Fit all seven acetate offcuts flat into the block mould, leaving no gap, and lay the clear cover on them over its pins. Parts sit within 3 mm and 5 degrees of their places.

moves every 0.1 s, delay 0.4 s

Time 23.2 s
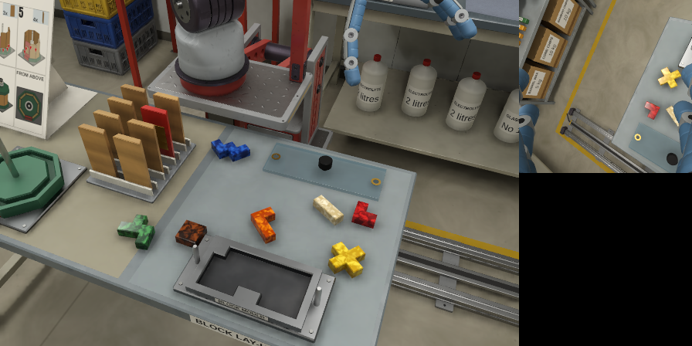C545 R545584389539575447409540490126t518426647i518574647m482574647r482426647e468506494

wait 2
R500501500e502496499
Re504492499
Re505489498
Re506487497
Re508484497
R500501499e510482496
Re511481495
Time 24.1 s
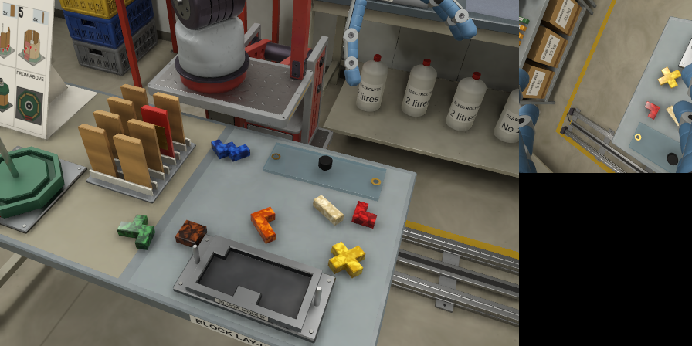C545 R545584389539575447409540490126t518426647i518574647m482574647r482426647e469503494

Re511480495
Re512480495
Re512480495
Re512481494
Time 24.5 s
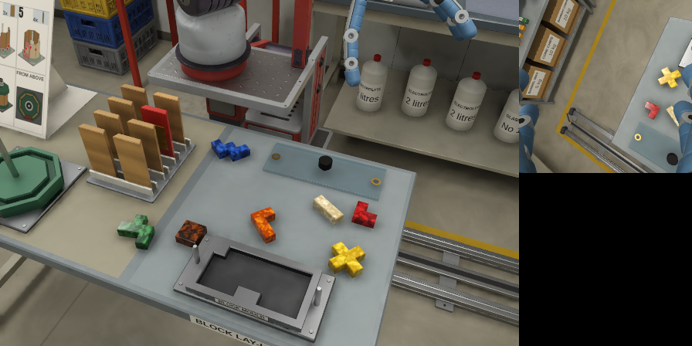C545 R545584389539575447409540490126t518426647i518574647m482574647r482426647e473496493

Re511483495
Re510486495
R499500500e508488496
Re506491497
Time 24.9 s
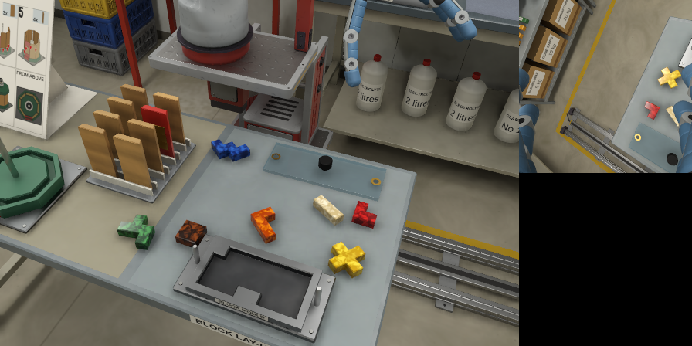C545 R545584389539575447409540490126t518426647i518574647m482574647r482426647e478487490

R500499501
hold
hold
hold
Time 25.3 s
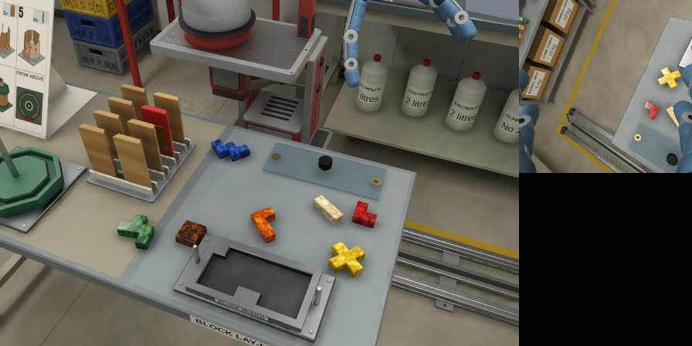C545 R545584389539575447409540490126t518426647i518574647m482574647r482426647e481482489

R497506498499499502500t500501500i500499500m500499500r500501500
R494515495498498505500t500504500i500496500m500496500r500504500
R488529491497497509500t500508500i500492500m500492500r500508500
R484539490495495512500t500510500i500491500m500491500r500509500
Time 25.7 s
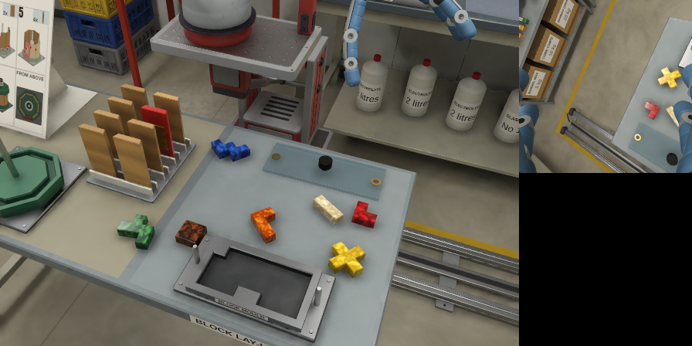C545 R544584389539575447409540490126t518426647i518574647m482574647r482426647e481482489

R484541491495494512500t500510500i500490500m500490500r500510500
R487537495496493510500t500508500i500490500m500490500r500510500
R488534497496493509500t500506500i500489500m500489500r500511500
R488536497496493509500t500505500i500489500m500489500r500511500
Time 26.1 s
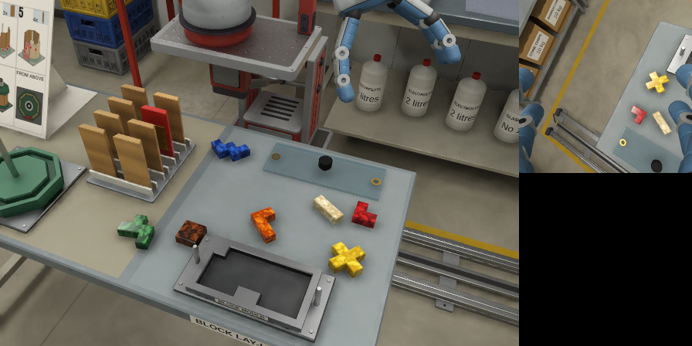C545 R540595386533577445406529484115t518434647i518566647m482566647r482434647e485484481

R488549500496489510500t500506500i500489500m500489500r500511500
R488563505497485511500t500507500i500489500m500489500r500511500
R491569513498482510500t500508500i500489500m500489500r500511500
R494567519499482508500t500508500i500489500m500489500r500511500
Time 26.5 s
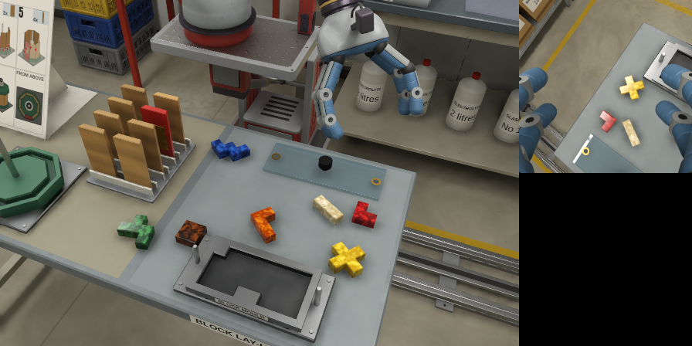C545 R535610384527578443405514473093t518444647i518553647m482553647r482447647e490487471

R496562522501485505500t500508500i500489500m500489500r500511500
R498553521503488502500t500508500i500488500m500488500r500512500
R499537515503493501500t500508500i500495500m500495500r500505500
R499523509503497500500t500509500i500495500m500495500r500505500
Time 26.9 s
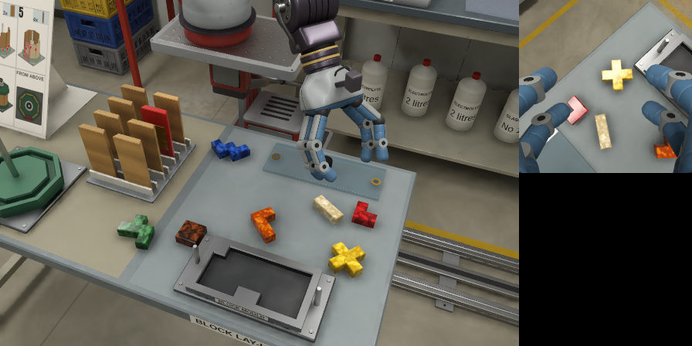C545 R531637389530580447413499450070t518453647i518540647m482540647r482460647e498499450

R500510504t500510500i500497500m500497500r500504500
R500503501t500501499i500497499m500497499r500503499
Rt500509498i500484496m500484496r500516496
Rt500502500i500499500m500499500r500501500
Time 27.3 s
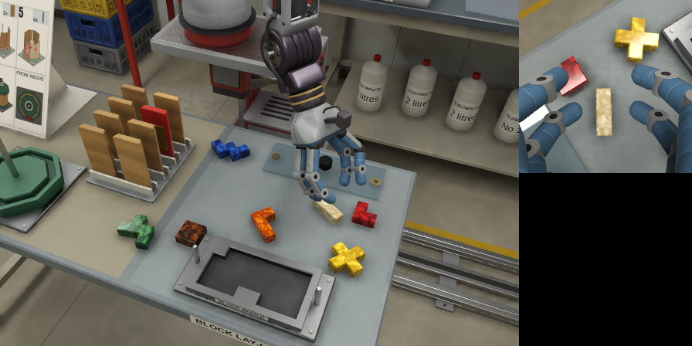C545 R530655396534582455420500440048t518465647i518530647m482530647r482470647e503510437

R500501500t500504501i500501501m500501501r500499501
R500504499t500503500i500502501m500502501r500498501
R500507499t500505500
R499511499t500502500
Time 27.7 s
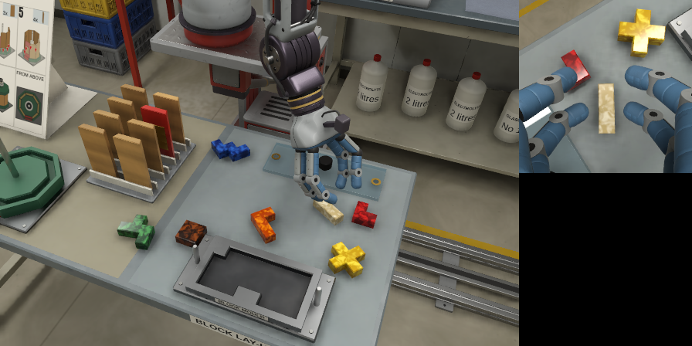C545 R530655396534582455420500440032t518472646i518520645m482520645r482480645e503510437

R499515499500501501500t500504499i500493498m500493498r500507498
R500518499t500502500i500499500m500499500r500500501
R501517500500500500500t500503499i500497499m500497499r500503499
R500514501t500500501i500503501m500503501r500497501
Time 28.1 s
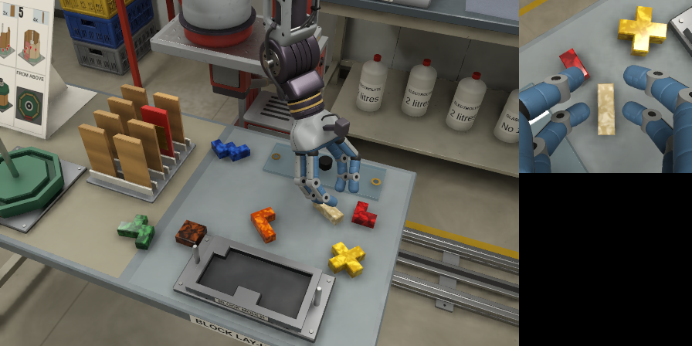C545 R530658396534583455420500440031t518475647i518523646m482523646r482477646e504513435

R500509500
R500504500
hold
hold
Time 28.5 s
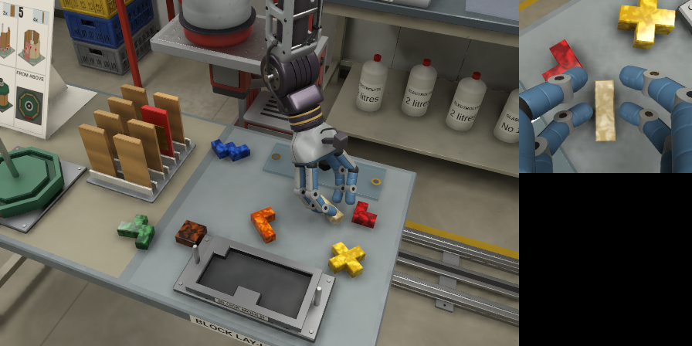C545 R530665395533583455420500441026t518478646i518520646m482520646r482480646e506519430

R500501500t500504500i500497500m500497500r500503500
R500502500t500508500i500493500m500493500r500507500
Rt500510500i500490500m500490500r500510500
Rt500506500i500495500m500495500r500505500
Rt500505500i500495500m500501500r500501500
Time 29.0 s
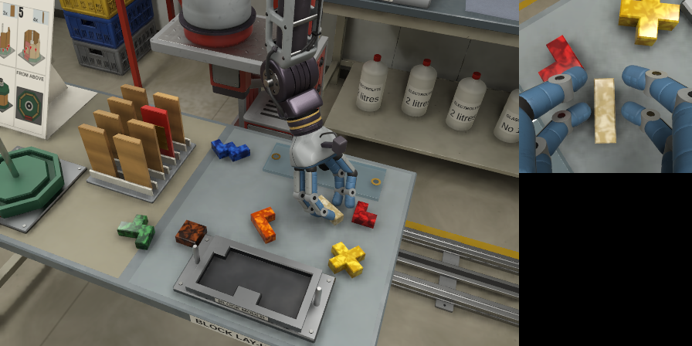C545 R530666395533583455420500441028t518478647i518522646m482522646r482478647e507520429

Rt500502499i500498499m500496498r500505498
Rt500505497i500493497m500490496r500510496
R500499500t500506497i500492497m500488496r500512496
R500493500t500504498
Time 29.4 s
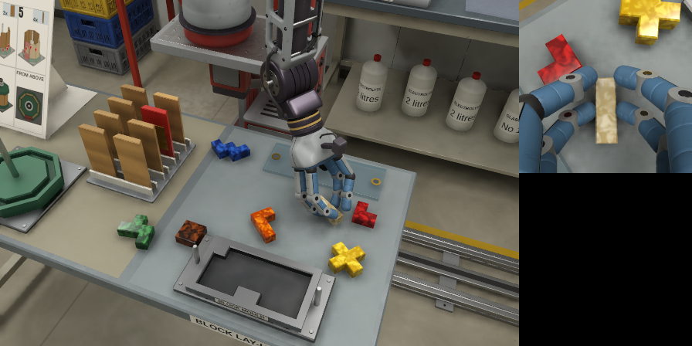C545 R530666395533583455420500441011t518487647i518514646m482517647r482483647e507520428

R498485499r500511496
R492475493500496500500i500498499
R484469485500492500500
R474474477500488500500
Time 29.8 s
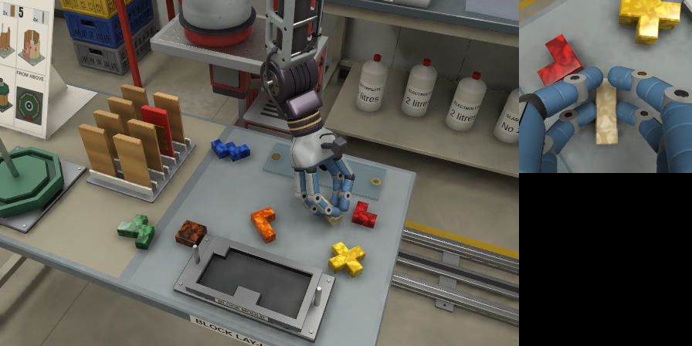C545 R530666395533583455420500441000t518493644i518508644m482516646r482484647e506519429

R468485472500484500500
R466494470500483500500
R467497471500483500500
R467500471500482500500
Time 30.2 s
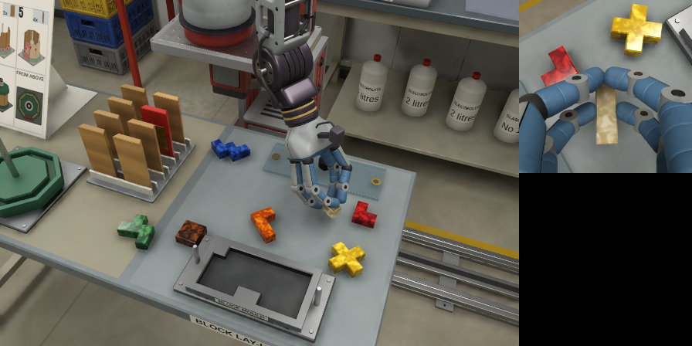C545 R524654390538583458426500433000t518493644i518507644m482516646r482485647e495510434

R466501471500482500500
R465502471500484501500
R467504473500487501500
R477508481500492500500
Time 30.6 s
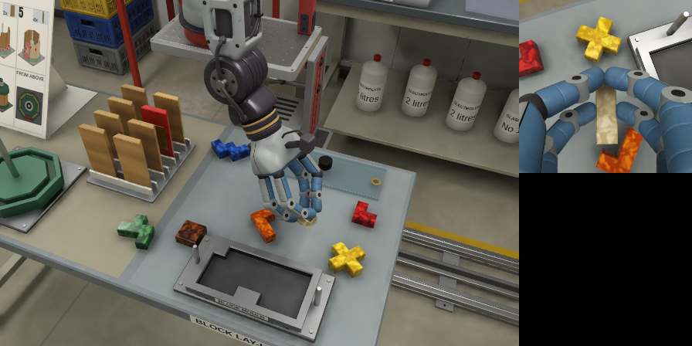C545 R512653379546582467442500418000t518493644i518507644m482516646r482485647e478512428

R489511491500496500500
R497508497
hold
hold
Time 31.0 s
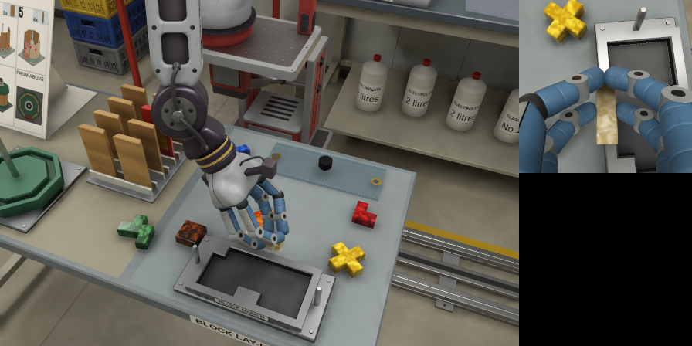C545 R498655366552582478461500408000t518493644i518507644m482516646r482485647e467519423

hold
hold
R501502500
R502503500
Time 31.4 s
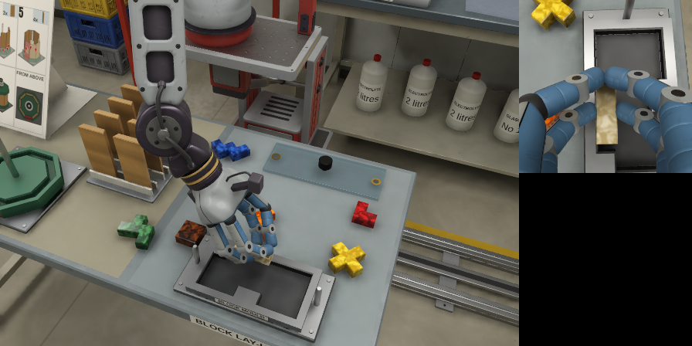C545 R497657365552583479462500407000t518493644i518507644m482516646r482485647e467521421

R503503499
R503503499
R501505500
R500505500
R500506500
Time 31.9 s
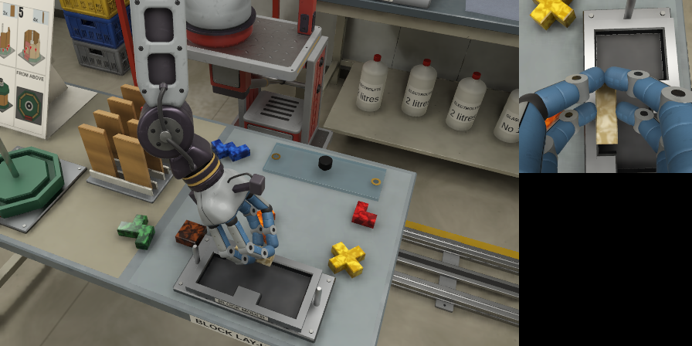C545 R498658365552583479462500407000t518493644i518507644m482516646r482485647e467521421

R500506500
R500506500
R499505500
R500504500
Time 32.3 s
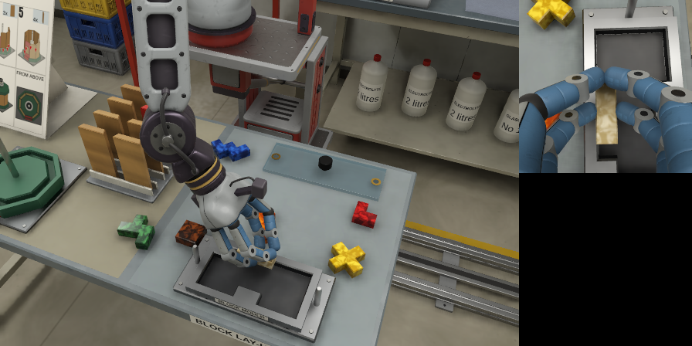C545 R498660365552583479462500407000t518493644i518507644m482516646r482485647e468523419

hold
hold
hold
Rt500501500i500500499m500490497r500510497
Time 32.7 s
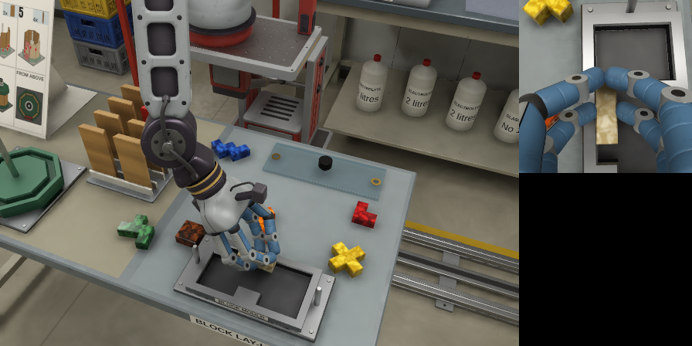C545 R498662365552583479462500407000t518493644i518507644m482516646r482485647e467524418

R500499500t500495501i500505501m500496498r500504498
Rt500488502i500512503m500503500r500496500
Rt500486502i500514503m500505500r500494500
Rm500505500r500494500
hold
Rr500498500
hold
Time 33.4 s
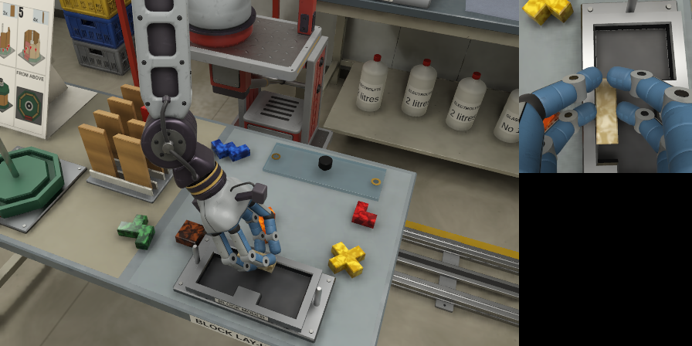C545 R498662365552583479462500407013t518485646i518514645m482518646r482483646e467524418

hold
R500494500t500496500i500504500m500503500r500497500
R499488502500499500500t500493500i500507500m500507500r500493500
R498483514500496500500t500490500i500510500m500510500r500490500
R495484528500493501500t500490500i500511500m500511500r500489500
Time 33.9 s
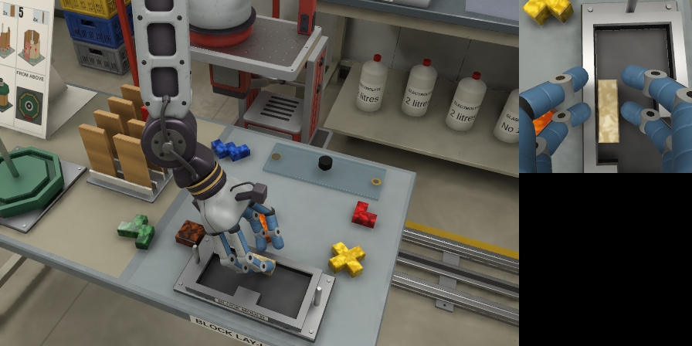C545 R498662365552583479462500407027t518478647i518522647m482522646r482478647e467524418

R493488546500487501500t500491500i500510500m500509500r500490500
R491494558501481502500m500506500r500494500
R490498565501477503500
R491499566501473503500i500501500
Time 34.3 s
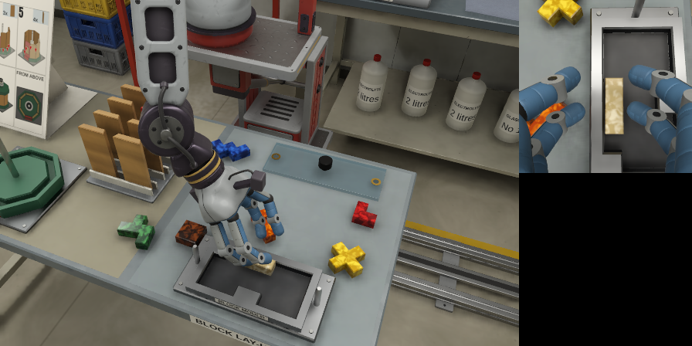C545 R497656371553583481467499406047t518468647i518531647m482531647r482469647e467518423

R490500566501472503500
R490501567501472503500
R490502567500473503500
R490503565500475503500
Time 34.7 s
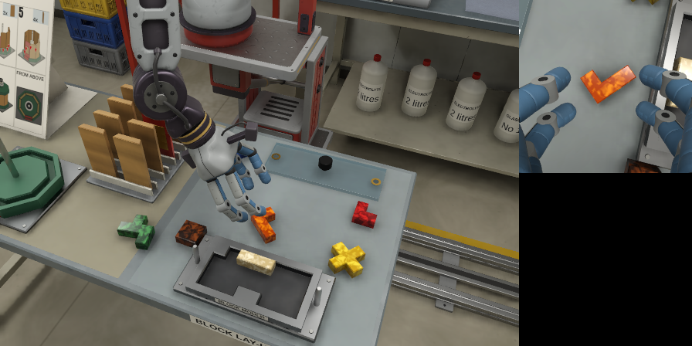C545 R493654401553585501503499400059t518463647i518537647m482537646r482463647e463512429

R490503557500481503500
R492505547501486502500
R495507531501492501500
R497509516500496501500
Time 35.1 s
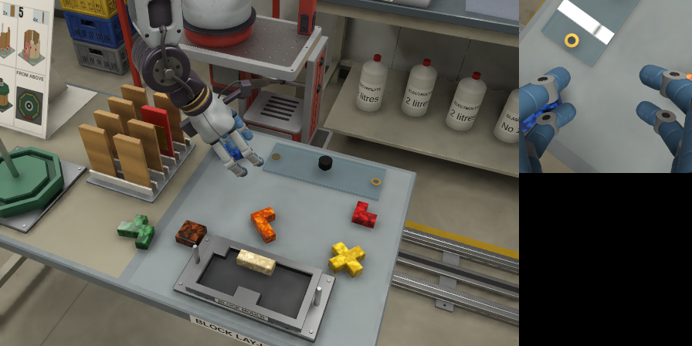C545 R488654426547587517535499407059t518462647i518537647m482537646r482463647e462508434

R499506506
hold
R500500500501500500500
hold
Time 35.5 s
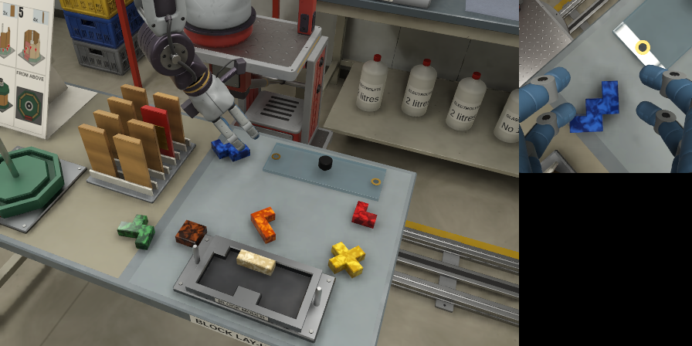C545 R485657440542588523548499412059t518462647i518537647m482537646r482463647e460508434

hold
R500503499t500502500i500498500m500498500r500502500
R500507499t500505500i500495500m500495500r500505500
R500510498500499499500t500505500
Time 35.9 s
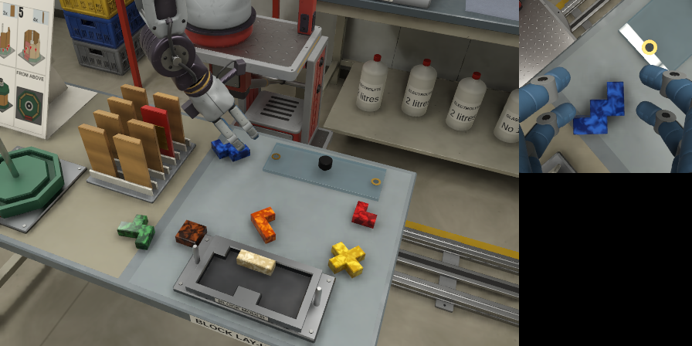C545 R485657440542588523548500412059t518462647i518537647m482537646r482463647e460508433

R500512498t500502500
R500514499t500506499i500491499m500491499r500509499
R500514500t500501500i500498500m500499500r500502500
R500511500i500501500r500499500
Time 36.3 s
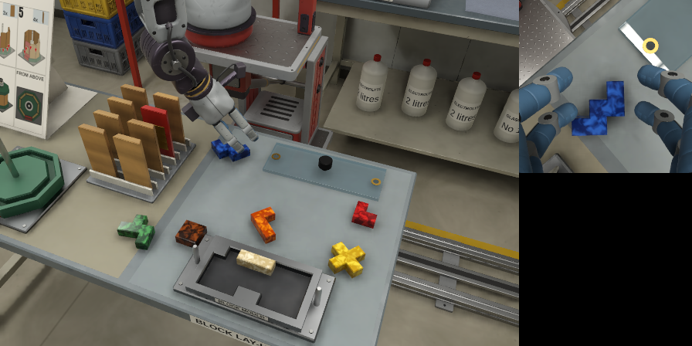C545 R485660440543587524549500413051t518466647i518534647m482534647r482466647e459511431

R500507500i500503500
R500503500
hold
hold
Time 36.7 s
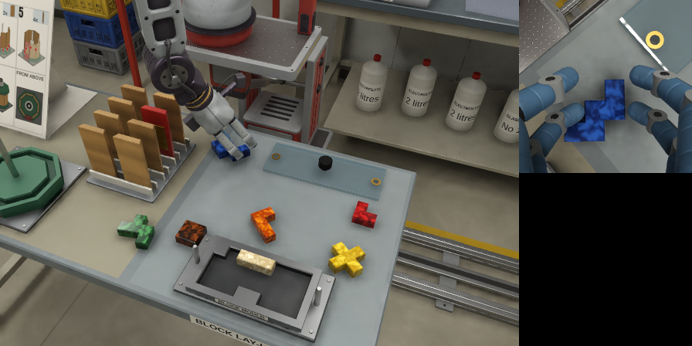C545 R485666440543587524549500413046t518468647i518531646m482531646r482470646e458516426

R500501500t500502500i500499500m500498500r500501500
Rt500505500i500495500m500495500r500505500
R500501500t500509500i500492500m500492500r500508500
Rt500510500i500489500m500490500r500511500
Rt500501500i500499500m500499500r500501500
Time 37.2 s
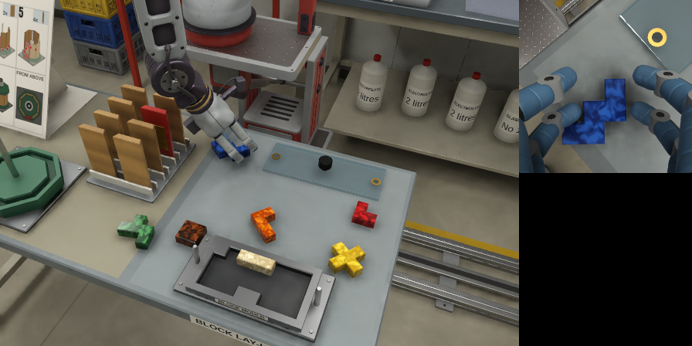C545 R485666440543587524549500413047t518469647i518532646m482531646r482468646e458517425

Rt500501499i500497499m500494498r500506498
Rt500502498i500495498m500490497r500509497
R500499500
R500493500
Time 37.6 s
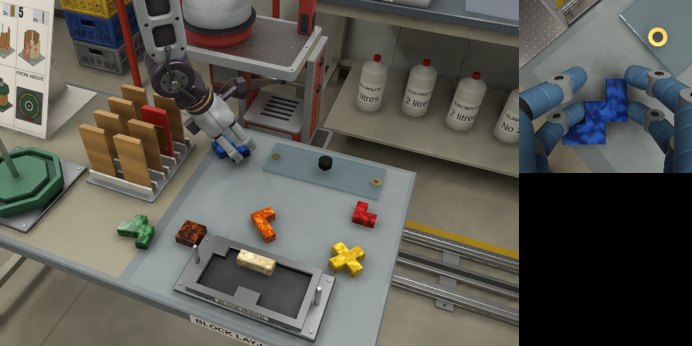C545 R485666440543587524549500413031t518476646i518524646m482527647r482473647e458517425

R500485498500502500500
R501476487500510500500
R502472474500519500500
R503477461500528500500
R504486453500534500500
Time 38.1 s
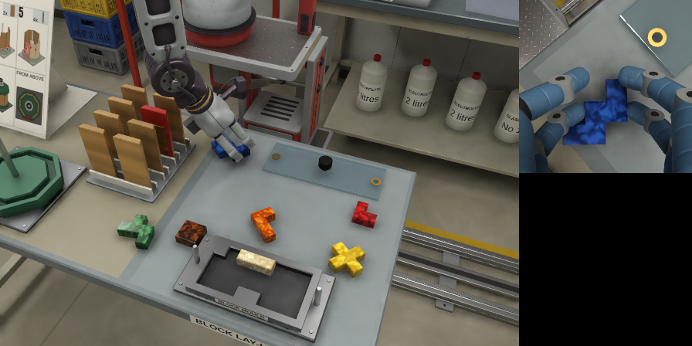C545 R485665440543587524549500413023t518480645i518518645m482526647r482473646e459514427

R503492453500537500500
R503495456500538500500
R502497459499538500500
R502498460499538501500
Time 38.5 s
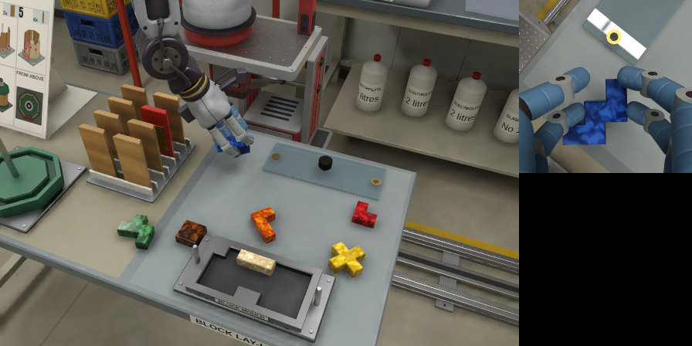C545 R487655427548587509519500402022t518480645i518518645m482526647r482473646e459507435

R501499462500538501500
R501500462500538500500
R500500463500538500500
R501500463500538500500
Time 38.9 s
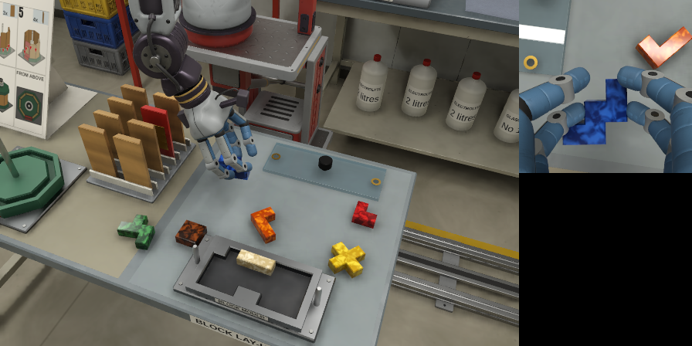C545 R488653406544588480459500409022t518480645i518518645m482526647r482473646e463505436

R501500464500537501500
R500500465500535501500
R500500468500531501500
R500501471500528500500
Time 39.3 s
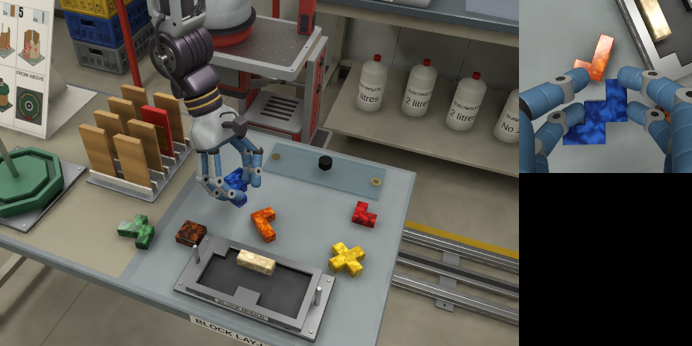C545 R488653391530588463421501439022t518480645i518518645m482526647r482473646e471506435

R501501475500524500500
R500501477500521500500
R500500478500519500500
R500500479500517500500
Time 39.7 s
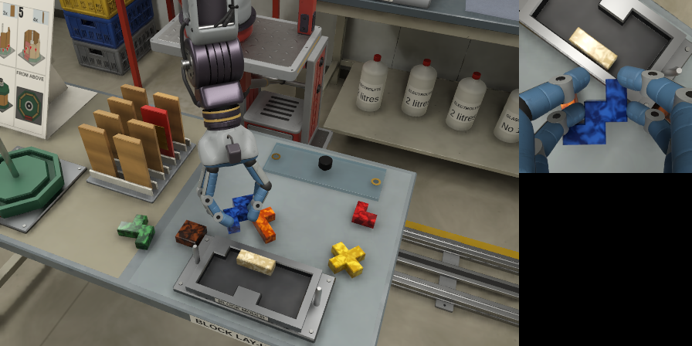C545 R488653376508588454402500482022t518480645i518518645m482526647r482473646e480508433

R501501479500516500500
R500502478500515500500
R500502478500513500500
R500503480501511500500
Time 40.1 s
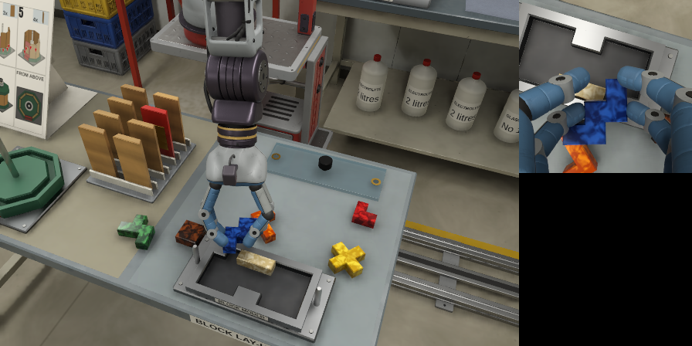C545 R488653366495588454401500512022t518480645i518518645m482526647r482473646e485511431

R500506486501508500500
R500509493500504500500
R500506497
R500502499500501500500
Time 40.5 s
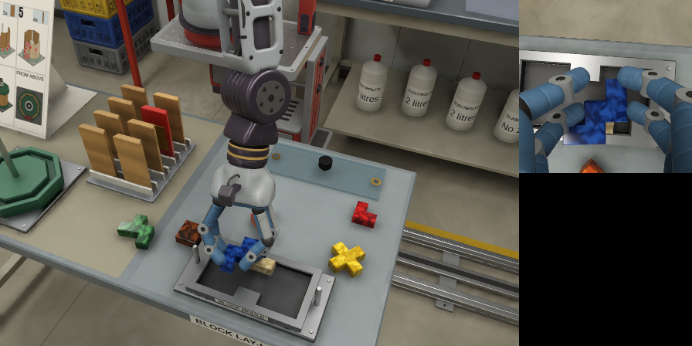C545 R488654356485589456406500533022t518480645i518518645m482526647r482473646e488515427

hold
hold
hold
hold
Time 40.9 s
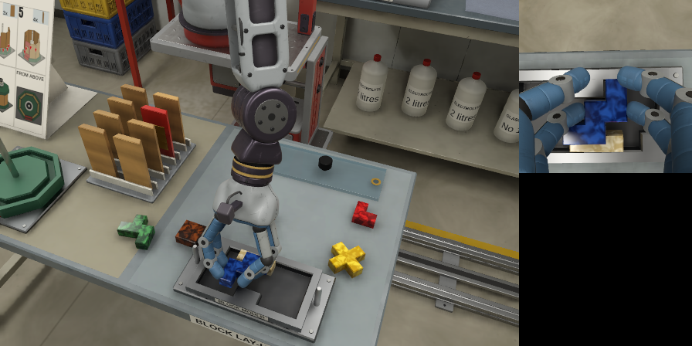C545 R488657354483589457407500537022t518480645i518518645m482526647r482473646e489518425

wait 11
R501501500
R501503500
R501503501
R500503501
R500504500
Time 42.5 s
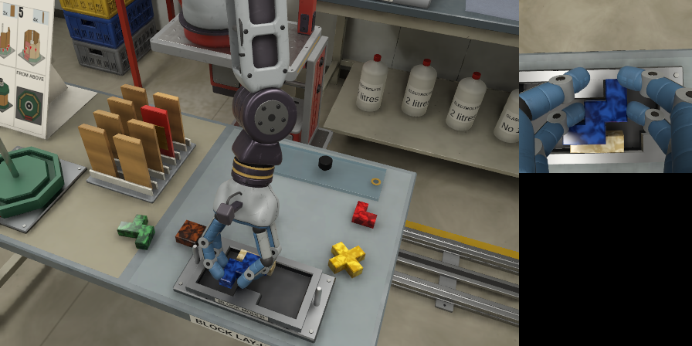C545 R488657354483589457407500537022t518480645i518518645m482526647r482473646e489518425

R500505500
R500505500
R500506500
R500506500
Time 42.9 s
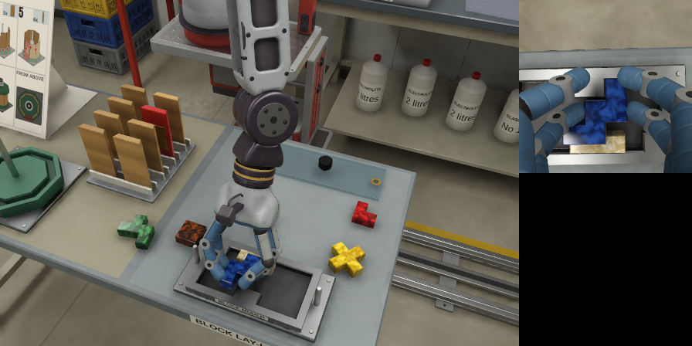C545 R488659354483589457407500537022t518480645i518518645m482526647r482473646e489519424

R500506500
R500506500
R500506500
R500504500
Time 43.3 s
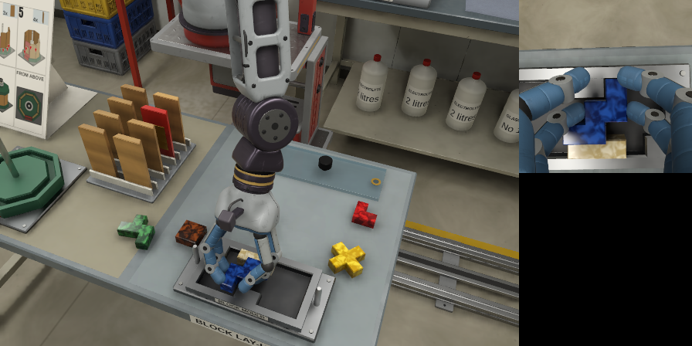C545 R488661355483589457407500537022t518480645i518518645m482526647r482473646e490521422

R500503500
hold
hold
R500500500
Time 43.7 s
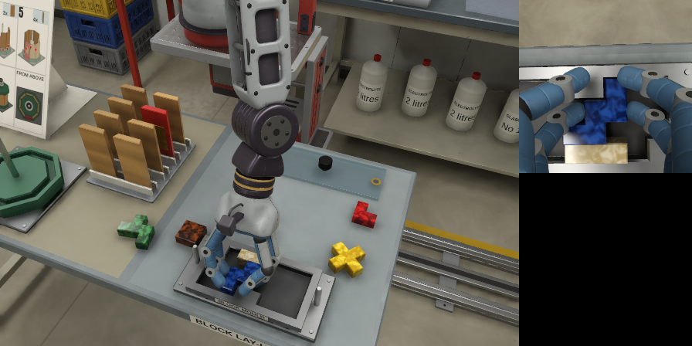C545 R488663354483589457407500537022t518480645i518518645m482526647r482473646e490523421

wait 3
R500499500t500499500i500502500m500493498r500507498
Rt500494501i500507501m500498499r500502499
Rt500489502i500513502m500504500r500496500
Rt500490502i500512502m500506500r500495500
Rm500506500r500495500
Rm500504500
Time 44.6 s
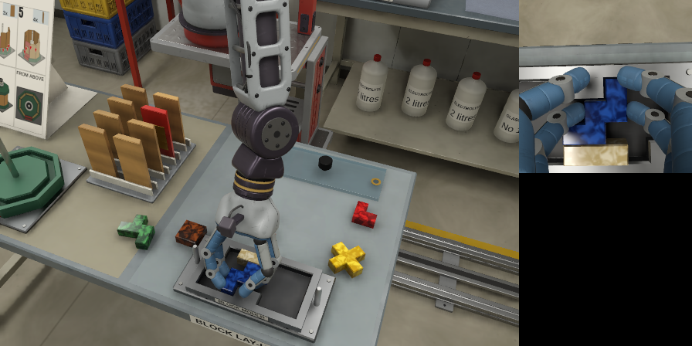C545 R488663354483589457407500537026t518478645i518520645m482527646r482473646e490523421

Rt500499500m500501500
Ri500501500
hold
hold
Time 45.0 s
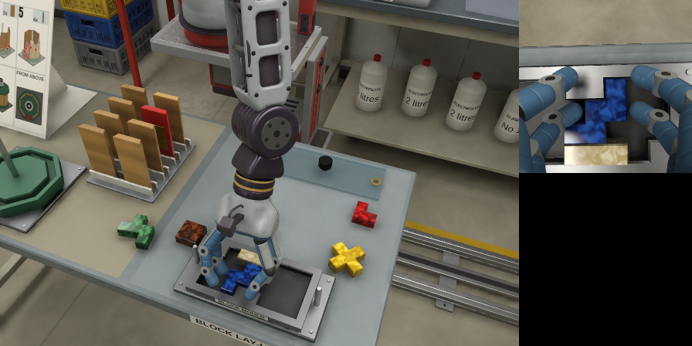C545 R488663354483589457407500537047t518468647i518531647m482532646r482468646e490523421

R500492500t500497500i500504500m500503500r500497500
R503485501499499500500t500493500i500507500m500506500r500494500
R516479504498493500500t500490500i500510500m500510500r500491500
R531480508498486501500t500489500i500511500m500511500r500489500
R539485510497481501500t500491500i500510500m500510500r500490500
R539493510497478501500
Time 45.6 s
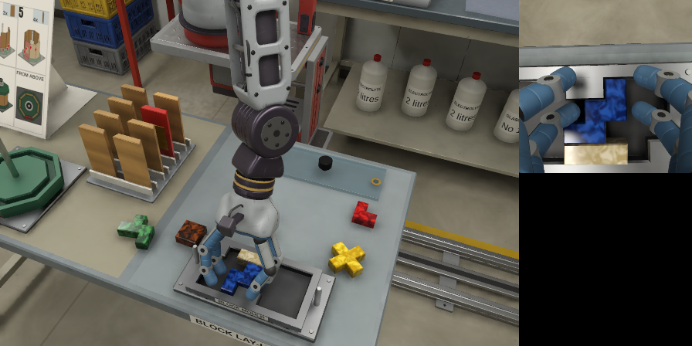C545 R488661354483589457407500537052t518466647i518534647m482534646r482466646e490520423

R537498510496477501500
R537499510496476500500
R539500510496475499500
R541500512496474499500
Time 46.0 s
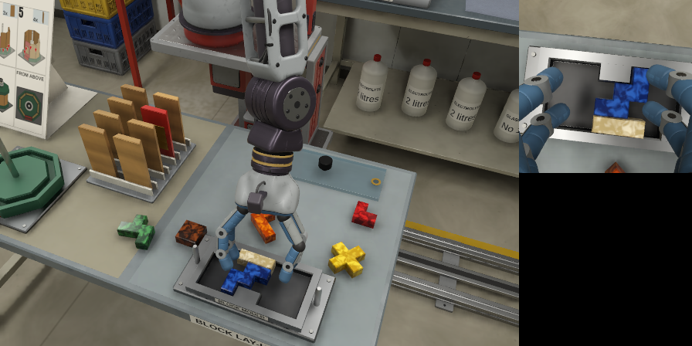C545 R501654358492587451401500517076t518454647i518546647m482546647r482454646e495515429

R545502513496474499500
R547503514496475499500
R536507510497482499500
R520509506499491499500
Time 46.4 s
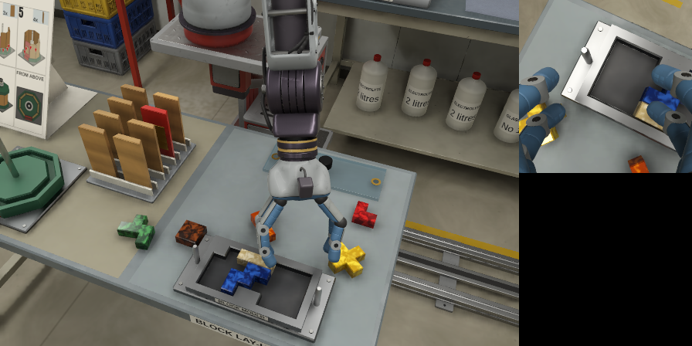C545 R517654362510584446402500482079t518453647i518548647m482547646r482453646e499515431

R508507501500497499500
hold
R500501500
hold
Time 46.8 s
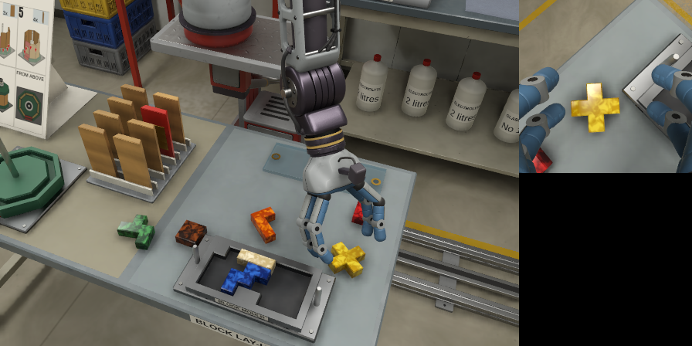C545 R534656367526581448411499454079t518452647i518548647m482547646r482452646e504517430

Rt500502500i500499500m500498500r500502500
R500503500t500505500i500495500m500495500r500505500
R499506500
R499510500t500499500i500499500m500499500r500501500
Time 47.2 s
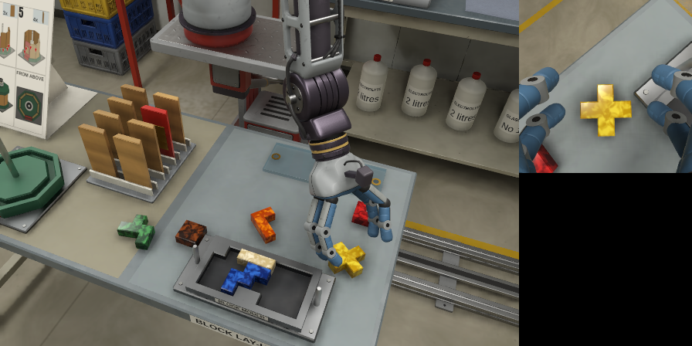C545 R535657368528581448412500453079t518452647i518548647m482547646r482452646e504518430

R500512500t500504500i500494500m500493500r500507500
R500514499t500500499i500499500m500499500r500501500
R500515500t500502500i500497500m500497500r500503500
R500512500i500501500m500502500r500498500
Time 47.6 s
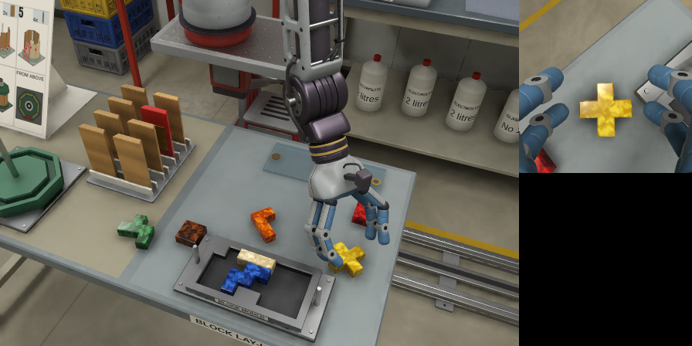C545 R535659368528581448412500453072t518456647i518544647m482544646r482456646e505520428

R500508500
R500504500
hold
hold
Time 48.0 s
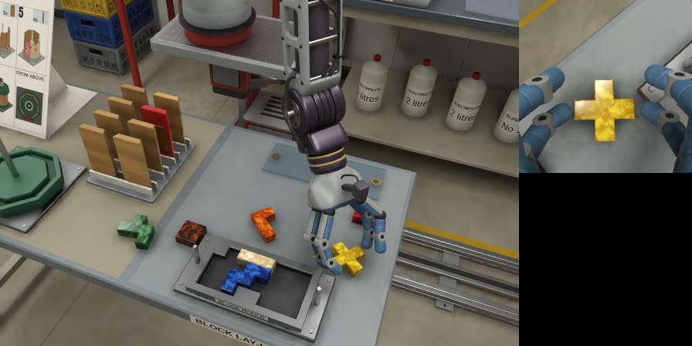C545 R535665367528581448412500453068t518458647i518542647m482541647r482459646e506524425

hold
R500501500t500503500i500497500m500497500r500503500
Rt500506500i500493500m500493500r500507500
Rt500509500i500490500m500490500r500510500
Rt500511500i500489500m500489500r500511500
Rt500501499i500498499m500496499r500503499
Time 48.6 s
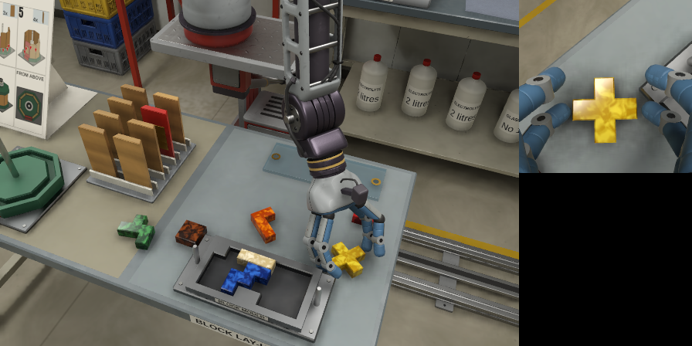C545 R535666367528581448412500453067t518459647i518542647m482542647r482458646e507525424

Rt500502499i500495499m500491499r500509499
Ri500496499
Rt500502499i500496499m500491498
R500494500
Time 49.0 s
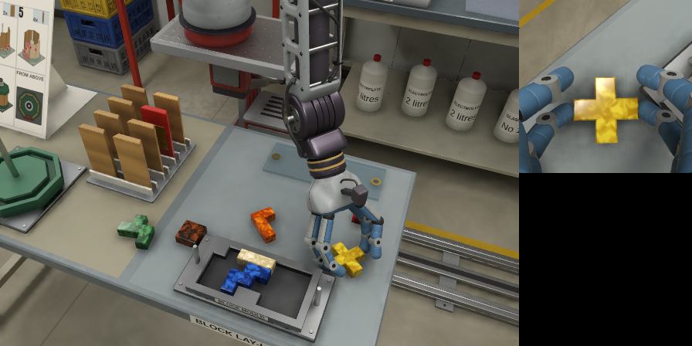C545 R535666367528581448412500453047t518469647i518532647m482537647r482463647e507525424

R499487500500499500500
R493477499500497500500m500491499
R485471498500494500500
R473475498500490500500
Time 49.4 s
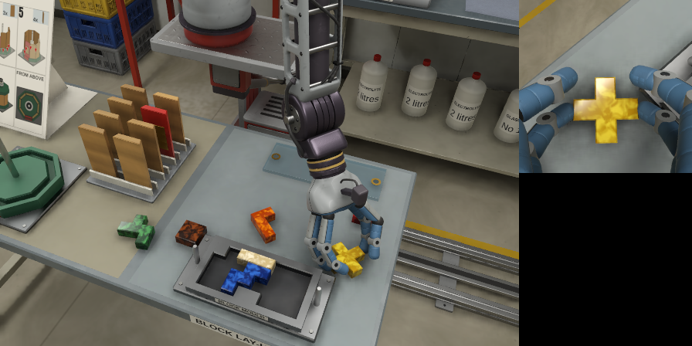C545 R535666367528581448412500453043t518469646i518528645m482537646r482463647e506525425

R464484497500486500500
R460491497500484500500
R461495498500483500500
R460498498500481500500
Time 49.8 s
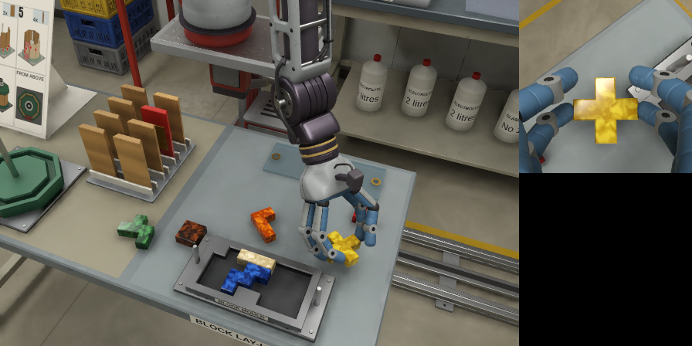C545 R529656367532581451416500445042t518469645i518528645m482537646r482463647e498516429

R458500498500480499500
R453501497500479500500
R451502498500479500500
R452503498500482500500
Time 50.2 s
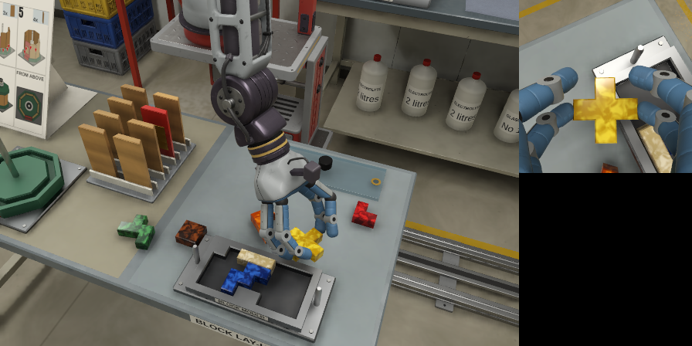C545 R513653366543581460432500426042t518469645i518528645m482537646r482463647e481515426

R457505498500486500500
R472508499500492501500
R487510500
R498507500500499500500
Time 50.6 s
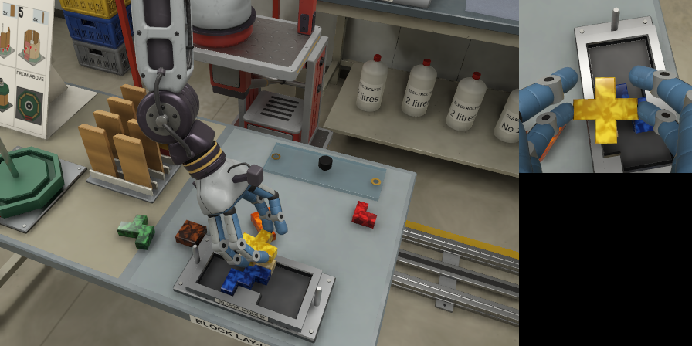C545 R493653365554580473456500410042t518469645i518528645m482537646r482463647e464519423

hold
R500500500
hold
hold
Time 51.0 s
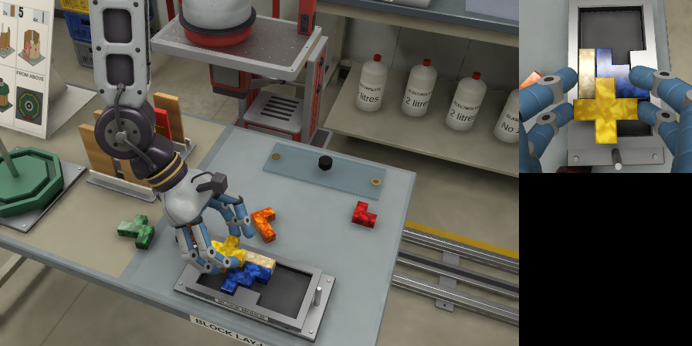C545 R486657364555580477462500407042t518469645i518528645m482537646r482463647e458522421

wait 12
R501500500
R501501500
R501502500500499500500
R502503500
R502503500
R501505500
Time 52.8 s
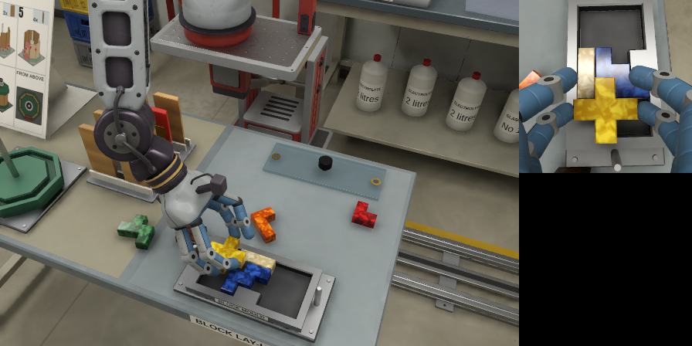C545 R486657364555580477462500407042t518469645i518528645m482537646r482463647e458523421

R500506500
R500506500
R499505500
R499505500
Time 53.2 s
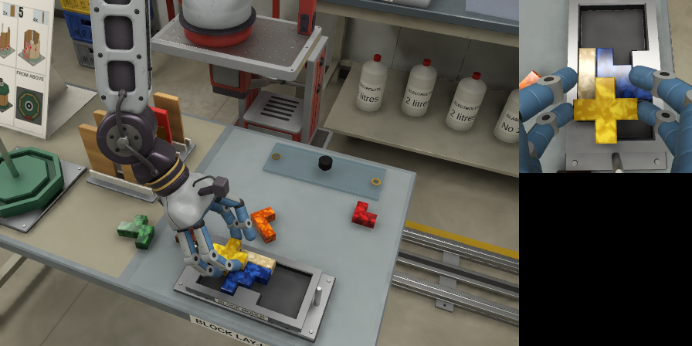C545 R487658364556580478463500407042t518469645i518528645m482537646r482463647e458524420

R500505500
R500504500
R500503500
R500500500
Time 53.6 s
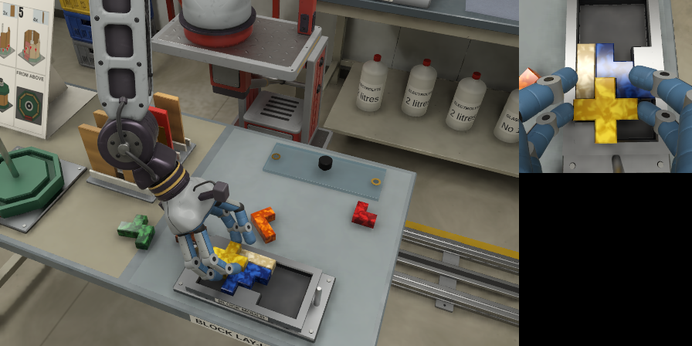C545 R486661364556580478463500407042t518469645i518528645m482537646r482463647e458526418

Rr500510499
hold
hold
hold
hold
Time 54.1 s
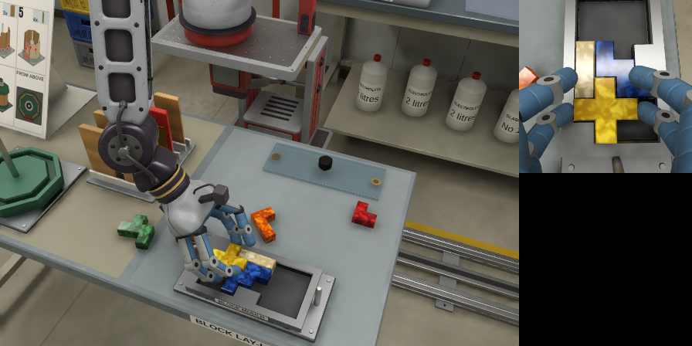C545 R486662364556580478463500407042t518469645i518528645m482537646r482463647e458526418

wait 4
R500499500t500499500i500502500m500493499r500508499
Rt500494501i500508501m500499500r500502500
Rt500489501i500513501m500504500r500496500
Rt500490501i500513501m500506500r500494500
Rm500506500
Rm500503500
Rt500499500
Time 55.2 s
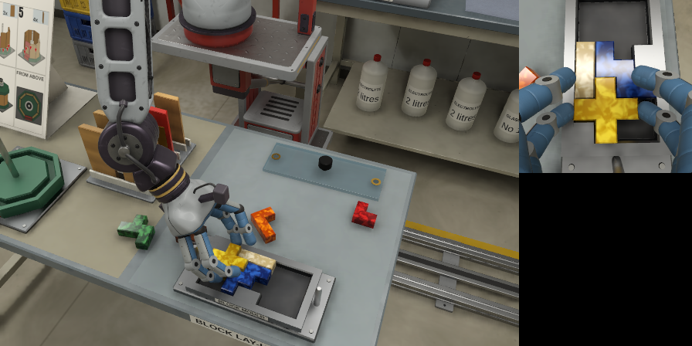C545 R486662364556580478463500407055t518463646i518535646m482538646r482462647e458526418

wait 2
R500493500t500504500i500496500m500496500r500503500
R499484501t500505500i500495500m500495500r500505500
R495470505500500501500m500495500
R488462512501500501500t500503500i500495500m500495500r500505500
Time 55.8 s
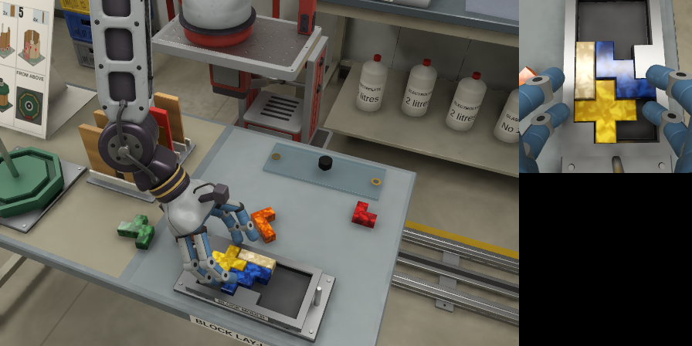C545 R486662364556580478463500407069t518457647i518543646m482543646r482457647e458526418

R473471527501500502500t500507499i500490499m500490499r500510499
R459489538501501502500t500501500i500499500m500499500r500501500
R460509538501501502500t500498500i500502500m500502500
R470522529
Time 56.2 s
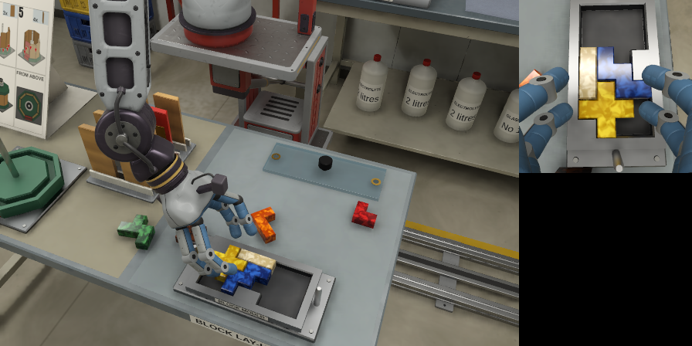C545 R484650367555581478463500407059t518462647i518538646m482538646r482462647e457517425

R484525516501500501500
R494519506501500501500
R500511501
hold
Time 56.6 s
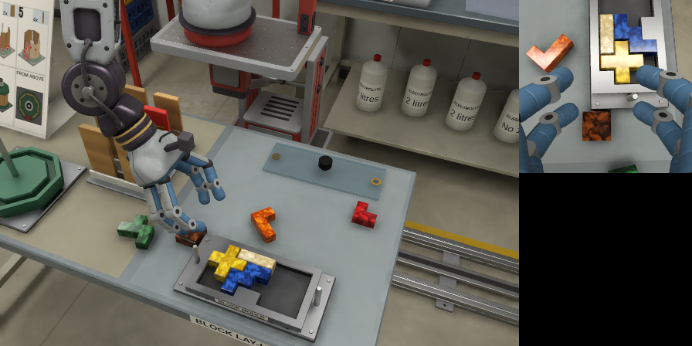C545 R470650380553582478462499407056t518463646i518536646m482536646r482464647e447514431

hold
hold
R501503500t500503500i500497500m500497500r500504500
R502507500t500502500
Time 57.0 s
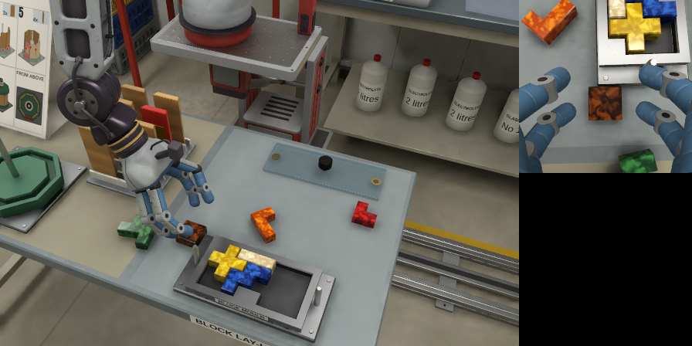C545 R467657382552583479462500407058t518463646i518537646m482537646r482463647e446517428

R502511499t500506499i500491499m500491499r500509498
R501512499t500502500i500498500m500498500r500502500
R501514500t500502500i500497500m500497500r500503500
R500514500i500502501m500502501r500497501
R500512499
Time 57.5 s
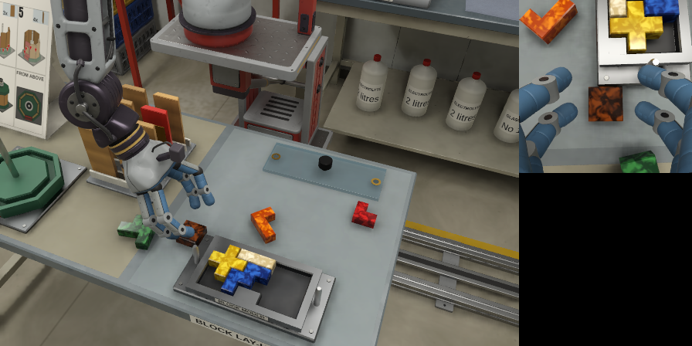C545 R468660382552583479462500407051t518465646i518533646m482533646r482468646e446519427

R500507500r500498500
R500504500
hold
R500500500
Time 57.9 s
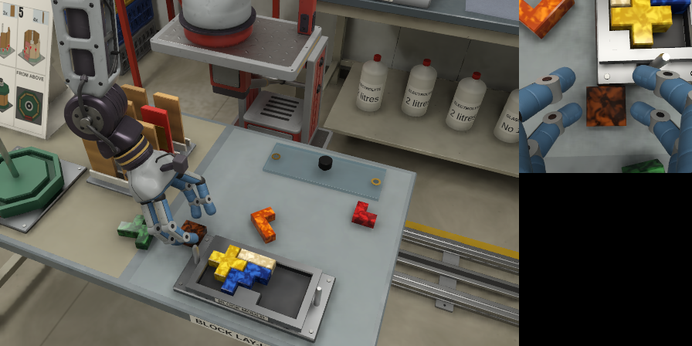C545 R468665382552583479462500407048t518467646i518532646m482532646r482468647e444524423

hold
Rt500501500i500498500m500498500r500502500
R500501500t500504500i500494500m500494500r500505500
Rt500508500i500491500m500491500r500508500
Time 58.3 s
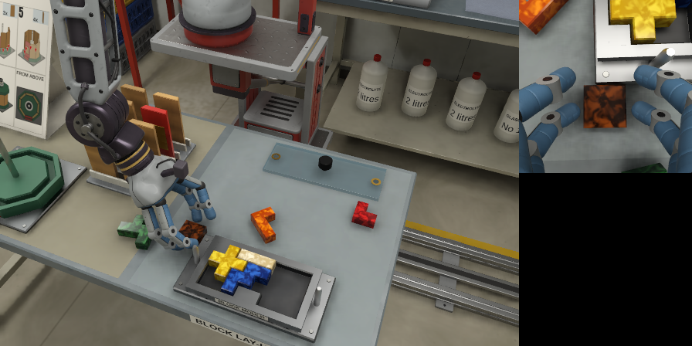C545 R468666382552583479462500407049t518467646i518533647m482533647r482467646e444524423

R500501500t500510500i500489500m500489500r500510500
Rt500511500i500495500m500495500r500511500
Rt500504501i500494500m500500499r500499500
Rt500504500i500496500m500500499
Rt500501499i500495498m500491498r500507498
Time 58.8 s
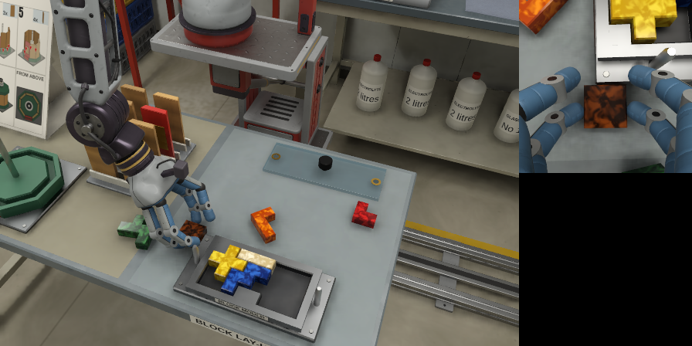C545 R468666382552583479462500407033t518475646i518524647m482526647r482472647e444525423

R500499500t500505498i500491497m500485497r500514497
R500492500t500504498i500492497r500514497
R500483500
R502467498i500498499m500487496
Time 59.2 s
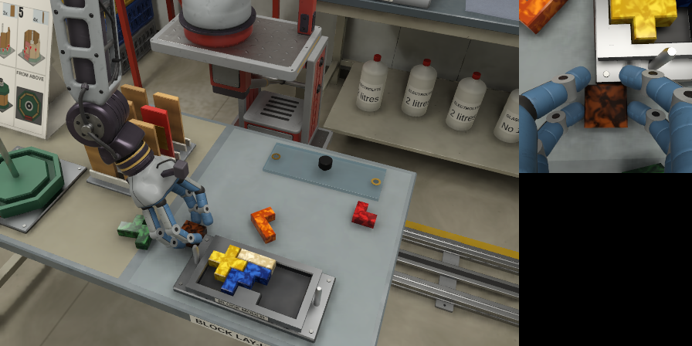C545 R468666382552583479462500407021t518481646i518519646m482527647r482472647e444525423

R508456493
R524458479500500499500
R540472464
R550486455500499499500
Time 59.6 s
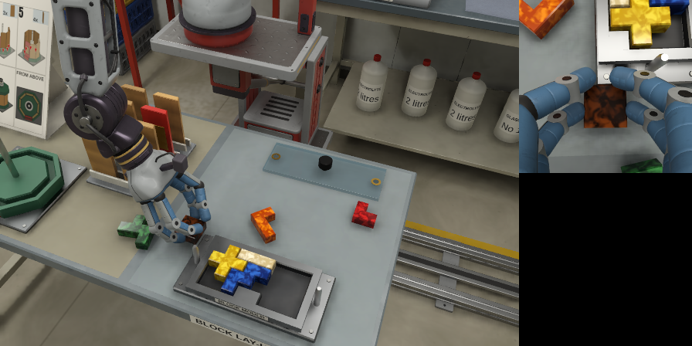C545 R468659382552583479462500408010t518485644i518511644m482526647r482473647e446519427

R554495453
R555500452
R553502454499499499500
R544513461
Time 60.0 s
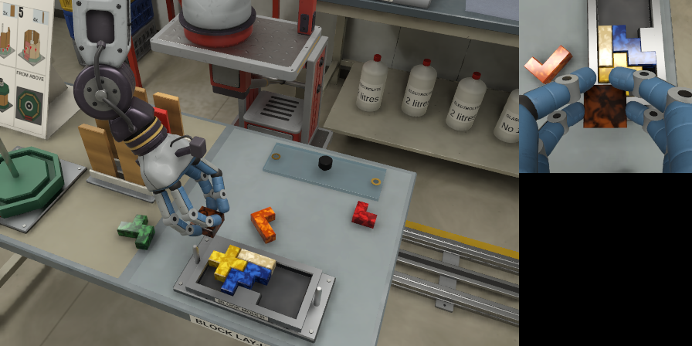C545 R483646369553582479462500407010t518485644i518511643m482525647r482473647e458513429

R533523470
R518525483
R506520494
R499511499
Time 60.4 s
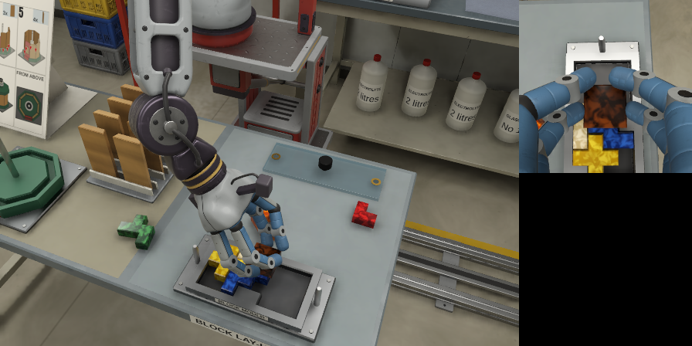C545 R507650349554582480464501407010t518485644i518511643m482525647r482473647e471521420

R499504500
hold
hold
hold
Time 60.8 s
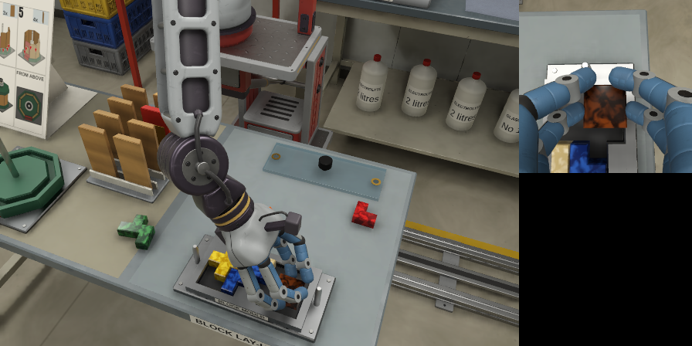C545 R510656346554582479464500407010t518485644i518511643m482525647r482473647e474529415

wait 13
R500501500
R500502500
R500503500500500499500
R500503500
R500504500
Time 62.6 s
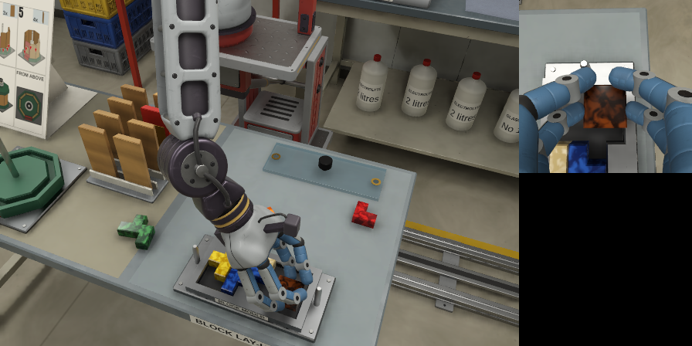C545 R509657346554582479464500407010t518485644i518511643m482525647r482473647e474529415

R500505500
R500506500
R500506500
R500506500
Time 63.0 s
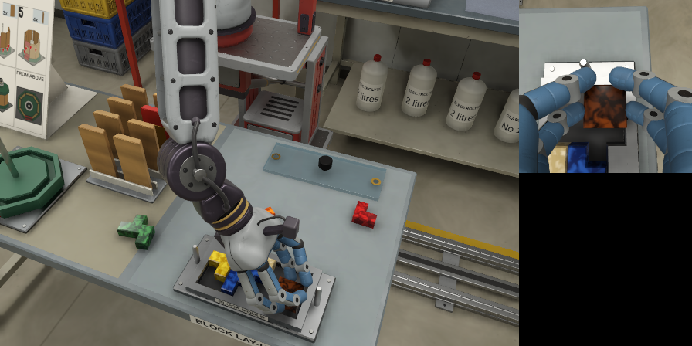C545 R510658346554581479464500407010t518485644i518511643m482525647r482473647e474530414

R500506500
R500505500
R500504500
hold
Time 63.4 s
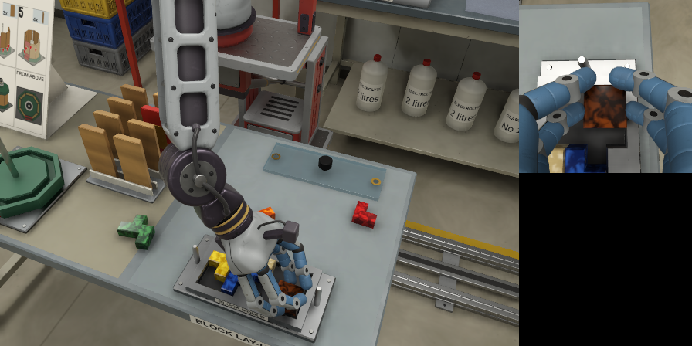C545 R510661346554581479464500407010t518485644i518511643m482525647r482473647e474532413

hold
R500500500
hold
hold
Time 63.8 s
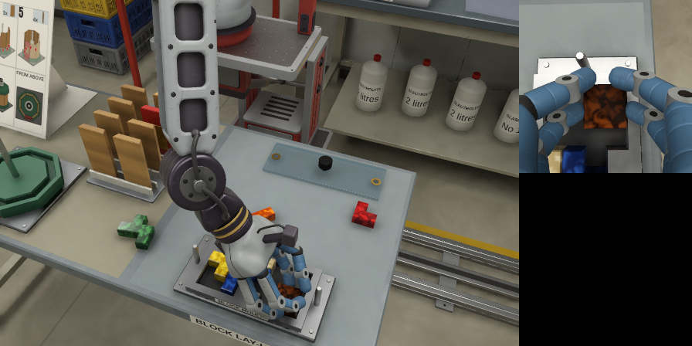C545 R509662346554581479464500407010t518485644i518511643m482525647r482473647e474533412

hold
hold
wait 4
R501500500
R501499500t500497501i500504501m500491498r500510497
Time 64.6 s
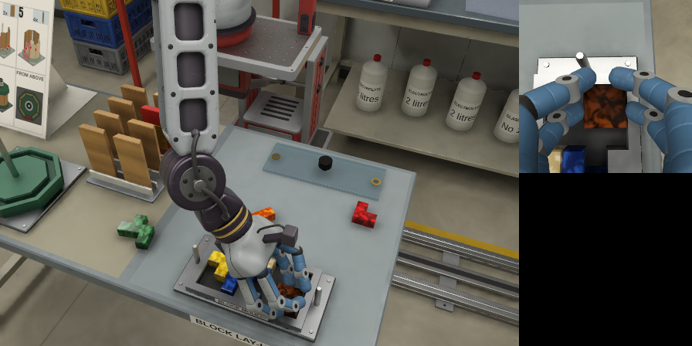C545 R509662346554581479464500407010t518485644i518511643m482525647r482473647e474533412

Rt500490502i500513503m500499499r500502499
Rt500484502i500519503m500506500r500496499
Rt500486501i500517502m500507500r500495500
Rm500506500r500495500
Rm500503500
Rr500499500
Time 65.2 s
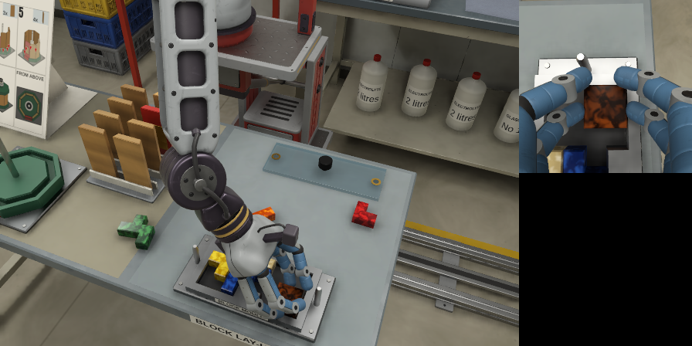C545 R510662346554581479464500407030t518476646i518522646m482527647r482472647e474533413

hold
Ri500501500
R500499500t500498500i500503500m500502500r500498500
R500494500t500495500i500506500m500505500r500495500
R501488502i500505500
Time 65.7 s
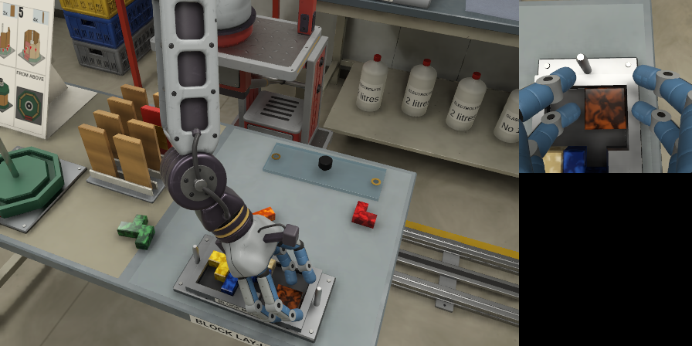C545 R510662346554581479464500407048t518468646i518532646m482533647r482468647e474533413

R509483511
R520484523
R532488537
R539494546500501501500
R543498550
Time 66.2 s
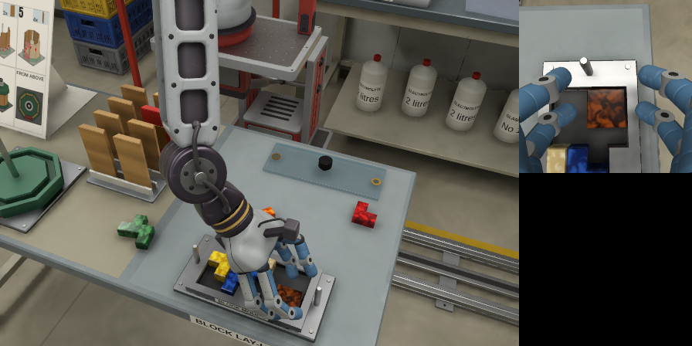C545 R511657348554581479464500407058t518463646i518537646m482537647r482463647e475529415

R543500551500501500500
R542501551
R542501550
R538503544
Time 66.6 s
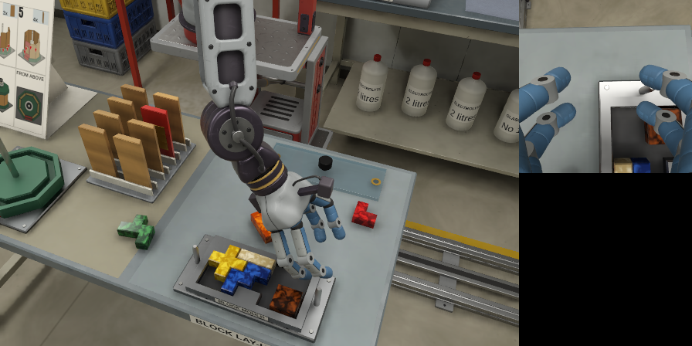C545 R526654366553582478463500407058t518463646i518537646m482537647r482463647e485519423

R531504537500501500500
R519507524
R510508512
R503507503
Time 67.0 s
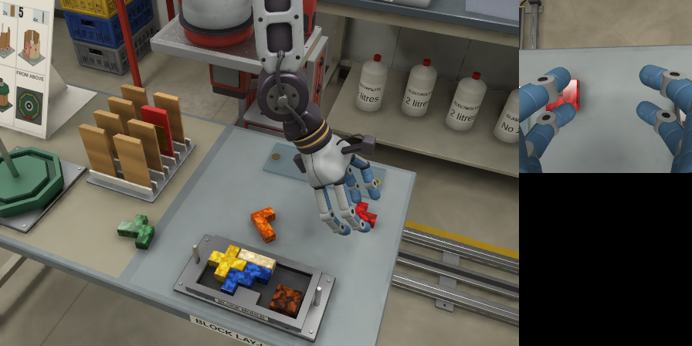C545 R544655389553582478462499408058t518463646i518537646m482537647r482463647e498514431

hold
hold
hold
R500503500t500502500i500498500m500498500r500502500
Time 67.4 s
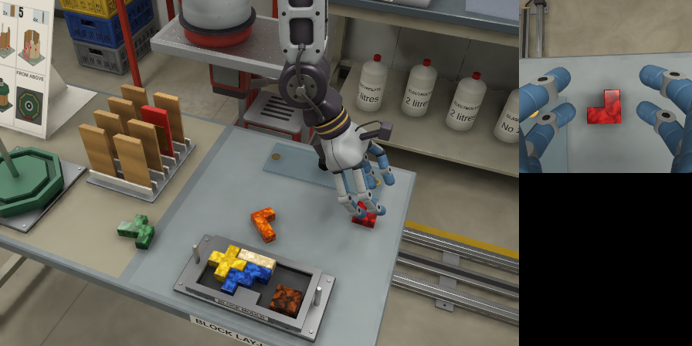C545 R548658394553582477461499408058t518463646i518537646m482537647r482463647e504515432

R500506500501499500500t500501500i500499500m500499500r500501500
R499509500t500504499i500494499m500494499r500506499
R499511499t500501500i500499500m500499500r500501500
R499514500i500499500m500499500r500501500
R500514500t500504500i500494500m500494500r500506500
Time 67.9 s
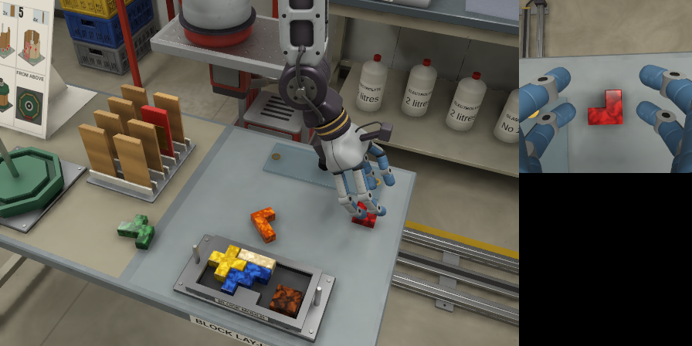C545 R548659394553582478462500408056t518464646i518536646m482536647r482464647e504517431

R500511500t500501500i500499500m500499500r500501500
R500507500t500502500i500497500m500497500r500503500
R500503500t500500501i500502500m500502500r500498500
R500501500
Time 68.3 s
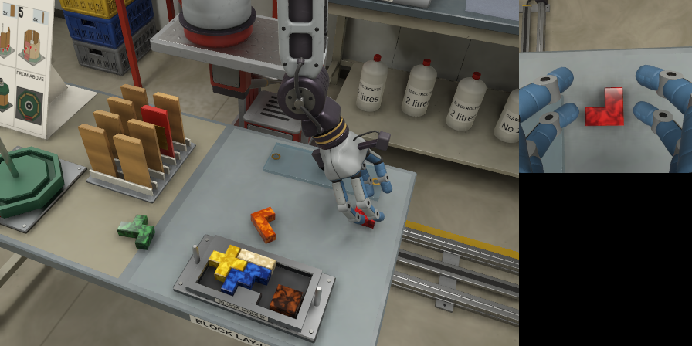C545 R547663394553582478462500407053t518465646i518534646m482534646r482466646e505521427

hold
hold
R500501500t500504499i500497500m500496500r500504500
Rt500508499i500493500m500493500r500507500
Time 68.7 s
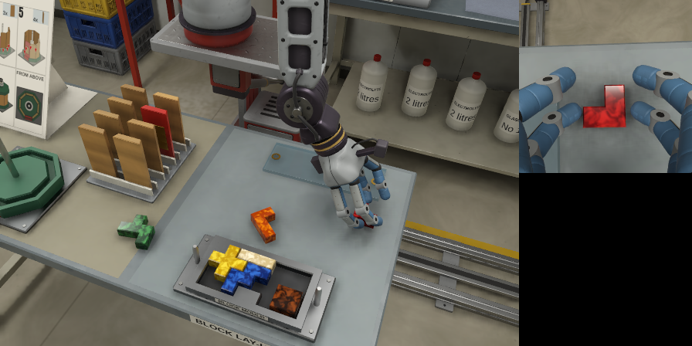C545 R548666394553582478462500407049t518467647i518532646m482532646r482468646e506522426

R500501500t500510499i500490500m500490500r500510500
Rt500511500i500489500m500489500r500511500
Rt500499500i500499500m500498500r500502500
Rt500500499i500497499m500493498r500507498
Rt500501499i500496498m500491497r500509497
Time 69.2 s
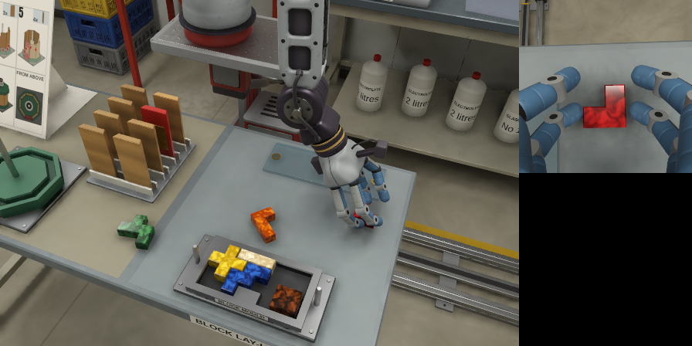C545 R547666394553582478462500407036t518475646i518527646m482528647r482473647e506523426

R500499500t500503499
R500494500
R498486499
R489476494
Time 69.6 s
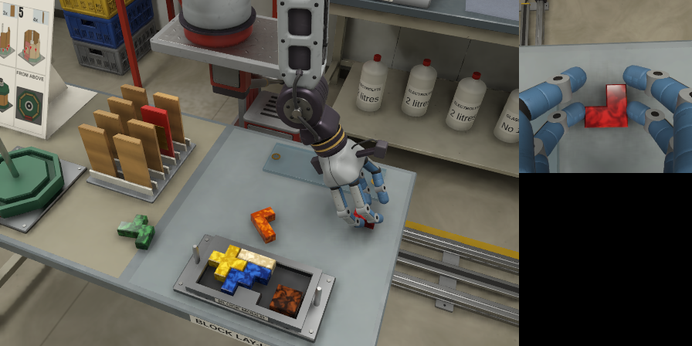C545 R547666394553582478462500407027t518478645i518521645m482527647r482473647e506523426

R477470488
R460475479
R447484472
R439492469
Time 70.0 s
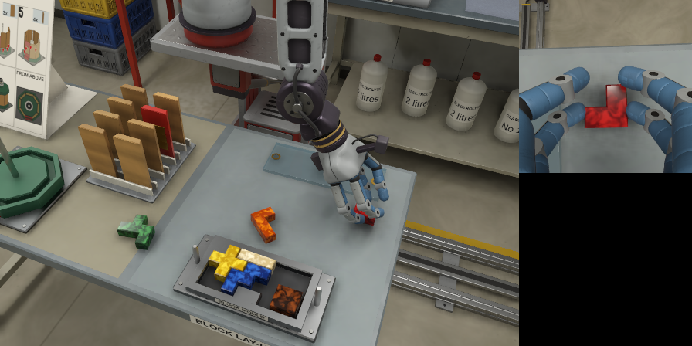C545 R545659392553582478462500407023t518479645i518519644m482526647r482474647e503518429

R438495469500499500500
R438499468
R439500468
R439501469
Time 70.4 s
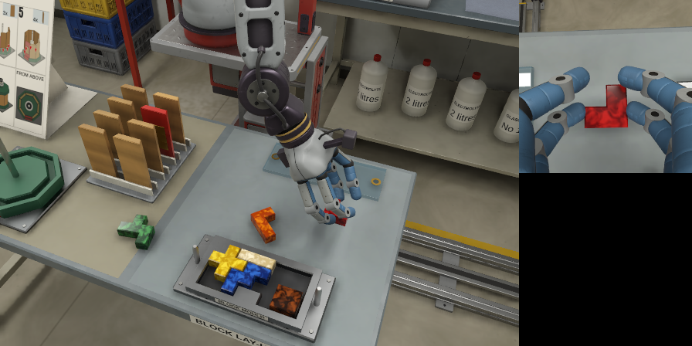C545 R522653381553582478462500407023t518479645i518519644m482526647r482474647e486513428

R440502470
R446503472
R455505477
R471507485
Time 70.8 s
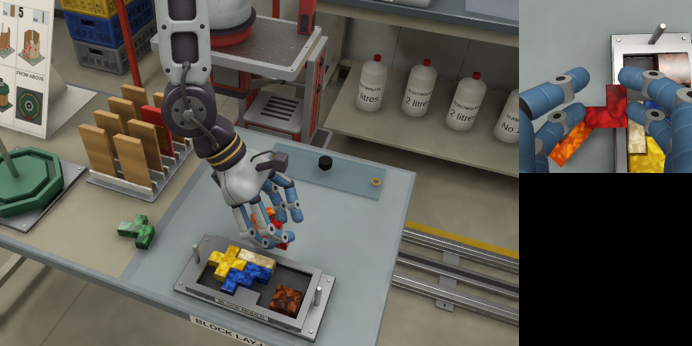C545 R497653367554582479463501407023t518479645i518519644m482526647r482474647e468517424

R486509493
R496507498
hold
hold
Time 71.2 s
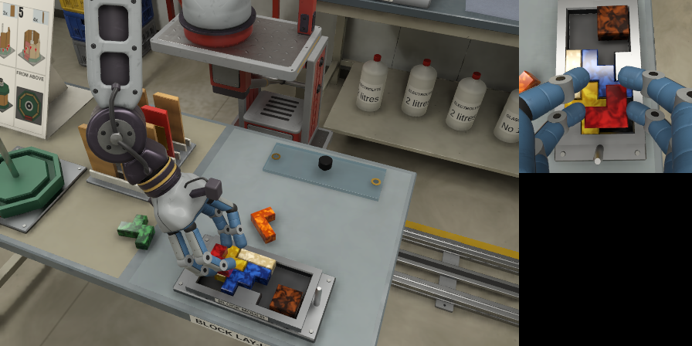C545 R481655358554582479463501407023t518479645i518519644m482526647r482474647e456523420

hold
hold
hold
hold
hold
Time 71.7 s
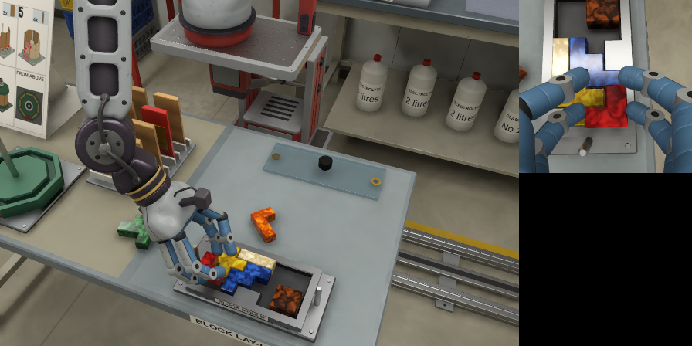C545 R480656358554582479463500407023t518479645i518519644m482526647r482474647e456525419

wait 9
R500501500500499500500
R501502500
R501502501
R501503501
R500504501
R500506500
R500505500
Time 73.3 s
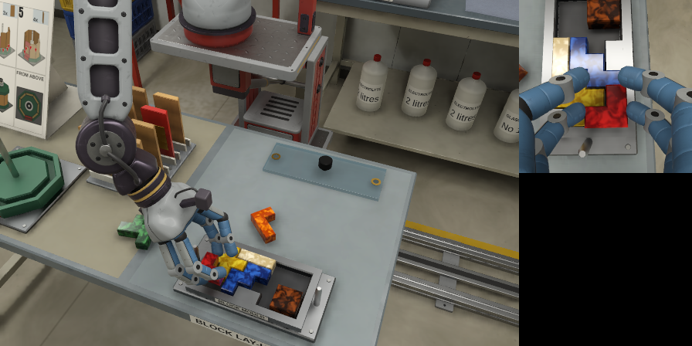C545 R481657358554582479464500407023t518479645i518519644m482526647r482474647e456525419

R500505500
R500503500
hold
hold
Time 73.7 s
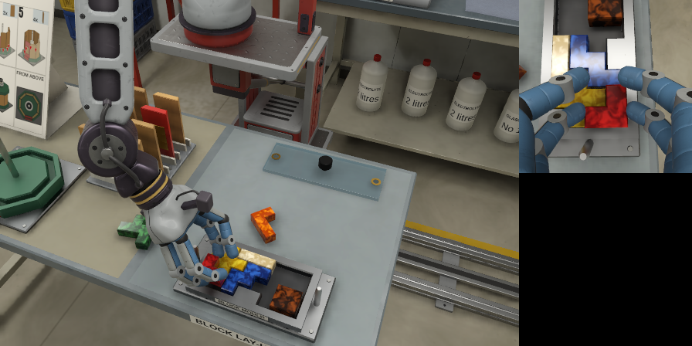C545 R481659358554582479464500407023t518479645i518519644m482526647r482474647e455527418

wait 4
R500499500t500498500i500502500m500493498r500507498
R500498500t500494501i500508501m500499499r500501499
Rt500490501i500512502m500505500r500495500
R500499500t500490501i500512502m500506500r500494500
R500499500m500506500r500494500
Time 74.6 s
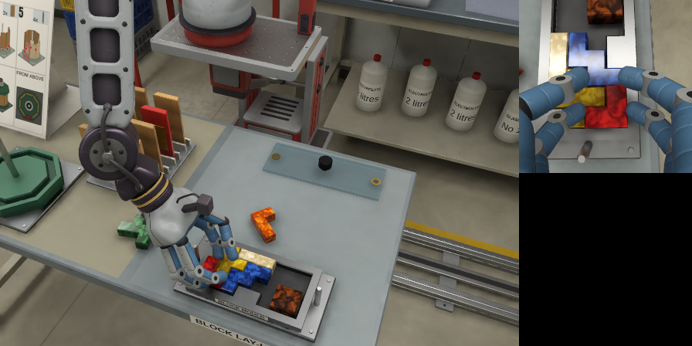C545 R481660358554582479464500407024t518479645i518519644m482527647r482473647e455527418

Rm500503500r500497500
Rm500501500r500499500
hold
hold
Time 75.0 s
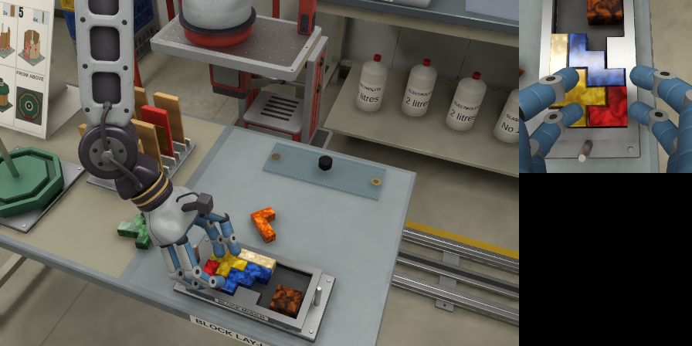C545 R481659358554582479464500407047t518468646i518531646m482532646r482468646e455527418

R500494500t500496500i500504500m500504500r500496500
R502488503500498500500t500493500i500508500m500507500r500493500
R510487513500491499500t500490500i500510500m500510500r500490500
R518491525499483497500t500489500i500511500m500511500r500489500
R523494532499474495500t500491500i500509500m500509500r500491500
R525497534500469493500
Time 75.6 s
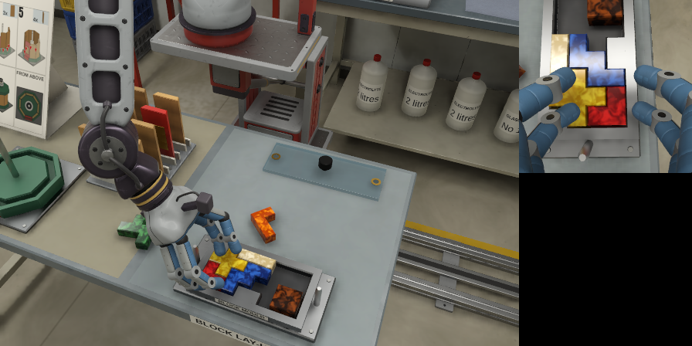C545 R481657358554582479464500407053t518465646i518534647m482535646r482466646e456525419

R525500534501466493500
R524501534501467493500
R524502533501471494500
R522504529502476495500
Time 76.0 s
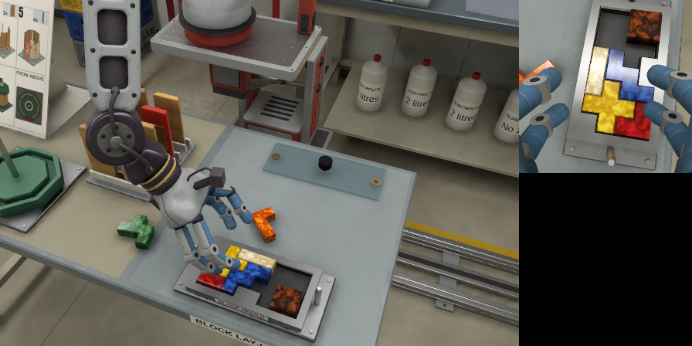C545 R488654369562579495492500400077t518453646i518546647m482546647r482454647e458524420

R515507520502485497500
R507509510501493498500
R502507504
hold
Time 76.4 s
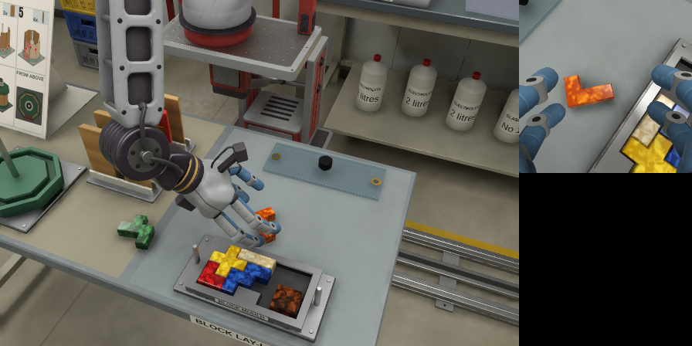C545 R499654385564572524536500407080t518452646i518548647m482548647r482453646e464528416

hold
hold
R500502499t500505500i500496500m500496500r500504500
R501506499t500504500
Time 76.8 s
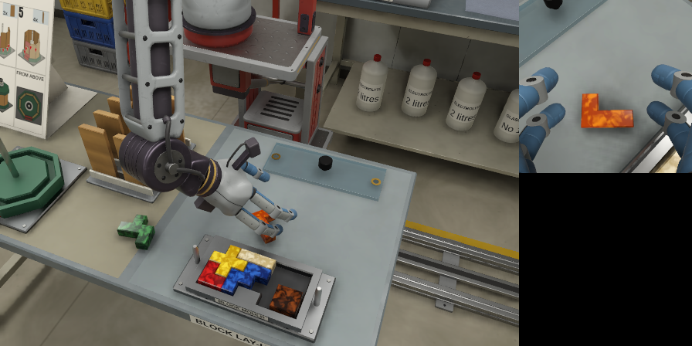C545 R501657389563570532545500411080t518452646i518548647m482548647r482453646e465530414

R501510499t500508500i500490500m500490500r500510500
R501513499t500501500i500498500m500498500r500502500
R500514499
R500514500m500503500r500497500
R500511500
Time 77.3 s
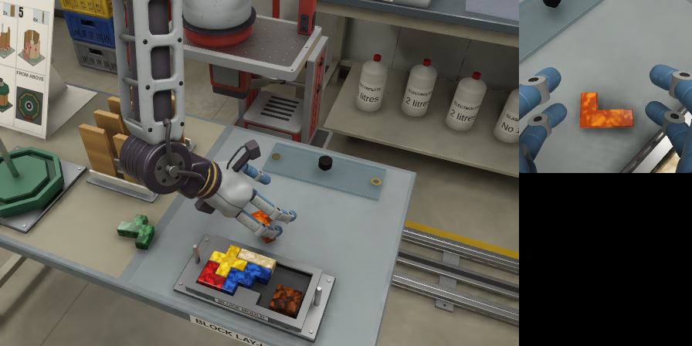C545 R502659389563571532545500411070t518457646i518543647m482543647r482457646e465532413

R500508500i500501500
hold
hold
hold
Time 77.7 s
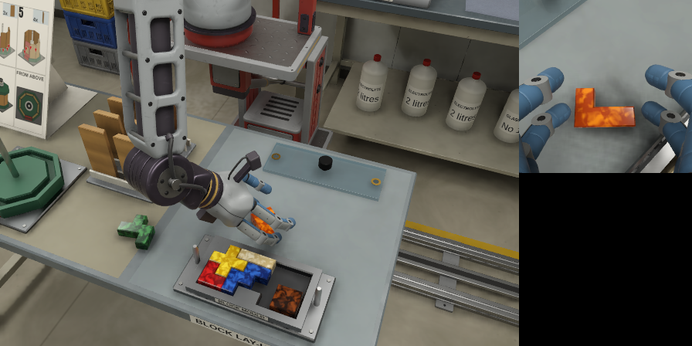C545 R502665388563570532545500411070t518456646i518543647m482543647r482457646e465536411

R500501500500500501500t500502500i500498500m500498500r500502500
Rt500505500i500495500m500495500r500505500
R500501500t500509500i500491500m500491500r500509500
Rt500510500i500489500m500489500r500511500
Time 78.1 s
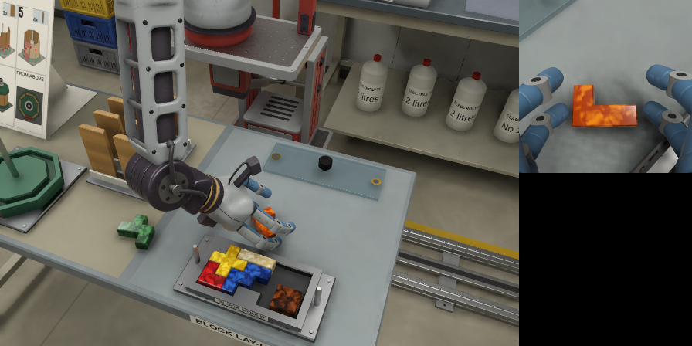C545 R502665388563571532545500410071t518456646i518543647m482543647r482457646e465537411

Rt500504500i500497500m500497500r500503500
Ri500497499m500495499r500505499
Rt500502499i500494498m500490498r500510498
R500499500t500503499
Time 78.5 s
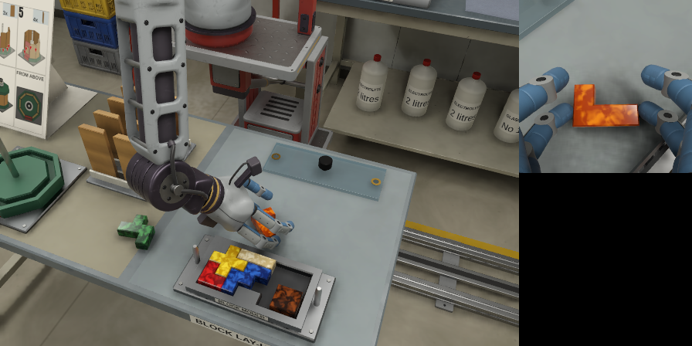C545 R502666388563571532545501411054t518465646i518535647m482537647r482462647e465537410

R500493500
R500485500500502500500i500498500
R501479498500511500500
R502476495500522500500
R503479491500531499500
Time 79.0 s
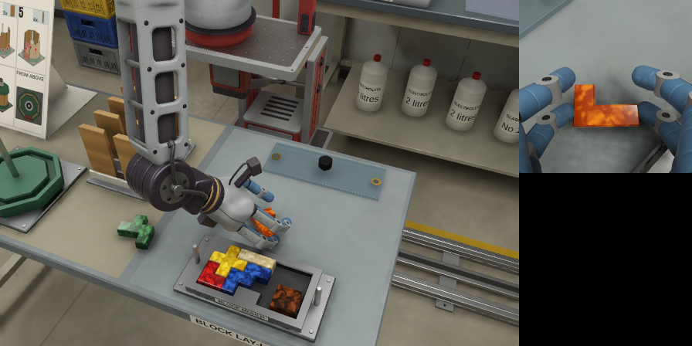C545 R502665388563571532545501410044t518468645i518528645m482537646r482463646e465536411

R504484487499536499500
R505489485499538500500
R506492485500539500500
R505495485500538499500
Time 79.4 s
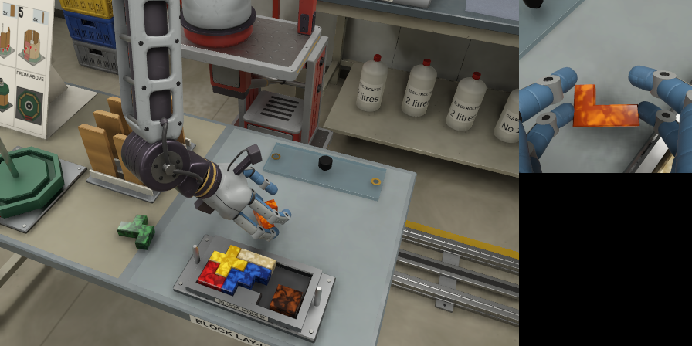C545 R502657386568571517524501403043t518469645i518527645m482537646r482463646e463526417

R505497486499537500500
R504498486499535500500
R505499487500534500500
R504499486500534500500
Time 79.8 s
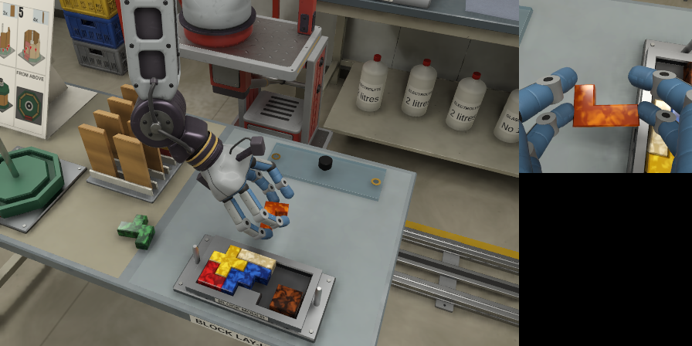C545 R505653379567571479469500405043t518469645i518527645m482537646r482463646e466518423

R505499487499534500500
R505500486499534500500
R506500486499534500500
R506500485499534500500
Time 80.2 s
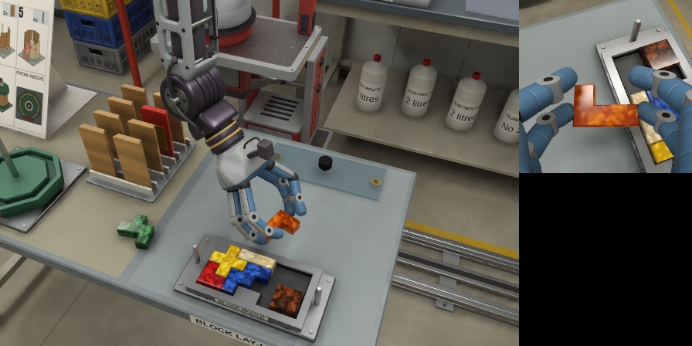C545 R506652372545571446423500436042t518469645i518527645m482537646r482463646e476515426

R505500485499533500500
R506501485500532500500
R506501484500530500500
R507502484499527500500
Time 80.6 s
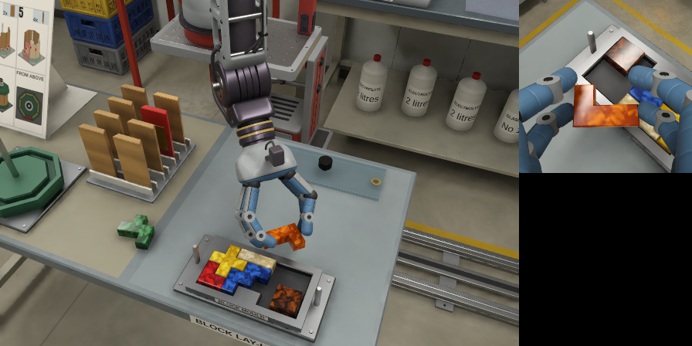C545 R507652367518571432403500474042t518469645i518527645m482537646r482463646e493515428

R506503485499523500500
R505507490500515500500
R502509495500508500500
R500507499
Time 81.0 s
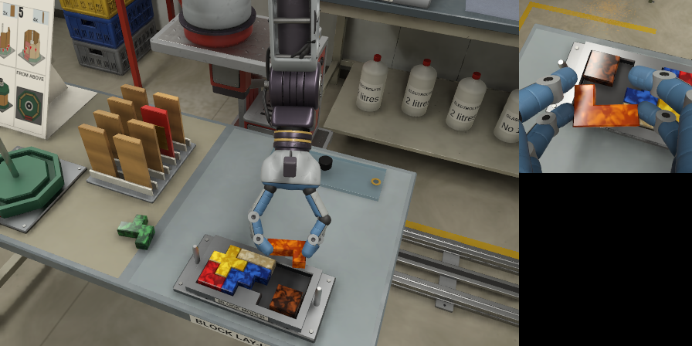C545 R508652361487571430402500518042t518469645i518527645m482537646r482463646e506519429

hold
R500500500
hold
hold
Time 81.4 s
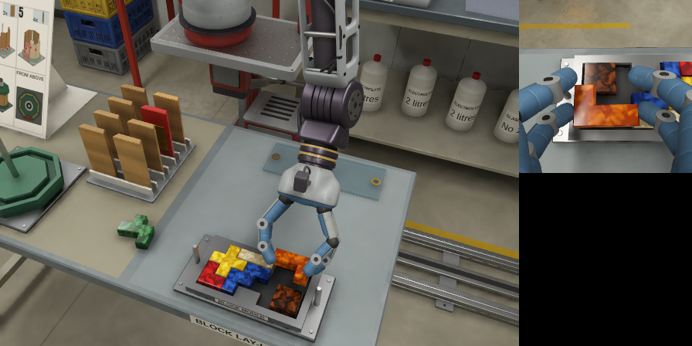C545 R509656357474570434407500536042t518469645i518527645m482537646r482463646e510523428

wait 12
R500501500500501500500
R500502500
R500503500
R500503501
R500503501
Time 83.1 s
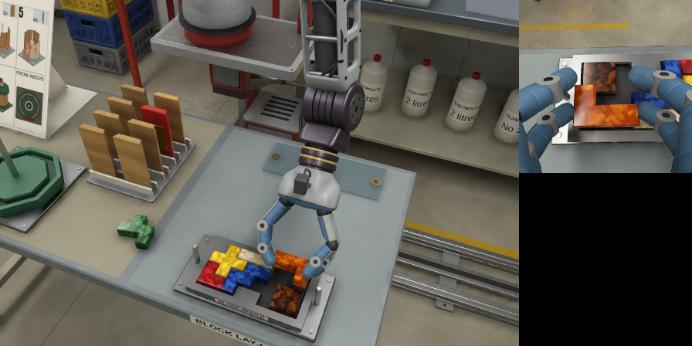C545 R509656357474570434407500537042t518469645i518527645m482537646r482463646e510523428

R500504500
R500506500
R499506500
R500505500
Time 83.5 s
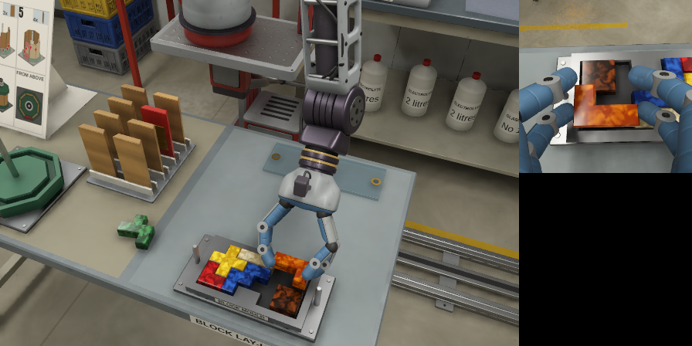C545 R509657358474570434407500537042t518469645i518527645m482537646r482463646e511524427

R500503500
hold
hold
hold
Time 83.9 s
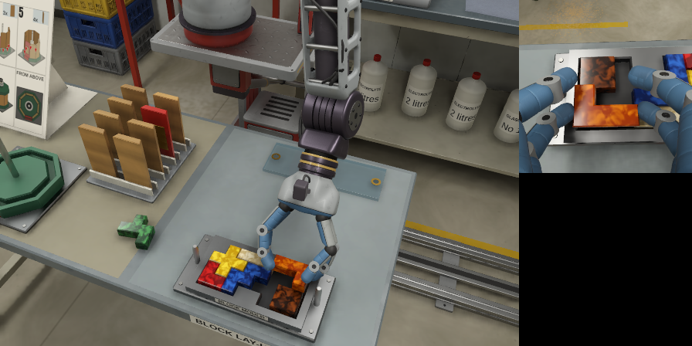C545 R509660357473570434407500537042t518469645i518527645m482537646r482463646e511526426

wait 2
Ri500501500m500491499r500509499
R500499500t500496501i500506501m500496500r500504500
Rt500491501i500512501m500503500r500497500
R500499500t500489501i500514501m500506500r500494500
R500499500m500506500r500494500
R500498500r500496500
Rm500502500r500499500
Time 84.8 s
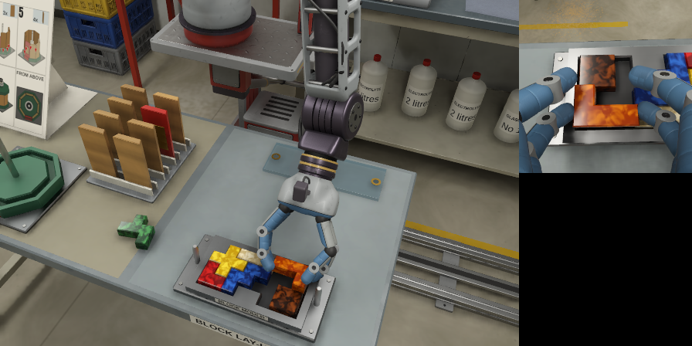C545 R509659357474570434407500537048t518467646i518531646m482537647r482462647e511526426

hold
hold
R500492500t500504500i500496500m500496500r500504500
R498484501500501500500t500505500i500495500m500495500r500505500
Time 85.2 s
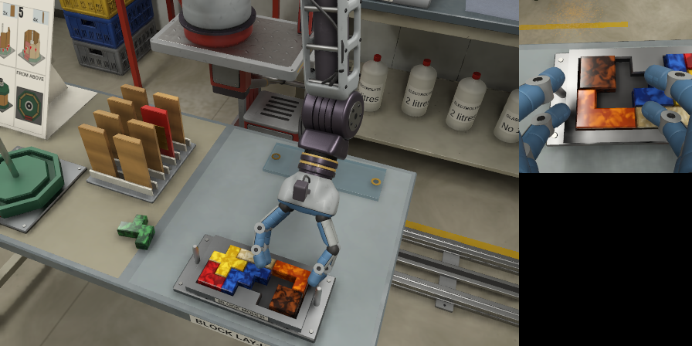C545 R509659357474570434407500537069t518457647i518542646m482543647r482457647e511526426

R485475506501507499500m500495500r500505500
R469473512502515498500t500503500i500495500m500495500r500505500
R452478519504525497500t500507499i500490499m500490499r500510499
R441489524506532496500t500501500i500500501m500499500r500501500
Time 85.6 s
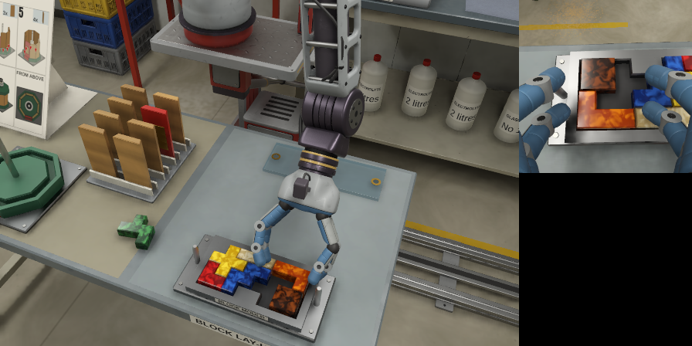C545 R508656358473570434407500538063t518460647i518540646m482541647r482460647e510523428

R437496526506537495500m500502500r500498500
R439499526505538494500t500497500
R441500525505539494500i500502500
R440501526504539493500t500499500
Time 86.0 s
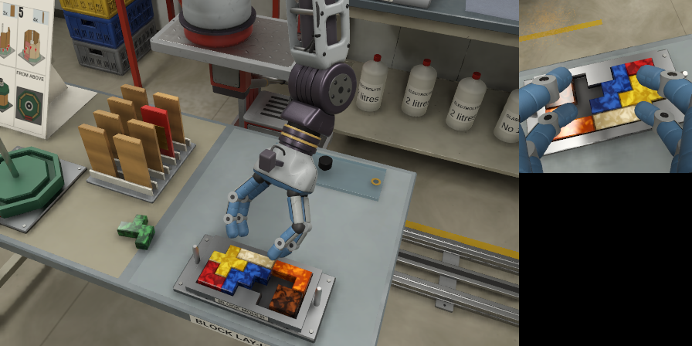C545 R490647365457575449424501565051t518466646i518533646m482533646r482467646e502514432

R438503527503538493500
R436506528502537493500
R443513525501531494500
R453520522500523495500
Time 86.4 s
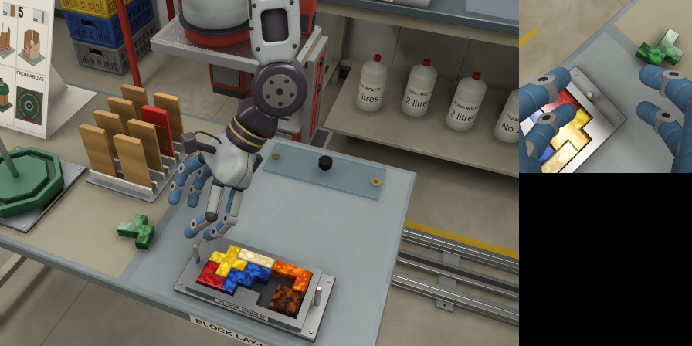C545 R464647377446582482470501595058t518463646i518537647m482537646r482463646e489512430

R473522513500513498500
R489518505500505499500
R499511500500501500500
hold
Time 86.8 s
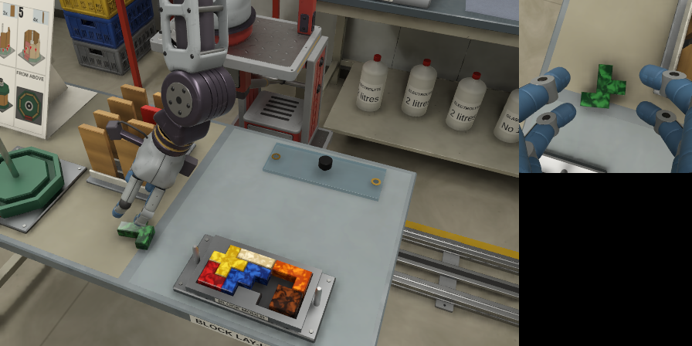C545 R441652388451587507514500599059t518462647i518537647m482537646r482463646e471514427

R501500500
hold
R500500500t500502500i500498499m500498500r500502500
R500503499t500501500i500499499m500499500r500501500
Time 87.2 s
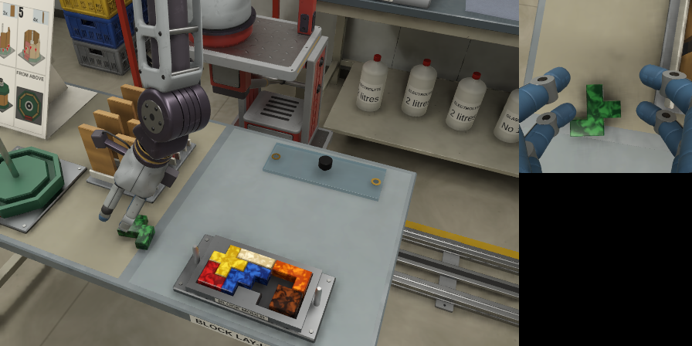C545 R438658389452587509519500598059t518462647i518537647m482537646r482463646e469518423

R501506498t500504499i500494499m500494499r500506499
R501510498t500501500i500499500m500499500r500501500
R501513498500499500500t500501500i500499500m500499500r500501500
R501514499t500505500i500494500m500494500r500506500
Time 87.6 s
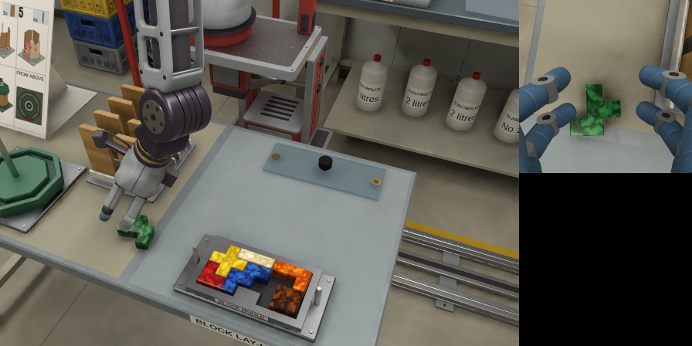C545 R438658389452587509519500598056t518463647i518536646m482536646r482464646e469518423

R501514500t500501500i500499500m500499500r500501500
R500511500t500502500i500497500m500497500r500503500
R500508500t500499500i500502500m500502500r500498500
hold
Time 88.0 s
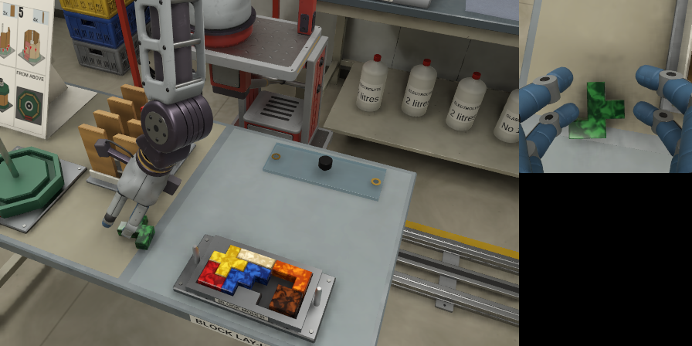C545 R438663388452587509518500598051t518466646i518533646m482533646r482467646e469522420

hold
hold
hold
R500501500t500501500i500499500m500499500r500501500
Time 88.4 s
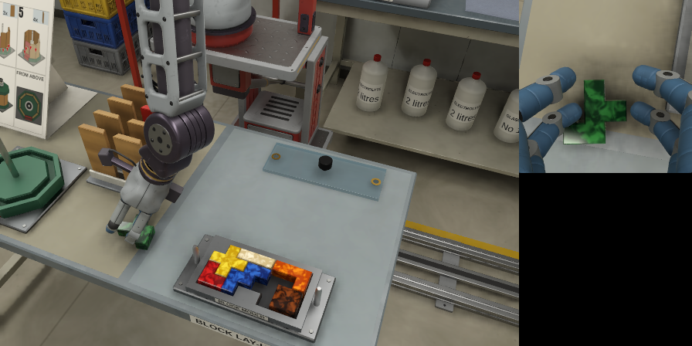C545 R438666388452587509518500598049t518467646i518532646m482532646r482468646e469524418

R500502500t500505500i500495500m500495500r500505500
Rt500508500i500492500m500492500r500508500
Rt500510500i500490500m500490500r500510500
Rt500510500i500489500m500489500r500511500
Rt500500499i500499499m500497499r500503499
Rt500500498i500497498m500492497r500508497
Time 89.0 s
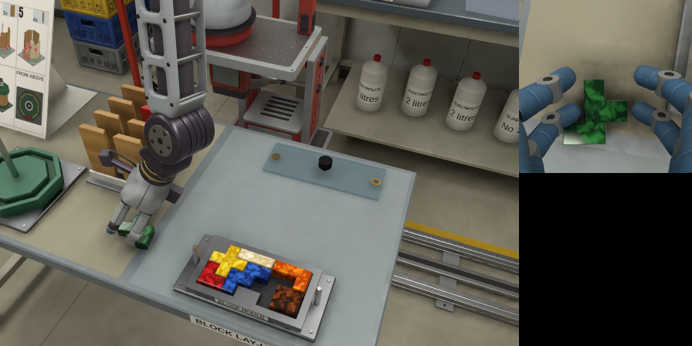C545 R438667388452587509518500598044t518470646i518530646m482530646r482470646e469525418

R500499500t500500499i500497498m500491497r500509497
R500493500
R501483499499499500500
R505468497499495500500
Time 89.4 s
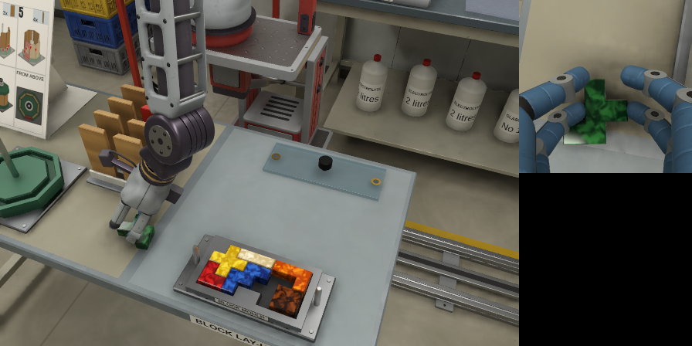C545 R438667388452587509518500598028t518477645i518522645m482527647r482473647e469524418

R512457492500488500500
R529459481501478500500
R545470470501469500500
R554483465500463500500
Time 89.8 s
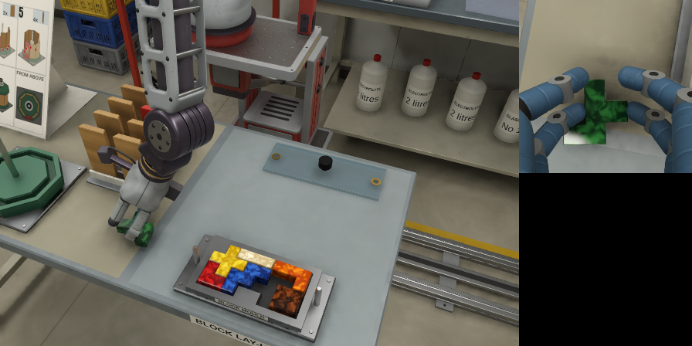C545 R439662388452587508517501599023t518479645i518518644m482527646r482474646e470519422

R554493465500462499500
R554499466501461499500
R554501466501461499500
R556502464500461499500
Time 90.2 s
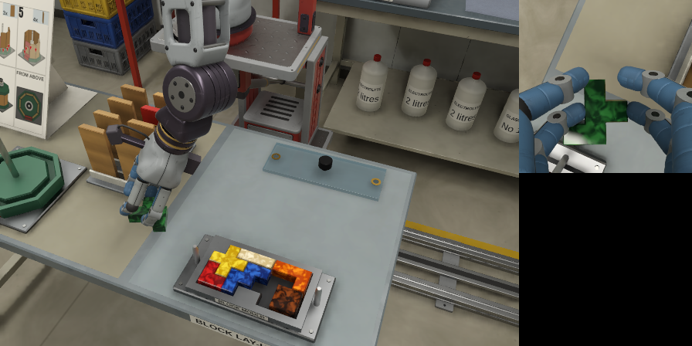C545 R456646376453587487474500597023t518479645i518518644m482527646r482474646e480510431

R557505463500463499500
R552514468500469499500
R542522474500477499500
R524524485500487500500
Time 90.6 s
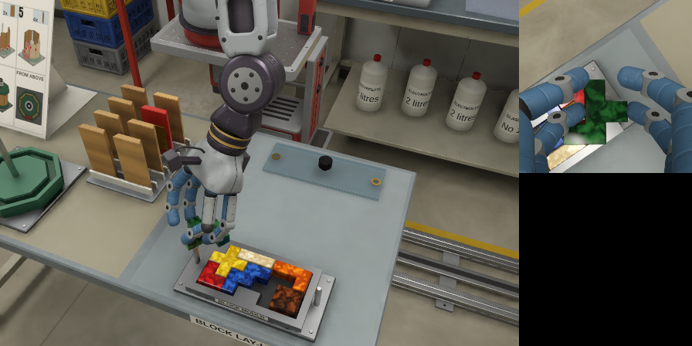C545 R479646361468588466426499568023t518479645i518518644m482527646r482474646e488511431

R508519494500495500500
R501511499
R499504500500500499500
hold
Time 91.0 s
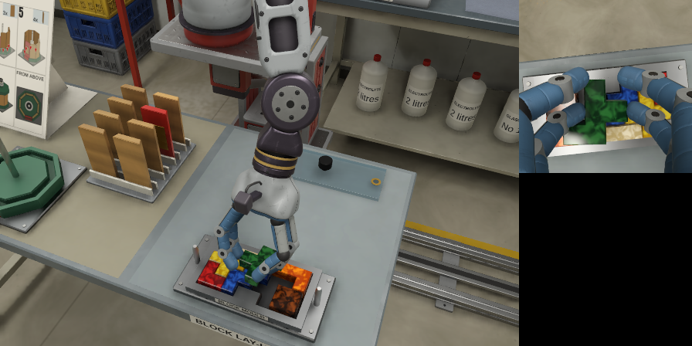C545 R497653351481589458408499540023t518479645i518518644m482527646r482474646e495519426

hold
R500500500
hold
hold
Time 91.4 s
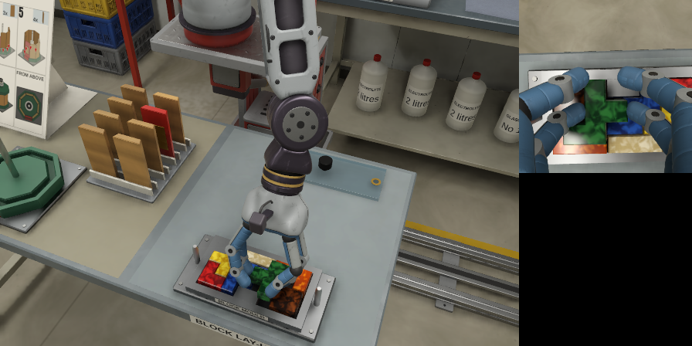C545 R498657350482589457407499538023t518479645i518518644m482527646r482474646e495520424

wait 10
R500501500
R500502500500499499500
R500503500
R500503500
R500504500
R500505500
R500506500
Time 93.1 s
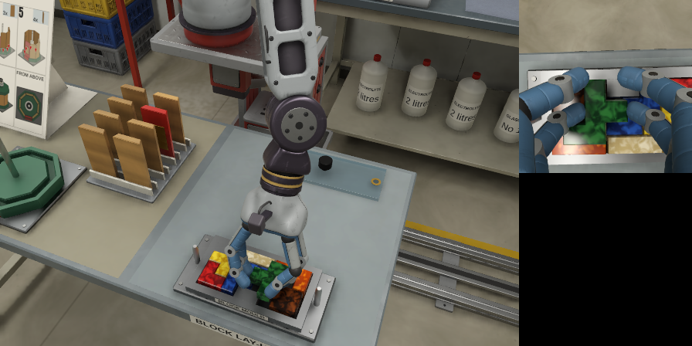C545 R498657350483589457407500537023t518479645i518518644m482527646r482474646e495521424

R500505500
R500503500
R500502500
hold
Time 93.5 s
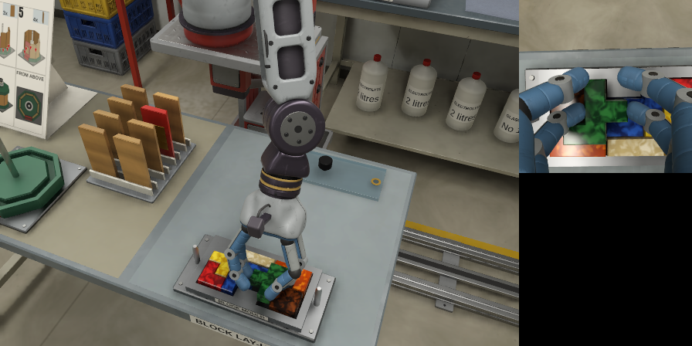C545 R498660350483589457407500537023t518479645i518518644m482527646r482474646e495522423

hold
hold
hold
hold
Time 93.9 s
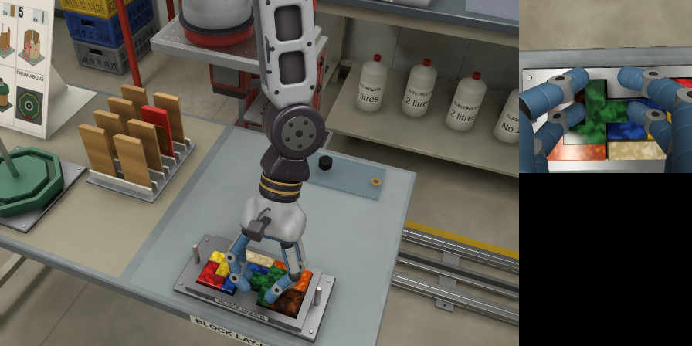C545 R498661350483589457407500537023t518479645i518518644m482527646r482474646e495523422

hold
R500499500i500501500m500492498r500508498
Rt500497501i500504501m500496499r500504499
R500498500t500492501i500510502m500502500r500498500
Rt500489501i500513502m500505500r500494500
Rt500492501m500506501
R500499500m500504500r500496500
hold
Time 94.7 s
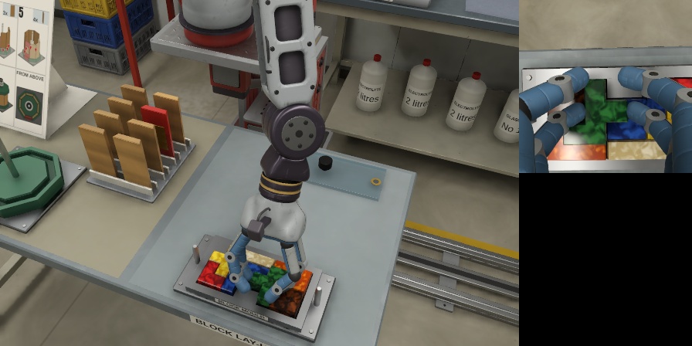C545 R498660350483589457407500537030t518476646i518522645m482527646r482473646e495523422

hold
hold
R500497500
R500494500
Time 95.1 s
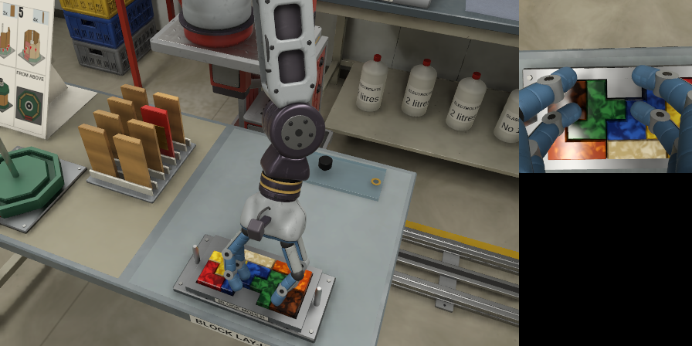C545 R498660350483589457407500537047t518468647i518531646m482532647r482468646e495522423

R500492500
R500492500
hold
hold
hold
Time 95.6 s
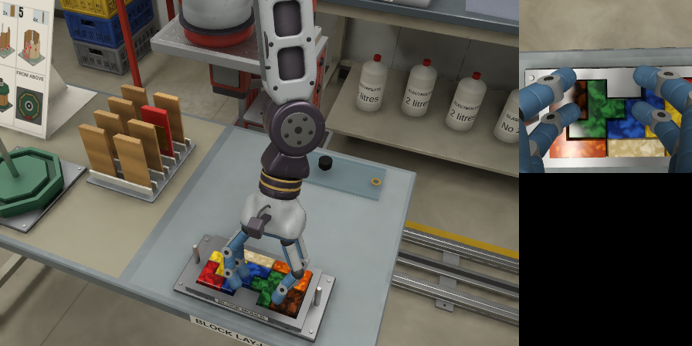C545 R498658350483589457407500537048t518468647i518532646m482533646r482468646e495521424

R505500500t500504500i500497500m500497500r500503500
R509500500t500505500i500496500m500495500r500505500
R508500500t500505500i500496500
Rt500505500i500496500m500495500r500505500
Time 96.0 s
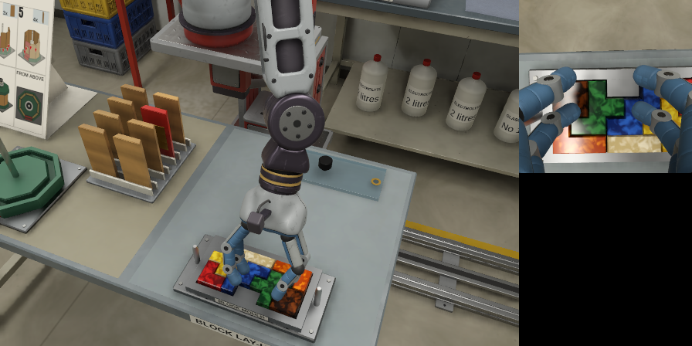C545 R498656350483589457407500537048t518468647i518532646m482533646r482468646e495520424

Rt500505500i500496500m500495500r500505500
Rt500505500i500496500m500495500
Rt500505500i500496500m500495500r500504500
Rt500505500i500496500m500495500r500504500
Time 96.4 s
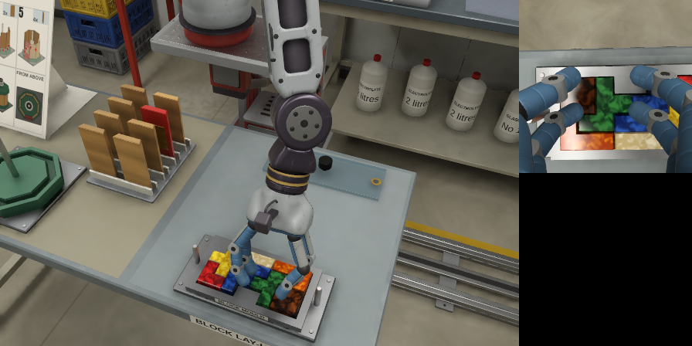C545 R500656350483589457407500537039t518473647i518528646m482528646r482472646e496520424

Rt500505500i500496500m500495500r500504500
Rt500505500i500496500m500495500r500504500
Rt500505500i500496500m500495500r500504500
Rt500505500i500496500m500495500r500504500
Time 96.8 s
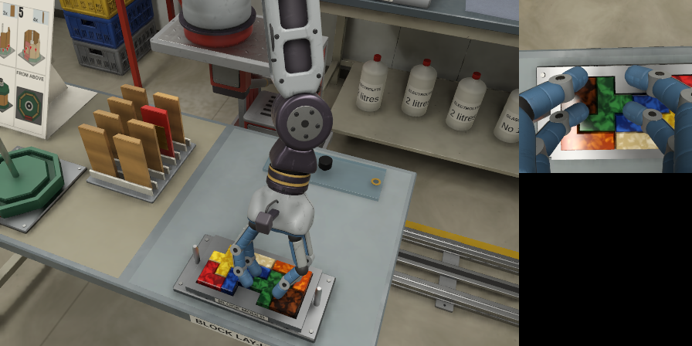C545 R500656350483589457407500537028t518479647i518524646m482523646r482477646e496520424

Rt500505500i500496500m500495500r500504500
Ri500496500m500495500r500504500
Ri500496500m500495500r500504500
Ri500496500m500497500r500504500
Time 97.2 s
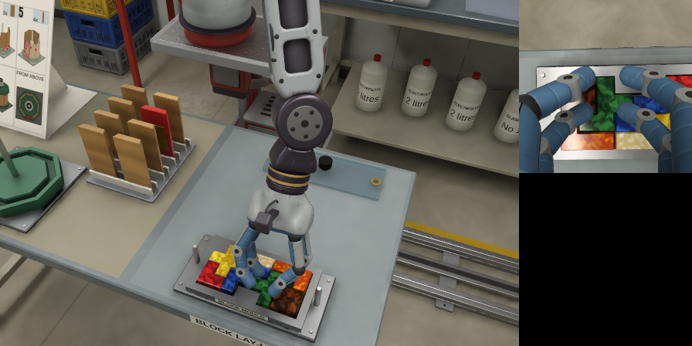C545 R500656350483589457407500537017t518486647i518519646m482517646r482481646e496520424

Ri500496500r500504500
R500502500t500501500i500500501r500501500
R500504500t500504498i500496498m500494498r500505498
R500506500t500500499i500498500m500499500r500502500
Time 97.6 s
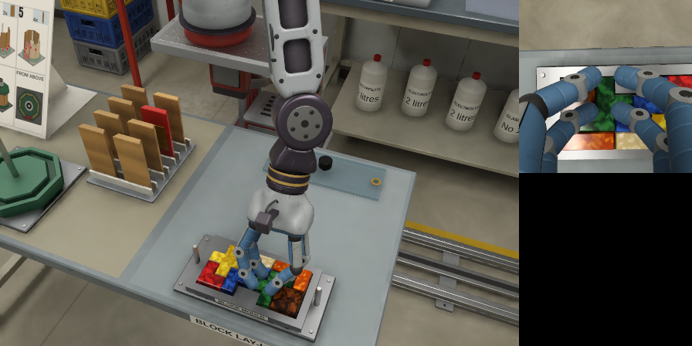C545 R500656350483589457407500537008t518490647i518514646m482511647r482487646e496520424

R500506500t500499500m500501500
R500506500
R500505500t500499501
R500506500
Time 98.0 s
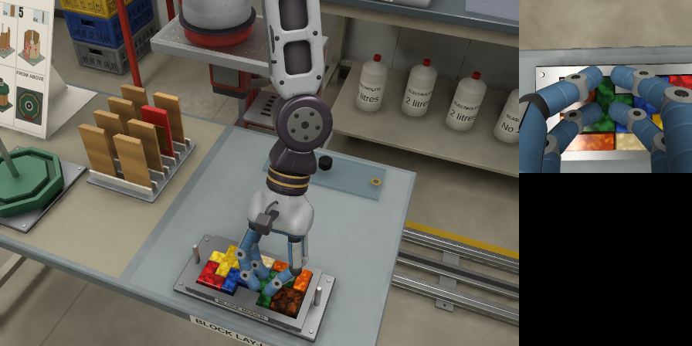C545 R500658350483589457407500537003t518492646i518511646m482508646r482490646e496521424

R500506500
R500505500
Rm500500501
Rr500499501
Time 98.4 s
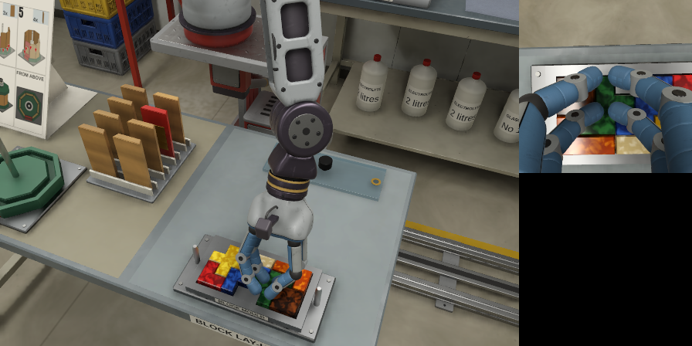C545 R500660350483589457407500537004t518490646i518510646m482510646r482490646e497523422

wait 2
R500500500t500497500i500503500m500504501r500495501
R500496500t500493500i500507500m500509501r500491501
R500492500t500490500i500510500m500514501r500486501
R500490500t500489500i500511500m500512500r500488500
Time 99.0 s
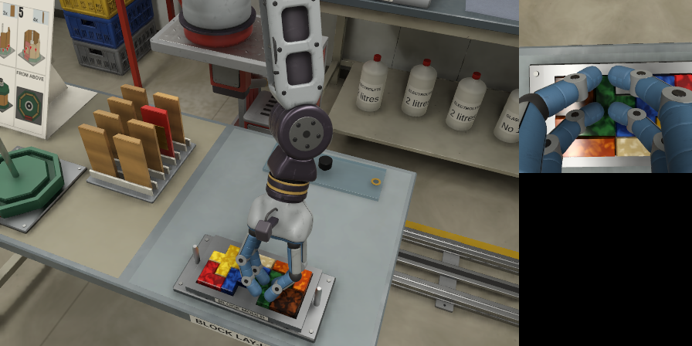C545 R500661350483589457407500537004t518490647i518510646m482510646r482490646e497523422

R500493500t500489500i500511501m500511500r500490500
Rt500492500i500509500
hold
hold
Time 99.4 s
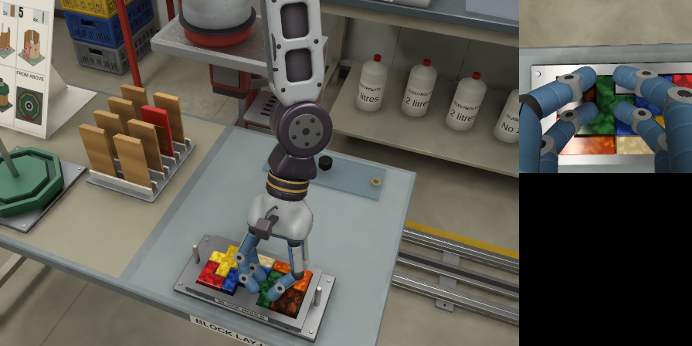C545 R500659351483589457407500537020t518482647i518518646m482519647r482480647e496521424

R501497495i500501500
R502494488
R503495476499500501500
R504499468498500501500
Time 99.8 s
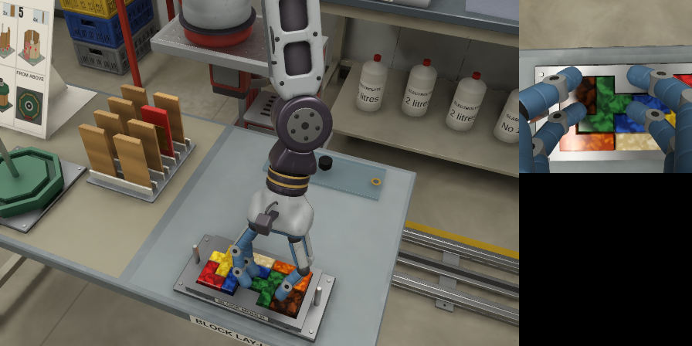C545 R500657351483589457407500537040t518472647i518528646m482528647r482473647e496521424

R504504472498500501500
R503507482
R501505492
hold
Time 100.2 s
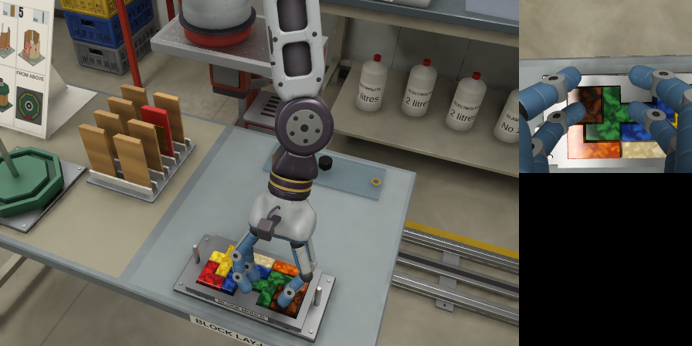C545 R501656343483588456407500537040t518472647i518528647m482528647r482473647e497524422

R500499500
hold
hold
R500503500
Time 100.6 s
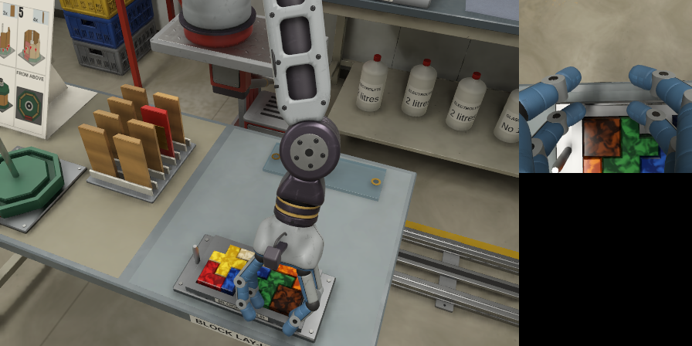C545 R502658337482588455407500537040t518472647i518528647m482528647r482473647e497527419

R500505500
R500506500500501500500
R501506500
R501506500
R500505500
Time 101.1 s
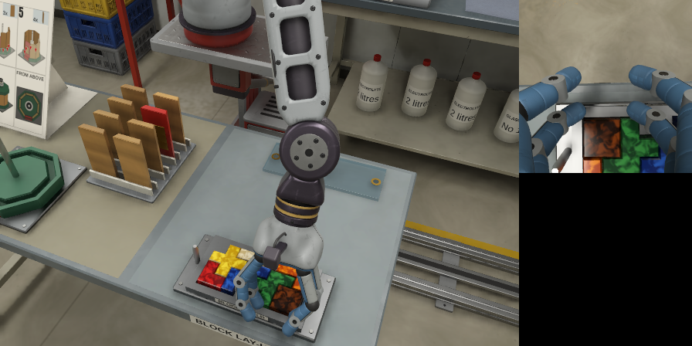C545 R502658337482588455407500537040t518472647i518528647m482528647r482473647e497528419

R500504501499500500500
R501503502
R502501504
R502500505
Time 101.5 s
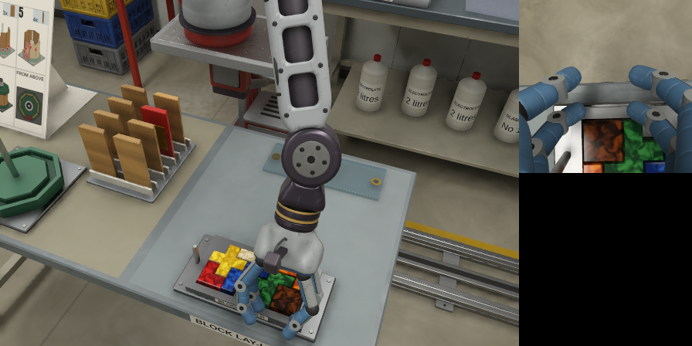C545 R502661337482588455407500538040t518472647i518528647m482528647r482473647e498530418

R502500505
R501500503
hold
hold
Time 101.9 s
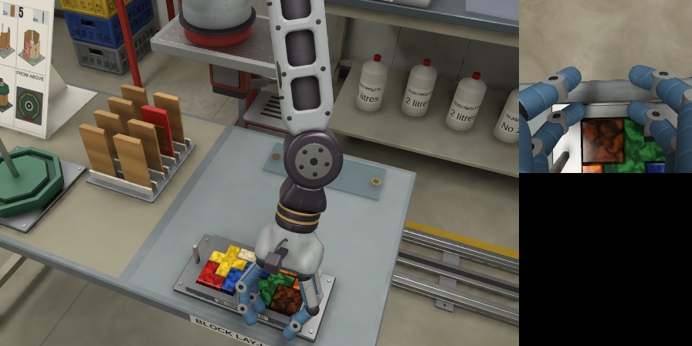C545 R503662338482587455407500538040t518472647i518528647m482528647r482473647e498530418

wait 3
R500499499
R499497498
R499490498
R499484498
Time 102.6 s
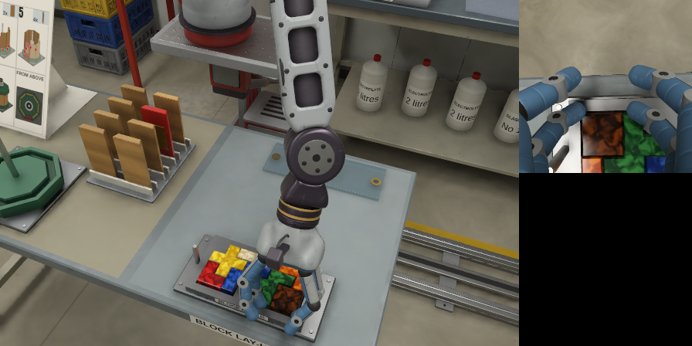C545 R503662339482587455407500538040t518472647i518528647m482528647r482473647e499529419

R500487499
hold
hold
hold
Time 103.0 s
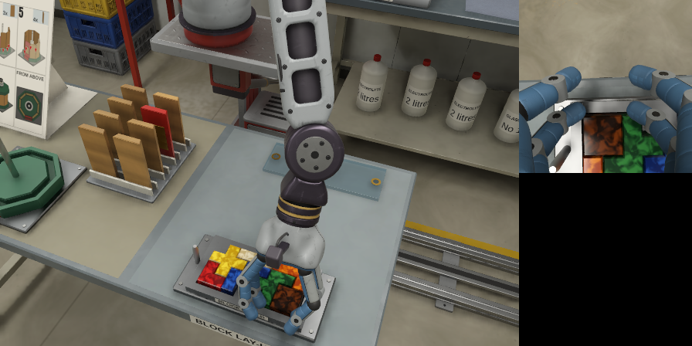C545 R503657338482587455407500538040t518472647i518528647m482528647r482473647e498527420

R501494504t500497500i500503500m500503499r500497499
R503488511500501500500
R509485528499503500500
R515487544499504501500m500501500r500498500
R520489558499506501500
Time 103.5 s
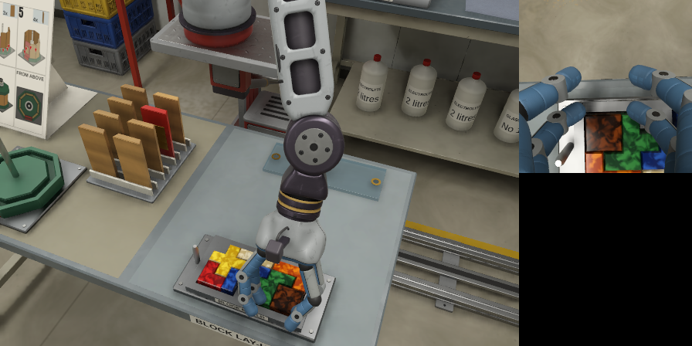C545 R503656339482587455407500538041t518471647i518529647m482528647r482472647e498525421

R522493566498508501500
R523496570498509501500
R523499570498509501500
R523501570498510501500
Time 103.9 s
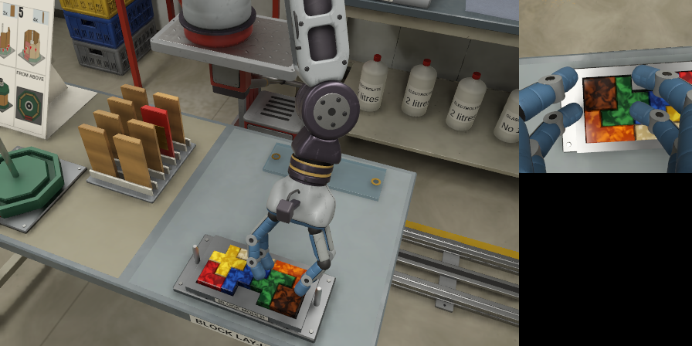C545 R509650359478586454410500544046t518469647i518531647m482531646r482469646e502516430

R524502571498510502500
R524503570499509502500
R523504569499508502500
R521508563499507501500
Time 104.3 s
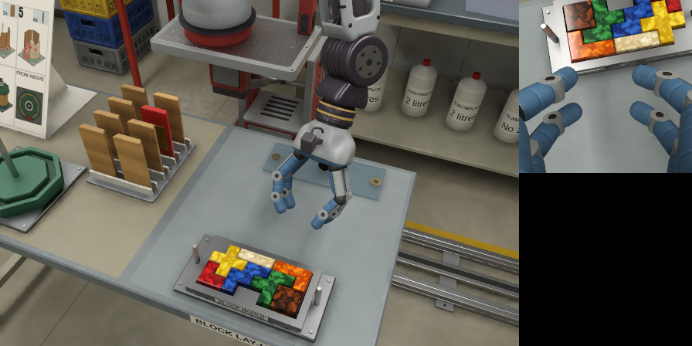C545 R517649385471584454416501554046t518469647i518531647m482531646r482469646e514509444

R518511554500506501500
R511514535
R506514517501502500500
R502510506
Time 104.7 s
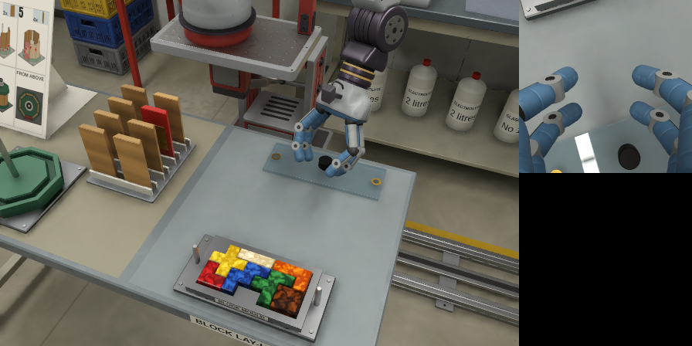C545 R526650414464582455423501563046t518469647i518531647m482531646r482469646e528508458

hold
hold
hold
R499503499t500504500i500497500m500497500r500503500
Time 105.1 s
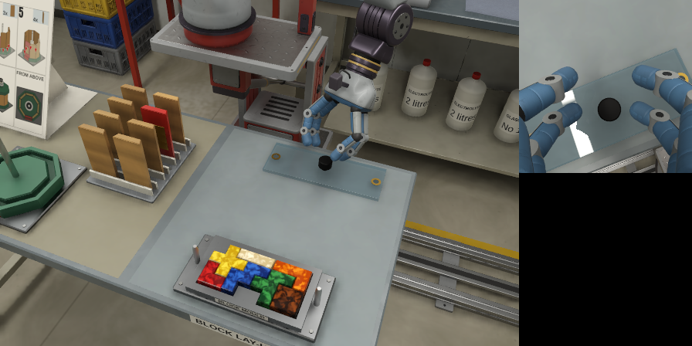C545 R529655424462582457425500566046t518469647i518531647m482531646r482469646e535512462

R497506499t500503499i500496499
R497510500t500507498i500491498m500491498r500509498
R498512500t500501500i500498500m500498500r500502500
R499513500t500502500i500498500m500497500r500503500
R499513500t500498501i500502501m500502501r500498501
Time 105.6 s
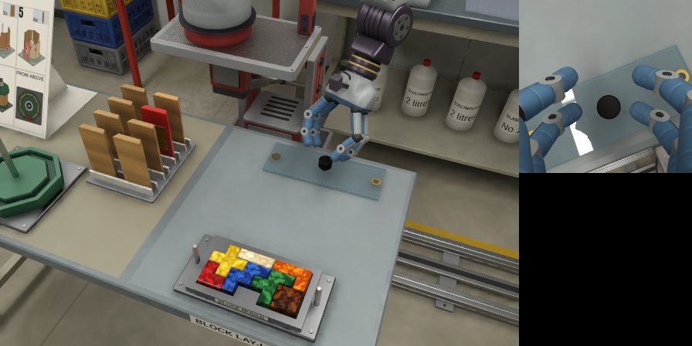C545 R528656424462582457425500566043t518471647i518530647m482529646r482470646e536513461

R500511500
R500507500
R500504500
hold
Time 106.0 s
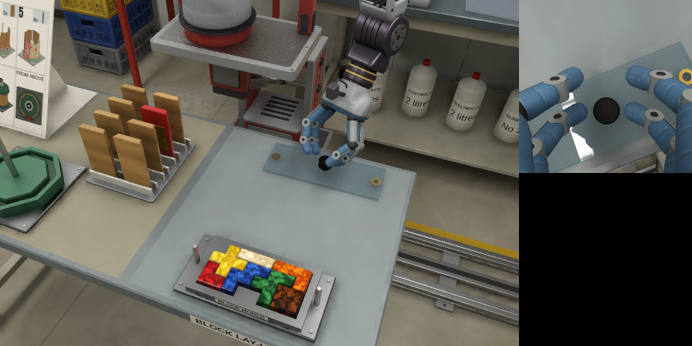C545 R528661424462582457425500566035t518474646i518525646m482525646r482475646e539517459

hold
hold
Rt500503500i500497500m500497500r500503500
R500501500t500507500i500494500m500494500r500507500
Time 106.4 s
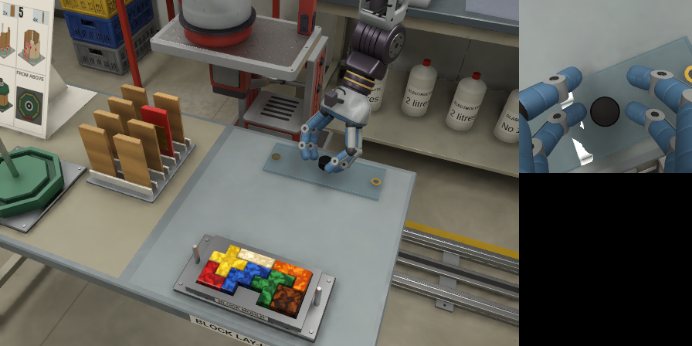C545 R528664424462582457425500566037t518473647i518526646m482526646r482473646e540519458

Rt500510500i500491500m500490500r500510500
Rt500511500i500489500m500490500r500510500
Rt500502499i500496499m500496499r500504499
Rt500502498i500494497m500492496r500509496
Rt500505497i500490495m500486494r500515494
Rt500507497i500490496m500485494r500516494
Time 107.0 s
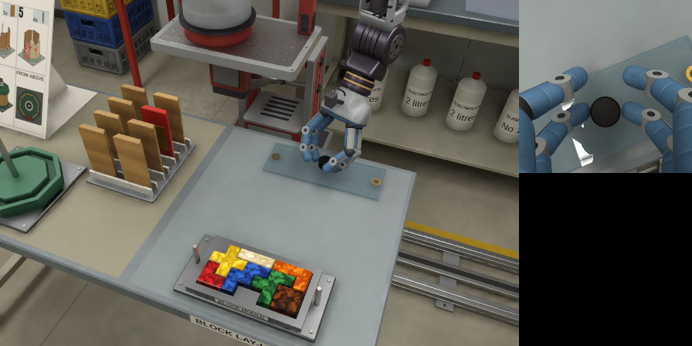C545 R528664424462582457425500566022t518481647i518520646m482520647r482479647e540519458

Rr500515494
Ri500498499
hold
Rt500499500
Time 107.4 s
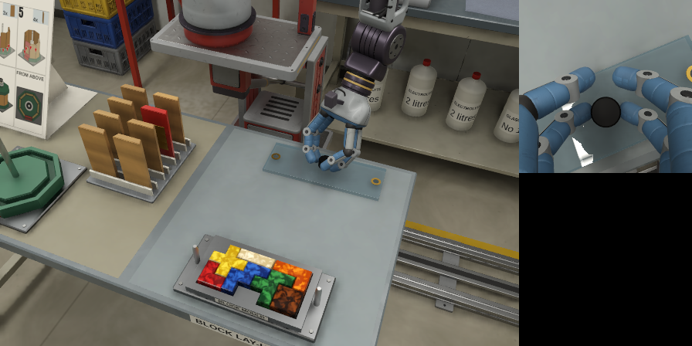C545 R527664424462582457425500566007t518487644i518510643m482519646r482481646e540519457

hold
Rm500486495r500514495
R500494500i500502500m500487495r500513495
R500487500t500499501i500502501m500488496r500512496
R498475495i500502501
R494465489t500499501i500502501r500511496
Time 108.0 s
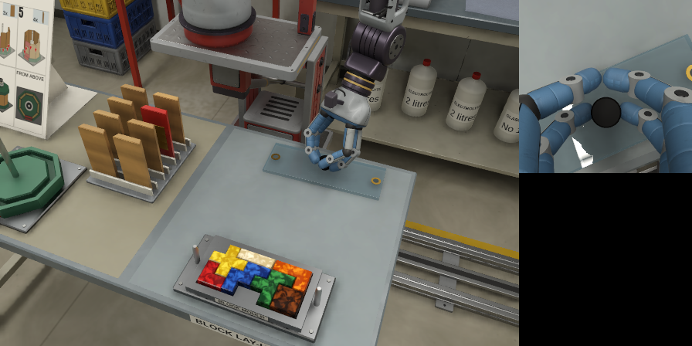C545 R527664424462582457425500566001t518489643i518506641m482519646r482481646e540520457

R486464476t500499500m500489496
R479471462
R475480452500501500500
R474487450
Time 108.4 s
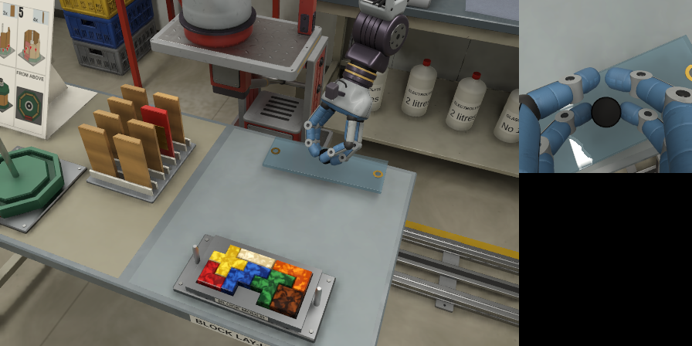C545 R527655421462582457425500566004t518488644i518508642m482520646r482481646e533511460

R473493449
R473496449
R473498448499501501500
R473499448r500510496
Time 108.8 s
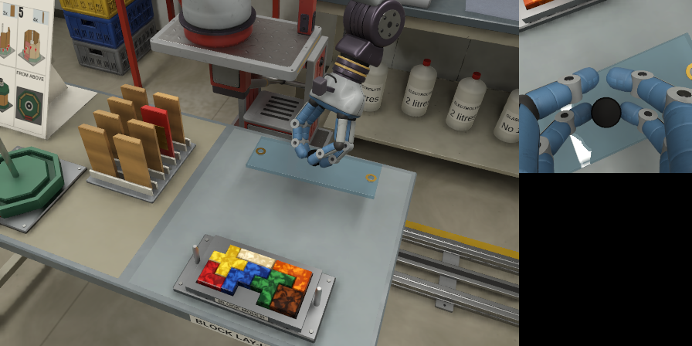C545 R516646400462582458426500567005t518487644i518509642m482520646r482481646e519506453

R473500449
R473500450
R475501452500500500500
R477502457
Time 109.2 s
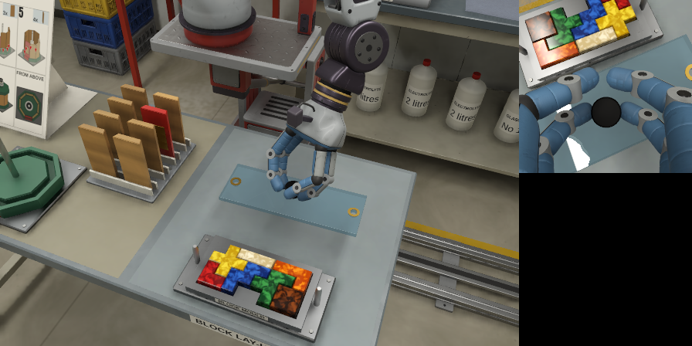C545 R506645381461582458426500568005t518487644i518509642m482520646r482481646e509509442

R484504469
R490506482
R496505493
R499502498
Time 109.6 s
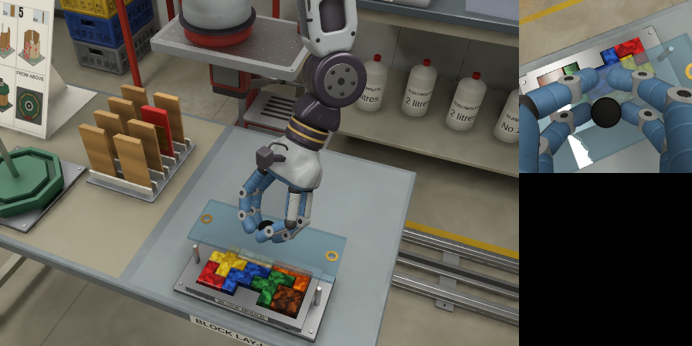C545 R496646361461582458427499568005t518487644i518509642m482520646r482481646e501514432

hold
hold
R500499500
hold
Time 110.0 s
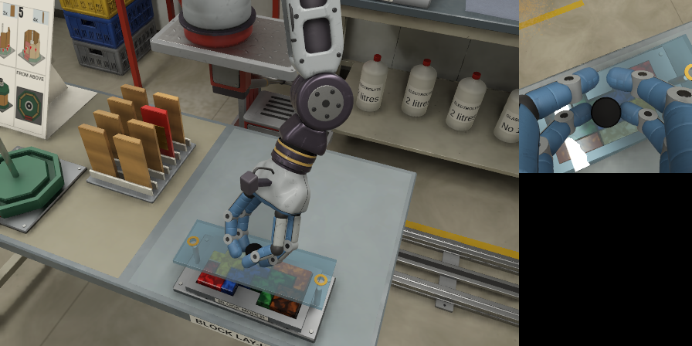C545 R493648356461582458426500568005t518487644i518509642m482520646r482481646e500517429

hold
hold
hold
hold
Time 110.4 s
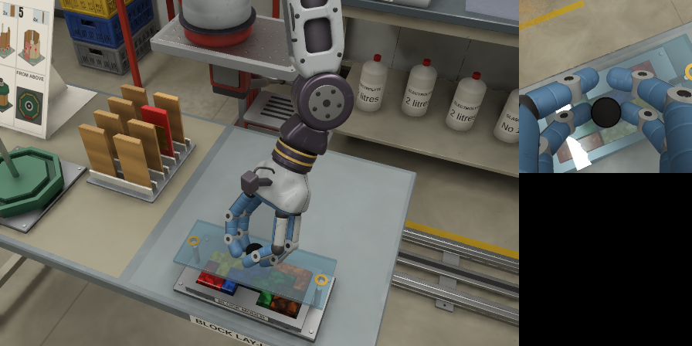C545 R493648356461582458426500568005t518487644i518509642m482520646r482481646e500517429

hold
hold
R500500500500501500500
R500501500
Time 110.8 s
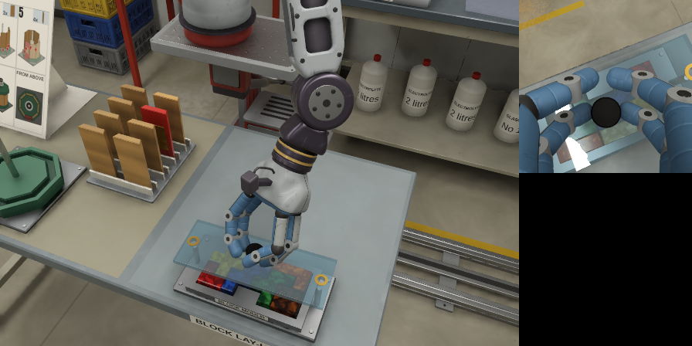C545 R493648356461582458426500568005t518487644i518509642m482520646r482481646e500516429

R500502500500502499500
R499502500500502499500
R499503500500502499500
R499504501
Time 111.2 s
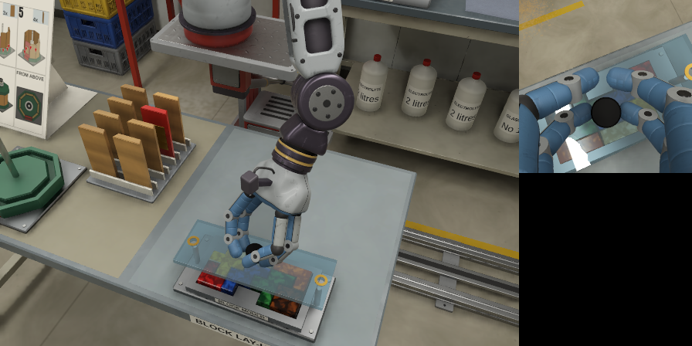C545 R493648356461582458427500568005t518487644i518509642m482520646r482481646e500517429

R500505501
R500505500
R501506500
R500506500
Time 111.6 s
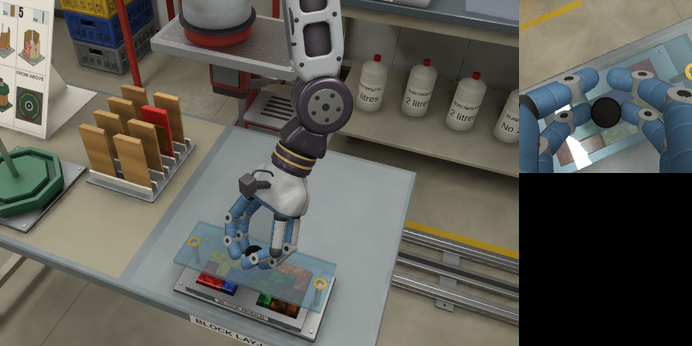C545 R493649356461582459429501570005t518487644i518509642m482520646r482481646e500518428

R500505500
R500505500
R500505500
R500505500
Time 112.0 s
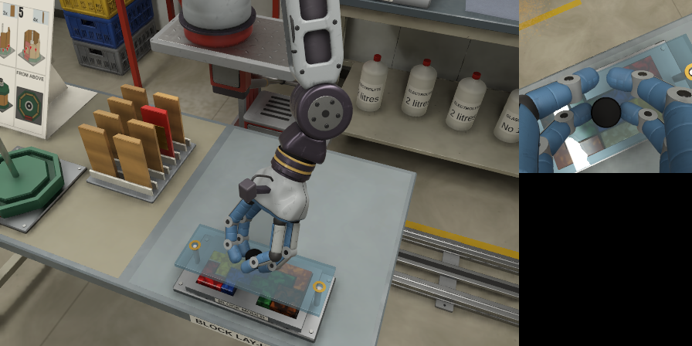C545 R493652356461582459429501570005t518487644i518509642m482520646r482481646e501519427

R500505500
R501506500
R501505500
R500504500
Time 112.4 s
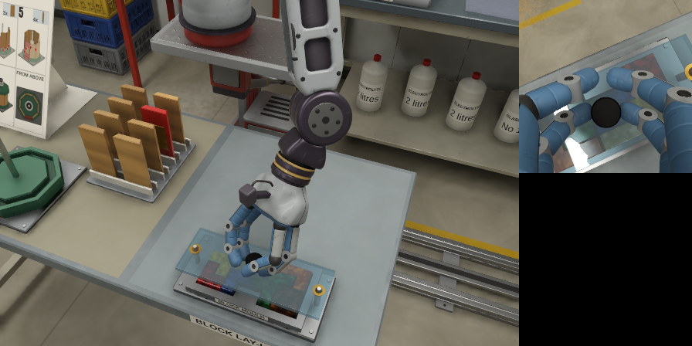C545 R493654356461582459429501570005t518487644i518509642m482520646r482481646e501521425

hold
R500501500i500501501
hold
hold
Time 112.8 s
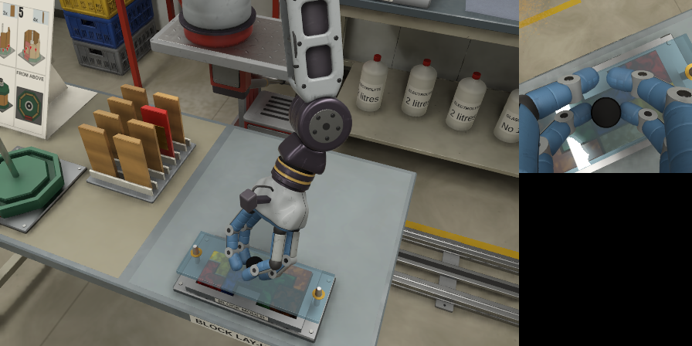C545 R493657356461582459429501570005t518487644i518509642m482519646r482481646e501523424

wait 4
R500500500t500499501i500501500m500491497r500510497
Rt500494502i500506502m500497499r500504499
Rt500488502i500514503m500505500r500496500
Rt500487502i500516503m500508501r500492501
Ri500512502m500508501r500491501
R500499500r500494501
Rt500498500i500503500m500502500r500498500
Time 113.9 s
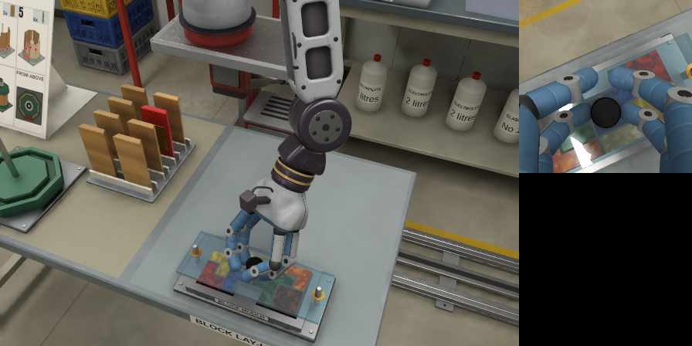C545 R493657356461582459429501570013t518484645i518513644m482520646r482480646e501523424

hold
hold
hold
R500494500t500498500i500502500m500502500r500498500
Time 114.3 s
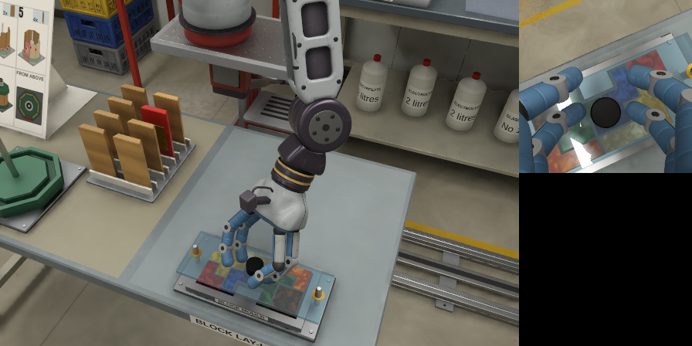C545 R493657356461582459429501570038t518473646i518527647m482528647r482472647e501523424

R501487501t500495500i500506500m500506500r500494500
R504475505t500492500i500509500m500509500r500491500
R509466509t500493500
R518458518
R526455526
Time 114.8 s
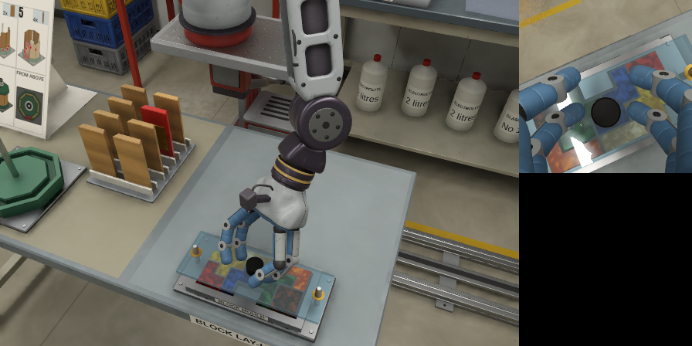C545 R493654356461582459429501570044t518470646i518530646m482530647r482470647e501521426

R532456531
R532462531
R528472527
R520481521
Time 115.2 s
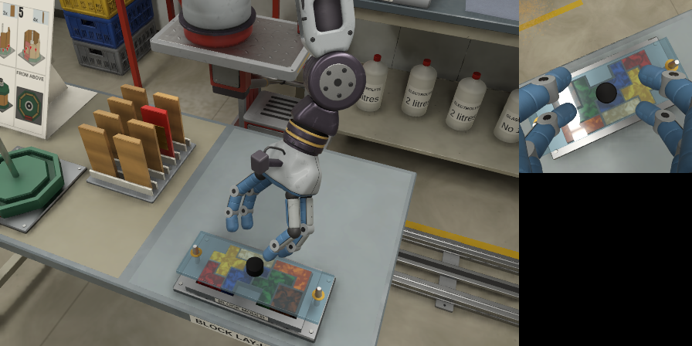C545 R500638363461582459429501570057t518463646i518537646m482537647r482463647e502509438

R511491511
R504497504
hold
hold
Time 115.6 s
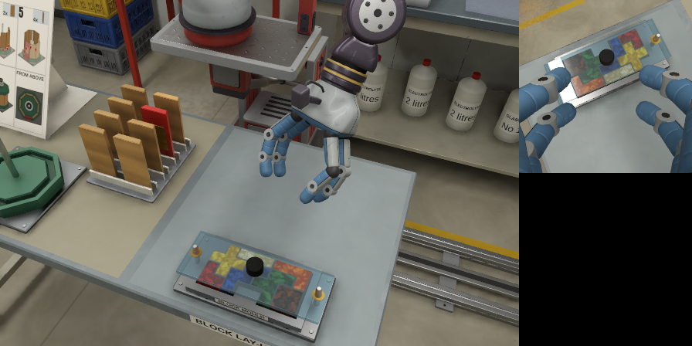C545 R511625375461582459429501570058t518463646i518537646m482537647r482463647e504500451

hold
hold
hold
hold
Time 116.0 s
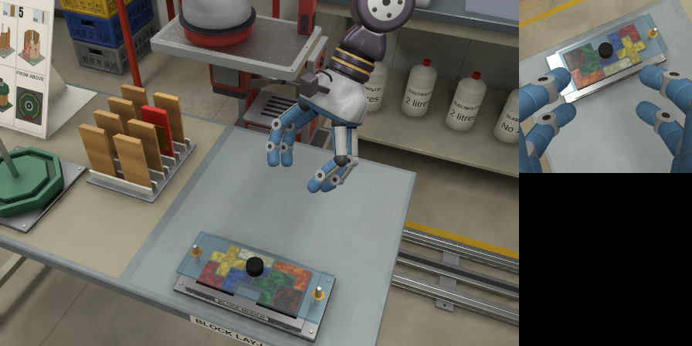C545 R512624376461582459429501570058t518463646i518537646m482537647r482463647e505500452

hold
hold
hold
hold
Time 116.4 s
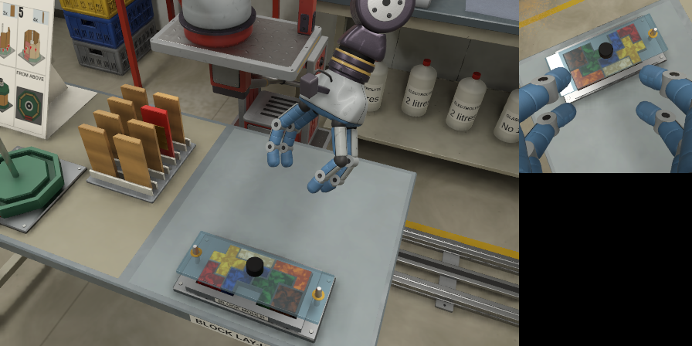C545 R512624376461582459429501570058t518463646i518537646m482537647r482463647e505500452

hold
hold
hold
hold
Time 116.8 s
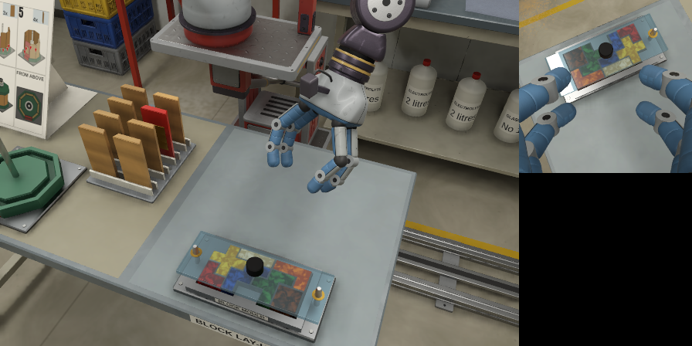C545 R512624376461582459429501570058t518463646i518537646m482537647r482463647e505500452

done
